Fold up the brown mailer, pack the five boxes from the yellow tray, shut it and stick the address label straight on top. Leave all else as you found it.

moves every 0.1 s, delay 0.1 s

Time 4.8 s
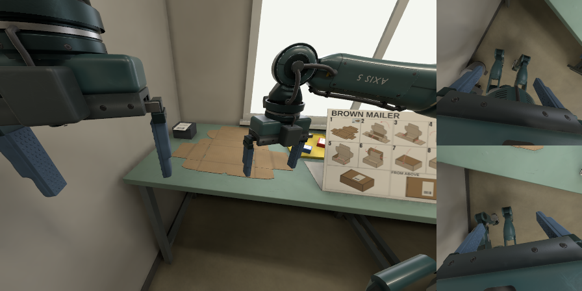C529 R530559320499600501597501523110e600517297 L467535284501600500597499524110e398494256 E485529

hold
R500498500 L500499500
R500494500e500494500 L500494500e500494500
R500489500e500488500 L500489500e500488500
R500484500e500483500 L500484500e500483500
R500480500e500480500 L500479500e500480500
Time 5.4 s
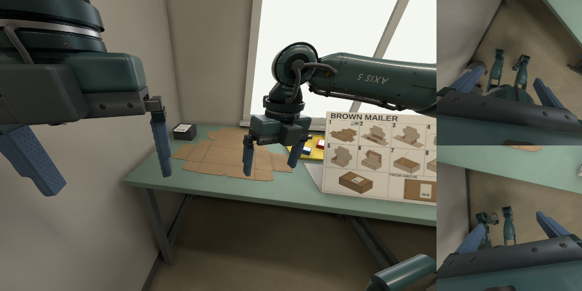C529 R530558320499600501597501523110e600517297 L467534284501600500597499524110e398494256 E485529

R500475500e499478500 L500474500e501478500
R500474500e499478500 L500475500e501478500
R500477500e500478500 L500478500e500479500
R500480500e500479500 L500480500e500479500
R500480500e500480500 L500480500e500479500
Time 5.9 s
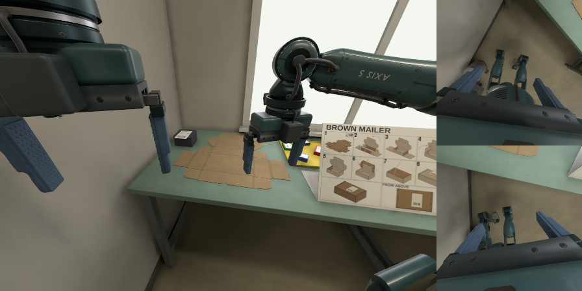C529 R530557320499600501597501523110e600517297 L467533284501600500597499524110e399494256 E485529

R500479500e500479500 L500479500e500479500
R500479500e500479500 L500478500e500479500
R500479500e500479500 L500479500e500479500
R500479500e500479500 L500479500e500479500
R500480500e500480500 L500481500e500480500
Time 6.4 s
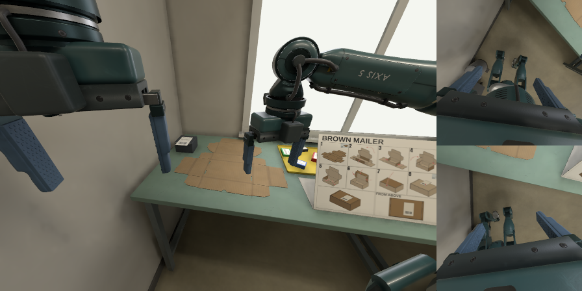C529 R530557320499600501597501523110e600517297 L467533284501600500597499524110e399494255 E485529

R500481500e500480500 L500481500e500480500
R500481500e500480500 L500480500e500480500
R500480500e500480500 L500479500e500480500
R500479500e500480500 L500480500e500480500
R500480500e500480500 L500481500e500480500
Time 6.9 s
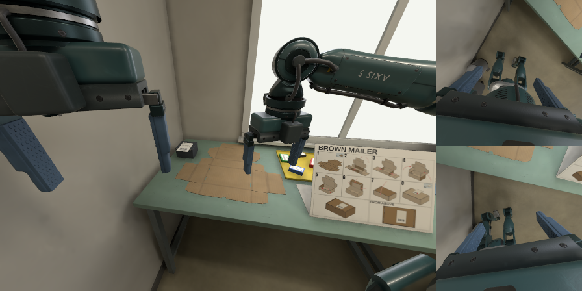C529 R530557320499600501597501523110e600517297 L467533284501600500597499524110e399494255 E485529

R500481500e500480500 L500481500e500480500
R500481500e500480500 L500481500e500480500
R500484500e501481500 L500484500e499481501
R500489500e501485500 L500489500e498484501
R500495500 L500494500
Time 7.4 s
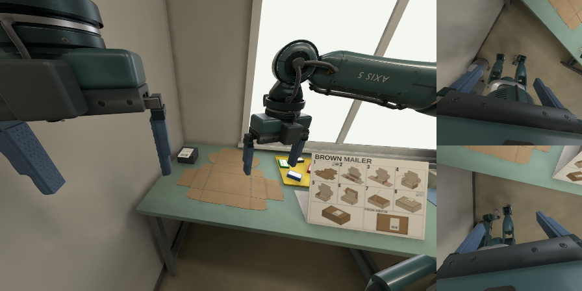C529 R530559320499600501597501523110e600517297 L467535284501600500597499524110e398494256 E485529

hold
hold
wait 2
L500500500
hold
R498500499499501501500
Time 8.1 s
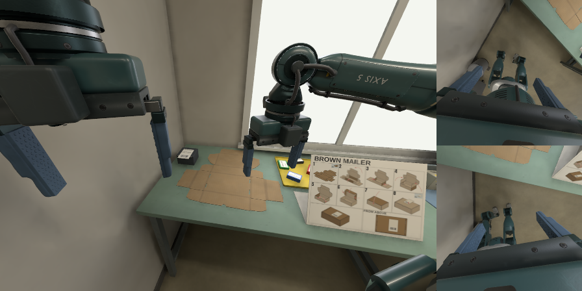C529 R530559320499600501597501523110e600517297 L467535284501600500597499524110e398494256 E485529

R495501497498503503500
R492502496496506504500
R490502495494508505500
R487502494493509507500
R484501493492511508500
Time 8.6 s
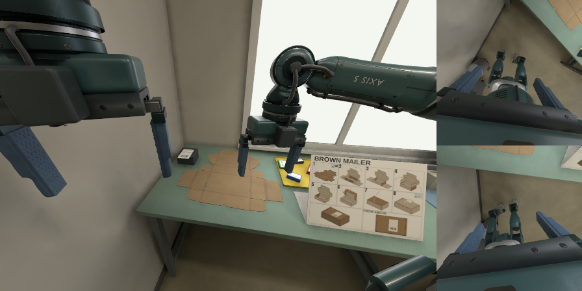C529 R525560318490599493599511511110e600519298 L467535284501600500597499524110e398494256 E485529

R482501491489514509500
R479500491487517510500
R476497491485519511500
R474495491482521511500
R473492492479524511500
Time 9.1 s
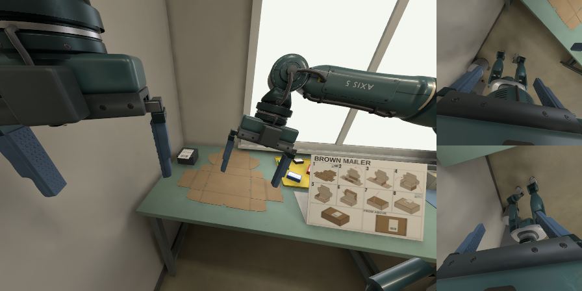C529 R513559313466591475592528474110e600522300 L467535284501600500597499524110e398494256 E485529

R471489493476526511500
R470485496473527511500
R470481500470529510500
R470478506466530509500
R471476512462531508500
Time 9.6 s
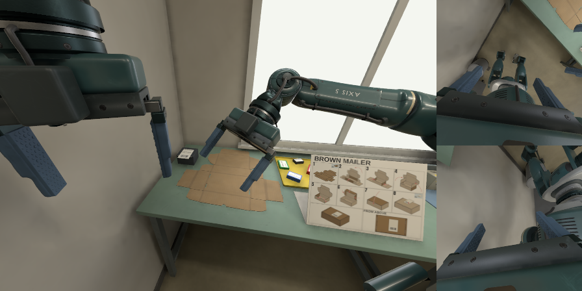C529 R496550313432562461558513420110e600527302 L467534284501600500597499524110e398494256 E485529

R473475518458532508500
R477474526455532507500
R481474535451531507500
R485477543448531507500
R491482551445530508500
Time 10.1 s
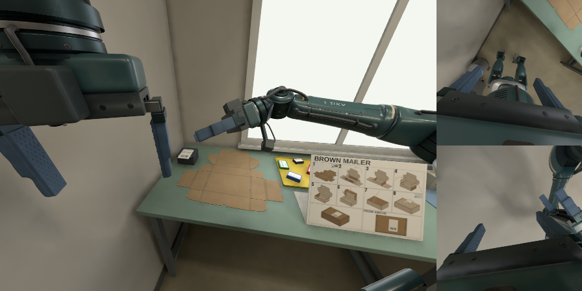C529 R485536329405519476508440421110e601533303 L467534284501600500597499524110e398494256 E485529

R497488558442529509500
R504496564439529510500
R513506571437529512500
R523517575437531514500
R533527573442534514500
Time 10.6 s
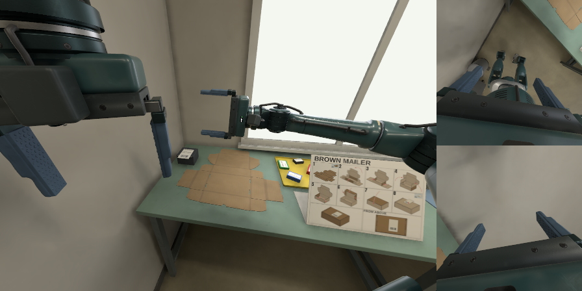C529 R490537365404494528512403521110e602539303 L467534284501600500597499524110e398494256 E485529

R541536565449535511500
R547545555453535509500
R552555545455535508500
R555564531455534506500e506505495
R557569516455534505500e506505495
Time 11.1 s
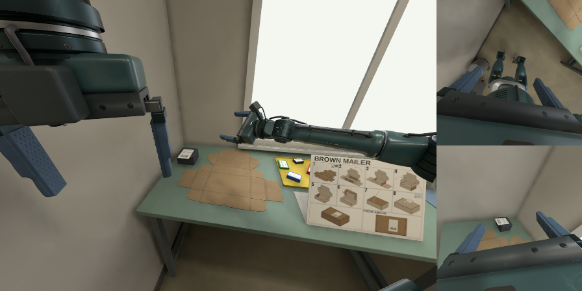C529 R517563392439527575561456566110e605541301 L467534284501600500597499524110e398494256 E485529

R555572500456533503500
R548571490461528495500
R533564488469514483500
R513548493480496475500e479502519
R499533498488484473500e474504522
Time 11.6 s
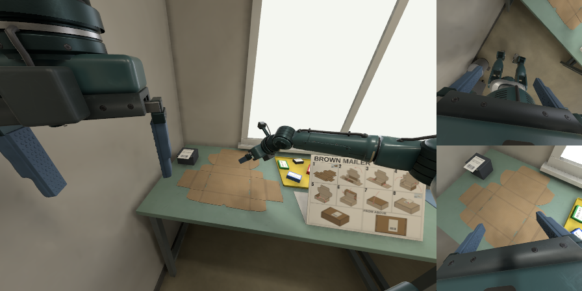C529 R538598389476578558580482557110e602543304 L467535284501600500597499524110e398494256 E485529

R492524499491479476500e474504520
R489518499493478480500
R487516498493477482500
R487515496493477484500
R486514495493478486500
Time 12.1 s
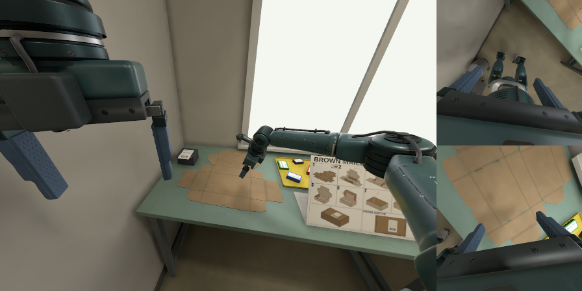C529 R532610388489592537540470587110e588545314 L467535284501600500597499524110e398494256 E485529

R486513494493478488500
R486511492492479490500
R486510491492480491500
R486509491493480492500
R487508491493481494500
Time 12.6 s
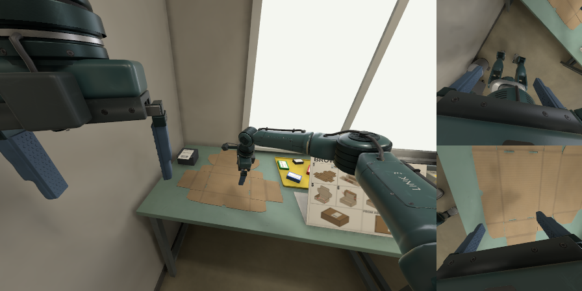C529 R524616384496598519497481598110e576547319 L467535284501600500597499524110e398494256 E485529

R488507492493483495500
R488506492494485496500
R489505492494486497500
R490504492494487498500
R492504493495489498500
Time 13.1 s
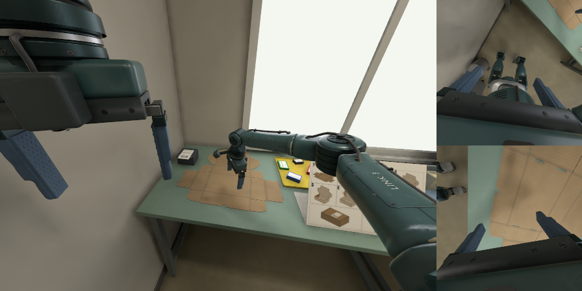C529 R518619379499600506468494595110e568550321 L467535284501600500597499524110e398494256 E485529

R493503494496491499500
R494502495497493499500
R495502496498494499500
R497501497499496500500
R498500499499498500500
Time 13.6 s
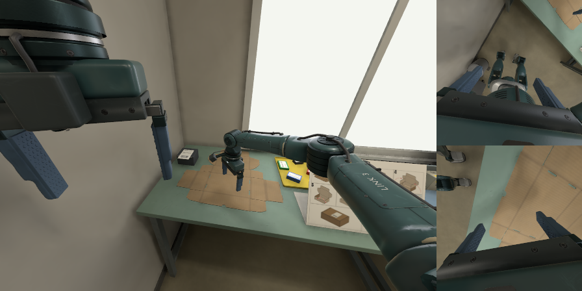C529 R515620377500600501456500590110e564551322 L467535284501600500597499524110e398494256 E485529

hold
hold
hold
hold
L503501500499499498500
L507503500497498495500
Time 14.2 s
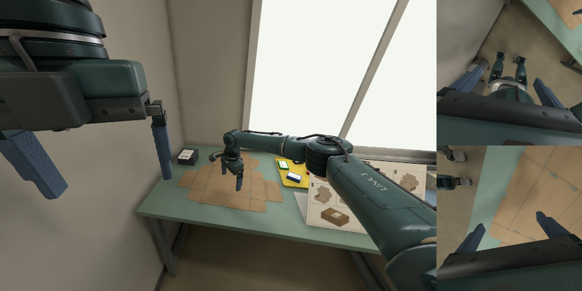C529 R515620377500600500455500590110e564551322 L468536284502600499597498525110e398494256 E485529

L511505499494497493500
L516506499492495490500
L521506498490493487500
L525505498487492484500
L529503498484490482500
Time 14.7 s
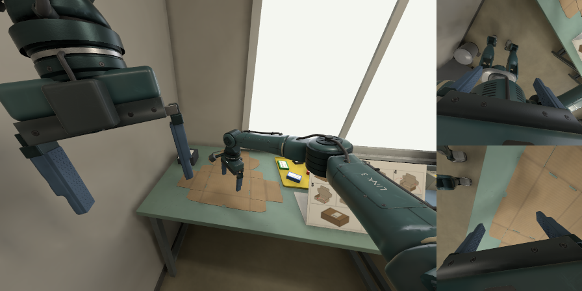C529 R515620377500600500455500590110e564551322 L477538283523596484592484536110e397500262 E485529

L532501500481487480500
L534497502478484478500
L535492505475482477500
L535487511471480477500
L533483518466478477500
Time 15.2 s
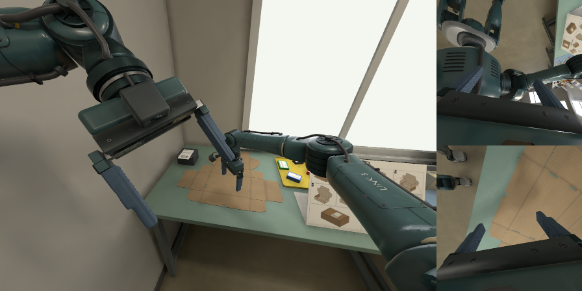C529 R515620377500600500455500590110e564551322 L496535285565565460566477571110e395513271 E485529

L529481528462476477500
L524482539458474478500
L517485550453473479500
L509492561449473480500
L501504571446473481500
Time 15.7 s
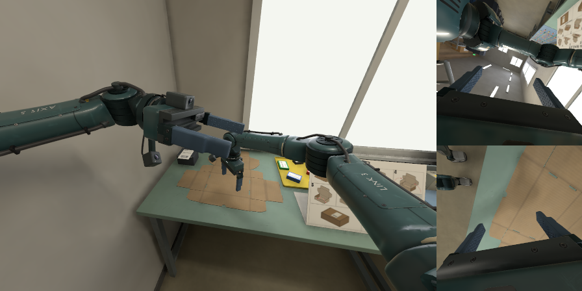C529 R515620377500600500455500590110e564551322 L507527308597501474524534591110e393536280 E485529

L493520578443474482500
L485540581439474483500
L478562580436474483500
L472586577434474484500
L469606567434473487500
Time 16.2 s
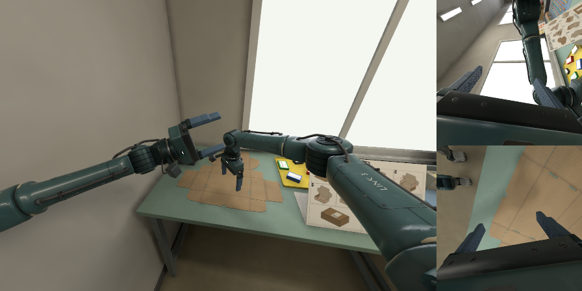C529 R515620377500600500455500590110e564551322 L499553352590480540516598512110e394564279 E485529

L468615552439473493500
L467614538447475501500e507525497
L466603526455478508500e508512502
L465589516462481514500e510505506
L463571508468485519500e510496509
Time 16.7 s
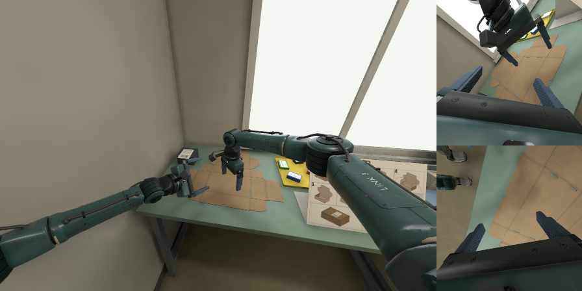C529 R515620377500600500455500590110e564551322 L482609371561540568525572436110e398575279 E485529

L461556503472489521500e510488512
L460540500475493522500e511483513
L461527496478496521500e511481514
L462515493479497520500e511479513
L465506491480498518500e511479511
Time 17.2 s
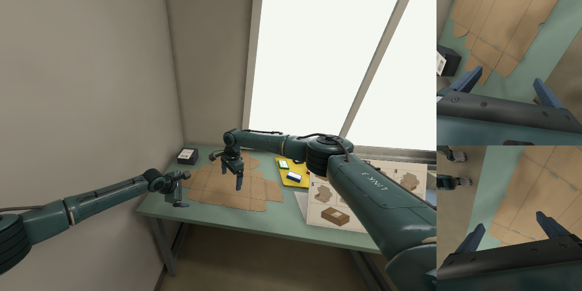C529 R515619377500600500455500590110e564551322 L461630370528585545510544411110e404566285 E485529

L469499489482499515500e511479511
L472494488483500513500e511480510
L476490488484501510500e510482508
L480488488486501508500e509484507
L484487488488501506500e507485505
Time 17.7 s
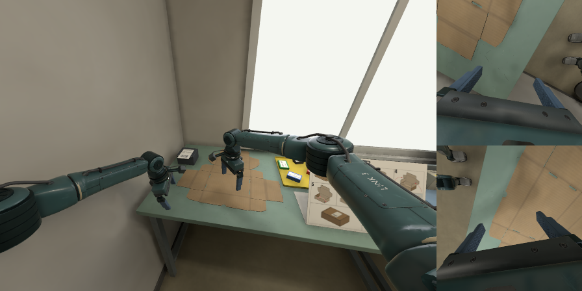C529 R515620377500600500455500590110e564551322 L447626364507598517503516401110e409557290 E485529

L487487489489500505500
L490488491491500504500
L493490493493501503500
L495492495495501502500
L497495497497500501500
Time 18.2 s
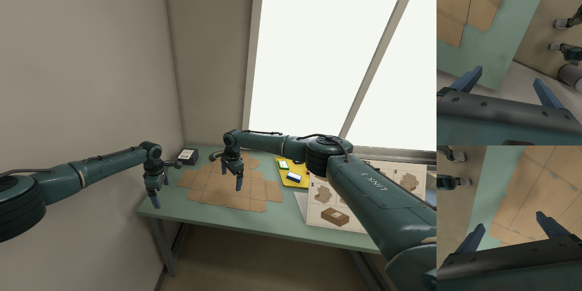C529 R515620377500600500455500590110e564551322 L441621359500600501501501400110e411553291 E485529

hold
L500499500
hold
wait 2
B503501497
B512502488
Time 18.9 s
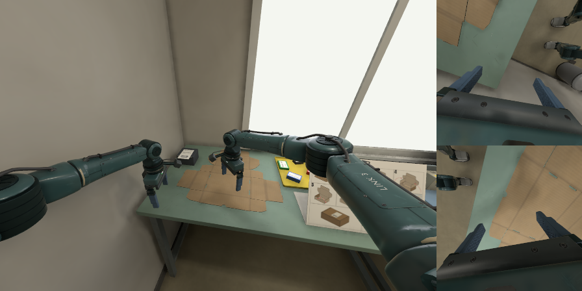C529 R515620377500600500455500590110e564551322 L441620359500600500501500400110e411553291 E485529

R500501500 B525504476
B537506465
B546507456
B554507448
B560508443
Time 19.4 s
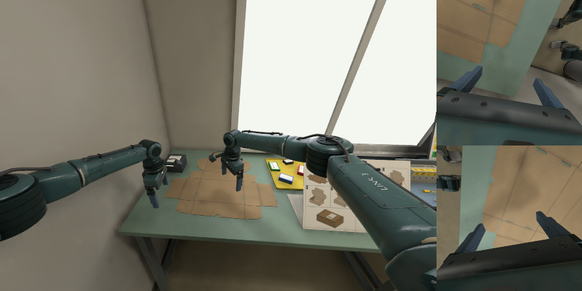C529 R515620377500600500455500590110e564551323 L441620359500600501501501400110e412553291 E485529

L500501501 B563508440
B563508440
B560508442
B556508446
B550507452
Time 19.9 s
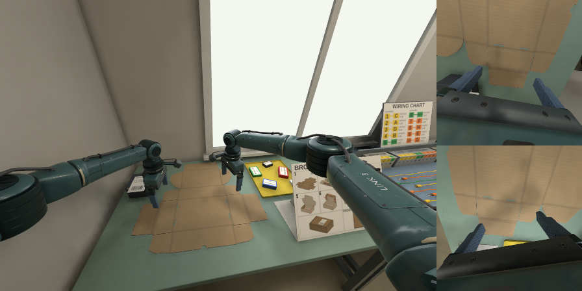C529 R515620377500600500456500590110e564551322 L441620359500600500501500400110e412553291 E485529

B541506460
B530504470
B518503482
hold
hold
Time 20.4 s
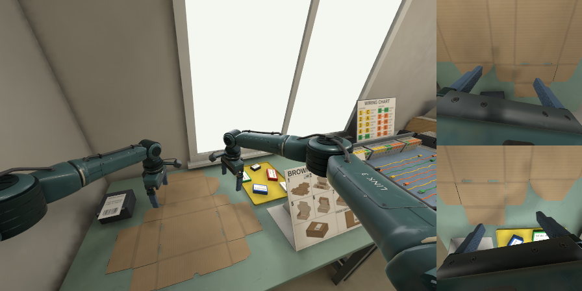C529 R515620377500600500455500590110e564551322 L441620359500600500501500400110e412553290 E485529

hold
hold
hold
hold
hold
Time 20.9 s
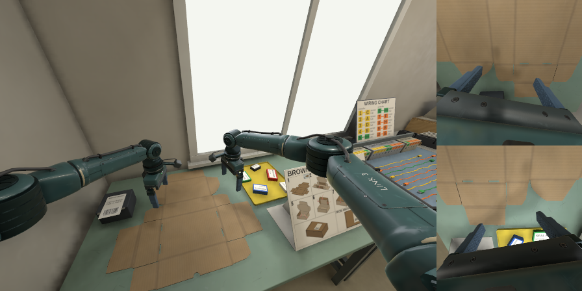C529 R515620377500600500455500590110e564551322 L441620359500600500501500400110e411553291 E485529

E502503
E511521
E527551
E542579
E549592
E543583
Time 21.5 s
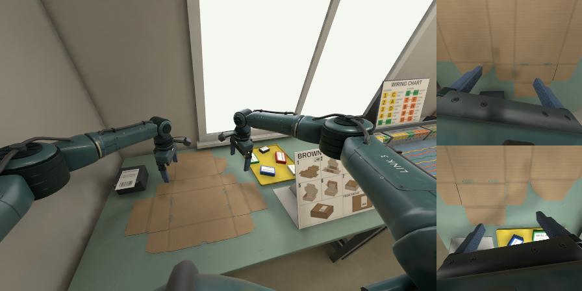C542 R533615374500600500467500594110e575546314 L458615366500600500489500401110e420548302 E492541

E528554
hold
hold
hold
hold
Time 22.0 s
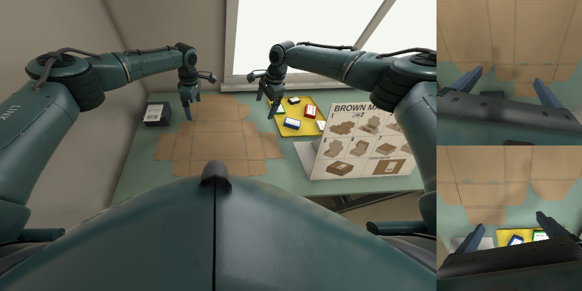C556 R552610371500600500479500598110e586541306 L476610372500600500476500403110e430542313 E499555

hold
hold
R504506503500500499460 L489504501500500501460
R508514506500500498460 L476509501500500502460
R510521508500500496460 L463514502500500502460
R512525509500500496460 L455517503500500503460
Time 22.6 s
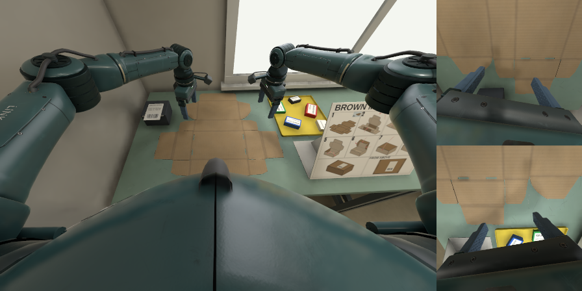C556 R555615373503600500479501598088e583544306 L466614373498600501476500403091e425544313 E499555

R510531507500500497460 L452521503499500504460
R507534505501500498460 L455525503499500504460e487510495
R503531503501500499460 L469533501500500502460e494513497
R501526502501500499460 L483538501500500501460
R500520500500500500460 L494533500500500501460
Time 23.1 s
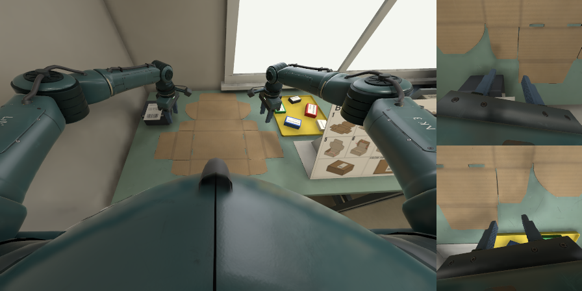C556 R558632375507600500479501598043e577553307 L447629375493600500476498403046e420551311 E499555

R500515500500500500460 L499523500500500501460
R500507500500500500466 L501511500501500500463
hold
hold
L500500500
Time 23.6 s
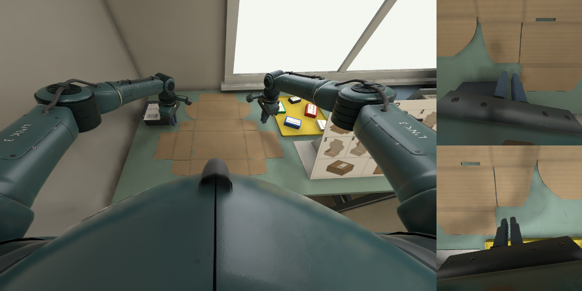C556 R558636375507600499479502598000e575556307 L447636375493600500476499403001e422555310 E499555

R500501501 L500502500
R500508500501499500500 L500508501
R500515499 L500515502
R500515499 L500516502
R499512500 L501513502
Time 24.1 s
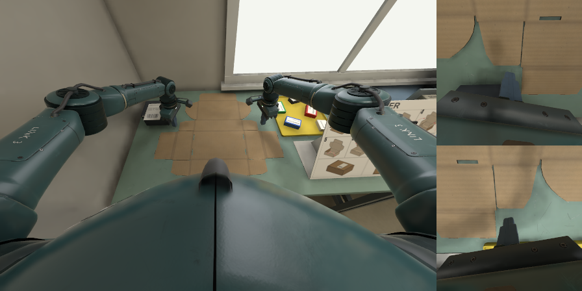C556 R558641375507600500478501598000e573559307 L447641376493600500476499403000e425559310 E499555

R500511500 L500510501
R501509500 L500509500
R500506500 L500506500
hold
hold
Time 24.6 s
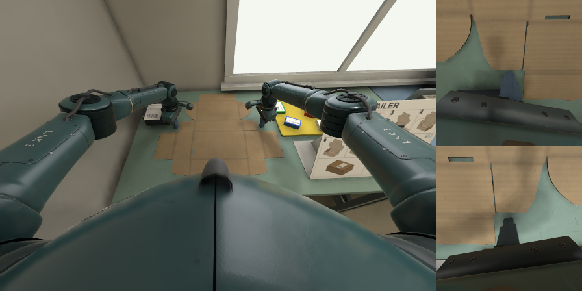C556 R558644375507600500478501598000e570561307 L447643376493600500476499403000e428561310 E499555

hold
R500502501
R500504501
R500505501
hold
hold
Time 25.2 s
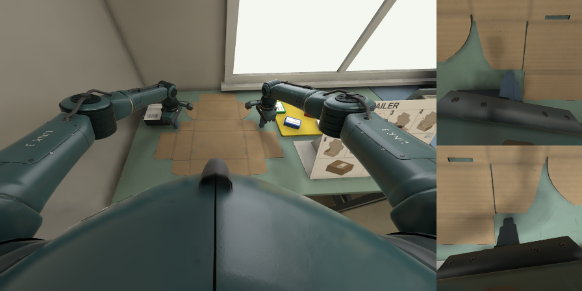C556 R558644375507600500478501598000e570562308 L447643376493600501476499403000e428561310 E499555

R497504501 L504504500
R493503501 L507503500
R489502501 L511502500
R488501500 L513502500
R493501499 L511502500
hold
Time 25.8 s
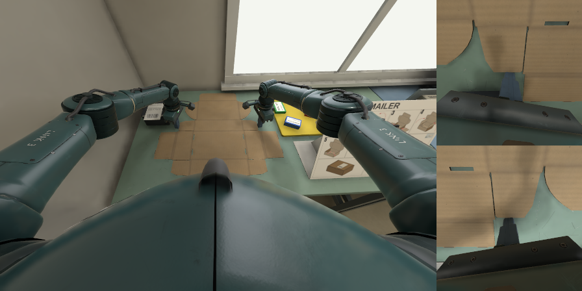C556 R555644375508600500479501598000e569562307 L449643376492600501477499403000e430561310 E499555

hold
hold
R495498500500500502500 L507498499499501497500
R495494500500500505500e507493501 L507494499500501495500
R494491500500499509500 L507492500500500491500
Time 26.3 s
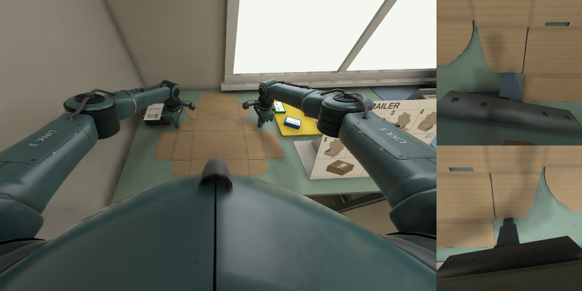C556 R556644375507600500479501598000e570560307 L449643376493600500476498403000e428560310 E499555

R493491500499499513500 L508492499500500486500
R492492499499499517500 L509493499500500483500
R491493499500499519500 L510493500500501482500
R490494499500499519500 L511494500500501481500
R488495500499500519500 L512494499501501481500
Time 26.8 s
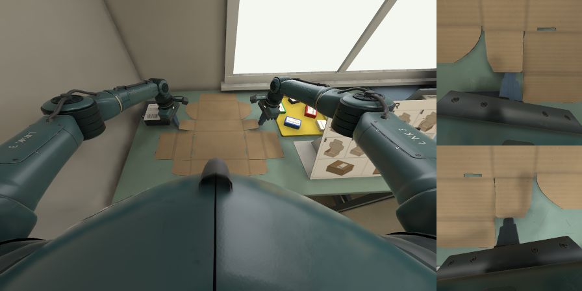C556 R555640375481598501479495598000e579561305 L450639376518598500477504403000e419561308 E499555

R487495500499499518500 L513495499501501482500
R485496499500499517500 L516496500500500483500
R482496499500499514500 L520496500500500485500e500504499
R480496499499499511500 L523495500500501489500
R482493499499500504500 L520492500500501496500
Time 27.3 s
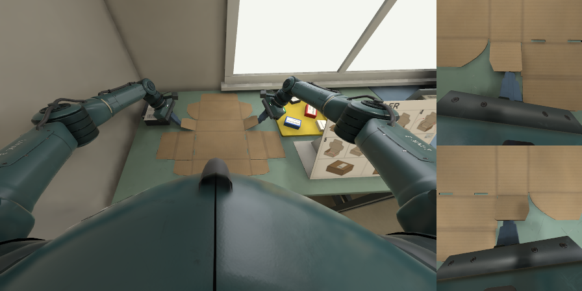C556 R549637375455589501481489598000e579564303 L456636376545589500479510403000e415563306 E499555

R481492499500500498500 L523490500500501501500
R475493499500500493500 L529492500500501506500
R473494499500500490500e492487507 L532495500499500509500
R472497500500500489500e484488507 L531497500499500510500
R473502499500500490500e477493508 L530502500500500510500
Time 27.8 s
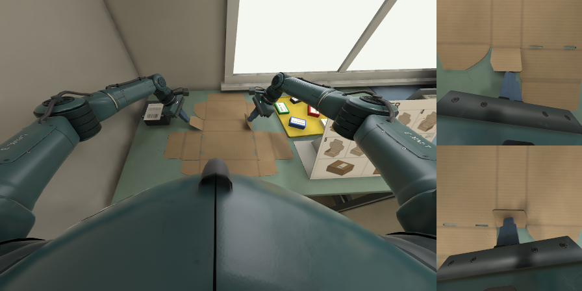C556 R537633375464593501480492598000e576559306 L468631376537593500478508403000e422560309 E499555

R475509499501500490500 L528509500500500510500
R479514500501500490500 L523514500501500510500
R484517500501500492500 L517517500502500509500
R488518500502500493500 L512518500503500507500
R493517500503500495500 L508516500503500505500
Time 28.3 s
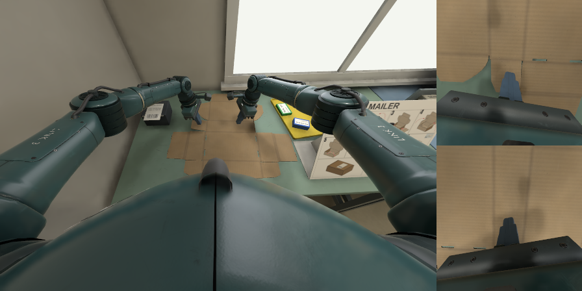C556 R525639375480598502479494598000e562561309 L480638375520598502477506403000e437561311 E499555

R495515500503500497500 L505513501503500503500
R498508500 L502508501503500502500
R499501500 L500502500501500501500
R502489500499500500500 L498489499498500500500
R505474499497500500500 L496475499496500500500
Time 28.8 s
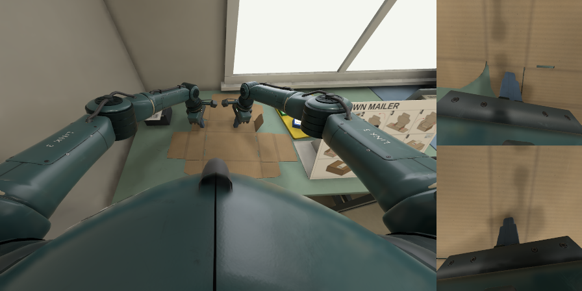C556 R524643375484599504478493597000e561562308 L482642375515599505477509403000e438562310 E499555

R509461496497500498500 L491461496496500501500e481475506
R513455490498500496500 L488454491496500503500
R519457482499500494500e537467500 L483457482498500505500
R522464476499500493500e537467496 L481463475499500506500
R519475476499500494500e530477494 L482474476499500506500
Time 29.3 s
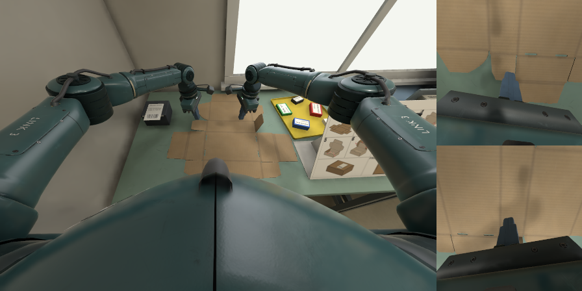C556 R530622369491600501478497598000e578547308 L475621370509600501476503403000e422547312 E499555

R514485481499500496500 L487484482499500505500
R508493490499500497500 L493493491
hold
L500500500
hold
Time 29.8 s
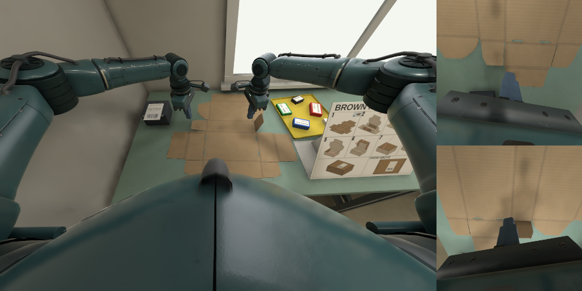C556 R535616363497600501478499598000e583543307 L470615364503600500476501403000e417543311 E499555

R502501500 L498501500
R513502503500501501500 L487504505500500502500
R527504506500502502500 L472507511500501504500
R542507509500502502500 L459511515500501505500e495504499
R550510510500502502500 L451517518500501506500e497506499
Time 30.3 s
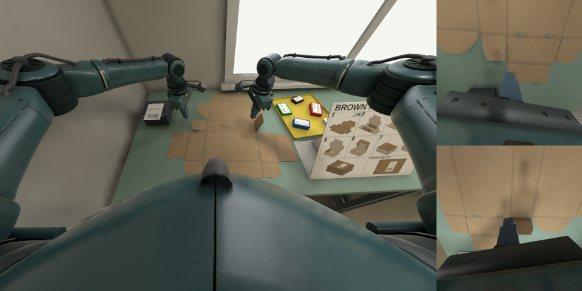C556 R543617364495600500480499598000e589544304 L462617367500600500476500403000e415544310 E499555

R545517508500502502500 L459528515500501506500e503513499
R533525506500502501500 L473539509500501504500e509521500
R513531504 L487538504
R496530502 L496529501
R482518501 L500515500
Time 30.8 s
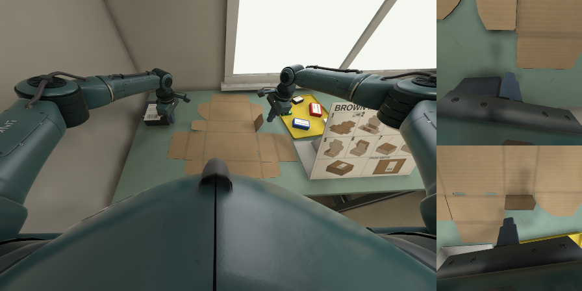C556 R560630367493600500483499598000e590552302 L446634373493600500475498403000e419554310 E499555

R475506500
R472500500
R472499500
R474500501e484498507
R478500501
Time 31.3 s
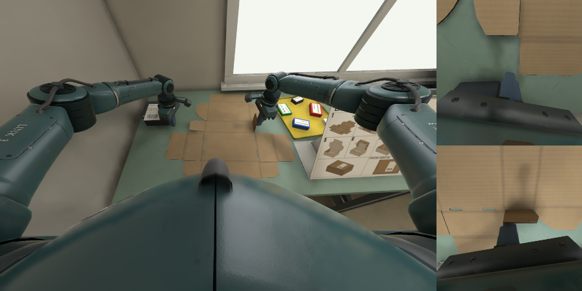C556 R546633368494600500483498598000e582553305 L446636373493600500475499403000e419555310 E499555

R487500500
hold
R500500500
hold
R502501500 L500502500
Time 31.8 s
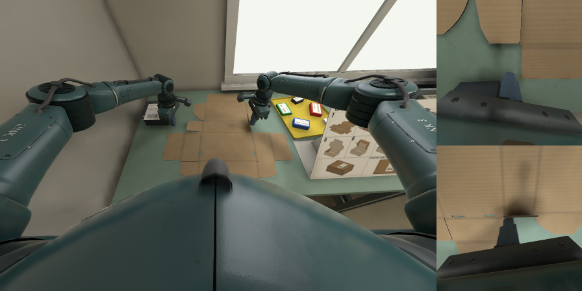C556 R542632368494600501483498598000e580552306 L446636373493600500475499403000e419554310 E499555

R510507498500499502500 L502510501
R517514496500498503500 L504519501500499500500
R512521497500498503500 L507519501
R501523499 L508513501
R488516499 L505507500
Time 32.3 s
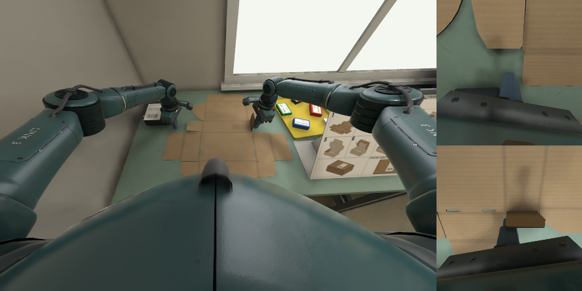C556 R547639367490599500481498598000e583557304 L448642374493600500475498403000e425559310 E499555

R480505500
R477500500500499500500
R478497501
R483486504500499503500e493492504
R487475506500500505500
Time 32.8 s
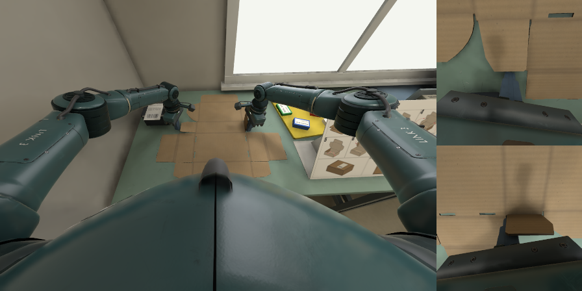C556 R536641367489599500480498598000e576558306 L449643374493600500476499403000e425560310 E499555

R482480505500500506500
R474493503500500505500
R473509502
R478519501500500499500
R485523500
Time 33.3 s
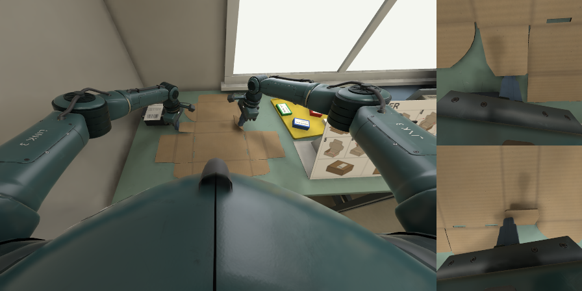C556 R526637370482598500480496598000e569559308 L449644374493600500476499403000e425560310 E499555

R491520500500500499500
R497512500500500499500
R498505500
R490500501500500497500
R480494502501500495500
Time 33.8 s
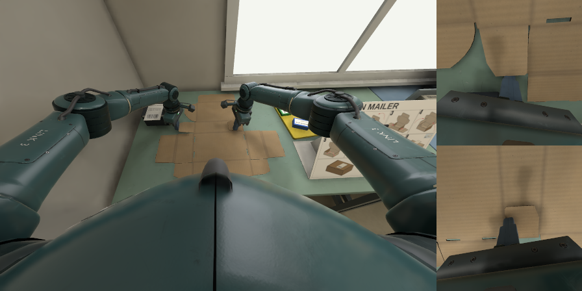C556 R522643370485599500480497598000e562562309 L449644374493600500476499403000e425560310 E499555

R472489504502500493500
R474489505502500492500
R482500503504500493500
R493513501505500494500
R499517500504500497500
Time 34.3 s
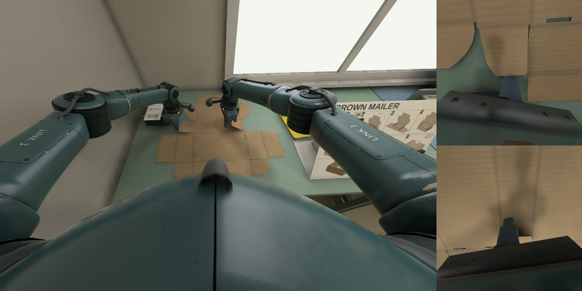C556 R511640372498600505479495598000e548561309 L449643374493600500476499403000e425560310 E499555

R500514500503500499500
R500512501503500500500e500502499
R500514500503500500500
hold
hold
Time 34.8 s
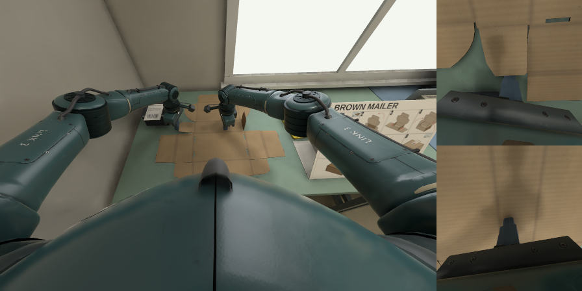C556 R511644373501599511479490597000e549561310 L449643374493600501476499403000e425560311 E499555

R500515500
hold
L502501500499499500500
L507501497499496500500
L509502496499495500500
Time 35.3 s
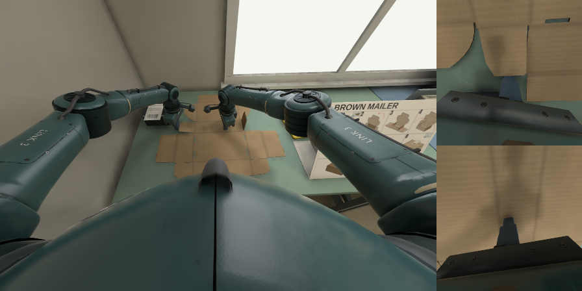C556 R511644373501599510479490597000e548561310 L449643374493600501477499403000e425560311 E499555

L509503496
L508503497499500499500
hold
hold
L506499499499501497500
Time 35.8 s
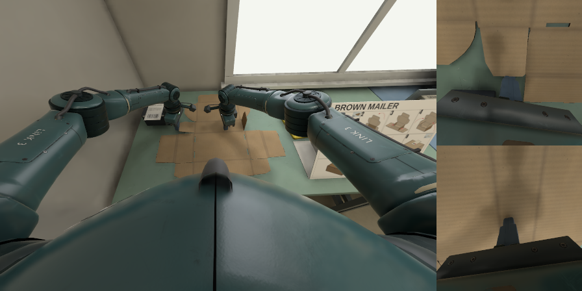C556 R511644373501599510479490597000e549561310 L450643373492600501482499402000e425559311 E499555

L506496499499501495500
L506495499499501491500
L506495499499501487500
L505496499500501484500e479498494
L505496501500500483500
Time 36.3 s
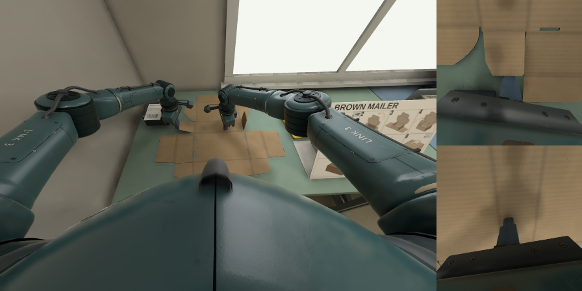C556 R511644373501599510479490597000e548561310 L451639372507600501481502402000e416558309 E499555

L505496502501500483500
L504496502501500483500
L504497502501500484500
L506497503501500485500
L510496503500500487500
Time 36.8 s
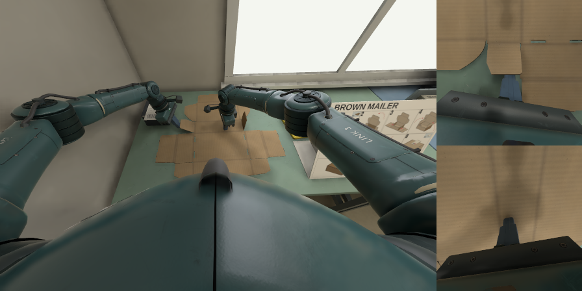C556 R511644373501599510479490597000e548561310 L454636372537593502483509402000e409562305 E499555

L514495503500500491500
L519494503500500498500
L524492504499500504500
L529493505499500509500
L532497504499500512500
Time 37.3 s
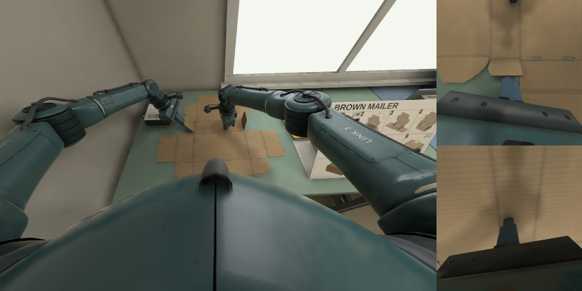C556 R511644373501599510479490597000e548561310 L464632373543590502483510402000e413560307 E499555

L533504504499500513500e534490515
L530512504499500513500e540495513
L524519504499500511500e540503507
L517522503500500509500e535508504
L511523502500500507500e528509500
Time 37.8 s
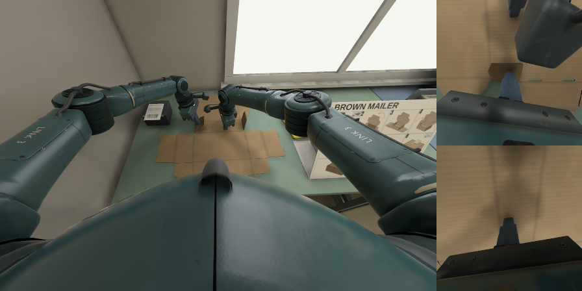C556 R511644373501599510479490597000e548561310 L479636373521598501482505402000e433560312 E499555

L506520502501500504500
L503513502
R500512500 L500503502
R501500500498499500500 L498492502499500500500
R504484500496498500500 L496478501498500500500
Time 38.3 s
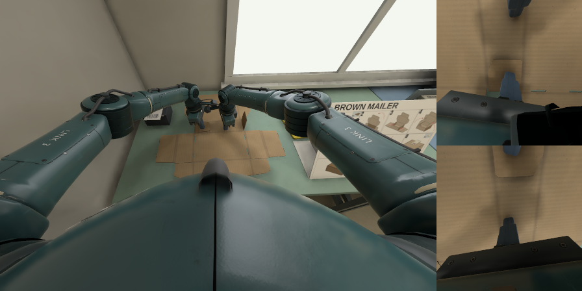C556 R511644373501599510479490597000e549561310 L482641373516599502481505402000e436561312 E499555

R508462499494497500500 L492462497499500501500
R513447497494496501500 L488453489499500503500e470467503
R523451491495497501500 L484456481499500505500
R531460485497499502500e552469500 L482464475499500507500
R528472485 L484475476499500506500
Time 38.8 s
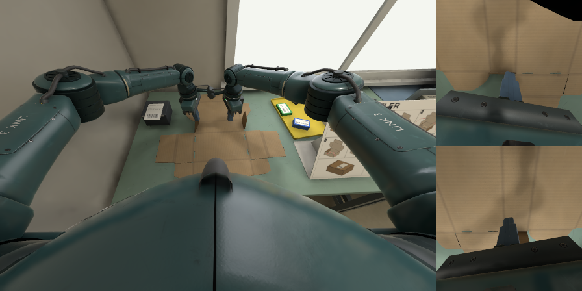C556 R519623369499600501474499597000e567547311 L475620367509600501481503402000e420545311 E499555

R521481489499500502500 L488484481499500504500
R510492494 L493494489499500503500
L498499497499500501500
R500500500
R500500500
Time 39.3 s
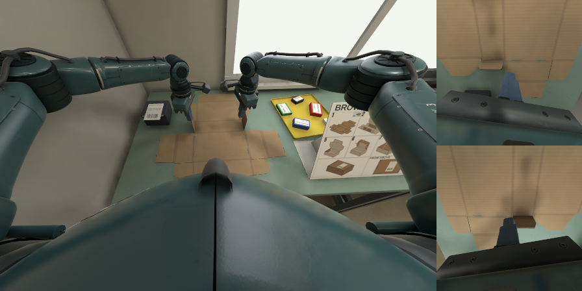C556 R526616365496600500474499597000e575543309 L470614360504600500481501402000e415541310 E499555

hold
hold
B499498502
B498494508
B496488517
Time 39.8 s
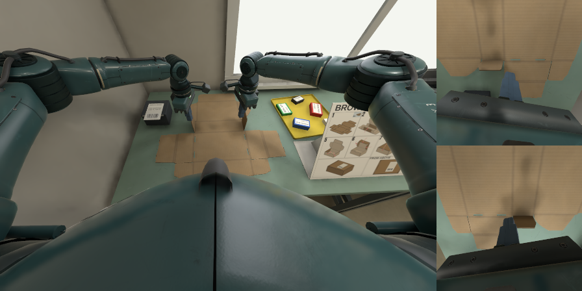C556 R526616365496600500474499597000e575543309 L471614360504600500481501402000e416541310 E499555

B494482526
L500500500 B492477533
B490472539
B490468544
B489465548
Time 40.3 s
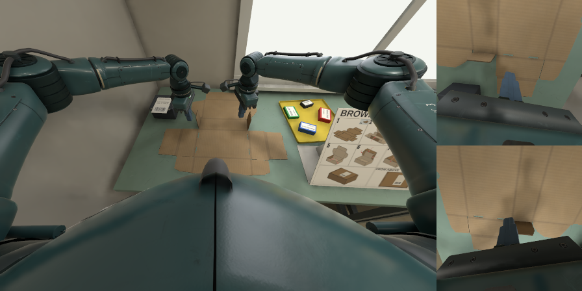C556 R526616365497600500474499597000e575543309 L471614360504600500481501402000e415541310 E499555

B489465550
B489465550
B490466547
B490468544
B491472539
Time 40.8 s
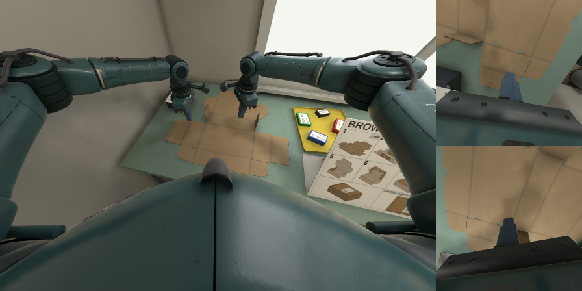C556 R526616365496600500474499597000e574543309 L470614360504600500481501402000e415541310 E499555

B492477534
B494482527
B496487518
B498494509
hold
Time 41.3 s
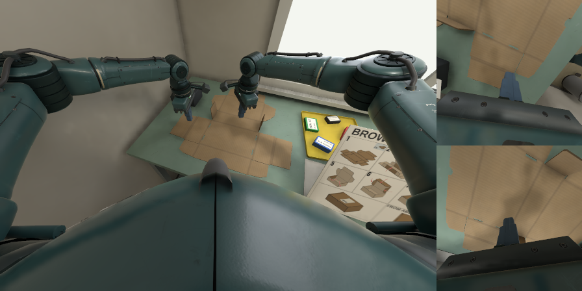C556 R526616365496600500474499597000e574543309 L470614360504600500481501402000e415541310 E499555

hold
hold
hold
hold
hold
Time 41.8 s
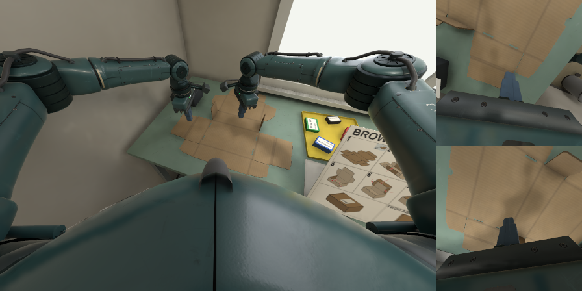C556 R526616365496600500474499597000e575543309 L470614360504600500481501402000e415541310 E499555

R509501491500504500500 L496503498500503501500
R520502482500509499500 L491506495500507502500
R531503474500514499500 L487508492500510502500
R537504467499517498500 L484510491501512502500
R539506462499518498500 L481512489501514503500
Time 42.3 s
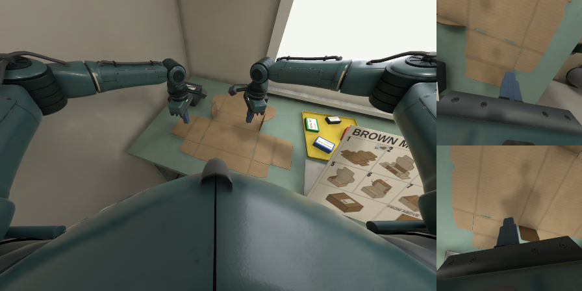C556 R537617354498600501493499600000e590541303 L465618358501600500467501405000e411542309 E499555

R537508460499517498500e541494476 L479513488501515504500
R532513457499514498500e534497477 L478514488501516504500
R526518455498509497500e530502477 L479516489500516504500
R519523453498505497500e522507481 L484519491500512503500
R513526454498502497500e516508485 L490521495500508502500
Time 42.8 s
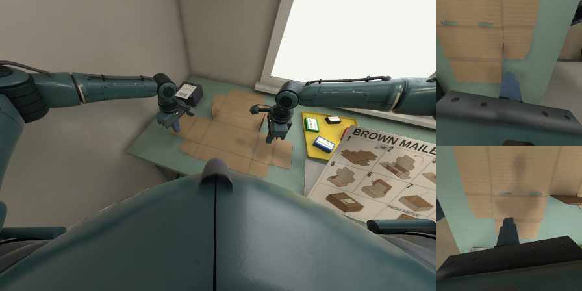C556 R553625330502600500515500599000e608542290 L454626352495600503443499418000e404544305 E499555

R510526455498500497500 L494521497500504501500
R509524459 L498518499
R507518469499500498500 L500513500
R505512478 L500509500
R503506489 L500505500
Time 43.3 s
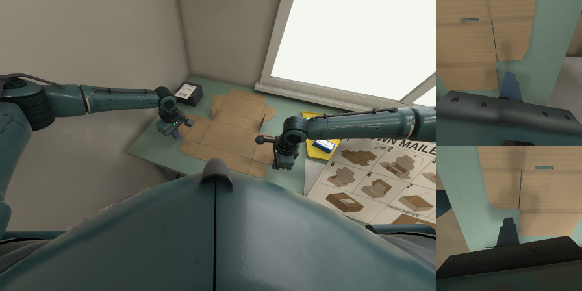C556 R556636310506600498515501599000e613546284 L453635352494600503440499420000e404549305 E499555

R501502497
hold
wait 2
R499508500 L500508501
R498516499 L499516502
R498516499 L499516501
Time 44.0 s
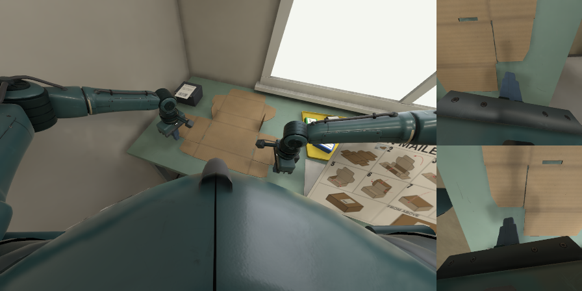C556 R556639309506600497515502599000e612548285 L453638352494600503440499420000e406551305 E499555

R499512500 L499512501
R499511500 L499510500e504502502
R500510500 L500510500
Re498500502 L501506501
hold
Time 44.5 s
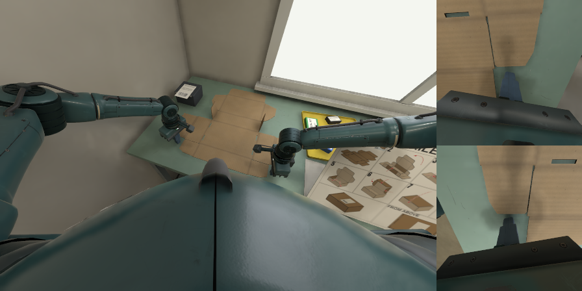C556 R556644310506600498515501599000e611550286 L452643353494600503440499420000e407553306 E499555

hold
hold
R495504500 L501503500
R490504500499501500500 L502503500
R485503501500502501500 L503503499
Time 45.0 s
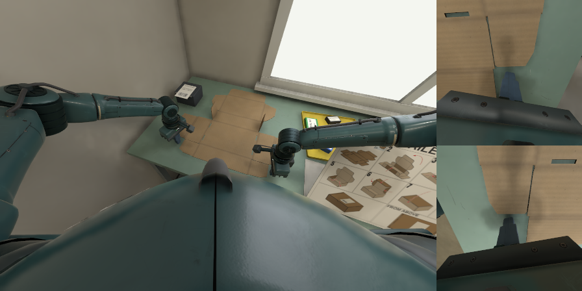C556 R555644310508600498516501599000e610550288 L452643353493600503440498420000e407553306 E499555

R483503501500501501500 L505502499
R483502501499501501500 L505502498
R486502501 L505502498
R490502501500501501500
hold
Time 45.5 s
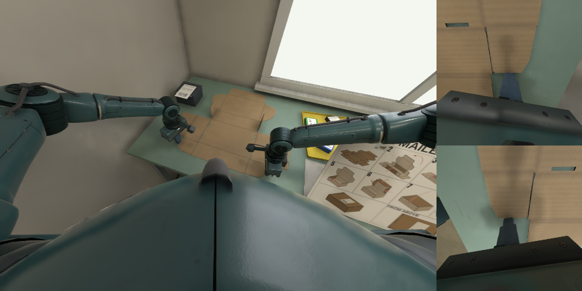C556 R550644310509600497520501598000e606552291 L453643352493600503441499420000e407553306 E499555

hold
hold
hold
R492498501501499504500
R492495501502499506500 L504502498
R493491503504499510500
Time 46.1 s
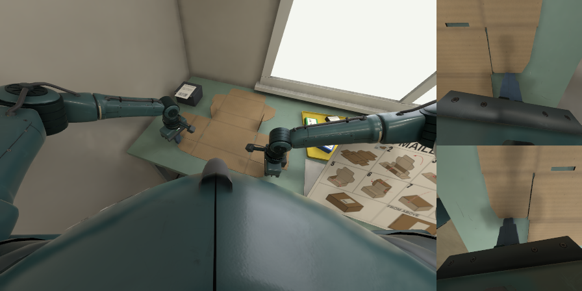C556 R549644309507600497520501598000e607551290 L452643352493600504441498420000e408552306 E499555

R493490504505499514500
R492491504506499516500
R491492504507500518500
R490492505508500519500
R489492505508499519500 L507502497
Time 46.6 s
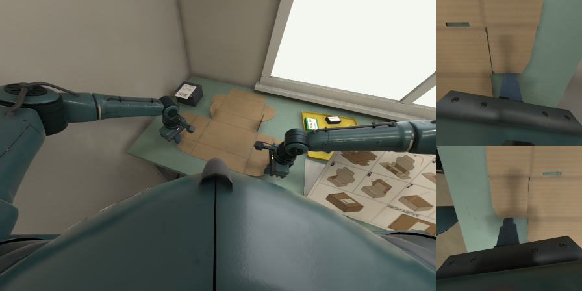C556 R548640310484598507520496598000e618550277 L452643353492600504441499419000e407552306 E499555

R488493505508499517500
R486493506507500516500 L507502497
R484493507506500514500
R481493508504499511500e499499502 L506502498
R481491508501499503500 L502502499
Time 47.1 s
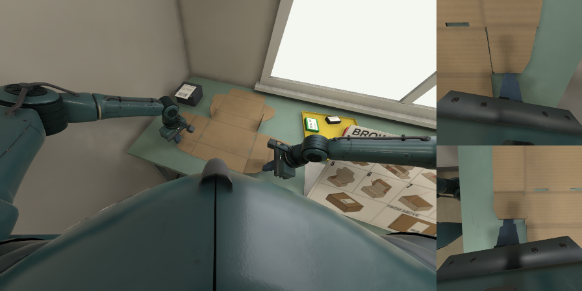C556 R543637312459589519521490597000e622550270 L453643352493600503440499420000e408552306 E499555

R478489509499500496500 L500502500
R474492510496500492500
R471495512495500489500
R470503513495500488500
R472510512496500488500
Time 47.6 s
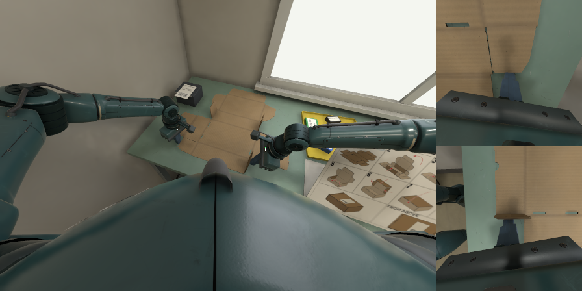C556 R530633318469594513520493598000e608551288 L453643352494600503440499420000e407553306 E499555

R477516509496500489500
R483520507497500491500
R490520505498500494500
R494517503498500497500e484506508
R498511501
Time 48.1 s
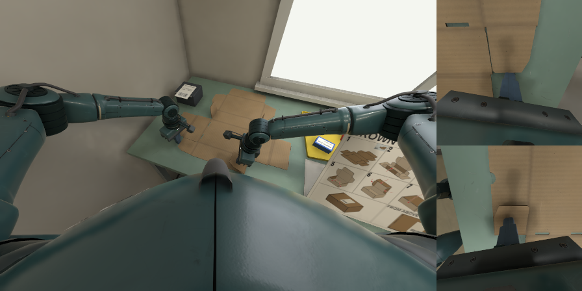C556 R520642322485599507519496598000e593556300 L453643352494600503440499420000e408553306 E499555

R498505501500500499500 L500502500
R491500503499500498500
R482494507498500496500
R475489510498499494500
R475488511497499492500
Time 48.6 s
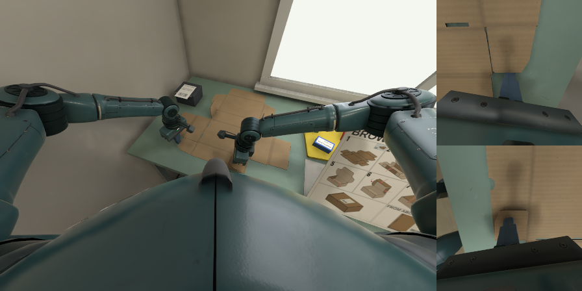C556 R515641325490599504519498598000e584555305 L453643352494600503440499420000e407553306 E499555

R484500507497500493500
R494512503498500495500
R500516501499500497500
R500514500
R500513500
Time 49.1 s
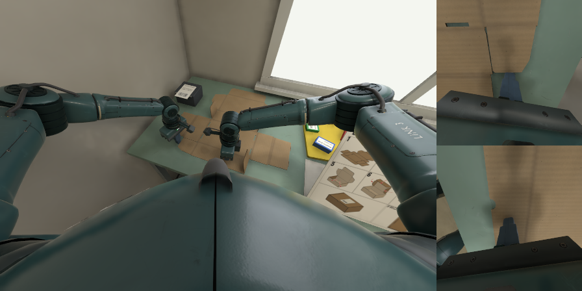C556 R509644327500600500519500598000e574557307 L453643352494600503440499420000e407553306 E499555

R500513500
R500514500
hold
hold
hold
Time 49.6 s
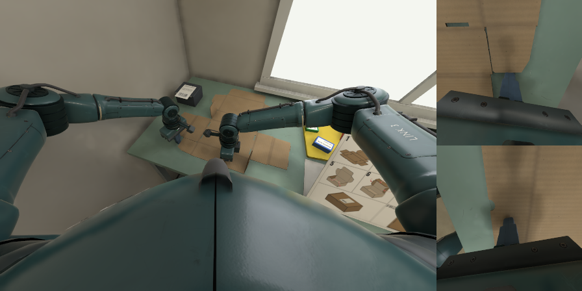C556 R509644328500600500519500598000e574558308 L453644353494600504440499420000e408553307 E499555

L504502498
L507502497499499500500
L507502497
L507502497
hold
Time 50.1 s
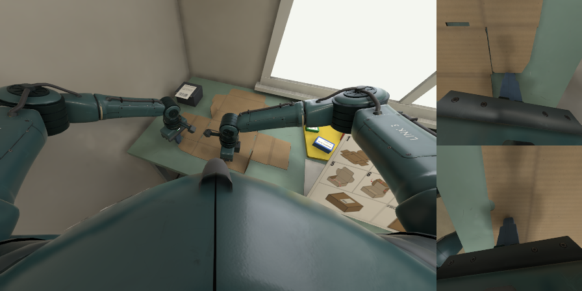C556 R509644328501600500519500598000e574558308 L453643353492600504442499419000e408553307 E499555

hold
L506498497498501497500
L506495497497501495500
L506493497496501491500
L507492497494501487500
L508494496493501485500
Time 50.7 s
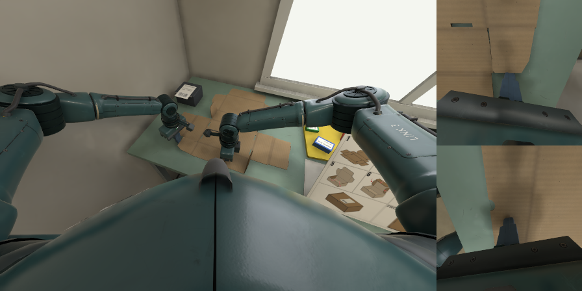C556 R509644328500600500519500598000e574558308 L453641352500600501441501419000e404553305 E499555

L508495496493501484500
L509496496492501483500
L509497495492500482500
L511497495493501483500
L513497494493501485500
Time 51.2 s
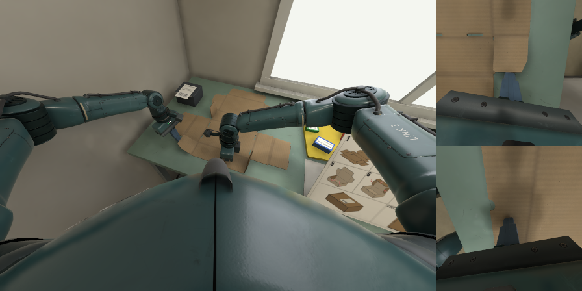C556 R509644328501600500519500598000e574558308 L455637352529595489443508418000e399557301 E499555

L516497493494501487500
L518497493496501491500
L519493494499500497500
L522490493501500503500e503489506
L527492492503500508500e508485510
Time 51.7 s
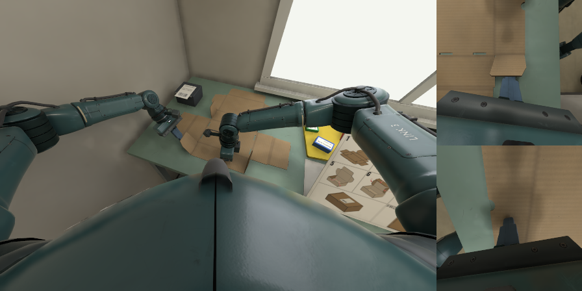C556 R509644328500600500519500598000e574558308 L463633348542589483444511418000e399558301 E499555

L530496491504500511500e514486513
L530503490504500512500e519490514
L529510490504501511500e525495515
L524517492504501510500
L517521495503500508500
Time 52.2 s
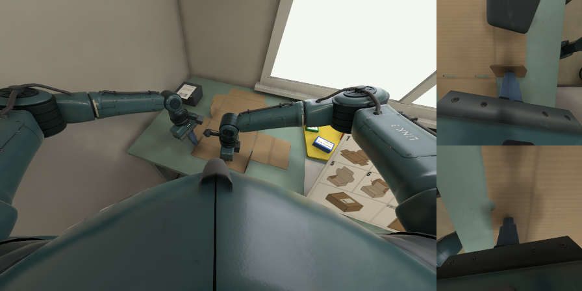C556 R509644328500600500519500598000e574558308 L478635341522597490441506419000e410554307 E499555

L510521497502500506500
L506518499501500504500
L502512500
R500511500 L500504501
R503500502 L499493501
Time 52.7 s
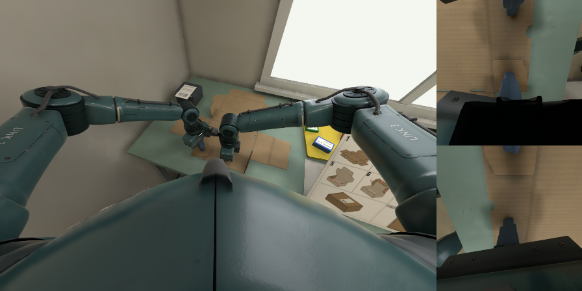C556 R509644328500600500519500598000e574558308 L482642340514599494441504419000e416556309 E499555

R507486505500500500540e508488501 L496479503
R513470515500501500540e513478501 L494464508501500501500e491476501
R518463525500502501540e515478500 L495457510502499503540
R523475538500504501540e512485499 L510467503502494504540
R526488547500506500540 L527482494502488505540
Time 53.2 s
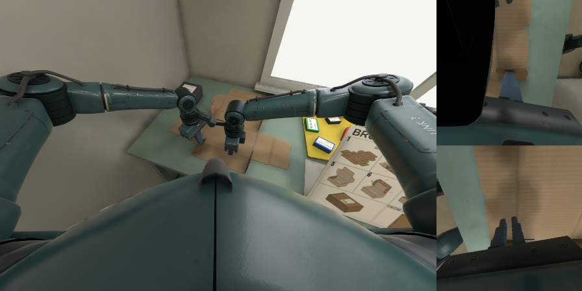C556 R516632336500600500521500598021e580549307 L481626342512599496443504418004e414545310 E499555

R528494551500507500540 L540496485502485505540
R528495552500508500540 L546505478502484504540
R528495552500508500540 L548509475502483504540e545501509
R526497550501507500537 L546510476502483504540
R522507543501506500500 L541515479502485503540
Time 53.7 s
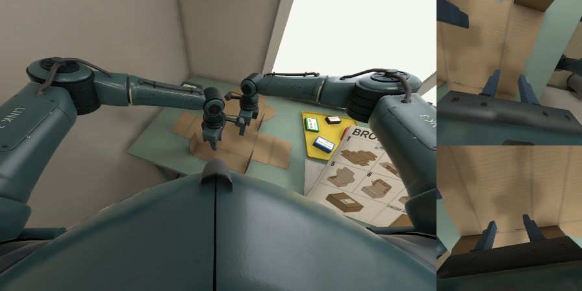C556 R532628363500600499534501594066e576550308 L503626331503600503468503405049e436545314 E499555

R517519533501504500500 L533521482501488502540
R509525519501502499500 L518523490501493501540
R503523506501501499500 L505521497500498500538
R499514501 L500513499
R499505500 L500505500
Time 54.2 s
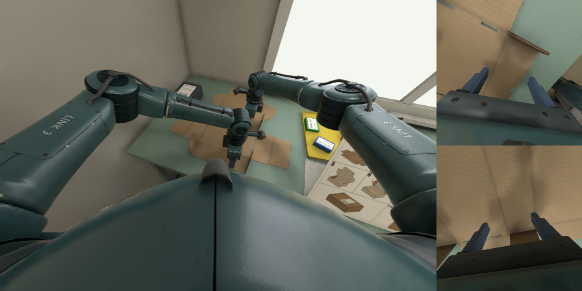C556 R539638374500600499540501592090e566558309 L514636325499600504482504402094e446552313 E499555

L500501500
hold
R500502500 L500501500
R499508500 L501506499
R499514500 L502512498
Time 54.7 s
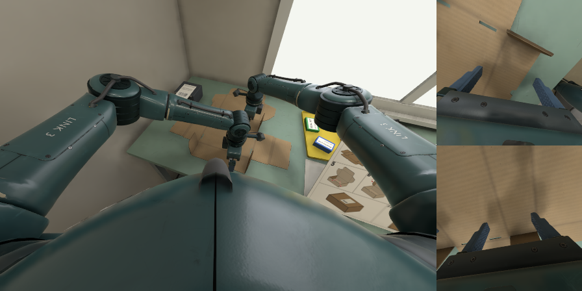C556 R539639374500600500539500592090e565559309 L514637325499600504482504402109e446553312 E499555

R499515500 L502513499501499500500
R500513501 L501511500
R500512500 L501509499500500500500
R500513500 L500508500
R500514499 L500506501
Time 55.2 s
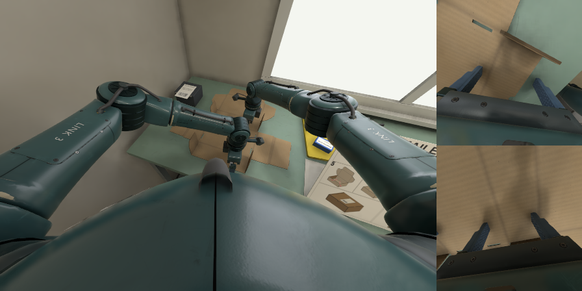C556 R539644375500600500540500592089e561563309 L515643325499600505483505402109e448557312 E499555

hold
hold
L501504505e504498500
L503503509
L504503513
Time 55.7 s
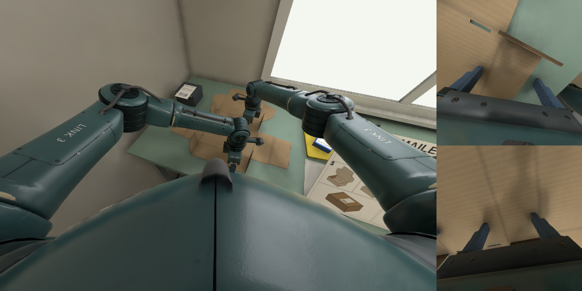C556 R539644375500600500540500592089e560563309 L516643325499600504482503402110e450557312 E499555

L504502513
L503502511
hold
hold
hold
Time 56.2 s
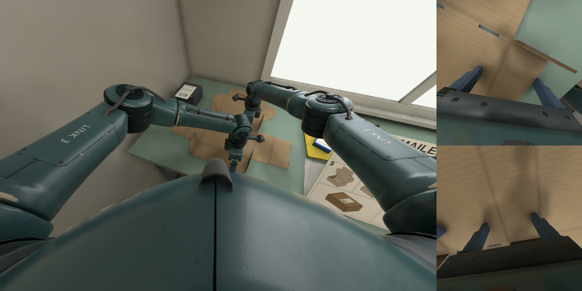C556 R539644375500600500540500592089e560563309 L517643328499600504482504402110e451557312 E499555

L501502505
L501502506
hold
L501502506
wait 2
L503498507502502497500
L505495507501506493500
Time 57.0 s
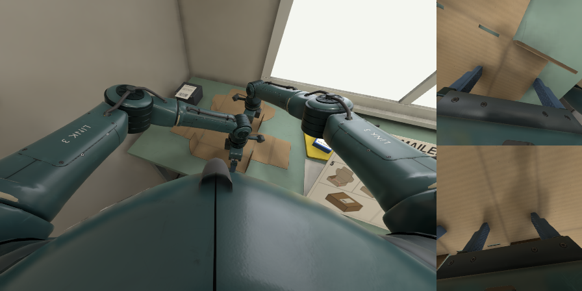C556 R539644375500600500539500592089e560563309 L517643328500600504480504402110e450557312 E499555

L507494507501510489500
L508494506501514487500
L508494505502515487500
L507493504503514487500
L506492504506511488500
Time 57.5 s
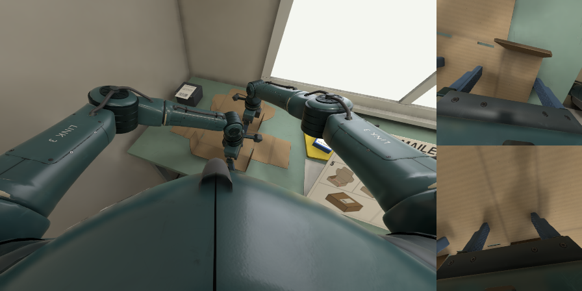C556 R539644375500600500539500592089e560563309 L520640328522598501458510410110e441558312 E499555

L504491505509507490500
L503489505512504491500
L502488506515502492500e484490501
L502486506516500492500e484493500
L502486506515500492500e485496499
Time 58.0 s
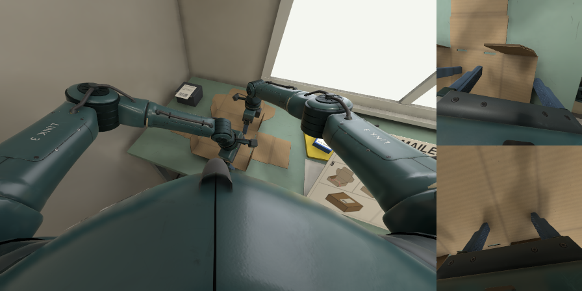C556 R539644376500600500539500592089e560563309 L521635327537591519456535417110e432556313 E499555

L502486508512500493500e487500498
L503486510509499495500e493499499
L504487513e497497500
L504487515503498499500
L504488517502497500500
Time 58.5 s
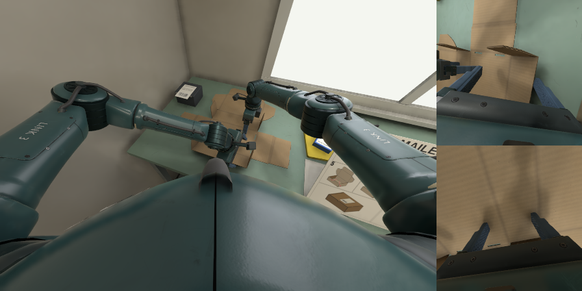C556 R539644376500600500539500592089e560563309 L521629329543586529460547421110e428555312 E499555

L504490517500497500460
L505492517499497501460
L504495517498497502460
L503500516493497503460
L502506513488497505460
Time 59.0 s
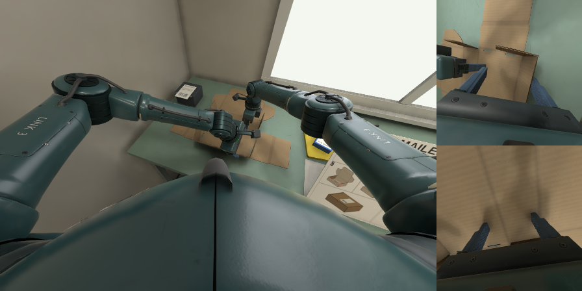C556 R539644376500600500539500592089e560563309 L523626335538589525463540416081e433551313 E499555

L501508507487498506460
L499507499487499505460
L497507496487500505460
L497508495486500505466
L497508495486500505500
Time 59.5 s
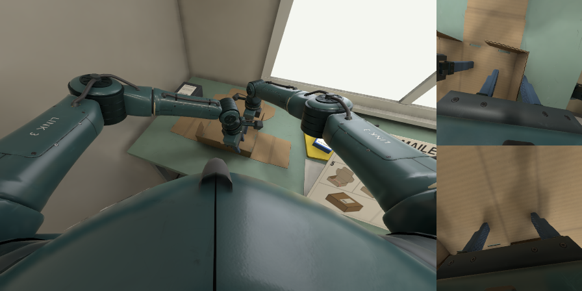C556 R539644376500600500539500592089e560563309 L522630334527596502461513409036e439553313 E499555

L497508495488500505477
L499506497493500503500
L500503500497500501500
hold
L500502503
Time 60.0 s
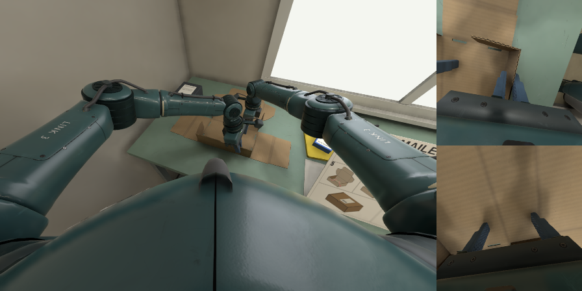C556 R539644376500600500539500592089e560563309 L522631332522597490461500408014e442556313 E499555

L500510503
L500518502
L500523502e506508498
L501521502e506508498
L501517502
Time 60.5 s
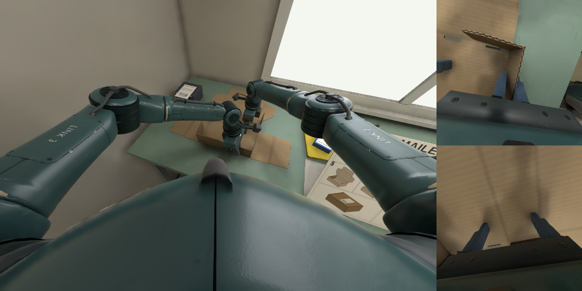C556 R539644376500600500539500592089e560563309 L522639332522597491461500408014e444559312 E499555

L500513502500500500486
L500509502
hold
hold
R499512496
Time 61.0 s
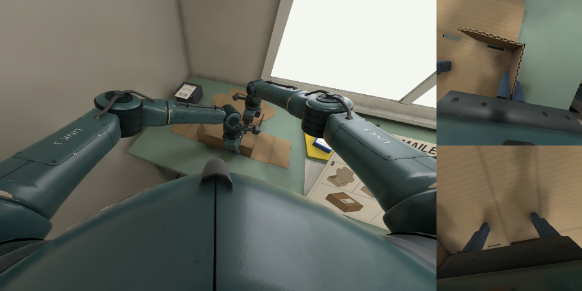C556 R539644376500600500539500592089e560563309 L522641333524597493462502408002e445560311 E499555

R500502494e512494501
R500489490
R502470488500500500500
R504456487 L498507494
R509454484 L499506486
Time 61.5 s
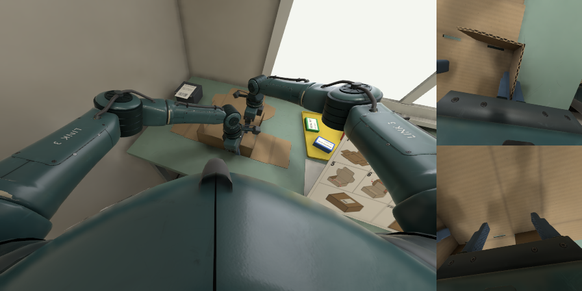C556 R539633370500600500539500592090e574553308 L522641333523597493462502408002e444560311 E499555

R516459481 L500506476
R528473480e539479488 L502506472
R536489481e538486484 L503506471
R532498485 L503506473
R522501490 L501506477
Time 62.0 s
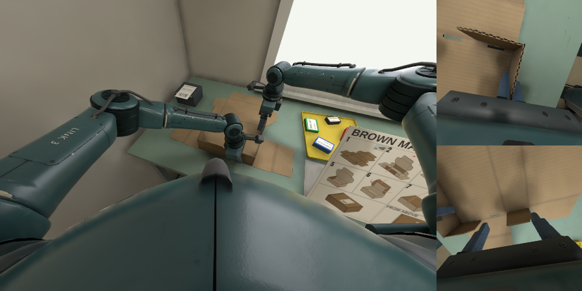C556 R553621360500600501539499592090e594545301 L523641321523597493462502407002e442559311 E499555

R511500496 L500506485
L499506491
R500500500
hold
R500502500
R501514503
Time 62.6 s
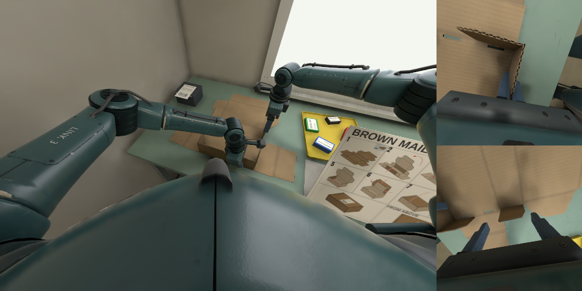C556 R556621358500600500539500592090e596544299 L523641318523597493462502408002e442559311 E499555

R503526505
R502532503
R501531500
R499522496
R497511492
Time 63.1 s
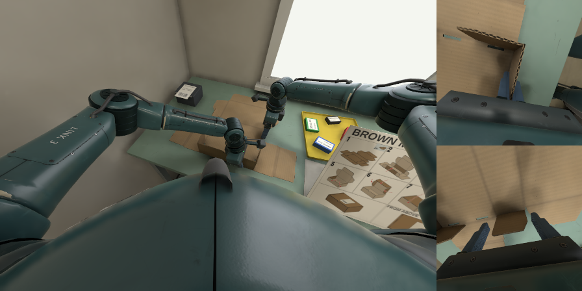C556 R556635359500600500539500592090e593552300 L523641318523597493462502408002e442559311 E499555

R497502490
R497496489e507494497
R497490487498500501500e507491498
R495486484496500501500e508489497
R493484481493500502500
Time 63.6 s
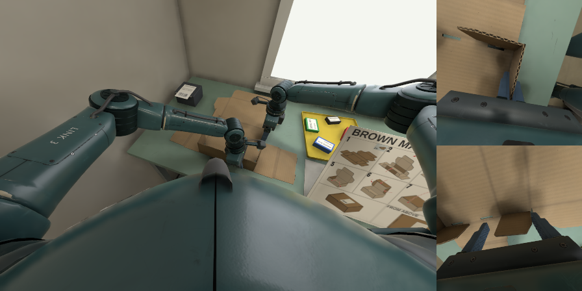C556 R555631354500600500540500592091e597548299 L523641317523597491460501408002e442559311 E499555

R491485477490499503500
R490487472489499504500
R488491469489500504500
R487498468492500503500
R487505468
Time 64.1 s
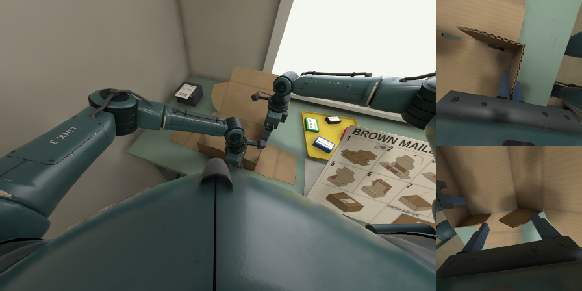C556 R549623343495599490539512591090e601545297 L523641317522597491460500408002e442559312 E499555

R489511471
R491515475496499501500
R495517483499500499500
R498519490503500498500
R501520495505500498500e501502499
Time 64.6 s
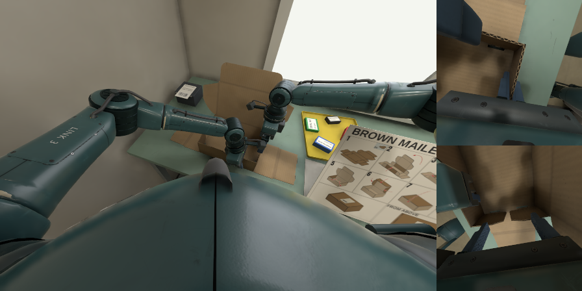C556 R545624334498600496539505592089e603545295 L523641317523597491460501408002e442560312 E499555

R502521498504499498483 L500506502499499500513
R503519499500500499500
hold
R504515499496500501500
L500499501
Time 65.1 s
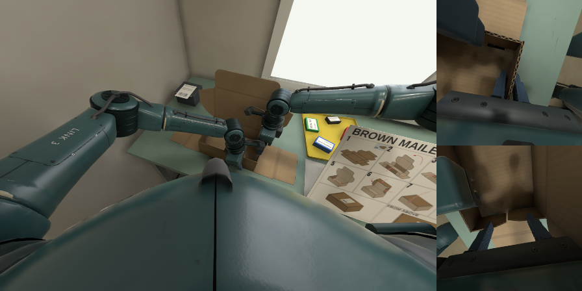C556 R544626333500600502539498592072e603545295 L523642317523597491461501408015e442560312 E499555

L498488502
L494474505e491480505
L491460506
L488453507499498501484
L479455512499492502500
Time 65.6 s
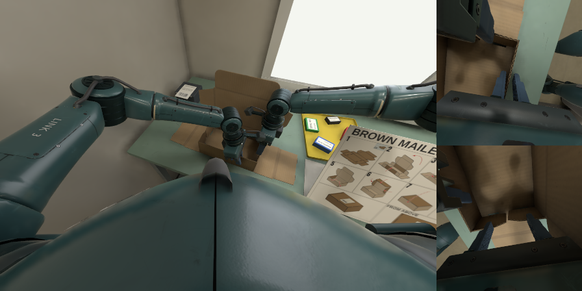C556 R544626333500600502539499592072e603545295 L519626319523597491462501408010e436550314 E499555

L470463518498483503500
L459477525497473504500e466477496
L452491530497466505500
L450497531496463506500
L449498531496463506500
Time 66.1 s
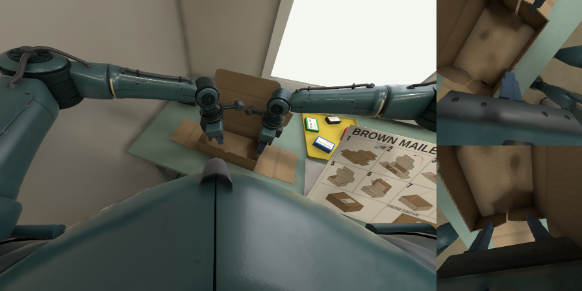C556 R544626333500600502539498592072e603545295 L497614332517598498513496401000e419540312 E499555

L448499531497465506500e477491490
L448502530498468506500
L449506529499474506500
L448512527499480506500
L449516526499484506500e487503494
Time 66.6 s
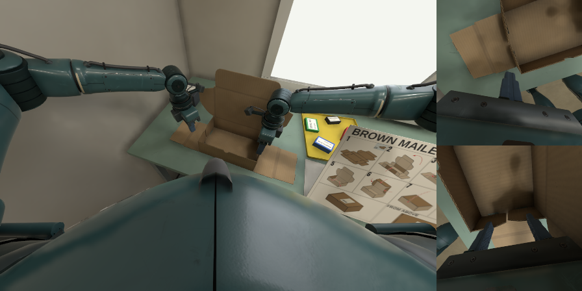C556 R544626333500600502539498592072e603545295 L469616348507600502563497423000e406538307 E499555

L449518526499487506500e490504494
L449518526500488506500e493506496
L450520524500489506500
L459526520500491505500
L471533515500493503500
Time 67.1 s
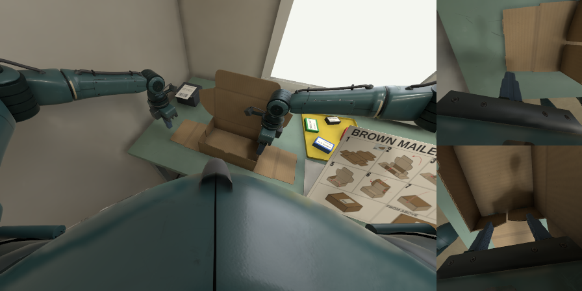C556 R544627333500600502539498592072e603545295 L443627362497600502579504439000e403544305 E499555

L486532509
L497525503
L501514501
L501505501500500501500
L501501502
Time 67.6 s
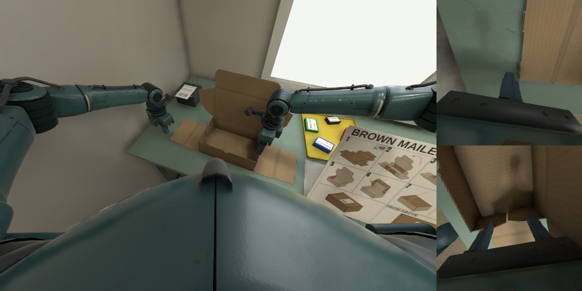C556 R544627333500600502539498592072e603545295 L439637364496600502581505441000e405550306 E499555

hold
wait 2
L501502502
L502502503
hold
hold
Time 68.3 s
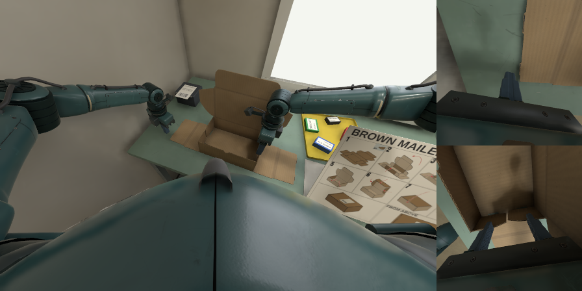C556 R544627333500600502539498592072e603545295 L439637364495600502581505441000e406550306 E499555

hold
L504508505500501500500
L507513508500502500500
L507514507500502500500
L504512504
L502512502
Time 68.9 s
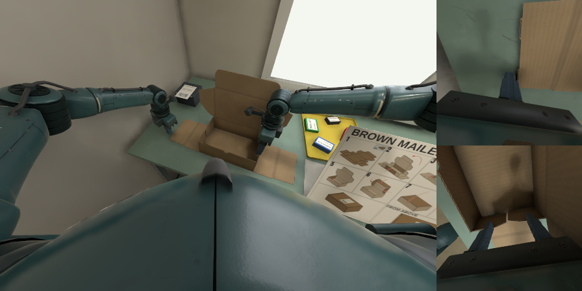C556 R544627333500600502539498592072e603545295 L441642366496600503580505440000e410554307 E499555

L501510502
L501507501
hold
hold
L504506500e503499502
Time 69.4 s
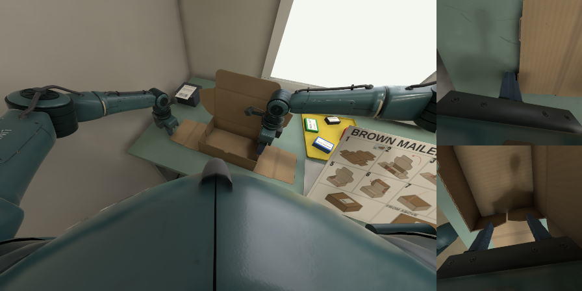C556 R544627334500600502539498592072e603545295 L442644367496600503579505440000e411555308 E499555

L508505498
L512504497499501500500
L514504496
L511504497
hold
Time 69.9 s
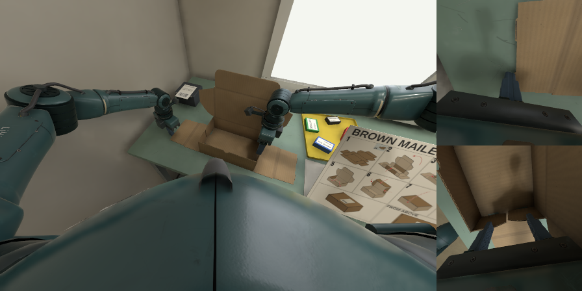C556 R544626334500600502539498592072e603545295 L443644366494600503579507440000e412554308 E499555

L510504497
hold
L509503497
L507500498498501497500
L506496499497501495500
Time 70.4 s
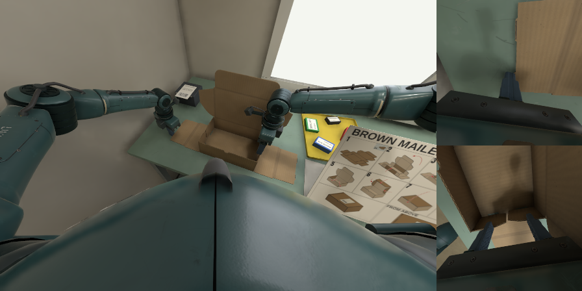C556 R545626334500600502539498592071e604545295 L444644365494600503579507440000e412554308 E499555

L505492500496500492500
L506492500495500488500
L507493499494500486500
L507494499494500485500
L508494498493501483500
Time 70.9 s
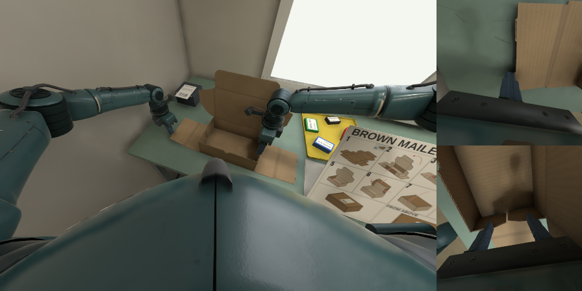C556 R545626334500600502539498592071e603545295 L444639365512599495579487440000e408556306 E499555

L509495498493501483500
L511495497493500483500
L513495496493500484500
L515495495493500485500
L518495494492499487500
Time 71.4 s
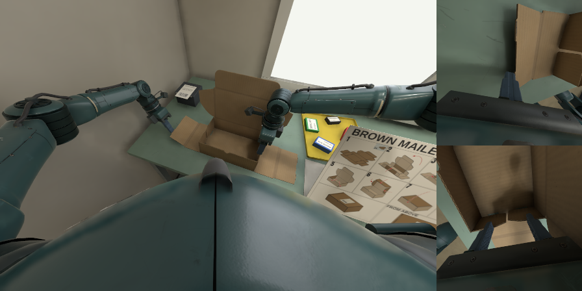C556 R545627334500600502539498592071e603545295 L447635364540590483571458444000e409561305 E499555

L521496493492497490500
L523497494493495493500
L521495495495492501500e494494500
L522494495497491507500e490486500
L521489495499492511500
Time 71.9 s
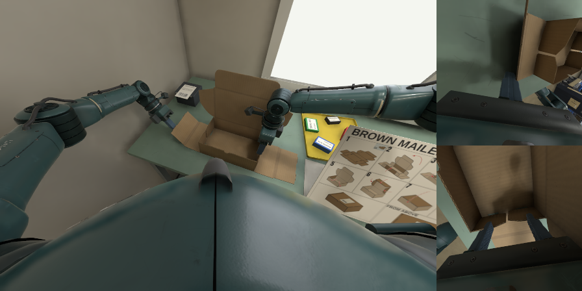C556 R545626334500600502539498592072e603545295 L456632360549585478572447456000e408559305 E499555

L520484495501493513500
L522480495504496513500
L522479495506498514500
L524479494506500514500
L527482493505500513540
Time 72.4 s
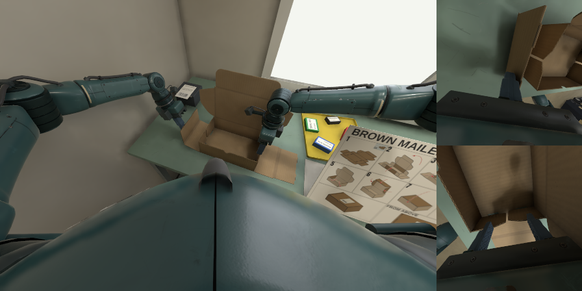C556 R545626334500600502539498592073e603545295 L465623356527596488587471460000e407546307 E499555

L527486492505500512540e519477511
L527489492505500511540
L526492492504500510540
L524496492503500509540
L520502494502500507540
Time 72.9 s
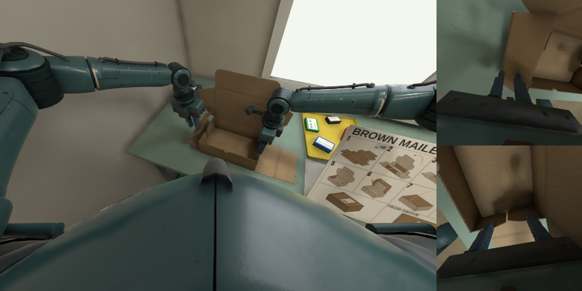C556 R545626334500600502539498592071e603544295 L478616351506600498591494459031e418537312 E499555

L517507495500500505540
L513513496496500504500
L510519496492500504500
L507524496488500505500
L503526497486500506500
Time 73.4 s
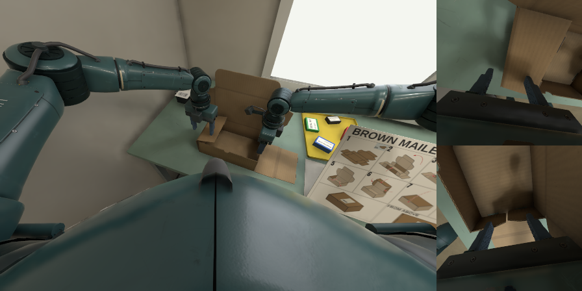C556 R545626334500600502539498592071e603544295 L485621347496600491591500459075e430542314 E499555

L498527499485500507500
L495527499485501507500
L492524500487501506500
L491520501490500505500
L493513502494500504500
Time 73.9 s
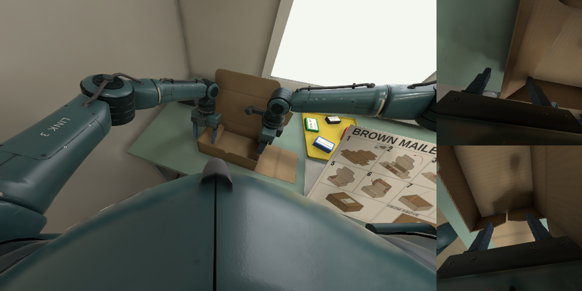C556 R544626334500600502539498592072e603544295 L484633346486593466591499458075e447556312 E499555

hold
hold
L500501502501500500460
L500501502500500500460
L500501502500500501460
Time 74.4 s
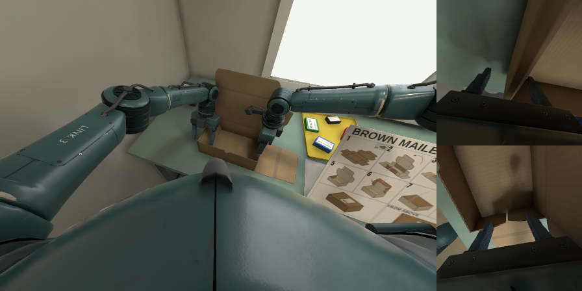C556 R545626334500600502539498592072e603544295 L483635346484592463591499458069e449558312 E499555

L500501501500500501460
L500501502500500500460
L499501502500500500466
hold
hold
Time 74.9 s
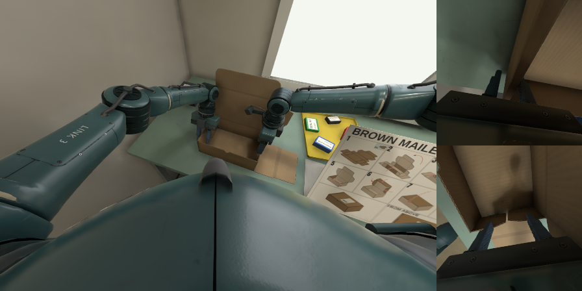C556 R544626334500600502539498592072e603544295 L483635346484591463591499458025e449558312 E499555

hold
hold
L496502503
L496508503
L496513503500500502493
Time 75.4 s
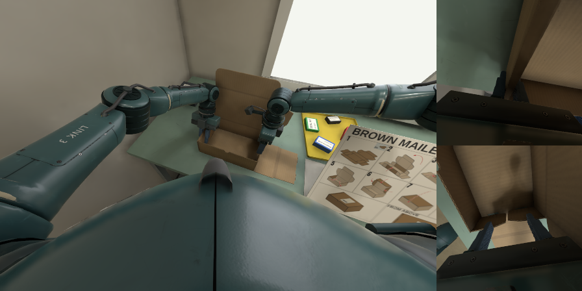C556 R544626334500600502539498592072e603544295 L484636346485591463591498458015e450558311 E499555

L495514503
L495512502
hold
L498510501
L498513501500501500497
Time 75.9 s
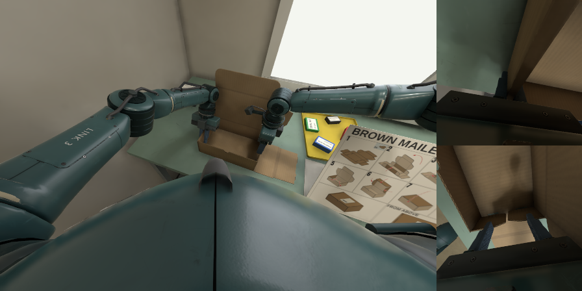C556 R544626334500600502539498592072e603545295 L483637347484591463591500459009e452560311 E499555

L497516500500501500504
L497519500
L497523500
L497525500
L497524498
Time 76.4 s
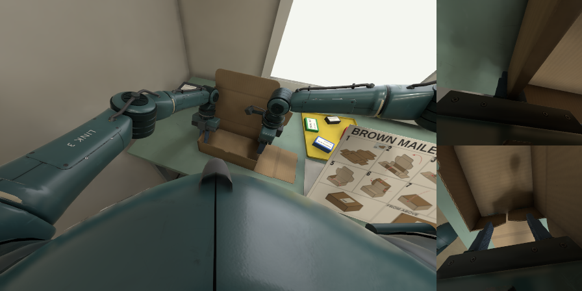C556 R545626335500600502539498592072e603545296 L484639348485592465591500459009e452561311 E499555

hold
L496521496
R500503504499500500500 L500503503499500500500
hold
hold
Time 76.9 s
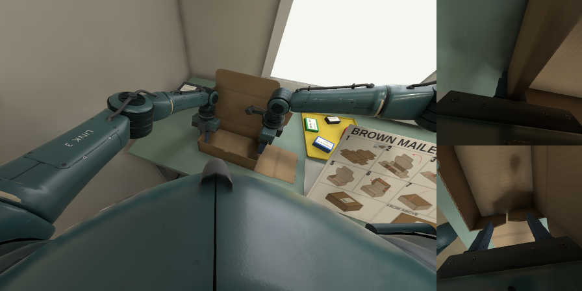C556 R544625334500600502539498592072e603544295 L484640349486594468591500459009e450560311 E499555

hold
hold
hold
L500506497
L500510497
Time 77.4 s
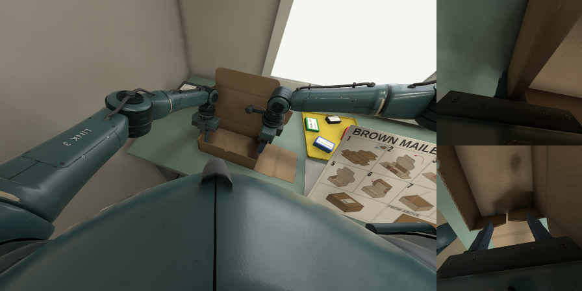C556 R545626334500600502539498592072e603544295 L484640349486594468591500459009e450560311 E499555

L500513497
R500504500 L500516497
L500517496
hold
hold
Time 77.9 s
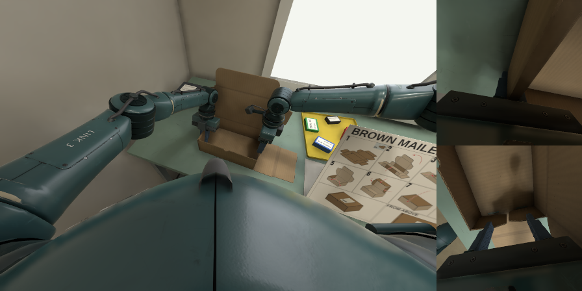C556 R545626335500600502539498592071e603545296 L484640350486594469591500459009e451561311 E499555

R496506503 L500511496
R492507504 L500506496
R492503504 L500504496
R494497503500500500460 L500502496
R497485502500500501460
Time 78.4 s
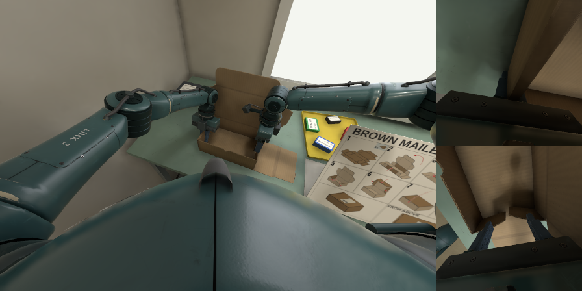C556 R542625335500600502539498592070e601544296 L484640349487594469591500459009e449560311 E499555

R501474498500503500460 L497502497
R510479486500515500460 L492503497
R517489474499528500460e521492483 L487503497
R519498467499535500460 L481502498
R516504466499537500466 L477502499
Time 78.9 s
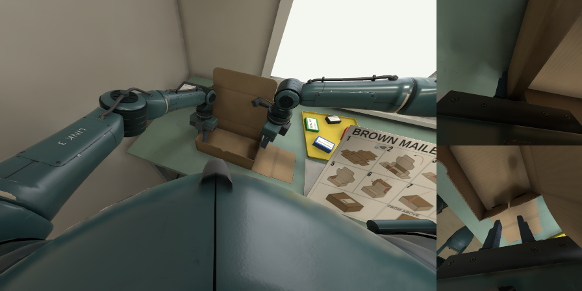C556 R547617326500600502569499572025e609540289 L480640349486594469591499458009e445560311 E499555

R514509468499537500500 L474503500
R511511471499536499500 L473503500
R510513475499535498500 L472502500e487498501
R510515479499533498500 L473502500
R512517480499531498500 L476503499
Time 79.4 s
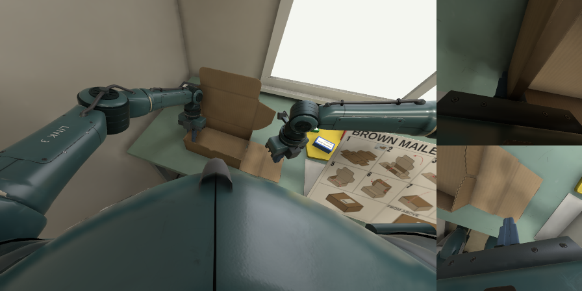C556 R553623310502600500599498514000e616545280 L467640351486594469591499458009e435558312 E499555

R512519481499529498500e506505491 L479503499
R508524487499522498500e503507496 L484502499497499502500
R505528493499513499500 L489502498
R502528497499506499500 L493504498
R500522499 L496505498
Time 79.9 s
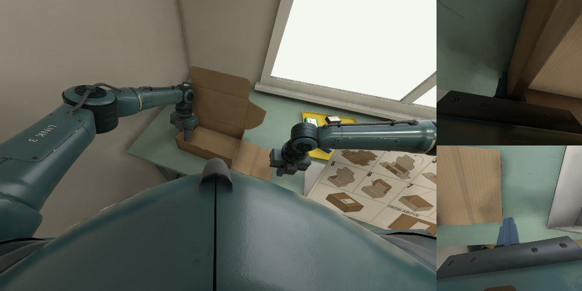C556 R557636304505600497598495480000e617550278 L460640352486594469591500458009e431557312 E499555

R499512500
R500504501
hold
hold
hold
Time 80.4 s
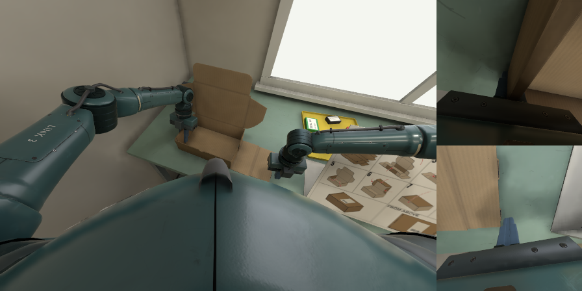C556 R557639304505600497598495480000e616551279 L460640352486594470591500458009e430557312 E499555

hold
R499501502
hold
hold
hold
R502508501
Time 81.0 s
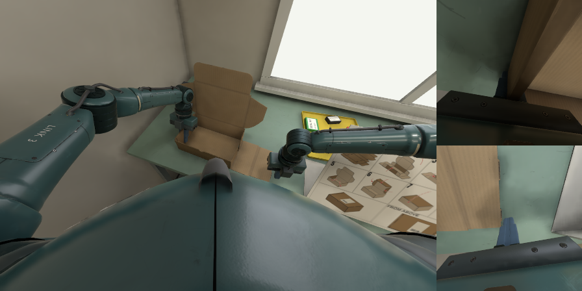C556 R557639304505600497598495480000e616551279 L460640352486594469591500458009e430557312 E499555

R503516502
R502517502
R501513501
R500508500
hold
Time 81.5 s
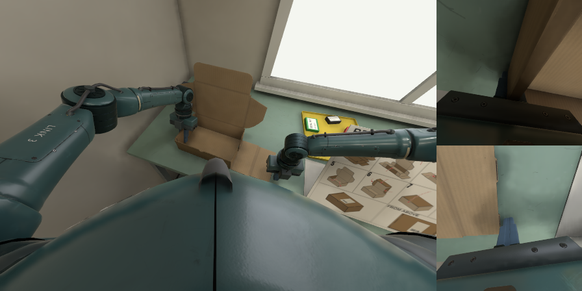C556 R558644305505600498598495480000e615554280 L460640352486594469591500458009e431558312 E499555

hold
R497506502
R493505503
R489505505
R486504506
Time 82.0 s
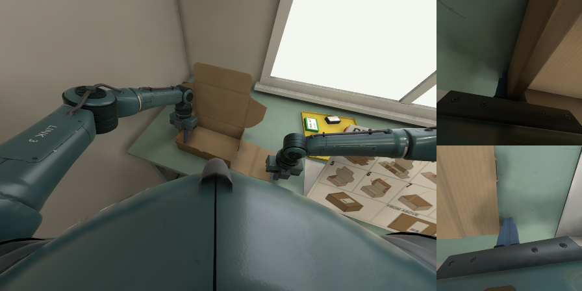C556 R557644305507600497598492479000e614554281 L460640352486594469591500459009e430558312 E499555

hold
R492504504
hold
hold
R494500503501500504500
R494496503502500506500
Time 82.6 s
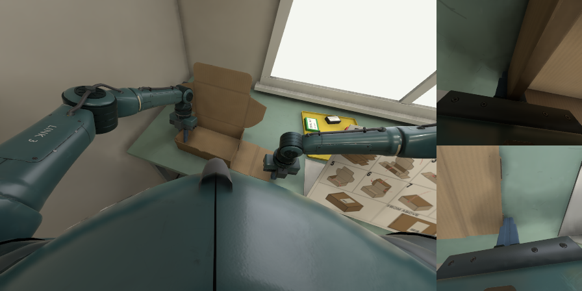C556 R556644306507600497598493479000e613555282 L460640352486594469591500459009e430557312 E499555

R496492503503499508500e510492490
R495490503505499512500
R494491504506500514500
R494492504507500516500
R493492504507500517500
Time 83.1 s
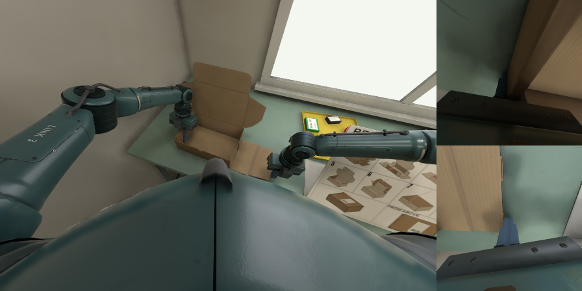C556 R554641306489599504597512479000e621552272 L459640352486594470591500459009e430557312 E499555

R491492504507500518500
R490492505508500518500
R488492506508500517500
R486491507507501516500
R484491508505502515500
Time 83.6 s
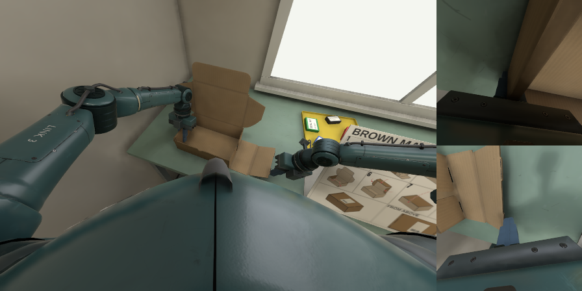C556 R552637307461591518589542482000e626550260 L459640353486594470591500459009e430557312 E499555

R482492509502503512500
R484494508500505509500
R483494508496508503500
R482494510492509497500
R481489511491508492500
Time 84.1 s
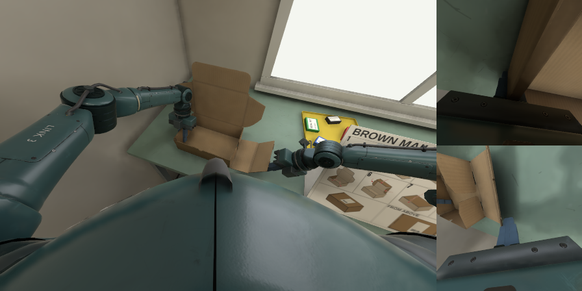C556 R544633311451585522580553473000e625552264 L459640353486594470592500460009e430557312 E499555

R482484510492507489500e483496534
R481480510493504487500e478493539
R481480510493501486500
R479480511494500486500
R477482512494500486540
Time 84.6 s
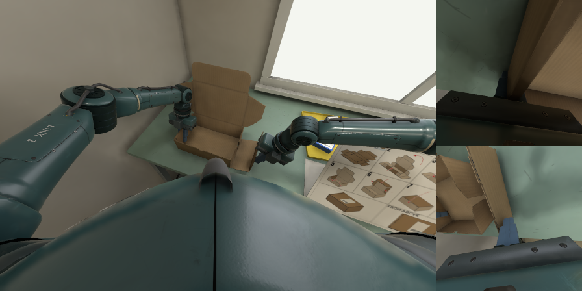C556 R534624316473595511587530460000e613549284 L459640352487594469592500461009e430557312 E499555

R476486512495500486540
R475490512495500488540
R476493512496500490540
R478496511497500491540
R482501509497500493540
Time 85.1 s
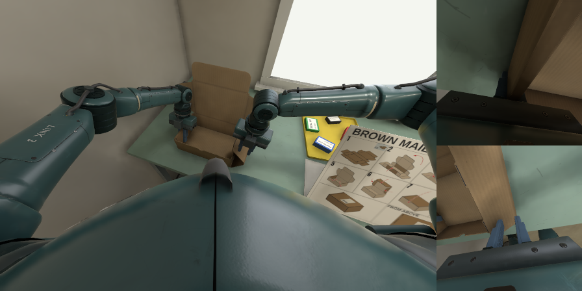C556 R521617322494600501591506458034e593546302 L460640352487594469592500461009e430557312 E499555

R485506508496500496537
R488513506494500500500
R490518504492500503500
R493522502490500505500
R495524500487500506500e494518499
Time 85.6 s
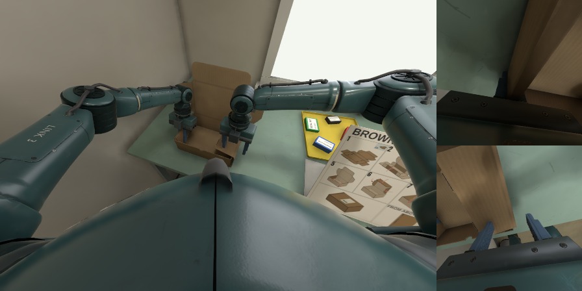C556 R514623326496599490591500458075e584552305 L460640352487594469592500461009e430557312 E499555

R499525497485500506500e495518498
R502525496485500506500
R505523495487500505500
R506519494489500504500
R505512496
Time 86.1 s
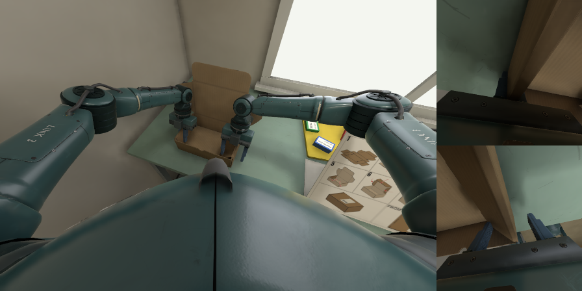C556 R515635324484593466591500458075e582561303 L460640352487594470592500460009e430557312 E499555

R502505499498500501500
hold
R501501501500500499460
R501501501500500499460
R500500500500500500460
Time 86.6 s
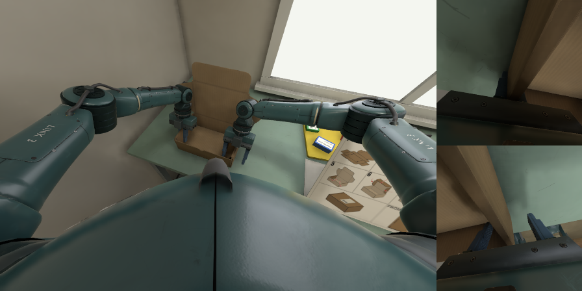C556 R515637323483591462591500458070e582562303 L460640352487594469592500460009e430557312 E499555

R500500500500500500460
R501500501500500500460
R501500501500500500465
hold
R501500500499500499500 L499505496
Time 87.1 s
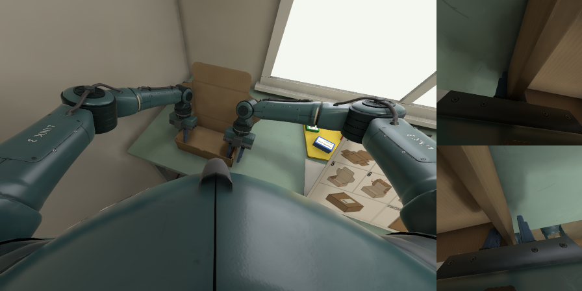C556 R515637323482591463591501458026e583562303 L460640352487594469592499461009e431557312 E499555

hold
hold
R501502501
R501508501
R501514501
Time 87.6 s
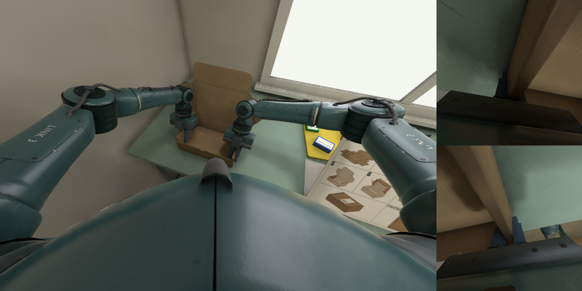C556 R515637323482591462591500458015e582563303 L460640352487594469592499460009e431558312 E499555

R502514500500501499493
R501510500
hold
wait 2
R500510500500501500497
R500513500
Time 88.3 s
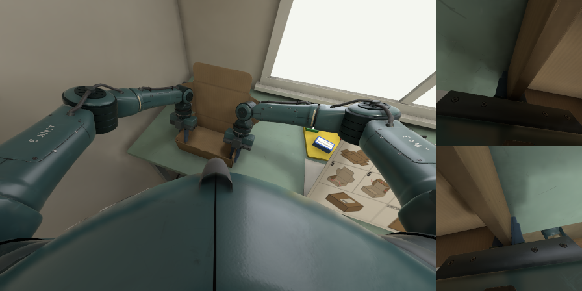C556 R515639323483591462591500458009e582564303 L460640352487594469592500460009e431558312 E499555

R500517500
R500521500
R500524500500501500504
R499525499
R499524498
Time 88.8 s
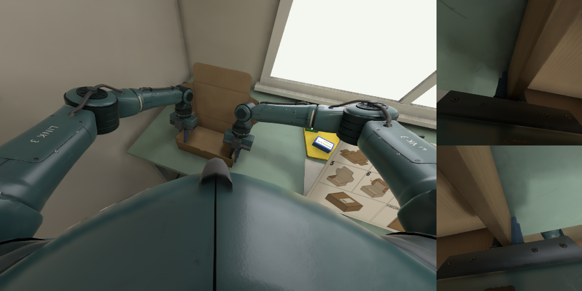C556 R516641324485592465591499459010e581564304 L460641353487594469592500460009e431558312 E499555

R500502502499500500500 L500502502499500500500
hold
hold
hold
hold
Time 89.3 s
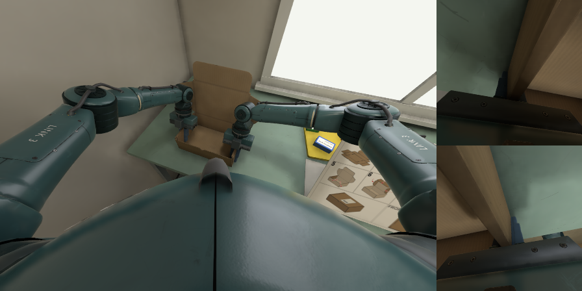C556 R516641325486593467591499459009e581564303 L460640353487594470592500460009e431558311 E499555

hold
R499504498
R499508498
R500512498
R500515498
hold
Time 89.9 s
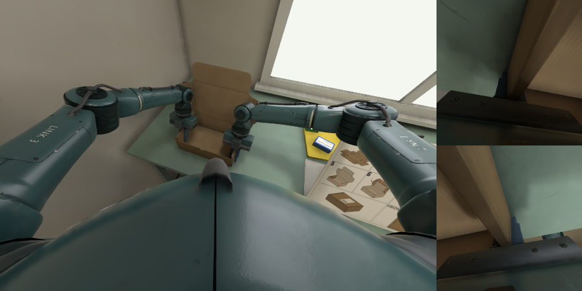C556 R516641325486593467591499460009e581564304 L460641353487594470592500460009e431558312 E499555

hold
R500512498 L500505497498501501500
R500508498 L500508495496501501500
R500505498 L500511492495502502500
R500501498 L499514490494502503500
L498517487492503503500
L498519485491503504500
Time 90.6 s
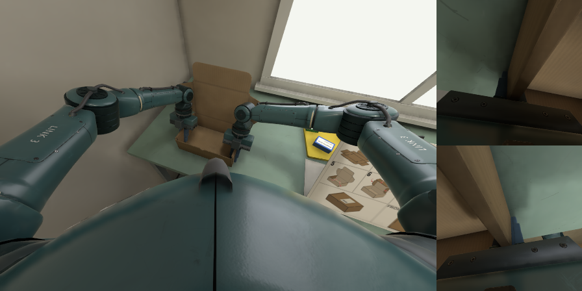C556 R516641325486593467591500460009e581564303 L460641353487594469592500460009e432558312 E499555

L498519485
hold
hold
L499514489494502503500
L500510492496501502500
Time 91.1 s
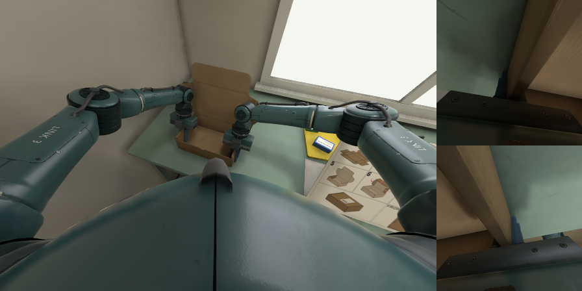C556 R516641325486593467591500459009e581564303 L460641353486594469592500460009e432558312 E499555

L500506496498500501500
R500499499 L501501498499500500500
R502493499 L502494498
R506486500498499501500 L505487498499499500500
R516486503500497500500 L513486496501497500500
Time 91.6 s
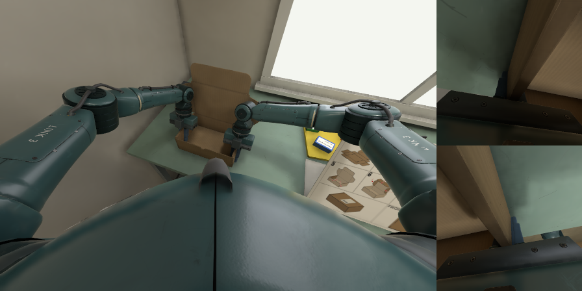C556 R517638324485593465592500460009e583563302 L461638351486594468592500461009e431557311 E499555

R524491504500494500500 L521491493501494500500
R530496505500493500500e515491496 L527496491500493500500e508495502
R532499506500493500500e515492495 L530498491500492500500
R532500506500492501500e514496494 L531499490501492500500
R531501506500492501500e513496494 L531501489501492499500
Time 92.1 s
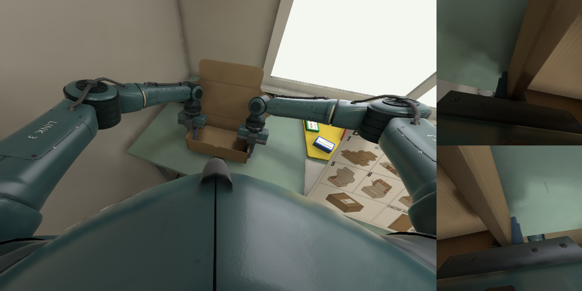C556 R533636326490593464596500472009e591559299 L474635346489594466596501473009e435555312 E499555

R531501506500492500500 L532502489501492499500
R530502506500493500500 L531503490501492499500
R523505505500494501500 L524506492501494499500
R515509504500496501500 L516509495501496499500
R507512502500498500500 L508512498
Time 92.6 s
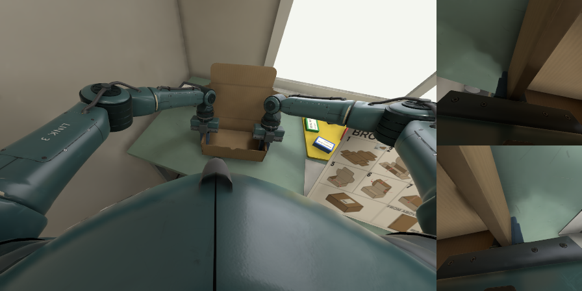C556 R548638328494593463599500484009e596559296 L487638341494594466599501485009e440557312 E499555

R501512500 L503512499
R499508500 L501508500
hold
hold
hold
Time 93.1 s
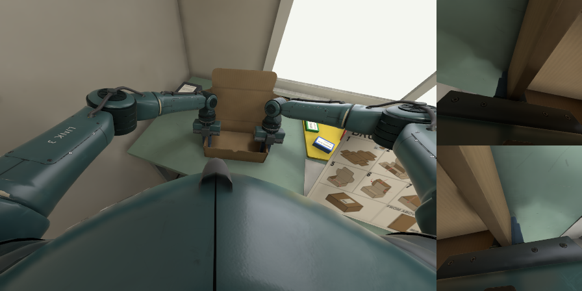C556 R549641329495593465599500485009e596560296 L488641342495594468599501486009e441559312 E499555

R498503499497500501523 L501502499498501500523
hold
hold
hold
hold
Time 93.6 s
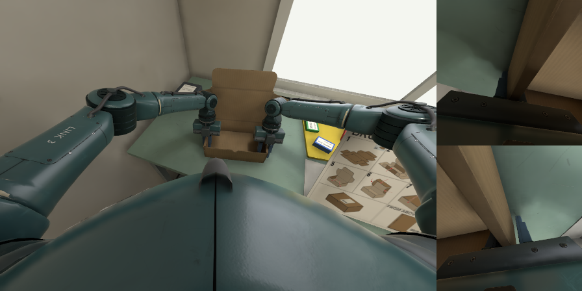C556 R549641329494593464599501485032e596560296 L488641342495595468599501486015e441559312 E499555

hold
R500503500 L499503500498500500500
hold
R500501500499500499500 L499501499
R500491500502500499500 L499490496501501500500
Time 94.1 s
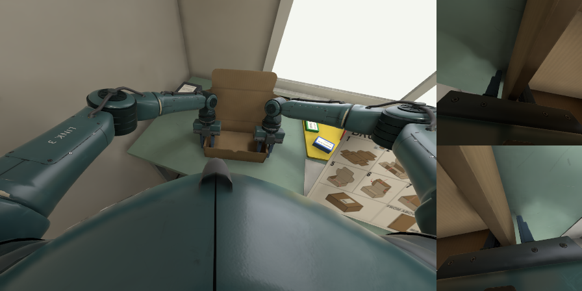C556 R549641329494593464599500484032e596560296 L488641341495594467599500486032e441559312 E499555

R500478500505500499500 L500477493504501500500
R499467499509500499500 L500465492508500499500e472469504
R499462496512499499500 L500459491511500498540
R498458490515499498500e524472487 L500452492513500498540
R497456482518498498500 L500445494514500498540
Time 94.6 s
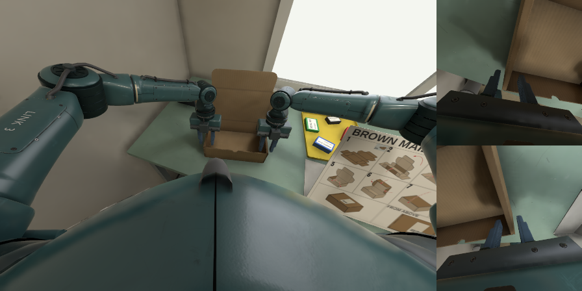C556 R548623327497599483599500485032e606549291 L488622337497599484599500485046e426543313 E499555

R495463469517496499500 L500441496510500499540e480462495
R492472458514494499500 L500442499504500500540e489465495
R491478456512494499500 L501451501500500500540e496472496
R492481459510494500500 L500461501499500500535
R494485468507495500500 L500465500
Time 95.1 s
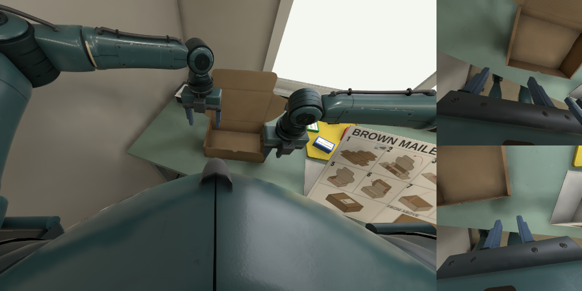C556 R543607307500599511600501495032e615542282 L488593336499600493599500485091e420526311 E499555

R496489478505497500500 L500463500
R498495489503498500500 L500462501
L500462501
L500464501e502481495
L500465501e503481495
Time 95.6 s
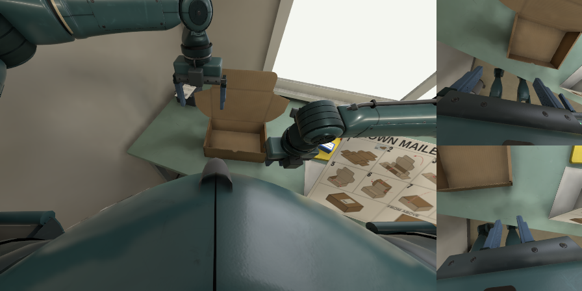C556 R542604301499599516600501498032e616541281 L488573336499600493599500485108e420517308 E499555

R500500500 L500459500e504481495
L500455500e504481494
L500461500e505484495
L501473500e505489497
L501487501e503494498
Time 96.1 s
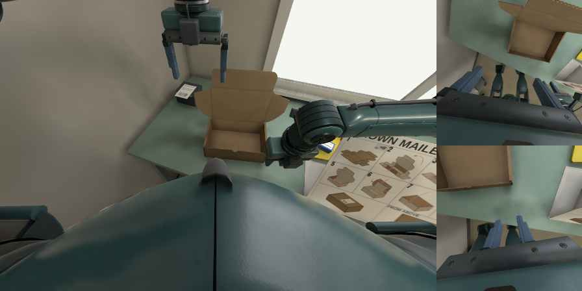C556 R542604301499599516600501499032e616541281 L488553336499600493599500485108e422508306 E499555

L500496501
hold
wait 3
R500500499 L500500499
L499500499
L499500499
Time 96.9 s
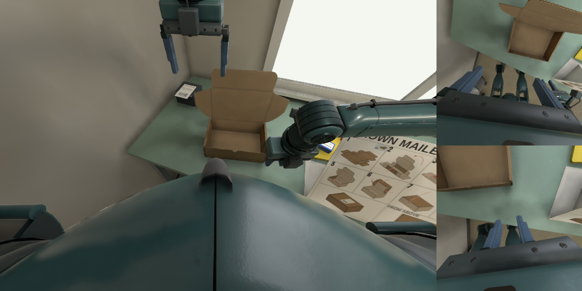C556 R542604301499599516600501499032e616541281 L488551336498600493599500485108e422507305 E499555

hold
hold
hold
B500498497
B501495491
B502490484
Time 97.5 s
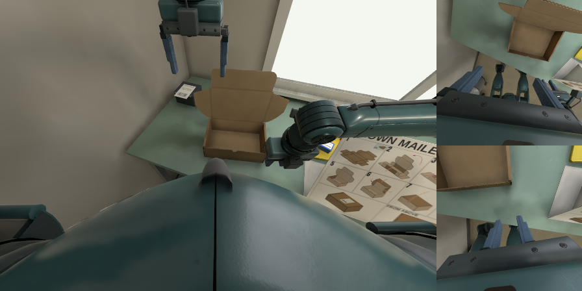C556 R542604301500599516600501498032e616541281 L487551336499600493599500485108e422507306 E499555

B503486478
B503483472
L501500500 B504480467
B504477462
B504473457
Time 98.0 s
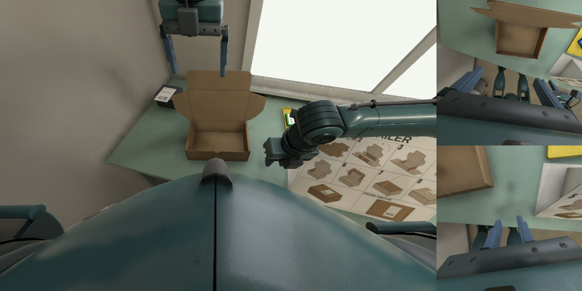C556 R542604301499599516600501498032e616541281 L488551336499600493599500485108e422507305 E499555

B505470452
B506468448
B506466444
B505465442
B505464440
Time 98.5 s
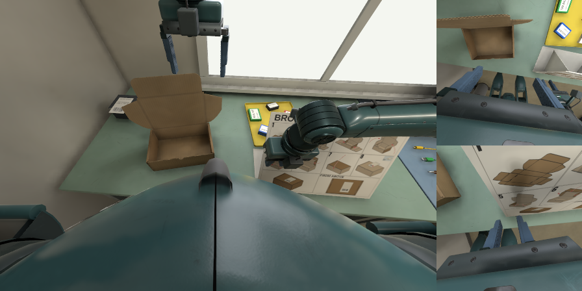C556 R542604301499599516600501499032e616541281 L487552336498600493599500485108e422507305 E499555

B506462438
B506461438
B506461437
B506462437
B506462438
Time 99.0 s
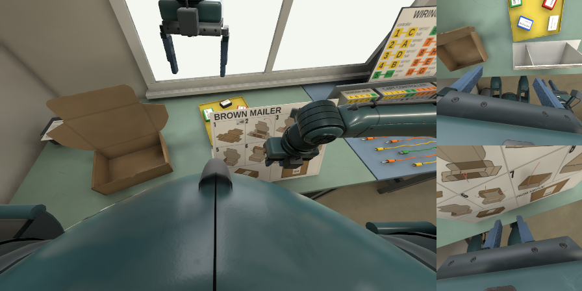C556 R542604301499599516600501499032e616541281 L487551336498600493599501485108e422507305 E499555

B505463440
B505465442
B505466445
B505468449
B505471453
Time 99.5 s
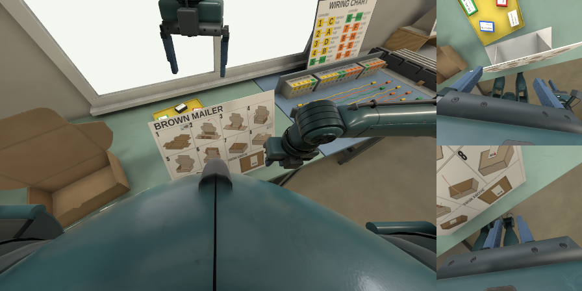C556 R542604301499599516600501499032e616541281 L487551336498600493599501485108e422507305 E499555

B505474457
B504477462
B504481468
B503484473
B502487479
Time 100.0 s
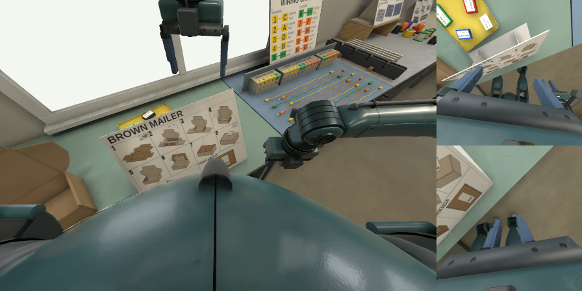C556 R542604301499599516600501499032e616541281 L487551336498600493599501485108e422507305 E499555

B502491485
B501495492
hold
hold
hold
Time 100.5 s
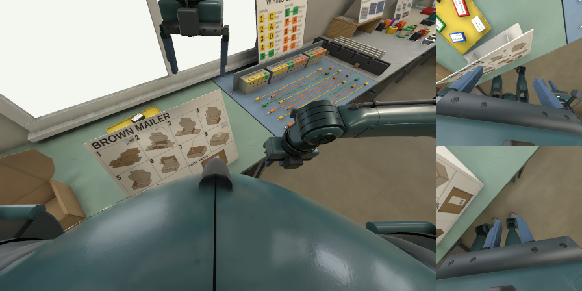C556 R542604301499599516600501499032e616541281 L487551336498600493599500485108e422507306 E499555

hold
hold
E505500
E525497
E556494
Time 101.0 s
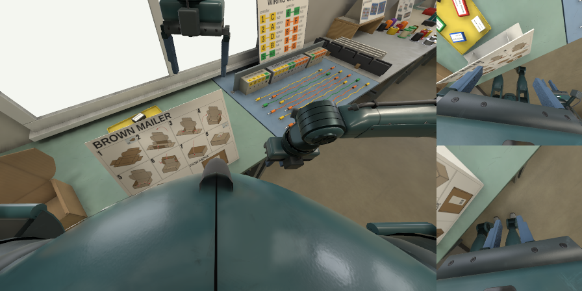C556 R544604299500599516600501496032e617542278 L490551336498600493598500482108e424507308 E501555

E590489
E617486
E633484
E633484
E619485
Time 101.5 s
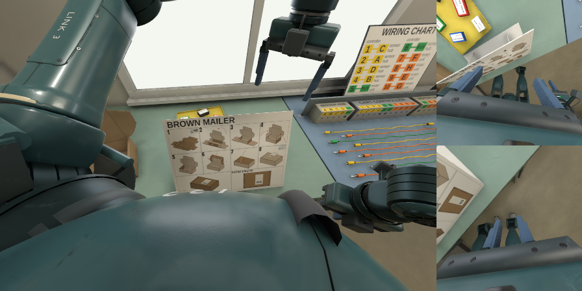C552 R575606260509599513580501440032e623543201 L551553320495600495571500430108e480509334 E535551

E592488
E556493
hold
hold
hold
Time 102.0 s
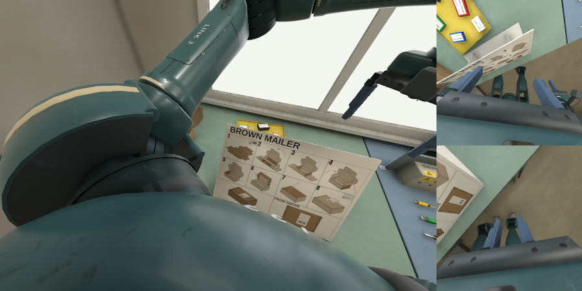C549 R580607233512599510557501418032e607544161 L577554298493600497545500411108e514510333 E554549

hold
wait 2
L498506511500502500500
L497514524500504500500
L495521537500506499500
L494526546501508499500
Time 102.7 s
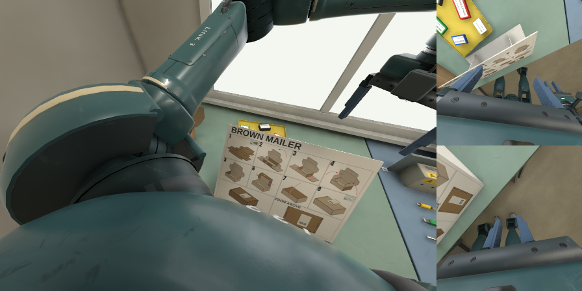C549 R580607233513599510557501418032e607544161 L576558305494600497541500409108e511514338 E554549

L492529550501509499500
L490531552501510499500e478516518
L486532552501510499500
L482532550502510499500
L478532549502510499500
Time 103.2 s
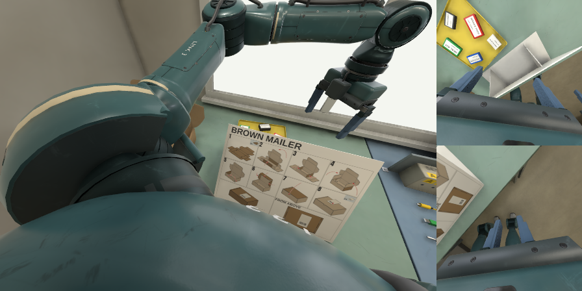C549 R580607233512599510557501418032e607544161 L572574332495600499525500403108e499524349 E554549

L475531548501510499500
L473531547501509499500e470513511
L472531546501509499500
L471530544501510499500
L470531544501510499500
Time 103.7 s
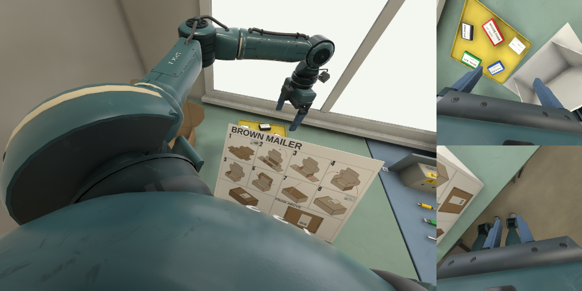C549 R580606233513599510557501418032e607544161 L558591358498600501506501400108e483532355 E554549

L470531545501510499500
L470531545501510500500e482513503
L471531545502510500500e485509501
L472531545502510499500
L474529542501509499500
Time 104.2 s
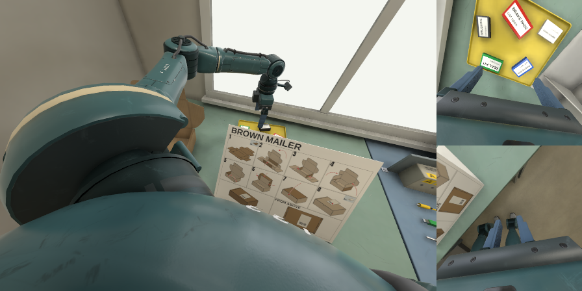C549 R580607233512599510557501418032e607544161 L543609383500600502487502401108e474540357 E554549

L478525537501508499500
L483519528501506499500
L489512519501504500500
L495505510
hold
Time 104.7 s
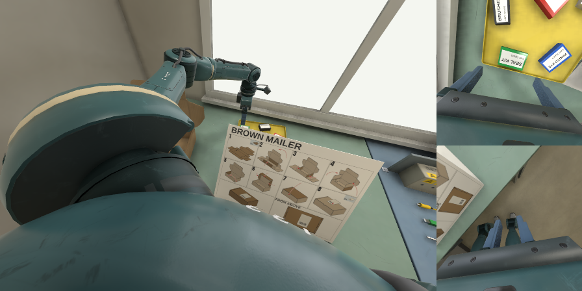C549 R580607233513599510557501418032e607544161 L534619399501600503476503403108e474545357 E554549

L500500500
hold
L500500500
hold
L502505498
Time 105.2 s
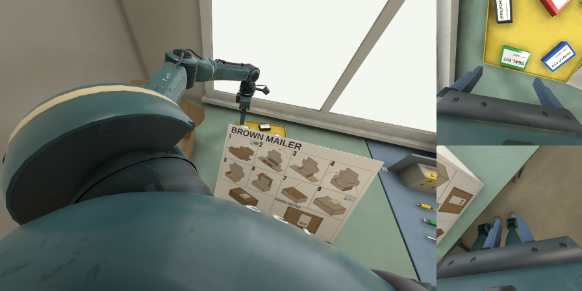C549 R580607233513599510557501418032e607544161 L534620400501600503476503403108e474545357 E554549

L506514495499499500500
L509524492498499501500
L510533491498499501500
L508536493498499501500
L505535496e518515495
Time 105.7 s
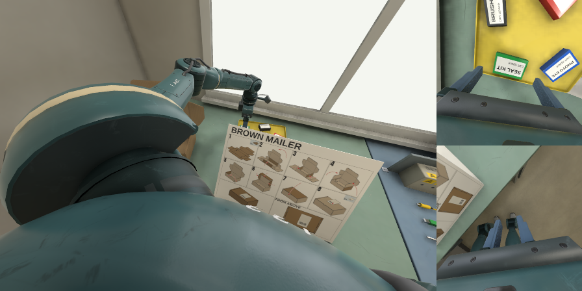C549 R580607233513599510557501418032e607544161 L538633396500600500478500402108e481552355 E554549

L502530498
L500523499
L500515500500500500466
L500506500
hold
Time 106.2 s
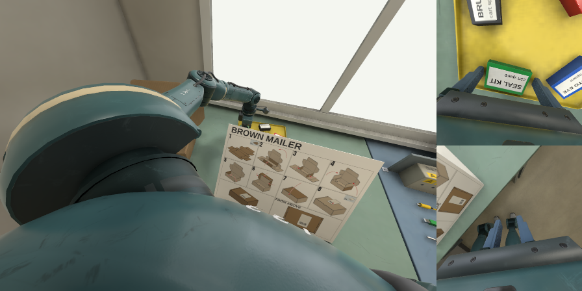C549 R580607233513599510557501418032e607544161 L539644395500600500478500402095e486558353 E554549

hold
hold
hold
L500493500
L500480500
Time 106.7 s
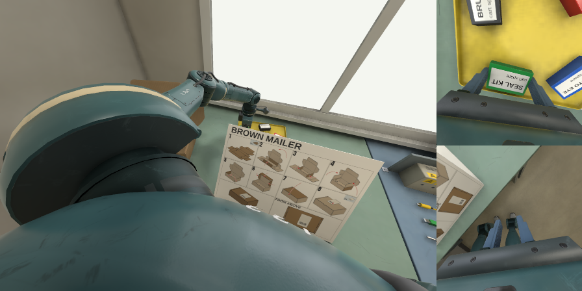C549 R580607233513599510557501418032e607544161 L539643395500600500478500402082e485557353 E554549

L500464500
L498452498500498499500
L487453490500492499500
L471464478500483500500e452474504
L459478468499476500500
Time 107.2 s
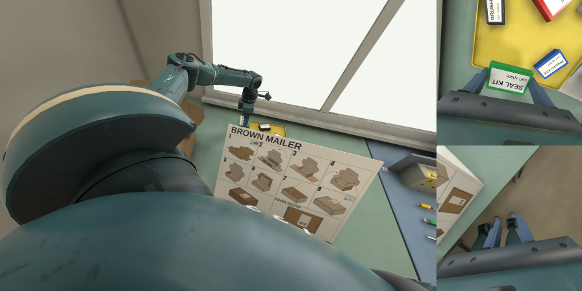C549 R580607233512599510557501418032e607544161 L533621391500600501491501400082e468544357 E554549

L452491462499472500500
L450499458499470500500
L451500455499469500500
L452500454498470500500
L451501455499470500500
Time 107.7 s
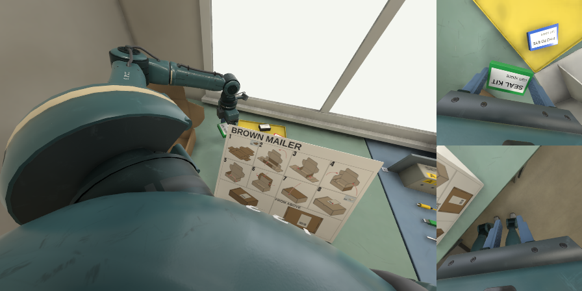C549 R580607233512599510557501418032e607544161 L506619369500600501544501410082e436542350 E554549

L452501461499471500500
L455501469499474500500e456501467
L459500477499478500500e462502467
L462500484499480500500e467502468
L458501492499480500500e469500465
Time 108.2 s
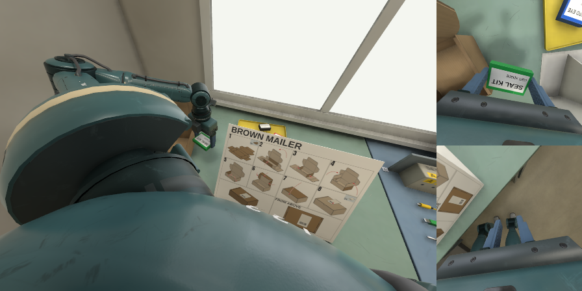C549 R580607233513599510557501418032e607544161 L482618355500600500580500440082e412542333 E554549

L448501499500477501500e467499458
L442500505500476501500e469497455
L442500508500477500500e477499458
L452500509500481500500e484498468
L465500507500486501500e491500479
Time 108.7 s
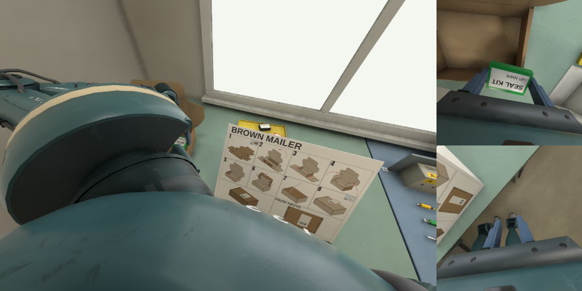C549 R580607233513599510557501418032e607544161 L454619358501600500597499477082e398542312 E554549

L480499504500492501500e496499490
L492500502e498498496
Le500499500
L500500500
hold
L501506501
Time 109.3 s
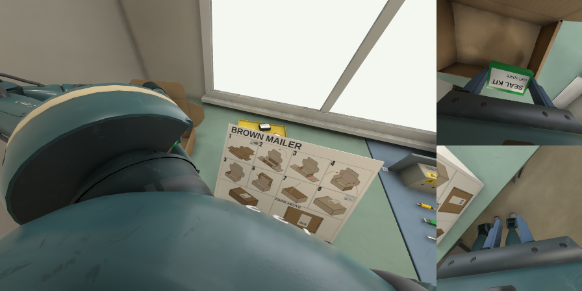C549 R580606233513599510557501418032e607544161 L448619359500600500599500484082e396541309 E554549

L502517505500499500500
L502529506500498500500
L501538503e508507516
L500539500e508507515
L500534500e507506513
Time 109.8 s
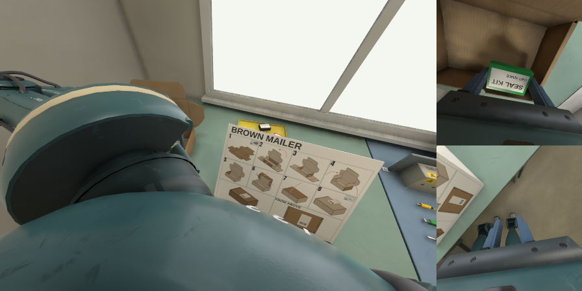C549 R580606233513599510557501418032e607543161 L449633361500600500599500486082e400543316 E554549

L500526500
L500519500
L500511499
L500504500
L500501500500501500510
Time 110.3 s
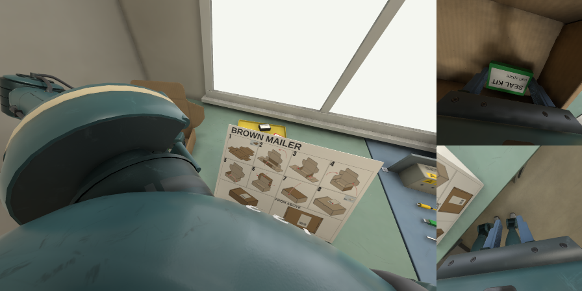C549 R580607233513599510557501418032e607544161 L449644361500600500599500486082e403545321 E554549

L500500500500501500509
L500499500500500500500
L500499500
L500493500
L500480500
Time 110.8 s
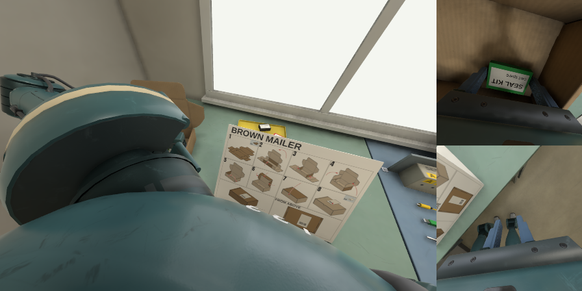C549 R580607233513599510557501418032e607544161 L449644361500600500599500486091e402545320 E554549

L500464500e490497482
L501452500e489496479
L513453500500501500485e495497490
L534465500501504500500e505500510
L552480501501507499500
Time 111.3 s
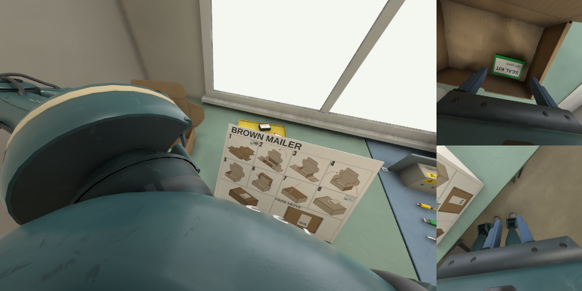C549 R580607233513599510557501418032e607544161 L453623361500600501599500484084e400543315 E554549

L562492501501509499500
L566499503501509499500
L567500508502509498500
L565500514502509498500
L563500520502509498500
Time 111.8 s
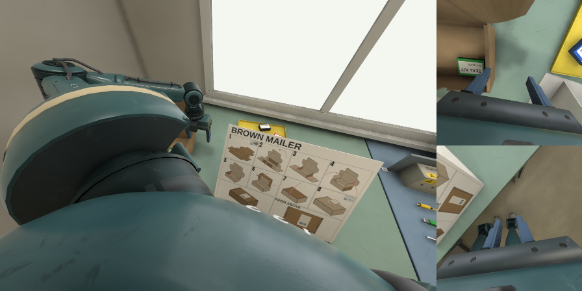C549 R580607233513599510557501418032e607544161 L487620362502600504595499468076e420543340 E554549

L562500524502509499500
L561500525502510499500
L562500524502510498500e557497526
L561500523502509498500e559497520
L562500521502509499500e561498514
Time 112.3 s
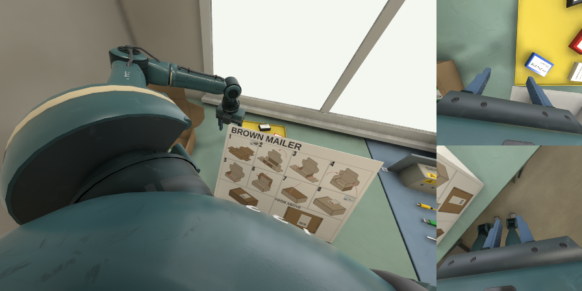C549 R580607233513599510557501418032e607544161 L521620373505600506588498452076e452541355 E554549

L564500516502509499500
L565500508502509498500
L564500500503509498500
L562500494503509499500
L558500492502508499500
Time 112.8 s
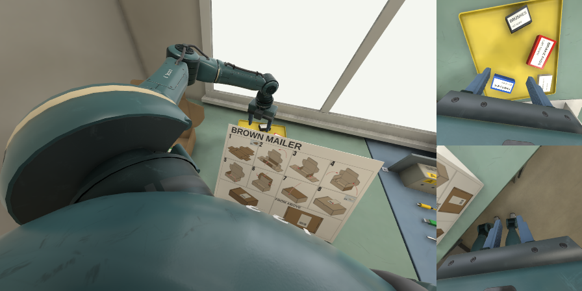C549 R580607233513599510557501418032e607544161 L556619377508599508578498438076e485544355 E554549

L548500492502507499500e544503488
L534500495502505499500
L520500498501503499500
L507501499
hold
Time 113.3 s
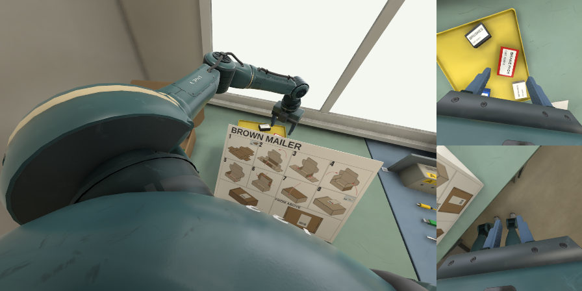C549 R580607233513599510557501418032e607544161 L576619373510599509572499430076e500546350 E554549

hold
hold
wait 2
L499499501
hold
hold
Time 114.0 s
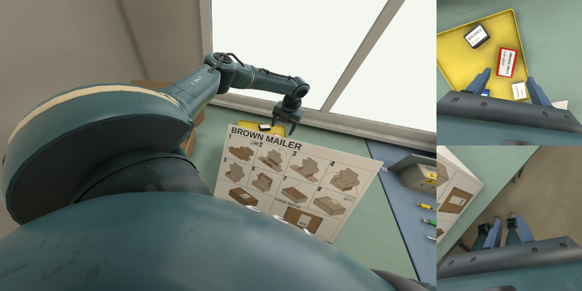C549 R580607233513599510557501418032e607544161 L575619373510599509572499431076e499545350 E554549

hold
L500510503501499499500
L501521506501498499500
L501531507501497499500
L502535507501497498500
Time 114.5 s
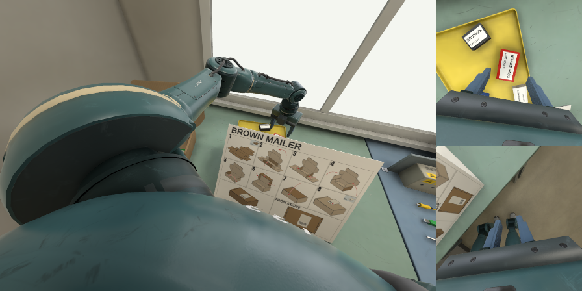C549 R580607233513599510557501418032e607544161 L576627375511599510574498433076e501550349 E554549

L501535505
L501532503501500499500
L501526501
L501519500501500500468
L501509500
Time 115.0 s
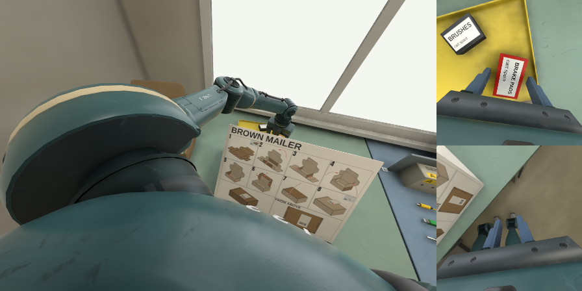C549 R580607233513599510557501418032e607544161 L577643377513598512575498434072e505560345 E554549

hold
hold
hold
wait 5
L500498500
L500486500e497488505
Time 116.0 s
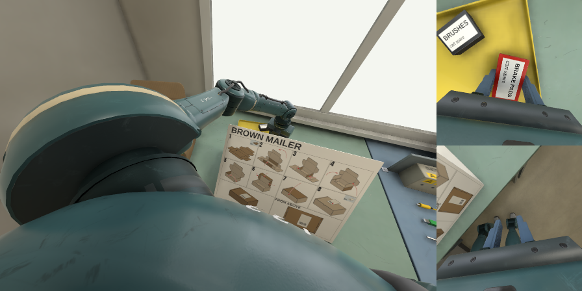C549 R580607233513599510557501418032e607544161 L577644377513598512575498434054e505560345 E554549

L500471500e493479509
L499457500e487473511
L494449499499499500500e482470513
L482448495499497500500e470469516
L467453491499496500500e456469517
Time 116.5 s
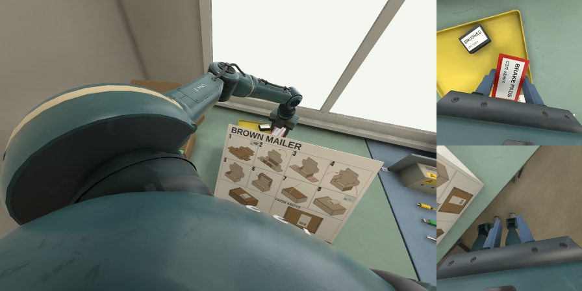C549 R580607233512599510557501418032e607544161 L575623377513598512576498434054e496545352 E554549

L454461489500495500500
L446468487500494500500
L441473485499493501500
L441475485499493501500
L440479485499493501500
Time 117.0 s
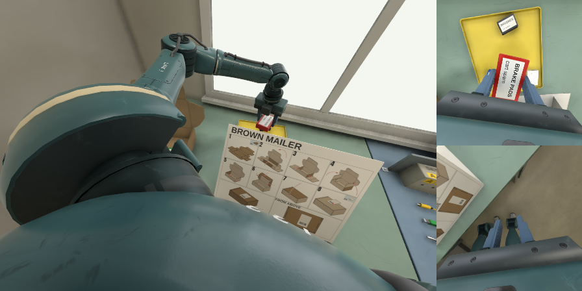C549 R580607233512599510557501418032e607544161 L547605371511598514582498443054e464536357 E554549

L438482486499493501500
L436486487500492501500
L435489487500492500500
L435493489500492501500
L434498492499493501500
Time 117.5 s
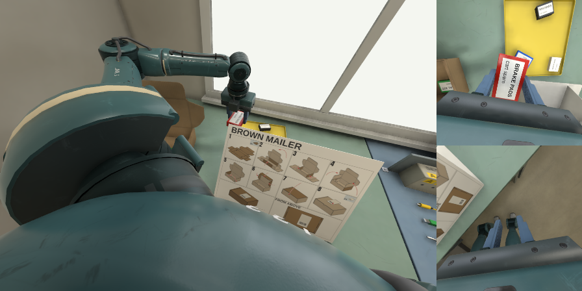C549 R580607233512599510557501418032e607544161 L513597364510598515589498455054e430541347 E554549

L434502495500493501500e447522457
L433505497500492501500e451522452
L434509500500492501500e458520449
L433513504500492502500e464515448
L436517509500493501500e474511453
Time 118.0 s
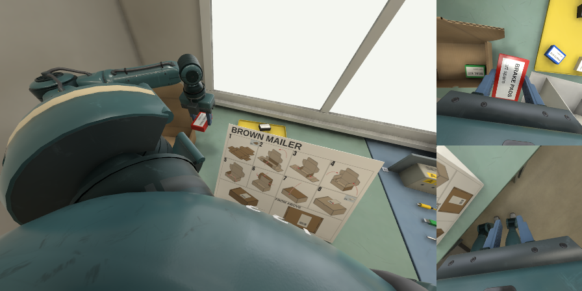C549 R580607233512599510557501418032e607544161 L477600364507598516595499468054e404551321 E554549

L439521514500493501500e480507459
L440524518500493501500e486505467
L442524519500494501500e491505475
L446523518500494501500
L452521517501494501500
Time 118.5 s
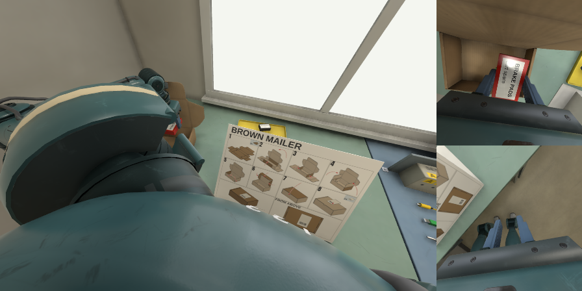C549 R580607233512599510557501418032e607544161 L446612373504599516598499480054e396554305 E554549

L464516513501496501500
L476510509500497501500
L488504504
Le500504498
hold
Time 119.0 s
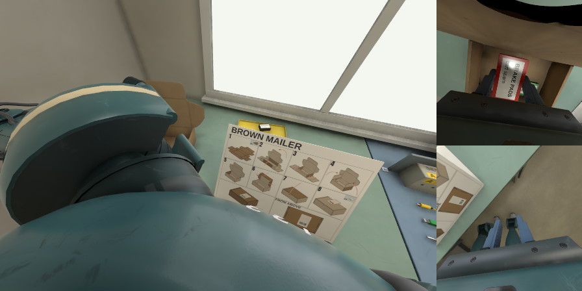C549 R580607233513599510557501418032e607544161 L431618379502599517599500486054e396555303 E554549

hold
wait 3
L501500500
hold
hold
hold
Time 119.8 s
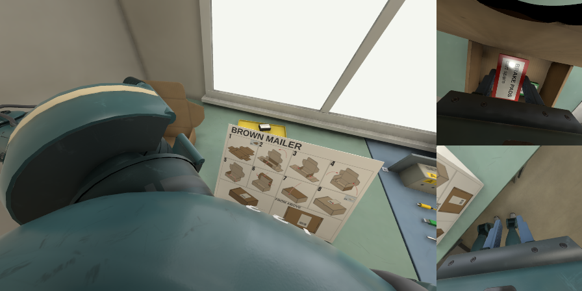C549 R580607233513599510557501418032e607544161 L432618379502599517599500486054e396555303 E554549

L502511500
L504524500
L503535500
L500539500e504510505
L499537500e504512504
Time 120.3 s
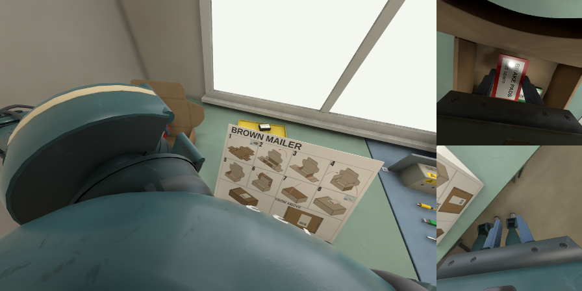C549 R580607233513599510557501418032e607544161 L433633379502599516599500486054e397558306 E554549

L500530500
L501521499
L500514499
L500507499
L500502500500501500510
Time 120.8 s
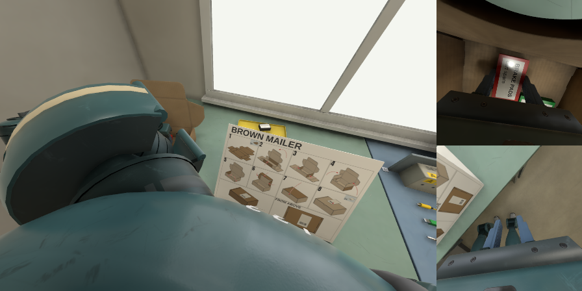C549 R580606233513599510557501418032e607544161 L433643379502599517599500486054e399560308 E554549

L500500500500501500509
L500499500
hold
hold
hold
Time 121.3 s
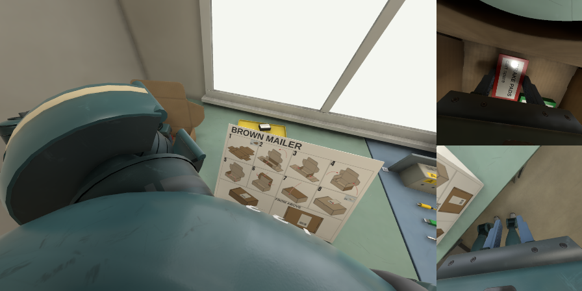C549 R580606233513599510557501418032e607544161 L433643379502599517599500485063e399560308 E554549

L500498500
L500486500
L500471500e496494493
L501457500500499500500e494491489
L505450498500498500510e495489492
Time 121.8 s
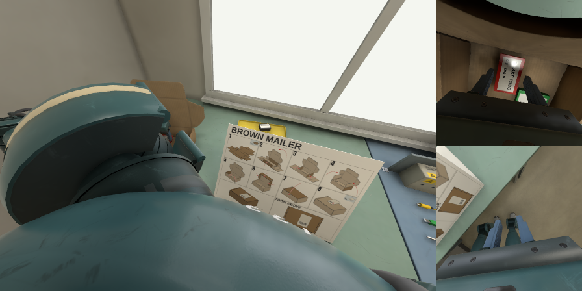C549 R580607233513599510557501418032e607544161 L433632379503598517599500486063e397558305 E554549

L522459489499494500500e497491497
L542475480498489499500e501496506
L556489476497485498500e505499516
L560497476497484498500e511502526
L555501484497486498500
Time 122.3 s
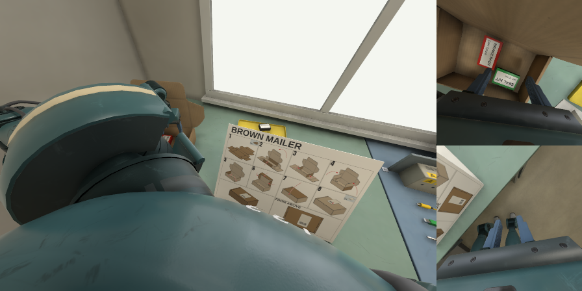C549 R580607233513599510557501418032e607544161 L455619368500599514600499507073e399556311 E554549

L548501492498488499500
L544501499498489499500
L544500503498489498500
L550500508497487498500e535477549
L559500511497485498500e548470555
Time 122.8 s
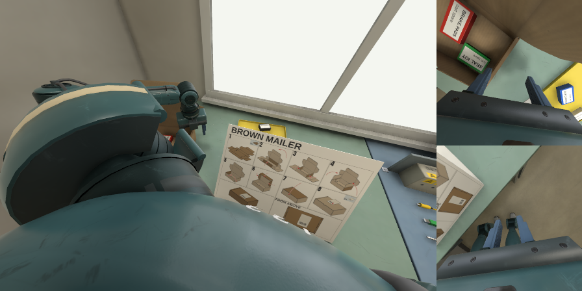C549 R580607233513599510557501418032e607544161 L480619368499600510596498529073e413549333 E554549

L560501511497486498500
L555501509498487498500
L546500507498488499500
L541500504498490499500
L546500499498489498500
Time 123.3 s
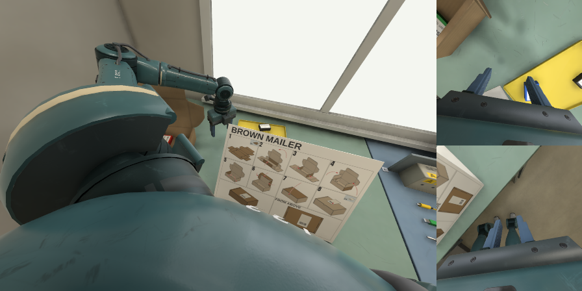C549 R580607233513599510557501418032e607544161 L508620371498600505586499551073e440539352 E554549

L555500495498486498500
L558500490498485498500
L554501487498486498500
L541500489498490499500
L528500492499493499500
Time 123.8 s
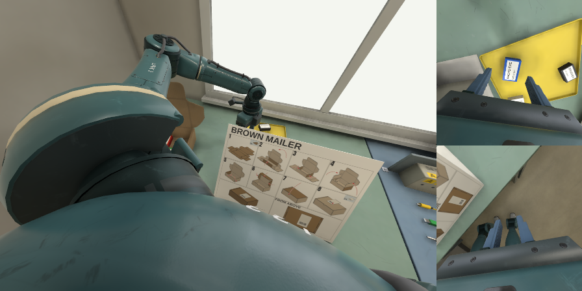C549 R580607233513599510557501418032e607544161 L536620365499600500570500571073e467537357 E554549

L514500496
L504500499500499499500
hold
hold
hold
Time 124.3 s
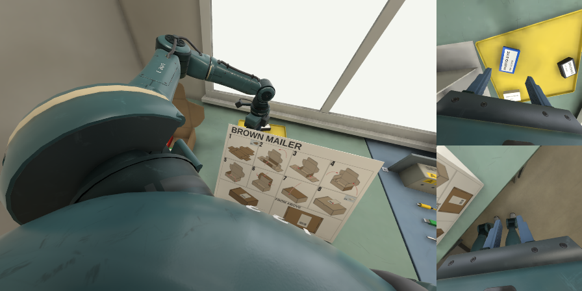C549 R580607233513599510557501418032e607544161 L540620364500600500568500573073e470538357 E554549

hold
L499509500
L498521500
L498531500
L498535500
L499535500
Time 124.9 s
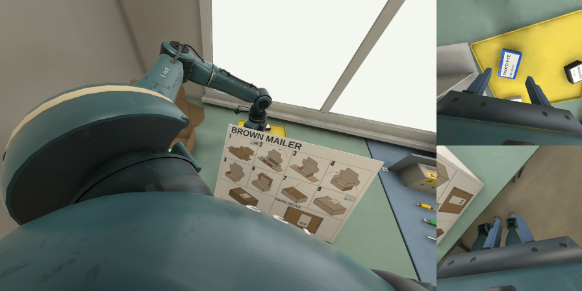C549 R580607233513599510557501418032e607544161 L539632364500600500568500574073e472543357 E554549

L499531500
L499525500
L500518500500500500467e508506499
L500510500
L500503500
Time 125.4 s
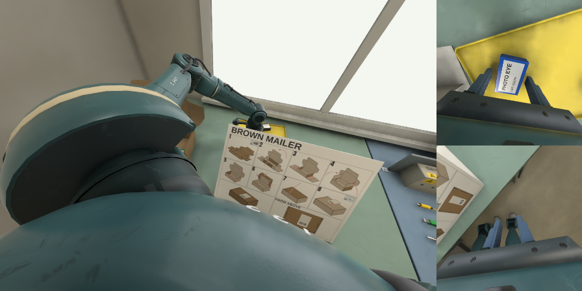C549 R580607233513599510557501418032e607544161 L539644364500600500568500574062e476548356 E554549

hold
hold
hold
L500497500
L500485500
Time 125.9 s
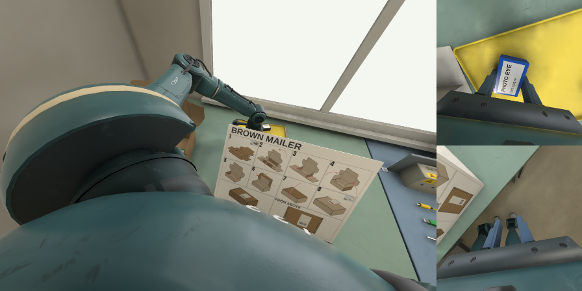C549 R580607233513599510557501418032e607544161 L539644364500600500568500574049e476548356 E554549

L500471500
L497456501
Re500500501 L491450502500502501500e477478501
L472457506500507501500e462481498
L453472509500512501500
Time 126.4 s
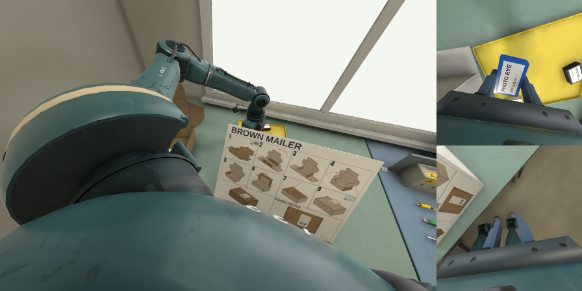C549 R580607233512599510557501418032e607544161 L533622365500600501571500570049e464539357 E554549

L440487509499515500500
L438496506499516501500
L446500501500514501500
L455500496500512501500
L458500491500511501500
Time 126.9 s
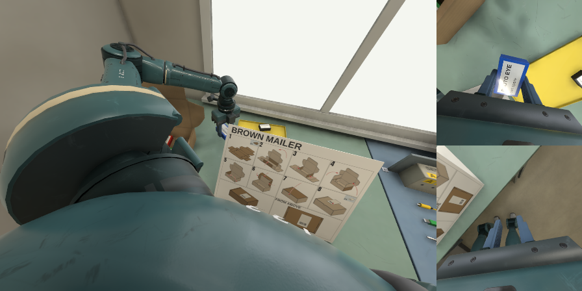C549 R580607233512599510557501418032e607544161 L504619368500600500587500549049e434541349 E554549

L455500488500511500500
L446500486500513500500e451514462
L440500484500515501500
L443500486500514501500
L448500490500513501500
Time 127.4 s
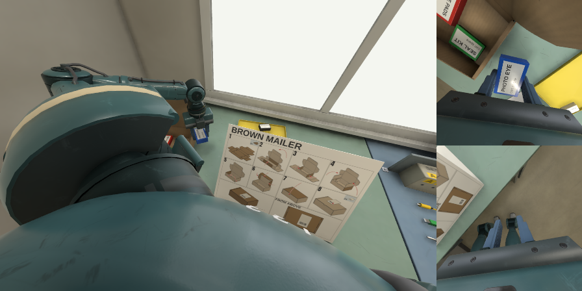C549 R580607233512599510557501418032e607544161 L475619361501600500597499526049e409547329 E554549

L455500495499511501500e476504464
L459499501500510501500e483503470
L454500512500512501500e487503474
L447500522500515501500e490500479
L446500528500515501500e494499487
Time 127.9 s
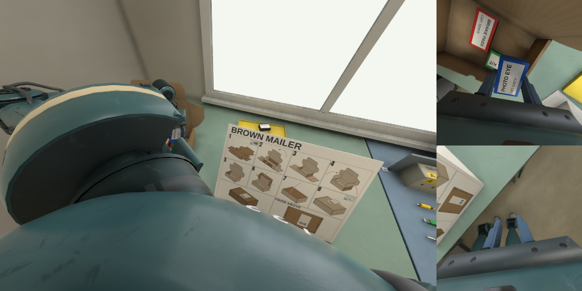C549 R580607233513599510557501418032e607544161 L450619366501600500600499502049e398549312 E554549

L451500529500513501500e498499496
L464499524500510501500
L476499516500507501500
L488500508
hold
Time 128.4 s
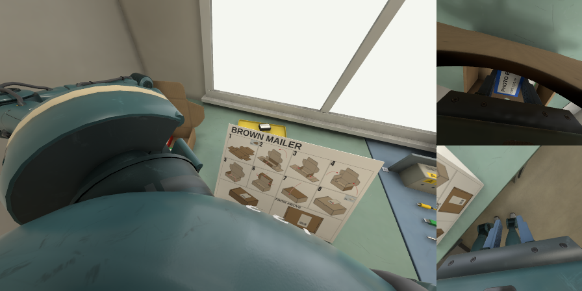C549 R580606233513599510557501418032e607544161 L432619377500600499599500486049e398548312 E554549

hold
hold
L499514501500501500500
L498529501
L498536500e504507507
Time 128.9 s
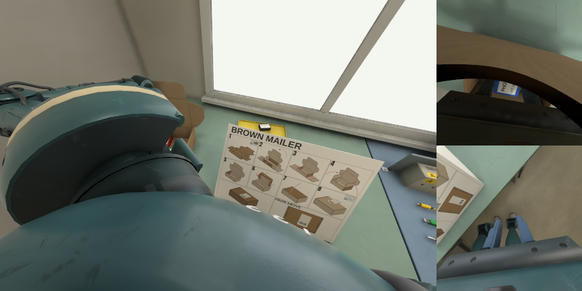C549 R580607233513599510557501418032e607544161 L432625377500600499599500485049e399548314 E554549

L499535500e504509506
L500527500
L500518500
L500509500
L500502500500500500510
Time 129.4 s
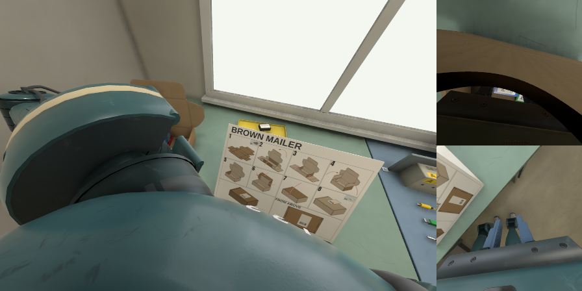C549 R580606233513599510557501418032e607544161 L432638377500600500599500485049e401551317 E554549

L500500500500500500509
hold
hold
L500497500
L500486500
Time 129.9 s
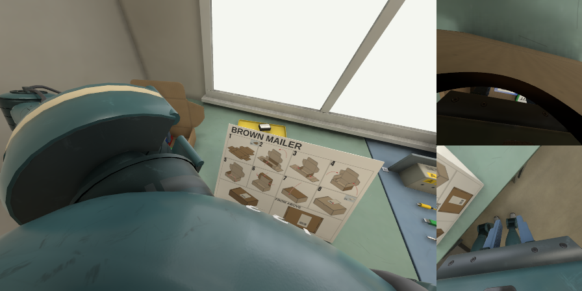C549 R580606233513599510557501418032e607544161 L432637378500600500599500485058e401551317 E554549

L501474499500500500504
L504462499e494494489
L510454498e495496490
L527457493500501500500
L544465488500502500500
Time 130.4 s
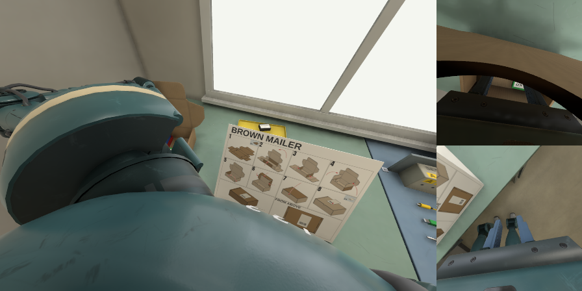C549 R580607233513599510557501418032e607544161 L438618376500600500599500485062e399548313 E554549

L553470485500503500500
L555473485499503500500
L557476487499503499500e514499526
L559478490500503499500e520501532
L560482495500503499500
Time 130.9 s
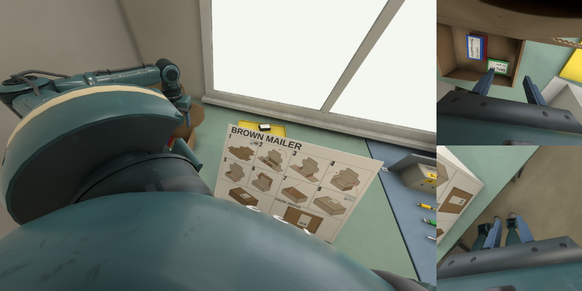C549 R580607233513599510557501418032e607544161 L467603367500600500598501479062e405546324 E554549

L562486500499503499500
L562490503499503500500
L562493505500503500500
L563497505500503499500
L562500505500503499500
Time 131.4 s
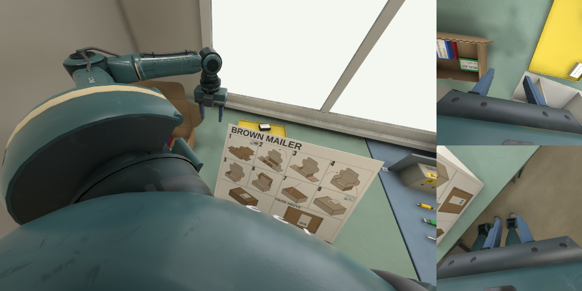C549 R580607233513599510557501418032e607544161 L501598368499600500596501474062e429541346 E554549

L563504503500503499500
L562507501500503499500e556491521
L561510497500503499500
L560513493501504499500
L556519485
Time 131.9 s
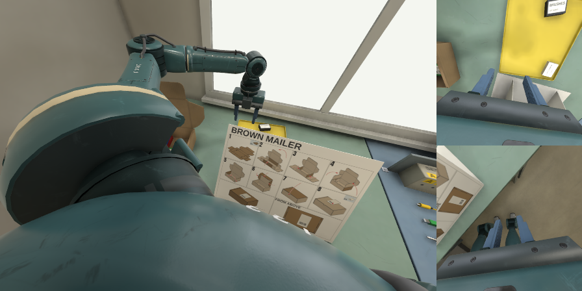C549 R580607233513599510557501418032e607544161 L534602366499600500595500468062e460538356 E554549

L554522479500503499500
L550524473500503499500e550508499
L547525470501503500500e549508495
L543524472501503500500e545509492
L539521475500503499500e541510490
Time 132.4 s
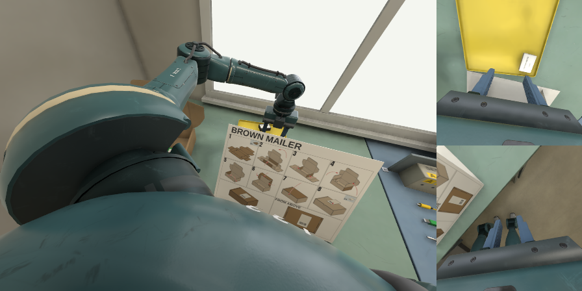C549 R580607233513599510557501418032e607544161 L561615351499600500593501463062e488542354 E554549

L529516481
L519511487500501499500
L509505494
hold
hold
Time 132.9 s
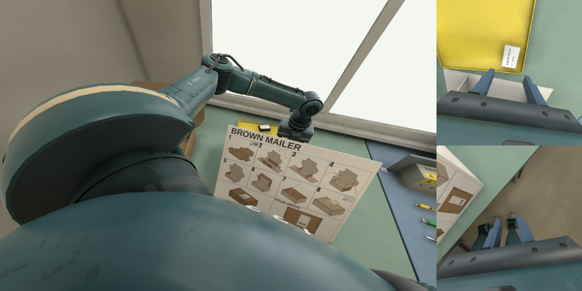C549 R580608233513599510557501418032e607544161 L570621344500600500592500461062e498546351 E554549

hold
L500500500
L500506501
L501515504500499500500
L501525506500498500500
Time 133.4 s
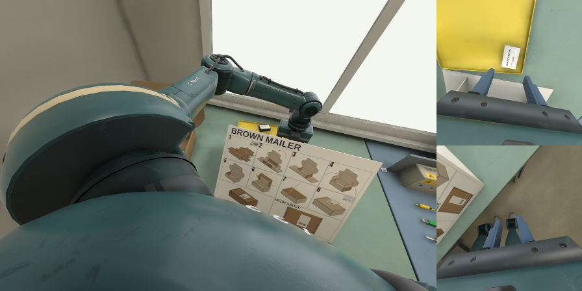C549 R580608233513599510557501418032e607544161 L570624345500600500592500462062e498548351 E554549

L501533506500497500500
L501536504
L501535502
L501529501
L501522500e507509495
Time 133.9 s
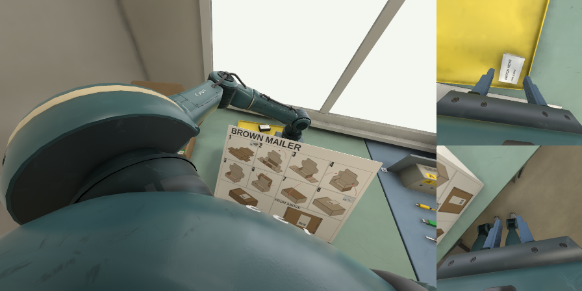C549 R580608233513599510557501418032e607544161 L571641347500600500594500465062e501558347 E554549

L501513499501500500473
L501505500
hold
L501500499
hold
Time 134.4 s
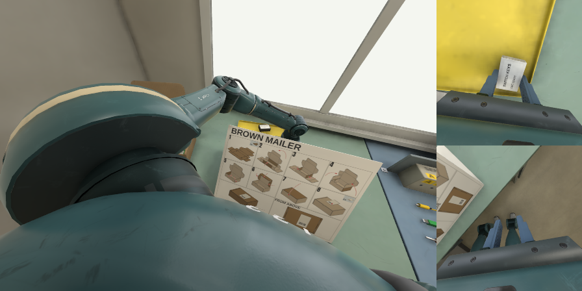C549 R580608233513599510557501418032e607544161 L572645347500600500594500465044e503559346 E554549

hold
L500493500
L500481500
L500467501
L499455502499499500500
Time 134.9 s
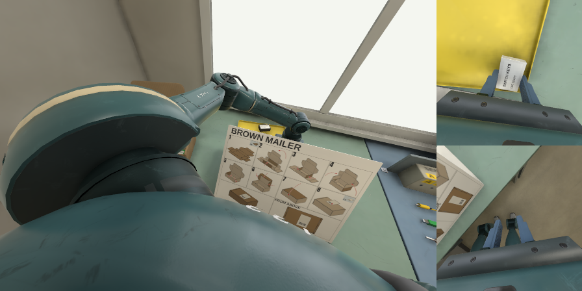C549 R580608233513599510557501418032e607544161 L572637347500600501594500465044e501555348 E554549

L492450504e483473511
L481449508500499500500e474472513
L468455512500498501500e463476513
L458463517500497501500e455480512
L451469519499497501500
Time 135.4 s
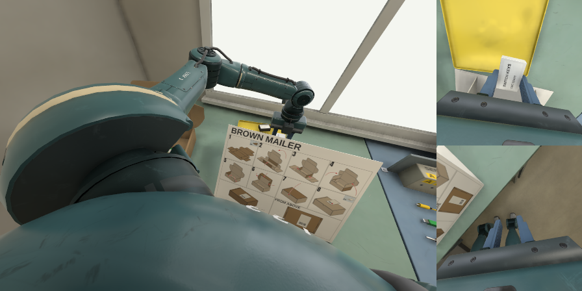C549 R580608233513599510557501418032e607544161 L559612353500600501595500467044e485542355 E554549

L447472518499497501500
L445475515500497500500
L442480510500497500500
L440484506500497501500
L439489502500497501500
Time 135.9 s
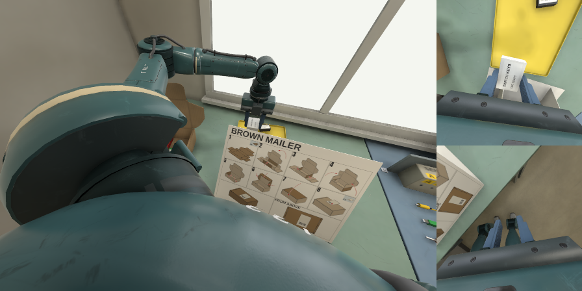C549 R580608233512599510557501418032e607544161 L529600360501600500596499473044e453538355 E554549

L437494500499497501500
L437499500499497501500
L437504500500497501500
L437509501500497501500
L439513503500497501500e454508462
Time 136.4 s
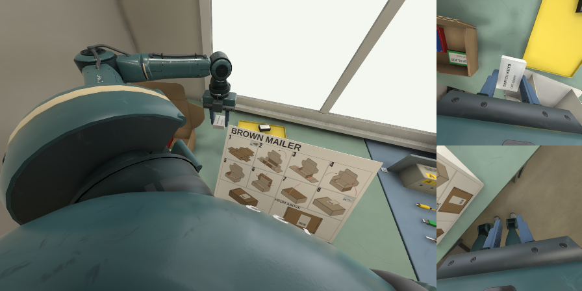C549 R580608233512599510557501418032e607544161 L495600361500600500598500478044e422542342 E554549

L441518507500497501500e461509463
L444523512500497501500e469508466
L445527517500497501500
L450527518
L455525517500498500500
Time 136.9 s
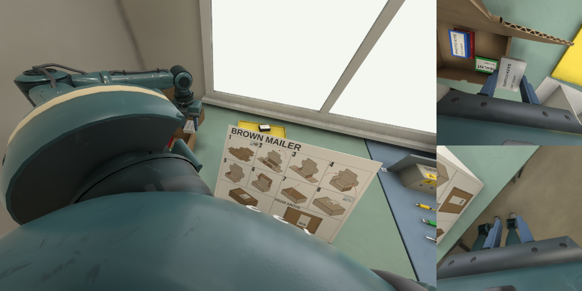C549 R580608233513599510557501418032e607544161 L465613369500600500599500483044e406545325 E554549

L463520514501498501500
L474514510501498501500
L484509506
hold
L499500501
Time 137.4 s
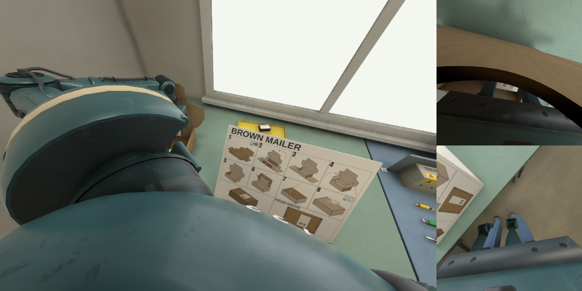C549 R580608233513599510557501418032e607544161 L453620374500600500599500486044e403544321 E554549

hold
hold
L500512500e501504501
L499525500
L499536501
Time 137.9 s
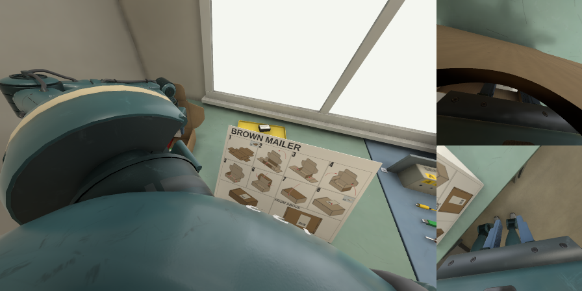C549 R580608233513599510557501418032e607544161 L453626374500600500599500486044e404546323 E554549

L500541500
L500536500
L500529500
L499522499
L499515500
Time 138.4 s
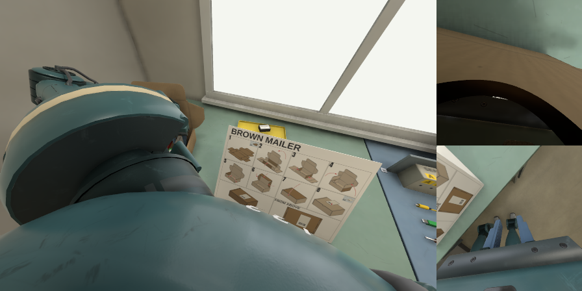C549 R580608233513599510557501418032e607544161 L453644374500600500599500486044e410545330 E554549

L499507500
L500502500500501500510
L500500500500500500509
hold
hold
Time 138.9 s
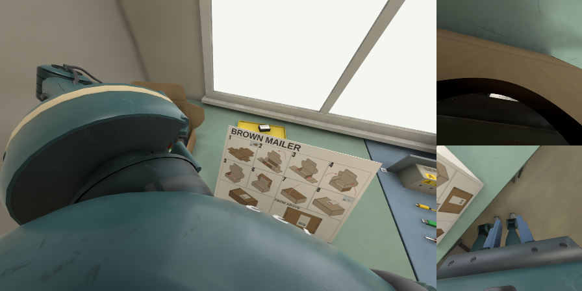C549 R580608233513599510557501418032e607544161 L453646374500600500599500486053e411545331 E554549

L500497500
L501485500
L501471500
L501457500
L504448499500502500529
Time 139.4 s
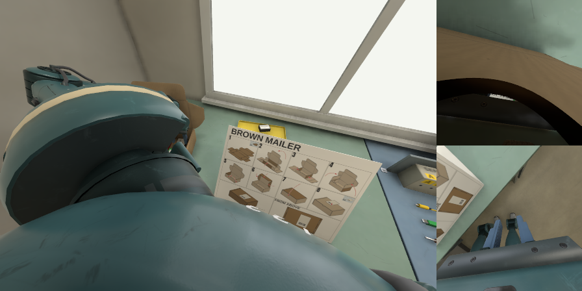C549 R580608233513599510557501418032e607544161 L453634375500600500599500486053e406544326 E554549

L517449493500511502500
L533455488500520504500
L546462484500528505500
L553468482500533505500e519501525
L555471484500536506500e527502532
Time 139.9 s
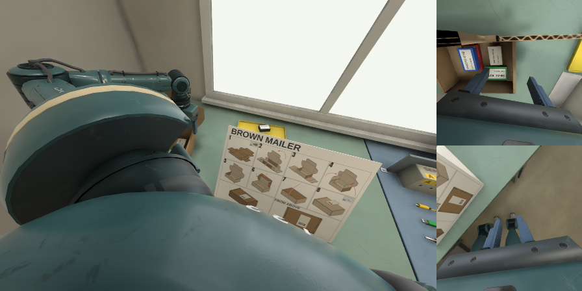C549 R580608233513599510557501418032e607544161 L471610367494600503585507448082e409542330 E554549

L552473490500536506500e532501534
L543479500501534506500
L534486509501532505500
L530490520500535506500
L529492529501539507500
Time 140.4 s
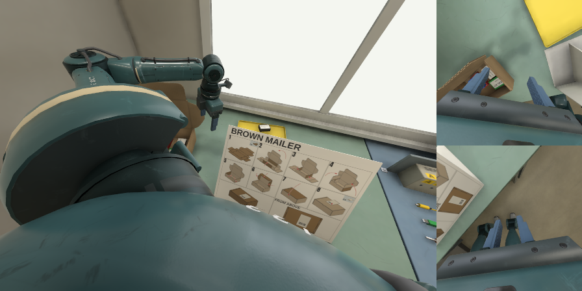C549 R580608233513599510557501418032e607544161 L493599369487599511534515407082e427541345 E554549

L527497537501541507500
L523503543501542507500
L521509548502542506500
L519515551502542506500
L518522551502542507500
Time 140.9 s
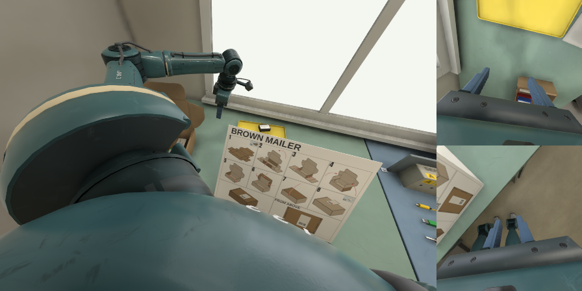C549 R580608233513599510557501418032e607544161 L507602392489597523457516411082e443541353 E554549

L519529550502542507500e529503510
L519532546502540507500
L517530542503537506500
L513525532502529504500
L508517523502520502500
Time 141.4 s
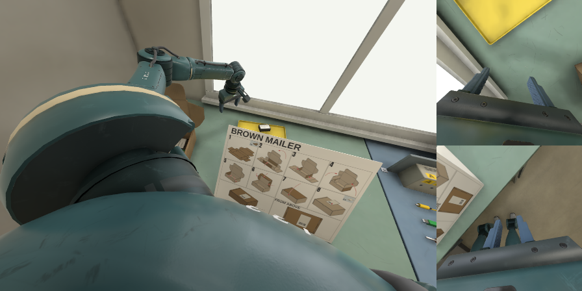C549 R580608233513599510557501418032e607544161 L517617414497595530408510461082e459545356 E554549

L504508512501510501500
hold
hold
L499501500
B500500499
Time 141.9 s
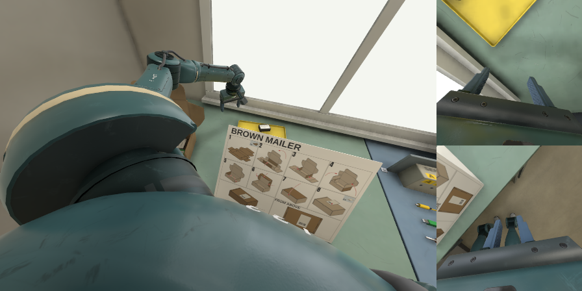C549 R580608233513599510557501418032e607544161 L519619417499595531405509469082e462546356 E554549

B499500490
B497498473
B495497455
B494496444
L500499500 B494496440
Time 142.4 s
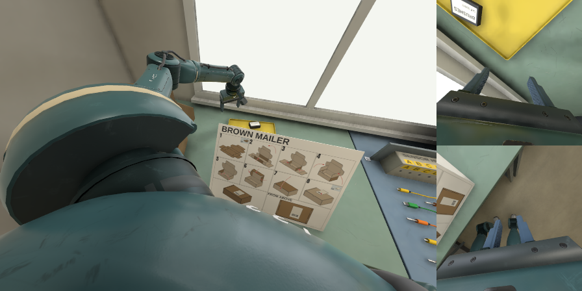C549 R580608233513599510557501418032e607544161 L519619417499595531405509469082e461546356 E554549

B494497443
B495497452
B497498468
B499499487
hold
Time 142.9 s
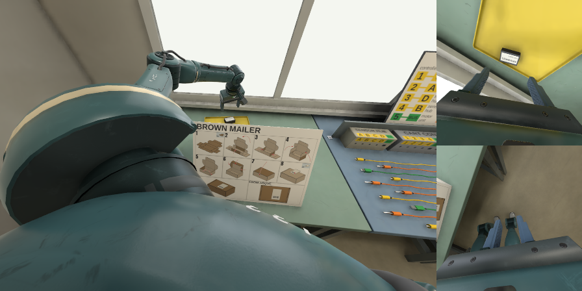C549 R580608233512599510557501418032e607544161 L519619418499595531405509469082e461546357 E554549

hold
hold
hold
hold
hold
L501510502498500500500
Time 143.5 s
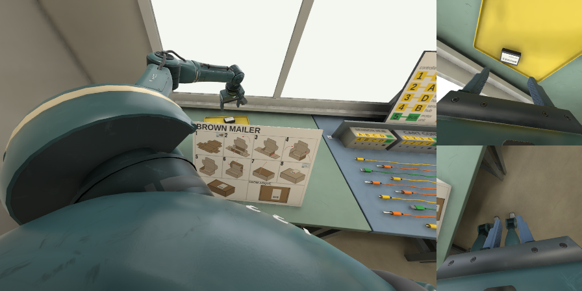C549 R580608233513599510557501418032e607544161 L519619418499595531405509469082e461546356 E554549

L502521504497499501500
L504531505496499502500
L504536506496499501500
L502536505497499501500
L500532503
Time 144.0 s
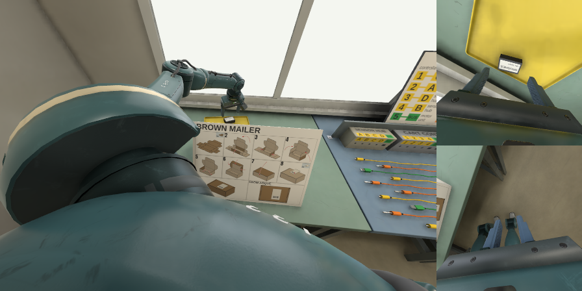C549 R580608233513599510557501418032e607544161 L520634420497597525406506467082e474555355 E554549

L500526502
L500519502500500500466
L500510501
hold
hold
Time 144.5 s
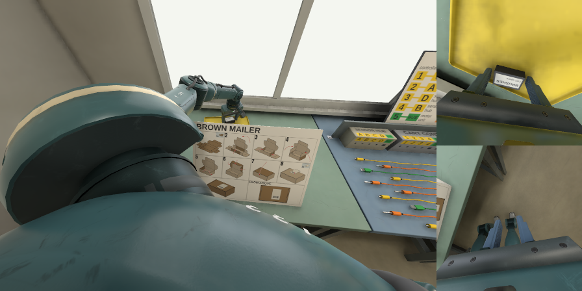C549 R580608233513599510557501418032e607544161 L520644421497597524406505467064e479561353 E554549

hold
hold
L500498500
L500487500
L500473500
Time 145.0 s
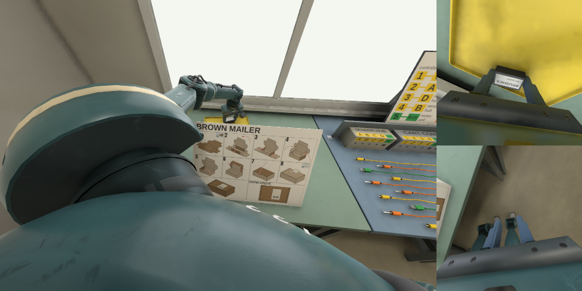C549 R580608233513599510557501418032e607544161 L520642421496597524406505467059e478560354 E554549

L501459499e483475507
L504451496500498499500e482470506
L511450487500493499500
L518454476499487500500
L526461466499482500500
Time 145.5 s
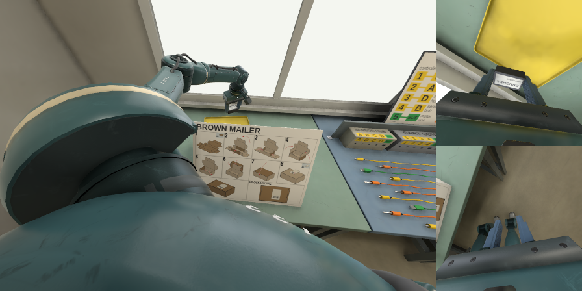C549 R580608233513599510557501418032e607544161 L524617415495597524410506457059e470546357 E554549

L532468459499479500500
L536472455499477500500
L538473455498477500500e525489499
L539473456498477500500e531488497
L540473456499477500500e536489496
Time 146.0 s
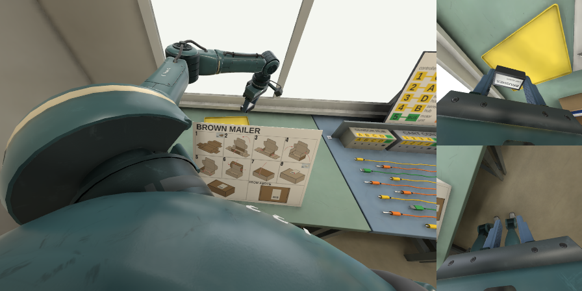C549 R580608233513599510557501418032e607544161 L542601391485597518435504425059e479540356 E554549

L540473457499477500500e536490493
L540473457498477500500e537490490
L539473456499477500500e538490488
L538472456499477500500e538490486
L535473455499477500500e535489484
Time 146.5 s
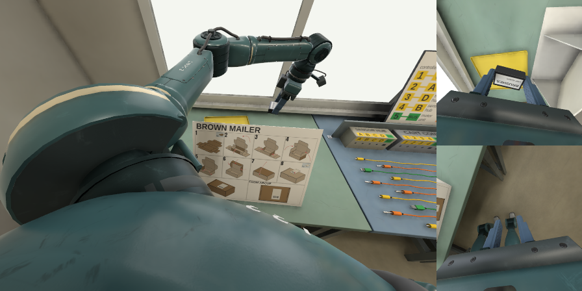C549 R580608233513599510557501418032e607544161 L562586367479597509472503404059e500534350 E554549

L533473453499477500500e533488482
L530472451499477500500e529488482
L526471448499477500500e524483482
L519472446499477499500e517478485
L513473444499478500500e509477486
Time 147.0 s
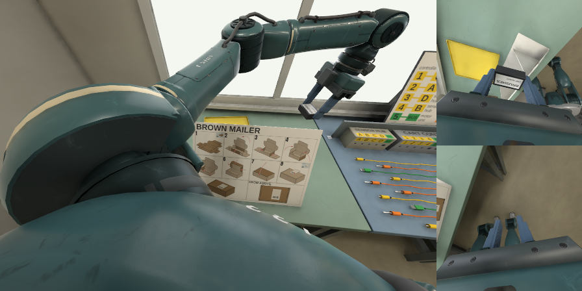C549 R580608233513599510557501418032e607544161 L576570339477597498515502401059e514525340 E554549

L507473442498478500500e506479489
L503474441498478500500e504483491
L501476445498480500500e504486492
L501479452499483500500e504488492
L502484464499487500500e504490492
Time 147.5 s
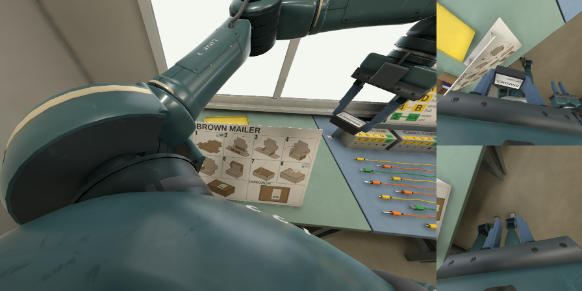C549 R580608233513599510557501418032e607544161 L577557309479597489551501414059e517516335 E554549

L501489476499491500500
L500495488
hold
L500500500
hold
B500500501
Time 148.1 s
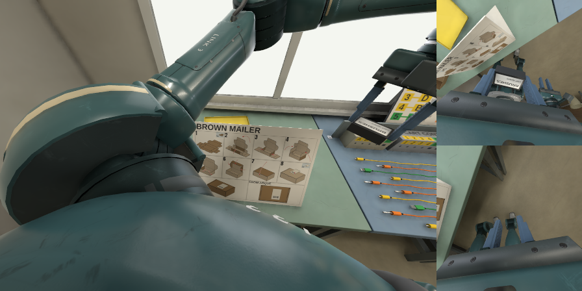C549 R580608233513599510557501418032e607544161 L577554302480597486557500418059e517514333 E554549

B498503508
B495509520
B492515534
B488521547
B485525558
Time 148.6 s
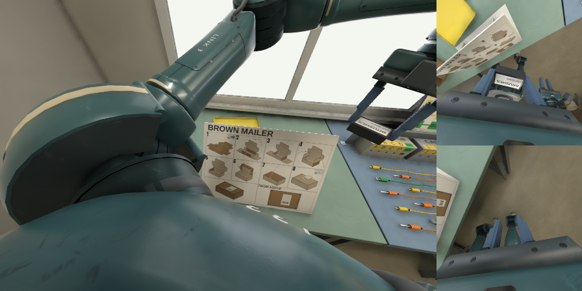C549 R580608233512599510557501418032e607544161 L577554303480597486557500418059e517514333 E554549

B483528566
B481529571
B480530573
B481530572
B483529568
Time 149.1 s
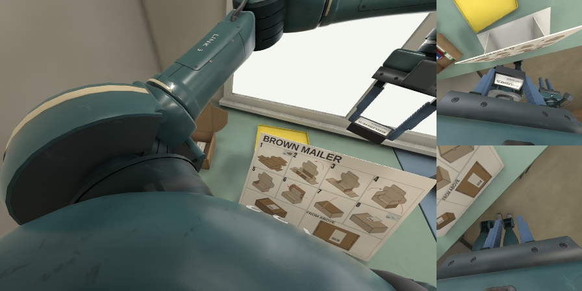C549 R580608233512599510557501418032e607544161 L577554303480597486557500418059e517514333 E554549

B484526561
B487522551
B490516539
B494511526
B497505513
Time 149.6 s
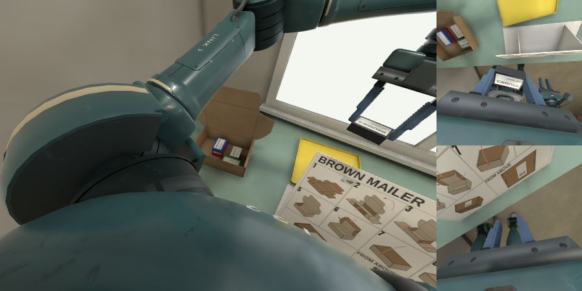C549 R580608233513599509557501418032e607544161 L577554302480597486557500418059e518514333 E554549

B499503508
B498507516
B497515530
B495521544
L498500503499499499500 B493526554
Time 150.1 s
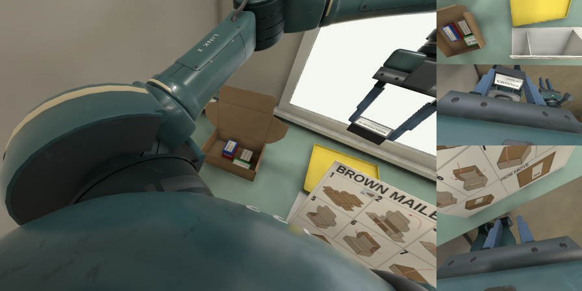C549 R580608233512599510557501418032e607544161 L577554303480597487557501418059e517514333 E554549

B492530563
L499499499500500500500 B491533569
B491533572
B491534572
B491532569
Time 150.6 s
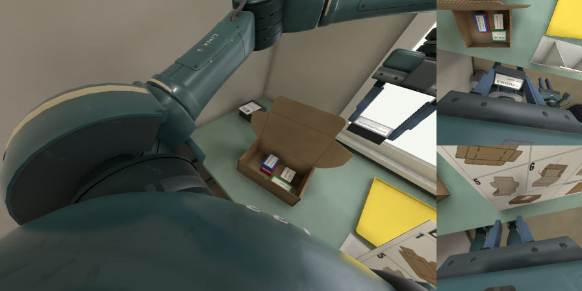C549 R580608233512599510557501418032e607544161 L577554302480597486558500418059e517514333 E554549

B492530564
B493526556
L501500499 B494521545
B496515533
B498509520
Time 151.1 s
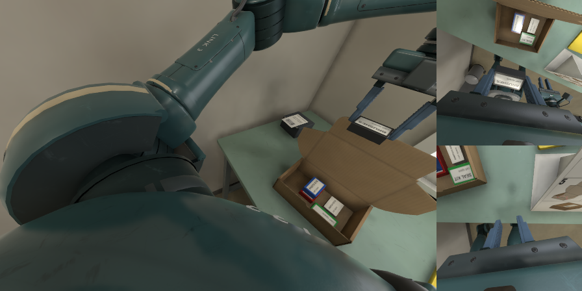C549 R580608233513599509557501418032e607544161 L577554302481597486558500418059e518514333 E554549

hold
hold
hold
hold
hold
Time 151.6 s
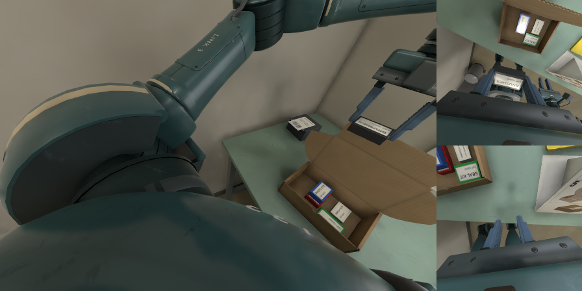C549 R580608233513599510557501418032e607544161 L577554302480597486558500418059e517514333 E554549

E496500
E478501
E449502
E415504
E386505
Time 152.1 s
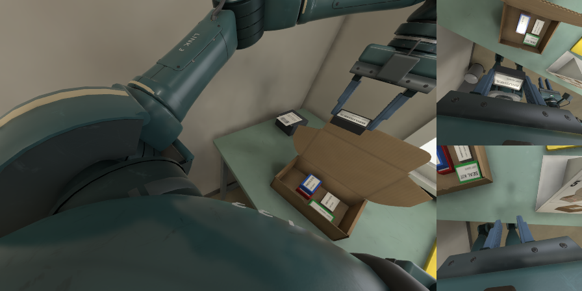C550 R578608248511599512570501429032e617544182 L563554316483597483571500430059e499514335 E544549

E368505
E364505
E374505
E397505
E431503
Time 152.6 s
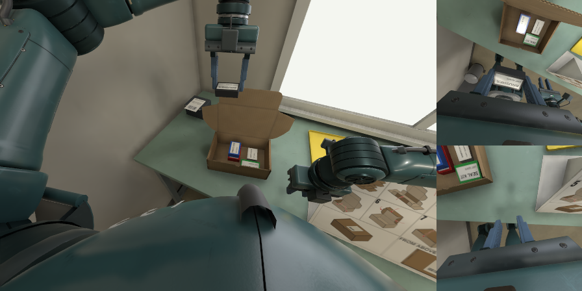C551 R548607295501599516599501489032e620543269 L493553338498597476600500490059e431513313 E505551

hold
hold
hold
hold
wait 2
L500502500
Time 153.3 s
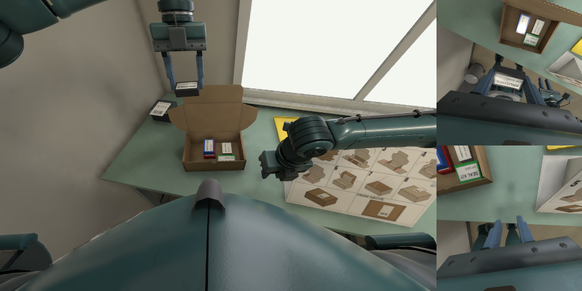C552 R539607301499599516600501502032e614543284 L480553337501597476600500503059e421513304 E497551

L500512500
L500524499
L500537499
L500545499500501500500
L500550499e495520504
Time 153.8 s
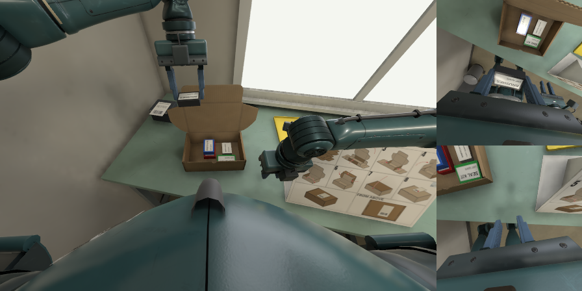C552 R539607301499599516600501502032e614543285 L480566337500597476600500503059e419521306 E497551

L500552499
L500552499
L499552499500501500500
L499553499
L500552499e503523503
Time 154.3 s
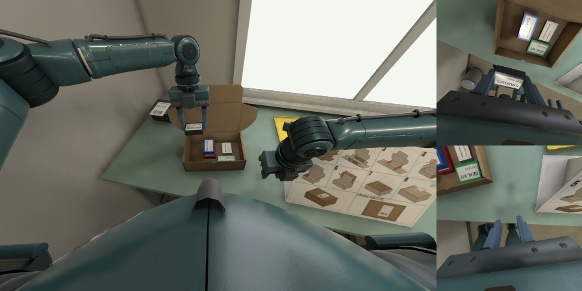C552 R539607301499599516600501502032e614543284 L479594337500597475600500502059e418534308 E497551

L500548499501501500500e503521502
L500543499e503521501
L499533499e503518501
L499522500e502512500
L500511500e503505501
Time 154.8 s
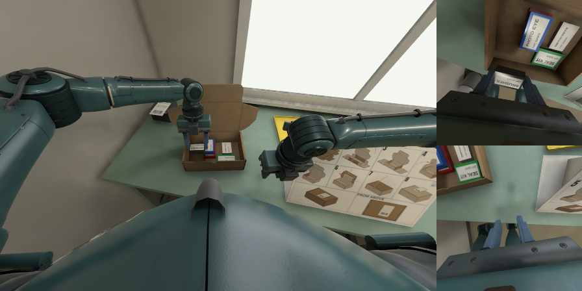C552 R539606301499599516600501502032e614543284 L479616336500597476600500501059e419544309 E497551

hold
hold
hold
L501511502
L503524503
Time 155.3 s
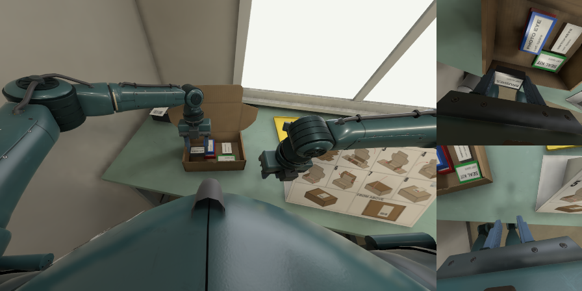C552 R539607301499599516600501502032e614543285 L480619336500597476600500501059e420546309 E497551

L503535502
L501539501
L500536500
L499530500e508516499
L500522500e506510499
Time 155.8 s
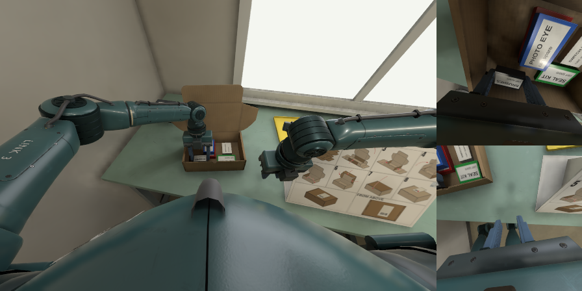C552 R539607301499599516600501502032e614543285 L480638337500597476600500501059e425557308 E497551

L500515500e504507499
L500507500
L499504499500500500510
L499503499500500499509
L500501500
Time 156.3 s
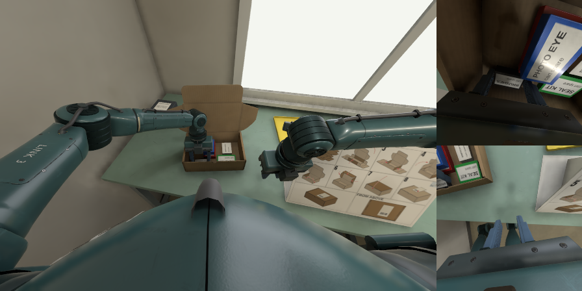C552 R539607301499599516600501502032e614543285 L480644337500597476600500501069e427559308 E497551

hold
R499499501500499500468 L500497500
R495493508501492498500 L500487501
R490486516502484496500 L500474501
R485479524503476493500 L500461500
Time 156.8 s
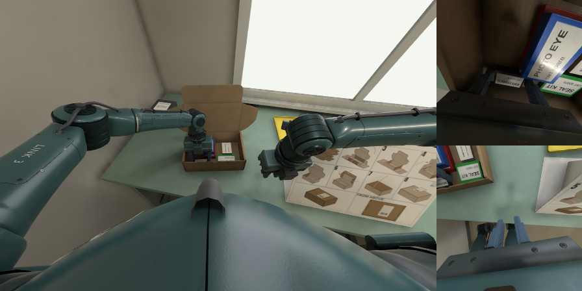C552 R538605304499599517599499511014e611541288 L480640337501597476600499501068e425556308 E497551

R481473530504470492500 L499452500501502499467e487471502
R478470533504467491500 L490449499503508497500e477468498
R477469534505466491500 L481451497505516495500e466470491
R477469535505466491500 L472457496509524491500e455476484
R478469536504466491500 L465461495511531489500
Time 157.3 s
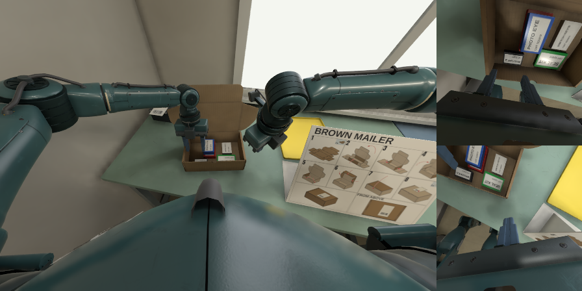C552 R527590321503597524576482563000e598531299 L475615337503598482598494483043e409541305 E497551

R478470536504468492500 L462464495512534488500
R479470537504471493500 L463463497513534488500
R480471538504474493500e478483508 L466466503512534488500
R481471540504476494500 L469470512512535489500
R482473541503478494500 L473475522513535489500
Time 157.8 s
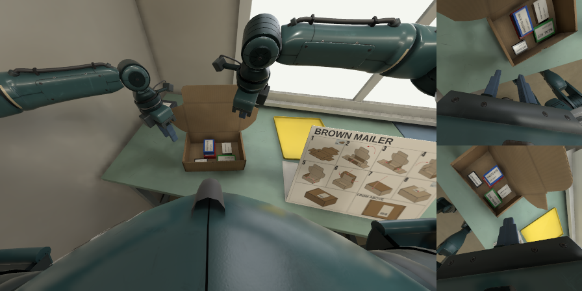C552 R517573342502595532528469591000e586523304 L455595337521598497565484426035e384536289 E497551

R483475542503480495500 L477478530513535488500e491502490
R484481545503485497500 L479481537512534488500
R487488547502490498500 L482484542512531490500
R490496546 L489493544508522493500
R493501543501498499500 L495501544504512497500
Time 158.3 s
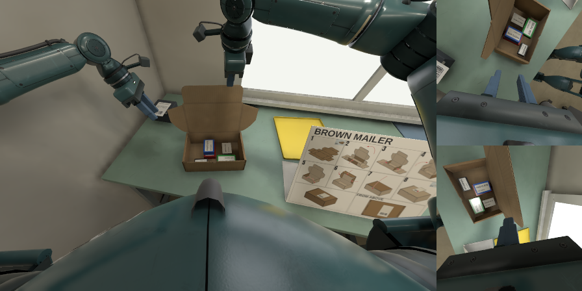C552 R509562366500594535499465594000e571521309 L444584356542591499508495400035e387539292 E497551

R495503534e477503504 L499505536502505499500
R497502523e484501502 L500506525
R499501511e492500501 L500504513
hold
hold
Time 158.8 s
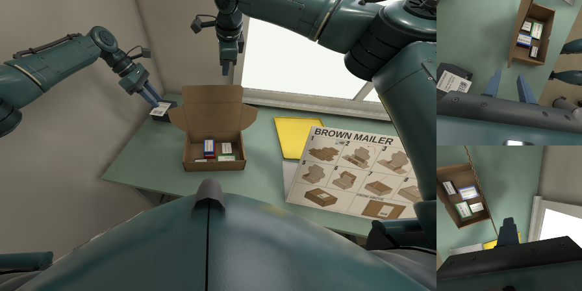C552 R507563379500594535498465594000e563522311 L444585370545589498501497400035e398540299 E497551

R500500500
hold
hold
L501500500
hold
hold
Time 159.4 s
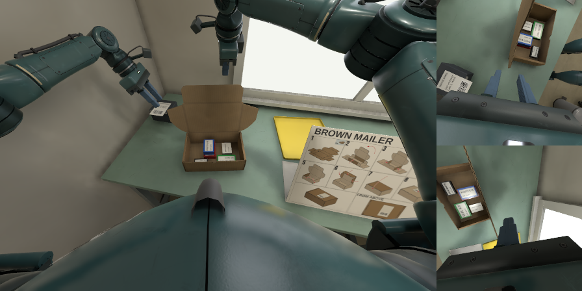C552 R507563379500593536498464593000e564522311 L444585370544590498501497400035e397540299 E497551

hold
R501503500500501501500 L508511500
R501507500 L516523499500500500465
R502510500 L520529498500501500500e505508503
R502511499 L519528497e505507503
R501511498500501500500 L514522498e505511503
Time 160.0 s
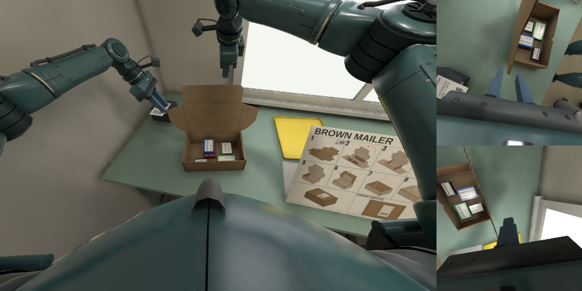C552 R508566379499593536500464593000e565523311 L451595369544590498500497400019e400544300 E497551

R501511498 L509517499e504509502
R501511498 L504509500
R500509498 L503507499
R500507499
R500505497
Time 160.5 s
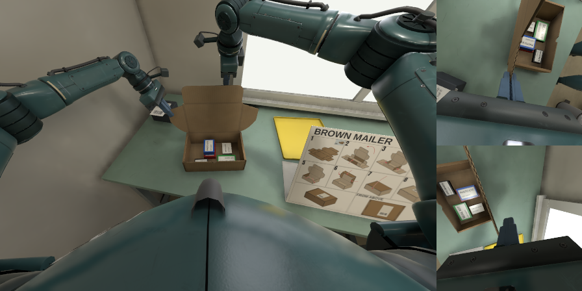C552 R508572378500593536500464593000e567526312 L454600369545590499500498400002e400546301 E497551

R500504488
R501503479
R502506474
R501512474
R501520476
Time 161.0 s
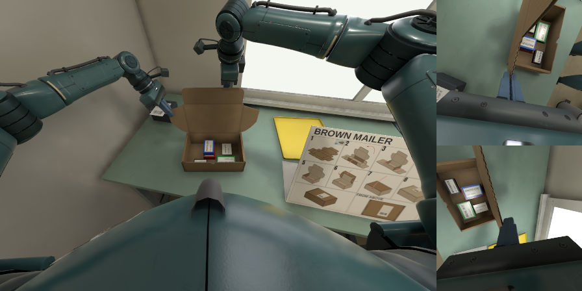C551 R508574368499593537501463593000e574527310 L454600369545589499500499400002e400546301 E497551

R501527480
R501533484e505509500
R501537490
R501537493
R502534494
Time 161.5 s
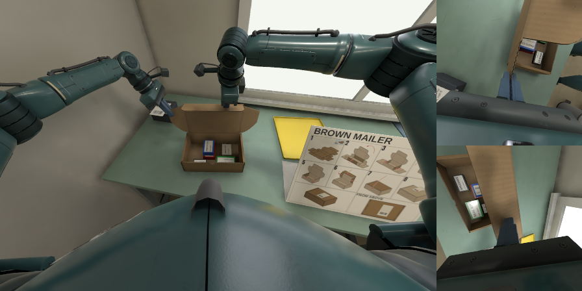C551 R508587359499593537500463593000e577531310 L454599369545589499500499400002e400546301 E497551

R501532501
R500531510
R500527516
R500518517
R500510512
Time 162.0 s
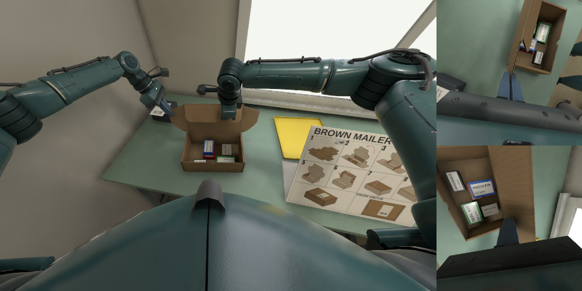C552 R508599363500593536500464593000e575538311 L454599369545589499500498400002e400546301 E497551

R500504504
R501496492
R501487483
R501477483e508485497
R501469487e505479497
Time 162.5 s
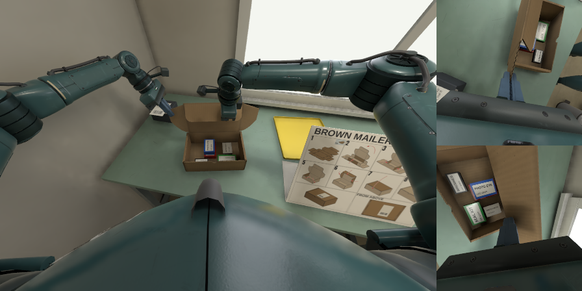C552 R508597359500593536500464593000e577535310 L454599369545589499501498400002e400546301 E497551

R500464499
R501462511499500500535
R509467515496499503500
R520474516493498508500
R535487514489498513500
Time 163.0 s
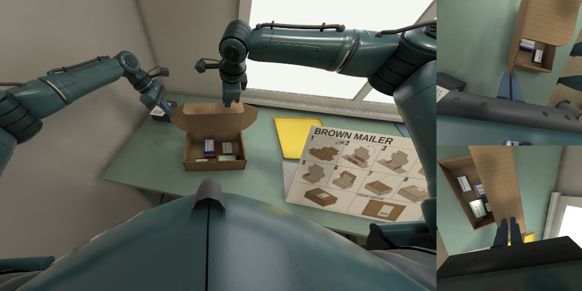C552 R511578361496594532501468595016e581528308 L454599369545589499500498400002e401546301 E497551

R545499513486498516500
R549507513484497517500
R547511513485497516500e523518490
R543515514488497514500e514515493
R538519515490498511500
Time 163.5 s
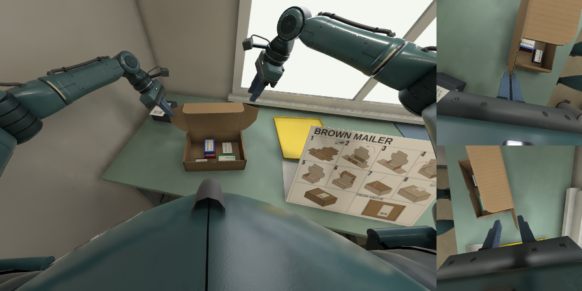C552 R536580367467594507502493600035e596538301 L454600369545589499500498400002e400547301 E497551

R529517513493499508500
R519511510496499505500
R510507505498499502500
hold
hold
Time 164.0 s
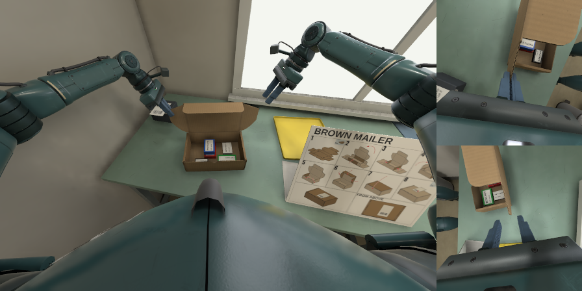C552 R548585371456590498500502600035e595542302 L454599369545589499500498400002e400546301 E497551

hold
hold
hold
R501501502
hold
hold
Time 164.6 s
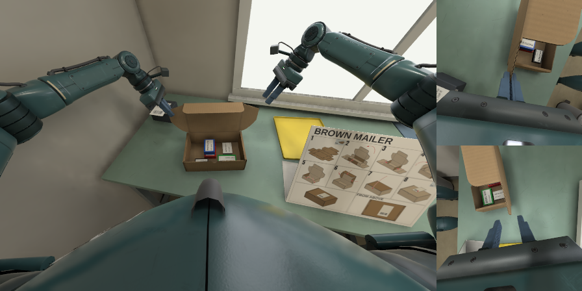C552 R548585371456590498500502600035e595542302 L454599369545589499500498400002e400546301 E497551

hold
R495513501
R489526501499500500465
R487532501
R488531501
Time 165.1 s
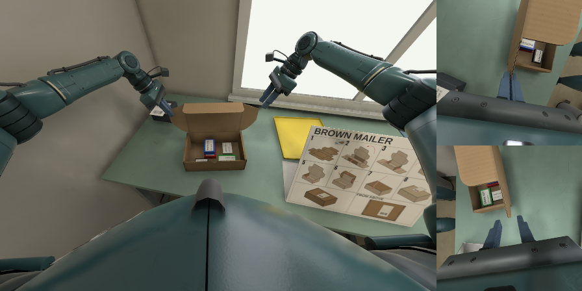C552 R544594371456590497500503600025e593546303 L454599369545589499500498400002e400546301 E497551

R489526500
R492518500
R496509500
hold
hold
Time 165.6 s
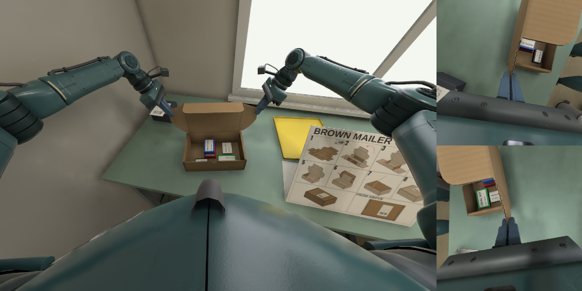C551 R541601371456590498499502600002e592549303 L454599370545589499501498400002e400546301 E497551

hold
hold
R496507495499511499507 L503506494499491501507
R495506490499521499500 L504506488499481501500
R494506486499525499500 L506506485500478500500
R493506486499525500500 L507505485499477500500
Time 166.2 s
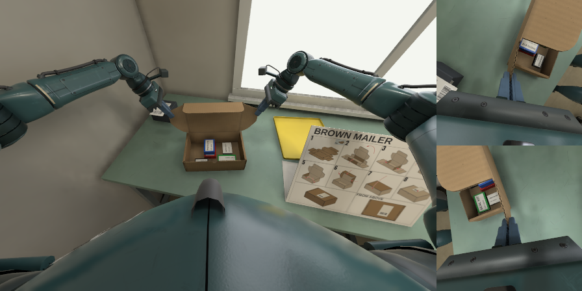C551 R541601368458590509523501597003e600549298 L454600366543590510525499403002e393545296 E497551

R492506486498525500507 L508505485498476500500e485491488
R490506487498525500500 L509504485499476500500
R489506487499526501500e509495493 L510504486499477500500
R489506487499526501500 L512504487499477499500
R489506488499525501500 L513503487499477499500
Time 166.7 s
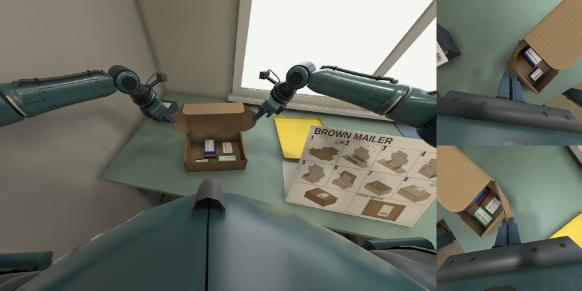C551 R537601361467590529566500575003e607546292 L457600359533590529567500425003e386540291 E497551

R489506489499525500500 L514503487499477499500
R489506489500525501500 L515503489500476499500
R489506490500525501500 L515504490500477499500
R489507491501525501500 L516504490501477499500e512497511
R489507491502524501500 L517504491502477498500
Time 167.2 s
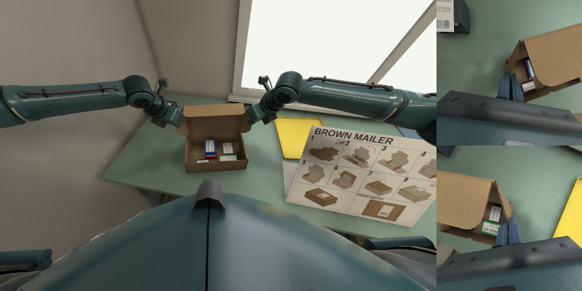C552 R532601355484589544593499537003e605547294 L463600353515588544593502464003e390538294 E497551

R488508491503524502500e483506512 L517505491503477497507
R488509491505524502500e483505512 L516507492505478497500
R489512490509522503500 L515510490509480497500
R491515489513519503500 L514513488513483497500
R494519488517512503500 L511517487517489497500
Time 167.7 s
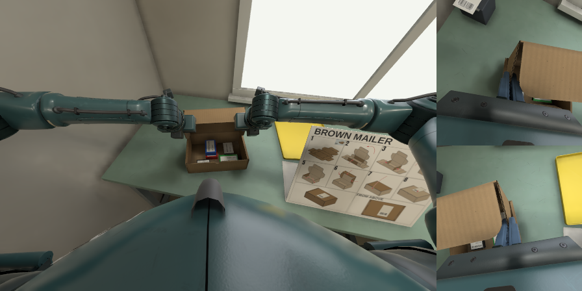C552 R526605350502579561600501495003e597552299 L469604348497579561600500505003e399544300 E497551

R496522486520506502500 L507520486520495498500
R498524485521502501500 L504523486521498499500e509530501
R499525487521499500500 L503525488521500500500e510529501
R499523490519498499500 L502523491518501500500
R499519492516499499500 L502519493514502499500
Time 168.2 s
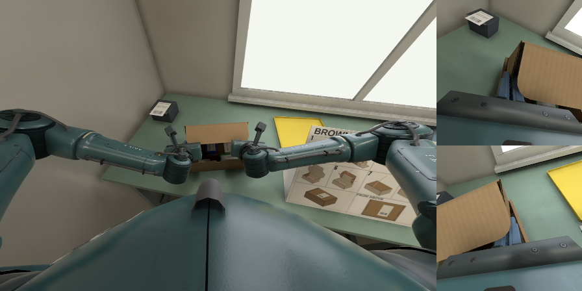C552 R525616344504548588600506492004e595567296 L470614341495547588600496508003e404559300 E497551

R499511495508499499500 L501512496507501499500
R498505498502499499507 L501506499501501499500
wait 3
R499501499
hold
hold
R499501500499500500518
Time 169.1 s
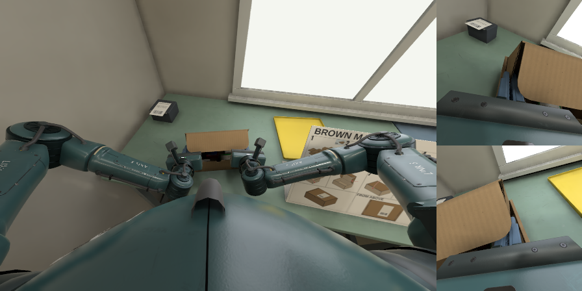C552 R525618342504540592600506493004e594571295 L470617340495540592600495507003e405563300 E497551

Re498497503
hold
hold
hold
hold
R503501495494497498500
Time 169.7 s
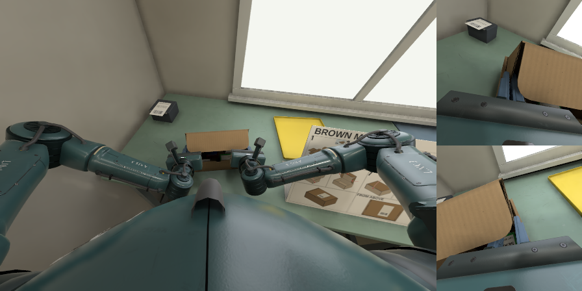C552 R525618342504541591600506493022e593570296 L470616340495540592600495507003e405563300 E497551

R508503485484492496500
R509501477475490495500
R507495472469492496500e518465499 L501502500
R502485470467492494540e511462504
R498477471468487491540e506462505
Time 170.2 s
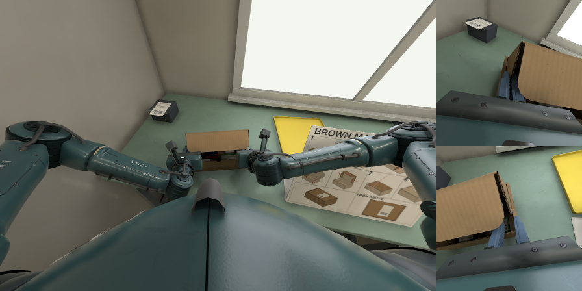C552 R528617332496573568600500505023e603556294 L470617340496540592600495507003e405563300 E497551

R495473476474478489540e501463505
R493472485483469488538
R492474493490463487500
R490475498493462487500
R488478502493462488500
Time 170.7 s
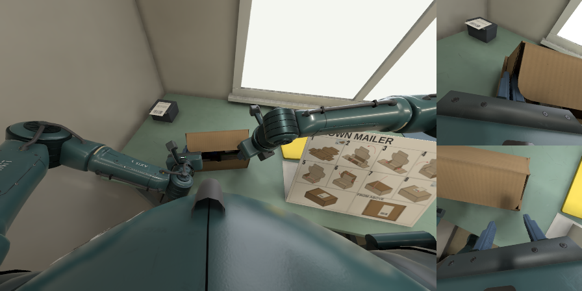C552 R524603323491593534582488556068e602539296 L470616340496540592600495507003e405563300 E497551

R485480507493461488500
R482481510493461488500
R481482512493461488500e471483516
R478484517493464489500e465485517
R473486524494469491500
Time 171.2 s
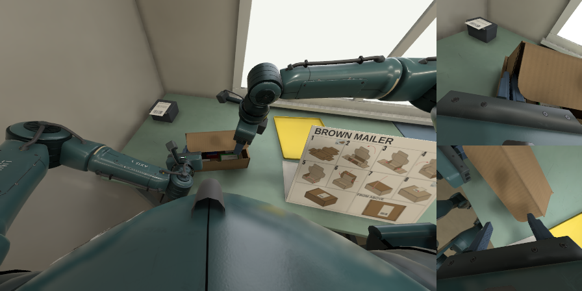C552 R515592327495599514521487597075e589530305 L470617340495540592600495507003e405563300 E497551

R470492529497479494490
R471499530499490497500
R478509524
R489519515
R497525507
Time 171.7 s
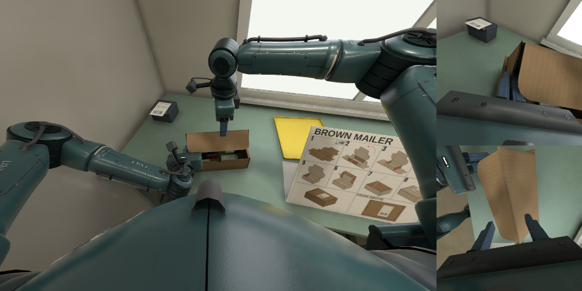C552 R502592341499600508495492600065e572532311 L470617340496540592600495507003e405563300 E497551

R499523504
R500517502
R500508501
hold
R500500500
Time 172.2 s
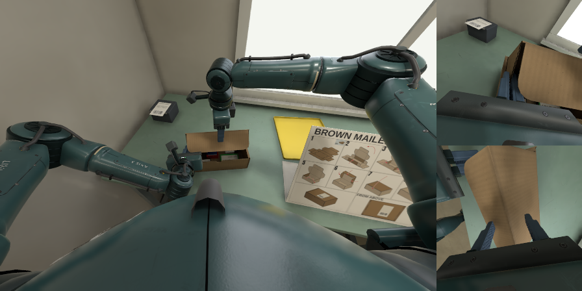C552 R501600343499600508495492600065e571536312 L470617340496540592600495507003e405563300 E497551

hold
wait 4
L500502500499500499519
hold
hold
hold
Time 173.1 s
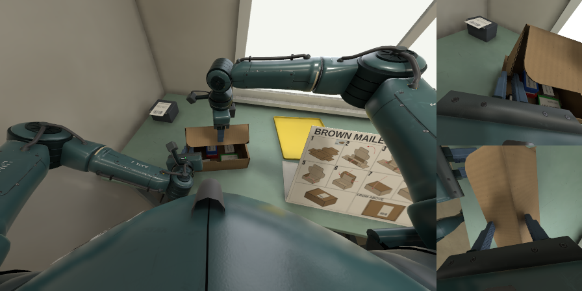C552 R501600343499600509495491600065e571536311 L470617340496541591600495507021e405563299 E497551

hold
hold
L500501495494501500500
L499503485482502502500e492486500
R500500499e500496500 L500499477472502502500e489477501
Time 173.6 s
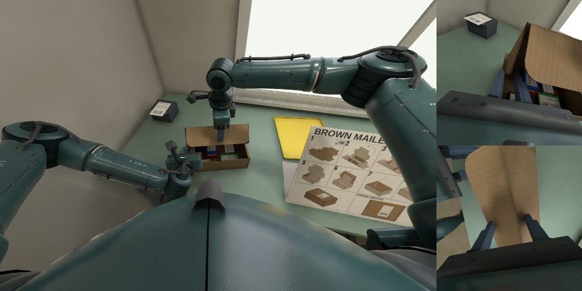C552 R501600343499600508495491600065e571536311 L470618337496552586600497506022e403560299 E497551

L502491471465501500500e488472500
L497485477468505503504
L484482494477512510500
L472483513490518516500
L464486528501522519500
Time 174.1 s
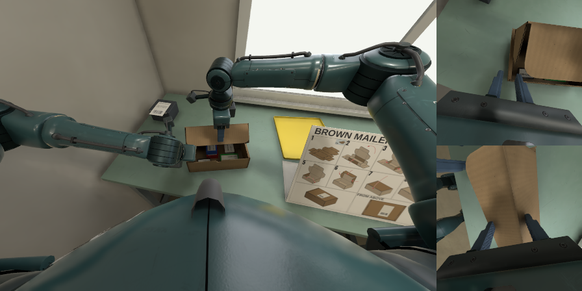C552 R501600343499600509495491599065e571535311 L464610331495583555598513489026e394544297 E497551

R500504500501500500500 L459490536508525521500e479480482
R500511500503500500500 L459490538510526521500e478480480
R500517500504500500500 L461492538510526521500
R500520500505500501500 L462496539510526521500
R500521500506500501500 L464502541510526521500
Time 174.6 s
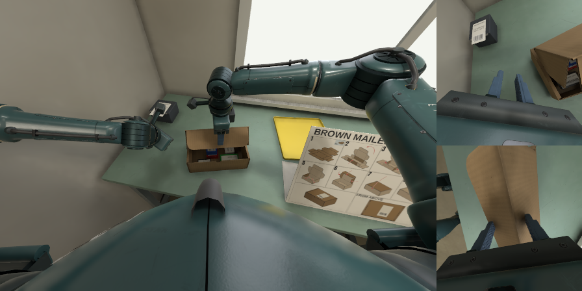C552 R501606343499599515495485599065e572537312 L443607352496570571571552452026e382536287 E497551

R501520501507500500500 L467506543510525521500e488507487
R501520500508500500500 L469510544510525521500e492517491
R501521499509500501500 L469514545510526521500e495516496
R501521498509500501500 L471515545510525520500
R501519496510500501500 L473515543509524519500
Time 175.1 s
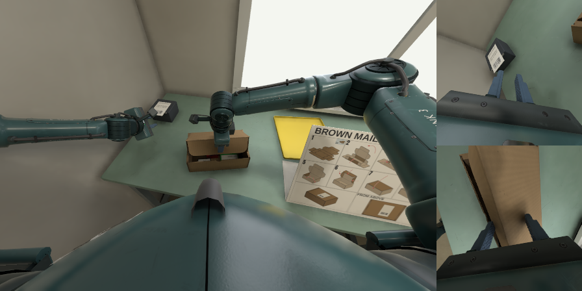C552 R501615342498595531495469595065e573541311 L426611377509555583519581444026e379541283 E497551

R501518494 L477514536508521516500
R500515494496500500500 L483510526506516512500
R501512495488500499500 L490506515503510508500
R501509496484500499500 L497503507
R500508497482500498500e493504501
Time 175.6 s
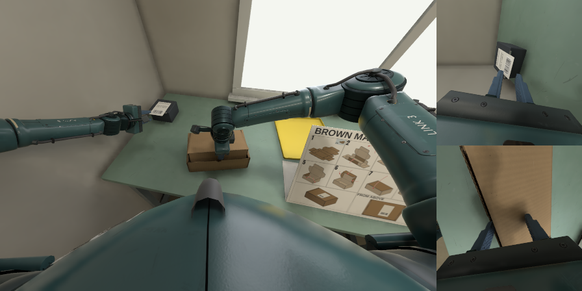C552 R501622339498597523495477597065e572545311 L418615390520550584488586451026e382547286 E497551

R500509498481500498500e488505502
R500511499483500499500
R500512500489500500500
R500510500494500500500
hold
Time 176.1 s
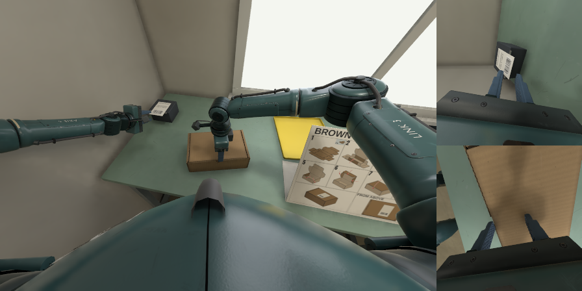C552 R502627338500600499494501600065e568549312 L419615390520550584489587451026e382547286 E497551

R500496500
R499484501
R497470507500500500460
R493463516500500500460
R488462525500500500460
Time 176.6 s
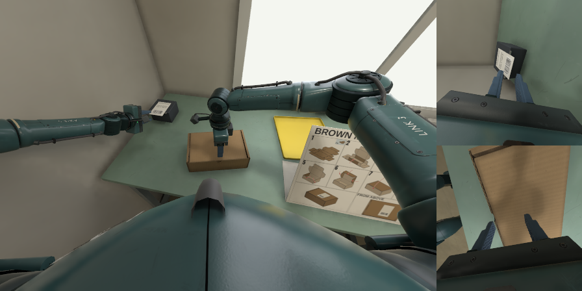C552 R500616342499600499495501600054e567544312 L419615390520550584489587451026e382547286 E497551

R485462530501500500460e477482504
R486466528501500500460e477483502
R490474521501500500464
R494485513
R497494506
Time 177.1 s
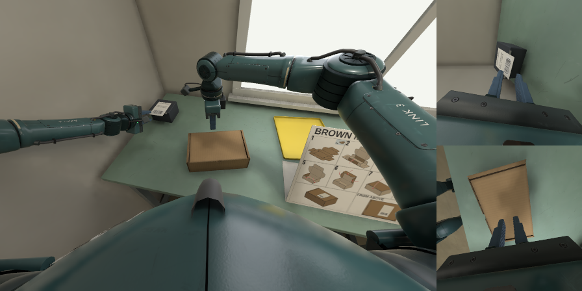C552 R495601354500600500495500600009e557537313 L419615390520550584489587451026e382547286 E497551

hold
R500500500
hold
R502500502 L501503503503500499500
R505500505 L501507507508500498500
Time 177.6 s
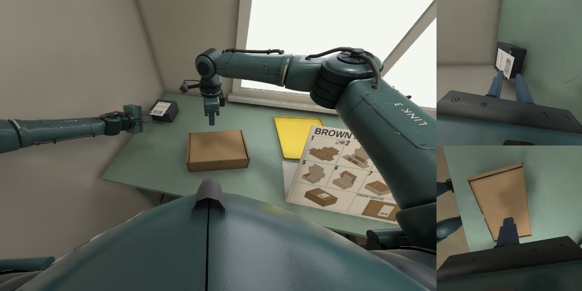C552 R495600355500600500495500600000e557537314 L419616391520548585489587453026e382550285 E497551

R507501507 L499512508510500498500e502544489
R507501508 L498512509511500498500e506549486
R506500507 L500509509510500498500e510547486
R505500506 L499508506508500499500e511538489
R505500505 L499505505506500500500e512531491
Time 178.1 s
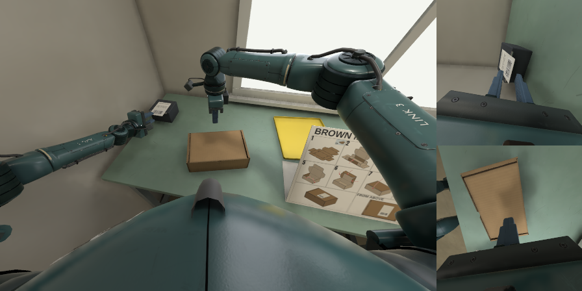C552 R498601359500600500495500600000e558538313 L419621395522532592493595469026e385573279 E497551

R505500505 L506501508506501499500e518535491
R505500505 L507500509506501499500
R505500505 L498505506505499499500
R505500506 L496502507505499500500
R505500506 L496504505505499499500e545537495
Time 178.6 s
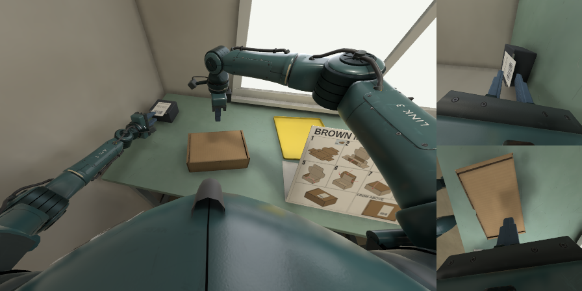C552 R501601361500600500495500600000e558538313 L420623399523523595494597478026e399593274 E497551

R506500506 L496508505505499499500e546528501
R508500508 L497512509503499499500e537512511
R507500508 L501503518503499499500
L504501521
L504501516500499500474
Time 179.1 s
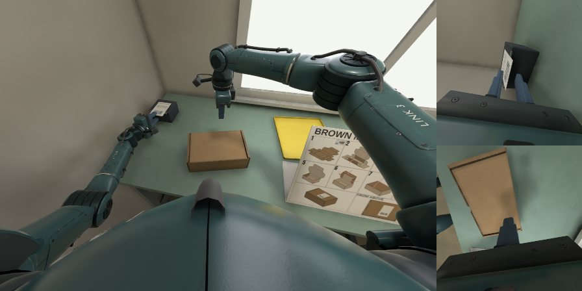C552 R504601364500600500495500600000e559538313 L420626406523517596496599483026e418598280 E497551

R500500500
L499499502500500500500
L499499500
hold
L500505500
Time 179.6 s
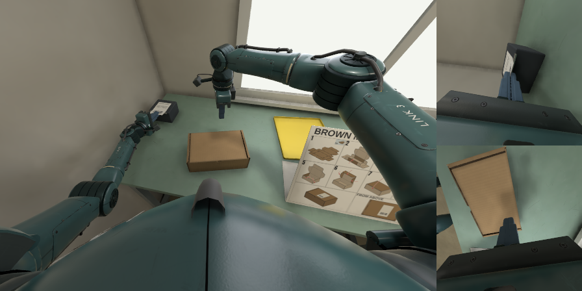C552 R504600365500600500495500600000e558538314 L420625408522516596497599484000e419597283 E497551

hold
Le493498500
L500504500e488496500
Le487495500
L500504500499500501500e488494501
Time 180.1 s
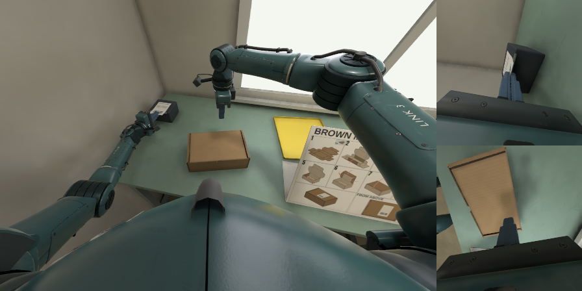C552 R504601365500600500495500600000e559538314 L420625408522516596497599484000e416595283 E497551

Le489494501
L500503500
Le491494501
Le490493502
Le492494502
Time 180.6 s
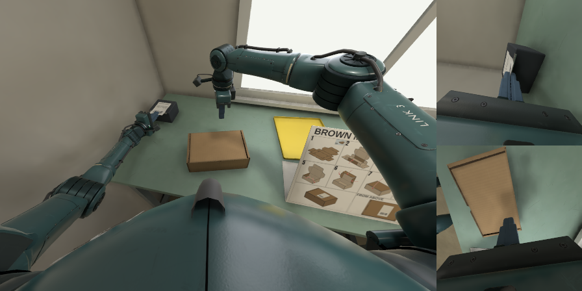C552 R504601365500600500495500600000e559538314 L420626408522516596497599484000e411593283 E497551

L499503501e493494502
Le493494503
L499501501
L499496502e493494501
L500490503e492493501
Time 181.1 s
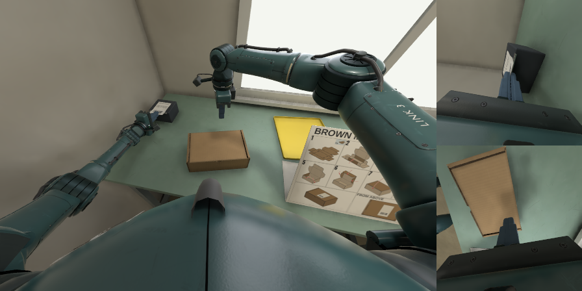C552 R504600365500600500495500600000e559538313 L420625408523517596496598483000e408590284 E497551

L501484505e492493501
L501483505e492493502
L501482506e492491503
L501481507e493489504
L501479508e493487506
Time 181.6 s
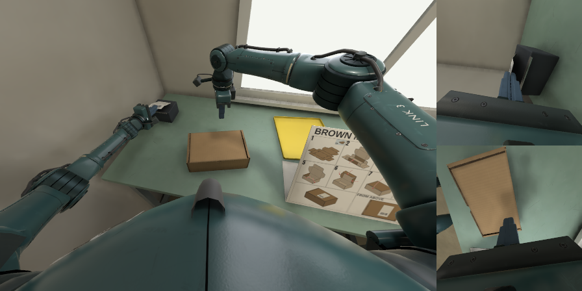C552 R504601365500600500495500600000e559538313 L421616411522518596496598483000e404586285 E497551

L502478509e493485508
L502476510e493484508
L503475507e491485505
L509476500501499500500
L517482491501498500500e489500491
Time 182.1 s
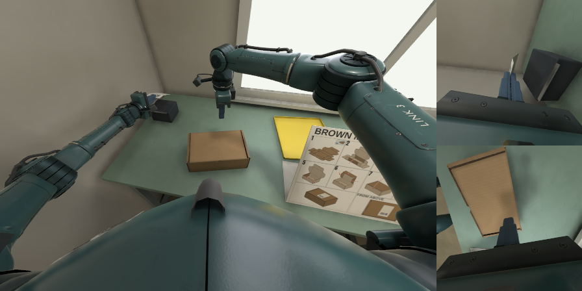C552 R504600365500600500495500600000e559538313 L423602414522517596496599483000e399578288 E497551

L530492481500497500500e495515484
L538500476500497500500
L541502474500497500500
L541502474500496500500
L540502474501496500500
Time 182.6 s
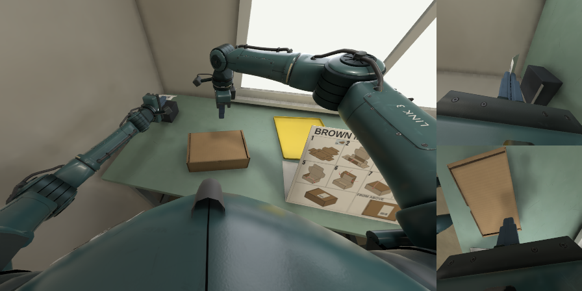C552 R504600365500600500495500600000e559538313 L442601400516518597497598482000e400589279 E497551

L540502474501496500500
L541502474501496500500
L542502474500496500500
L541502475500496500500
L541502474500497500500
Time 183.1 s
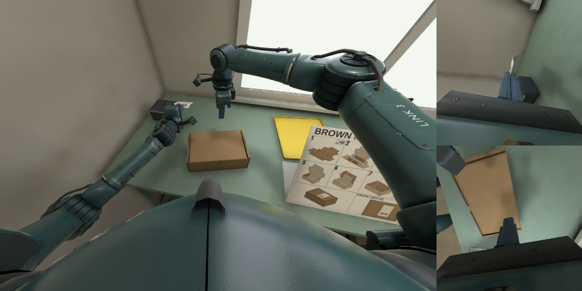C552 R504600365500600500495500600000e559538313 L464603385509518598498598482000e413602272 E497551

L541503474501497500500
L541503474501496500500
L541503474500496500500e530512492
L541502473500496500500e530509493
L541502474500496500500
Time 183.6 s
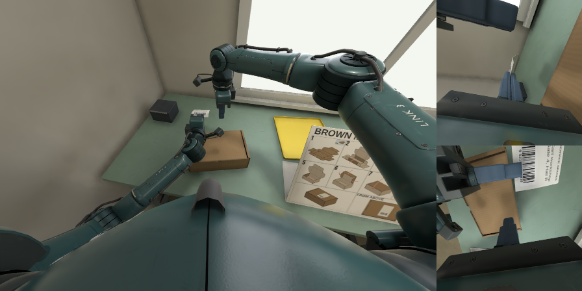C552 R504601365500600500495500600000e559538313 L486604370502517599499599483000e429609267 E497551

L541503474500497500500
L540503474500497500500
L537503475500497499500
L529502481500497500500
L520501487500498500500
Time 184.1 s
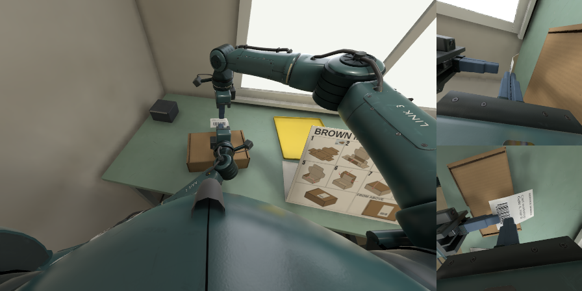C552 R504601365500600500495500600000e558538313 L505606356496517598501598483000e446612262 E497551

L510500494
hold
hold
hold
Le496499506
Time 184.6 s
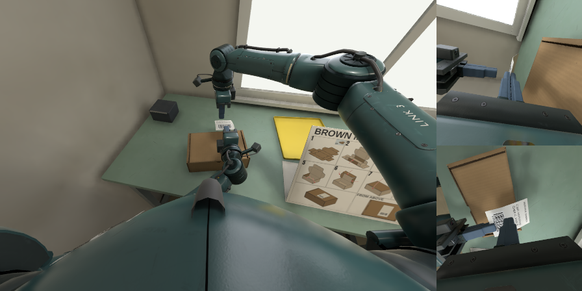C552 R504601365500600500495500600000e559538313 L508606355495517598501598483000e448612261 E497551

Le492497511
hold
hold
L500501500
hold
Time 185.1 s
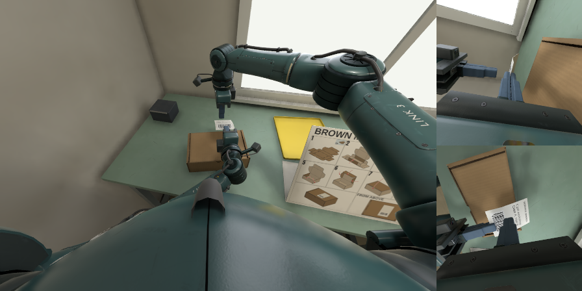C552 R504600365500600500495500600000e559538313 L508606355495517598501598483000e446611264 E497551

hold
hold
B496503500
B487510500
B479517500
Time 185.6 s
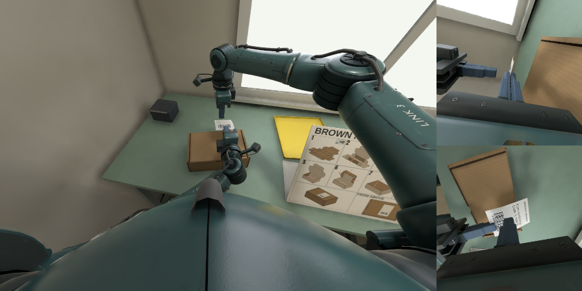C552 R504601364499600500495500600000e558538313 L507606354495518598501598482000e446611263 E497551

B476520501
B480517501
hold
hold
hold
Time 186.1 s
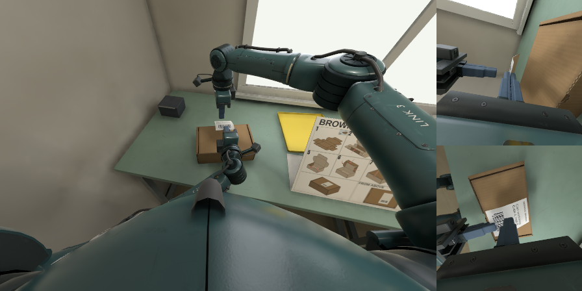C552 R504600365500600500495500600000e559538314 L508606355495517598501598483000e446611264 E497551

hold
hold
hold
hold
L500510497
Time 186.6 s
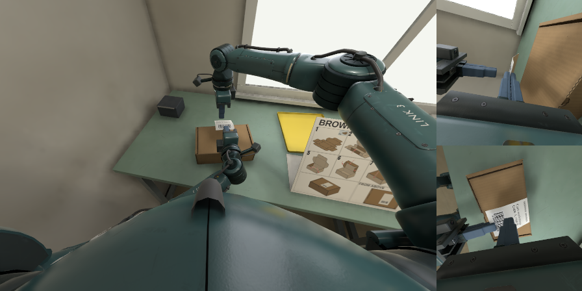C552 R504601365500600500495500600000e559538313 L508606355495517598501598483000e446611264 E497551

L500520493
L500524492
L500522493
L501521493
L501519494
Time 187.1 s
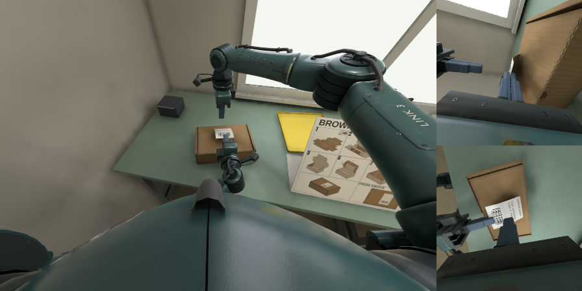C552 R504600365500600500495500600000e559538313 L508617351495517598501599483000e445613260 E497551

L500515495
L500511497
L500507498
hold
hold
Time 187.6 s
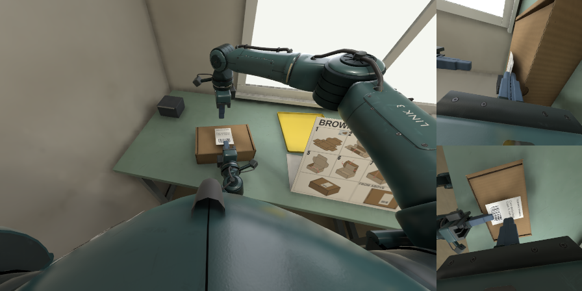C552 R504600365500600500495500600000e559538313 L508622350495517598501599483000e445613258 E497551

hold
R503512496 L502500498
R507525492 L504500496
R509536490
R509540491500501500500
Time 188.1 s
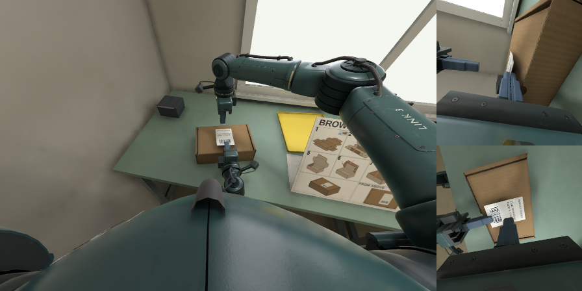C552 R507610362500600500495500600000e562543313 L509622349495517598501599483000e445613258 E497551

R505539494
R502533498e499514498
R500524499
R500516499
R500513498
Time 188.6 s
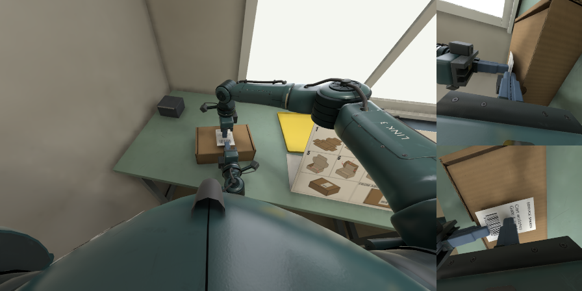C552 R508626360500600500495500600000e562551312 L509623349495518598501598482000e445613258 E497551

R500513498 L500498500500500500515
R500512498
hold
hold
L500501499
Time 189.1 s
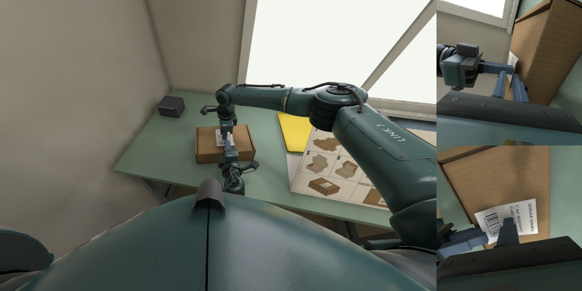C552 R508627360500600500496500600000e562552313 L509622349495518598501598482015e445614258 E497551

L501500490
L500497480e493503494
L493491478496500500500e486503493
L483486482492500500500e484504490
L472484486488499499500e480503489
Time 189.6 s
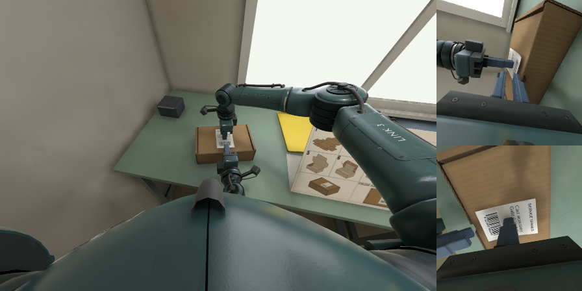C551 R508627360500600501496499600000e562552313 L505618340495523597501597477015e440615254 E497551

R500506499 L462484489487499499500
R500499500 L452486492486500499500
R500491503499500500512 L445489493486500499500
R499488514 L444490493486499499500
R498492523 L447490493487499499500
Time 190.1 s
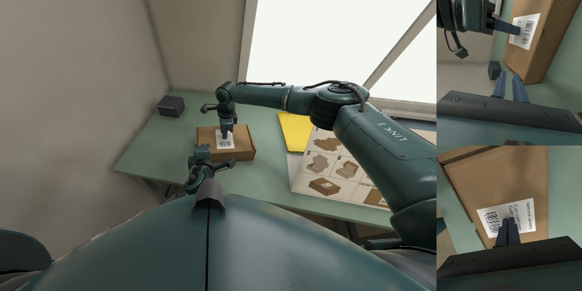C552 R508624362500600500496500600010e561551313 L480611334496548588502588452015e423614249 E497551

R497502521 L459492495490499499500
R498508515 L472495496493500500500
R499511507 L486498498
R500513502 L496499499499499500500
hold
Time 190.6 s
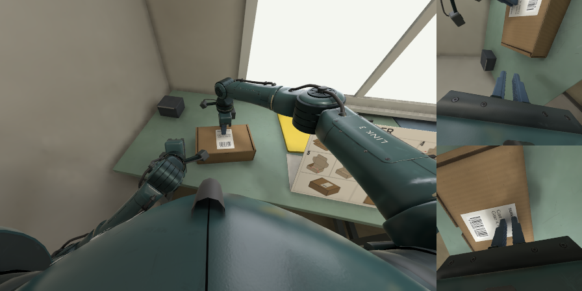C551 R507627369500600500496500600012e552554313 L467608333496557582502582443015e414612249 E497551

R501507500 L500501502
R501499499
R501491496e510490501
R502489485 L500500500
R503493472
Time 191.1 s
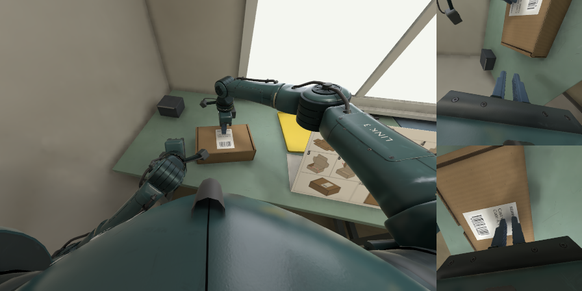C552 R508624366500600500496500600012e557550313 L467608333496558582503582443015e414612249 E497551

R503498465
R503500465
R502504473
R502508482
R501512491
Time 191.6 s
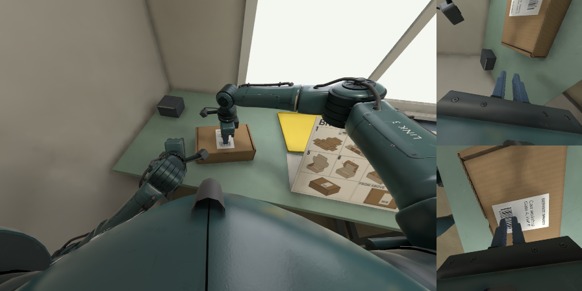C552 R508625351500600500496500600012e569550311 L467608333496557582503582443015e414612249 E497551

R500513497e497505500
R500509499e498500500
Re499501500
R500507500
hold
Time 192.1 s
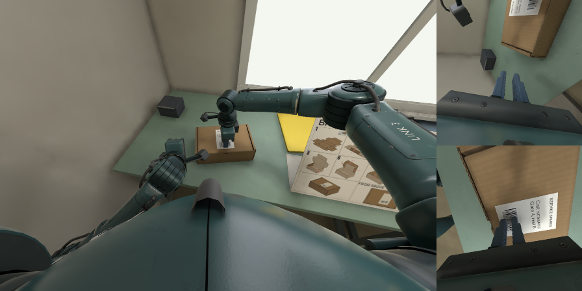C552 R508627350500600500496500600012e569550312 L467608333496557582503582443015e414612249 E497551

hold
hold
hold
L499501502
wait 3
R500495499 L500501501500500500540
R501483499500499500540 L500501501500500500540
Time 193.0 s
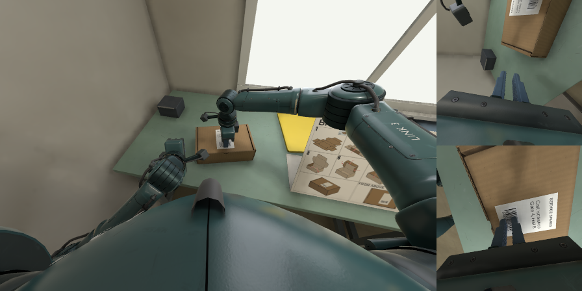C552 R508627350500600500496500600012e569550312 L466609333496557582503582443016e414612249 E497551

R505471499501499500540 L500500500500500500540
R513467497501500500540 L500499499500500500540
R527471495503500501540 L500500500500500500540
R540476492505500501540e545481487 L500500501500500500533
R546478490506500500536e549482481 L500500500
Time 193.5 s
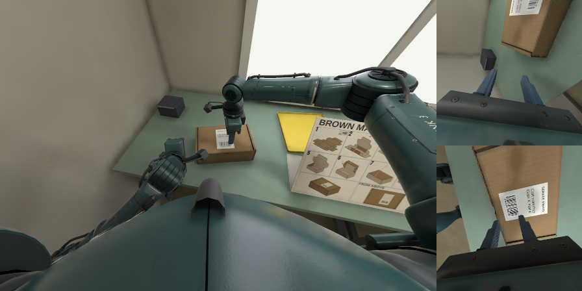C552 R517613348499600504495496600049e584541307 L466609333496557582503582443061e414612249 E497551

R546479490506500500500e547485477
R544480491506500501500e544488474
R540482492505500500500e538491474 Le498500503
R530486494504500500500e526494480
R520491496
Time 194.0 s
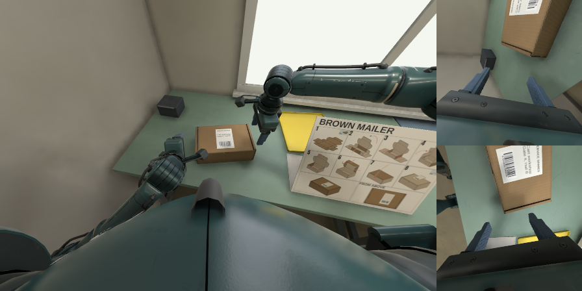C552 R540601342499599516495484599080e605535294 L466608333496557582503582443080e413611249 E497551

R510496498501500500500
R503499499
R500500500
hold
hold
hold
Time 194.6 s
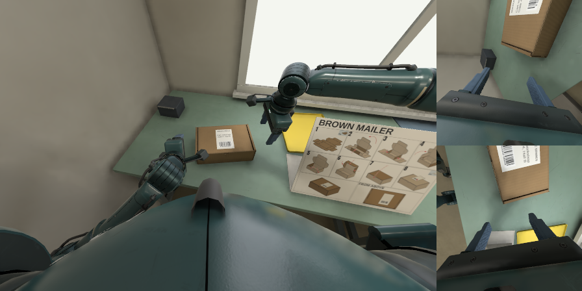C552 R544600341499598517495483598080e607535292 L466609333496557582503582443080e413611249 E497551

L501500499
hold
R499500500
hold
hold
hold
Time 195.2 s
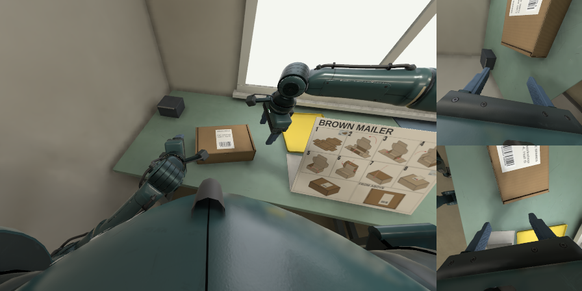C552 R544600341499598517495483598080e607535292 L467609333496557582503582443080e413612249 E497551

hold
hold
hold
hold
hold
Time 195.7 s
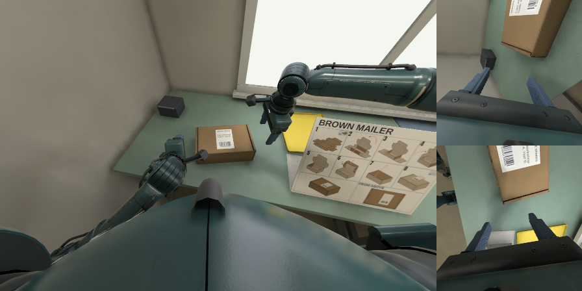C552 R544600341499598517495483598080e607535292 L467609333496557582503582443080e413612249 E497551

hold
hold
hold
hold
hold
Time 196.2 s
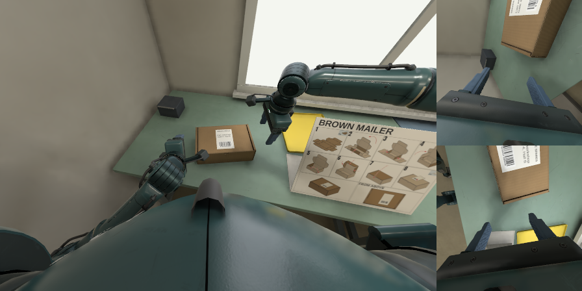C552 R544600341499598517495483598080e607535292 L467609333496557582503582443080e413612249 E497551

done
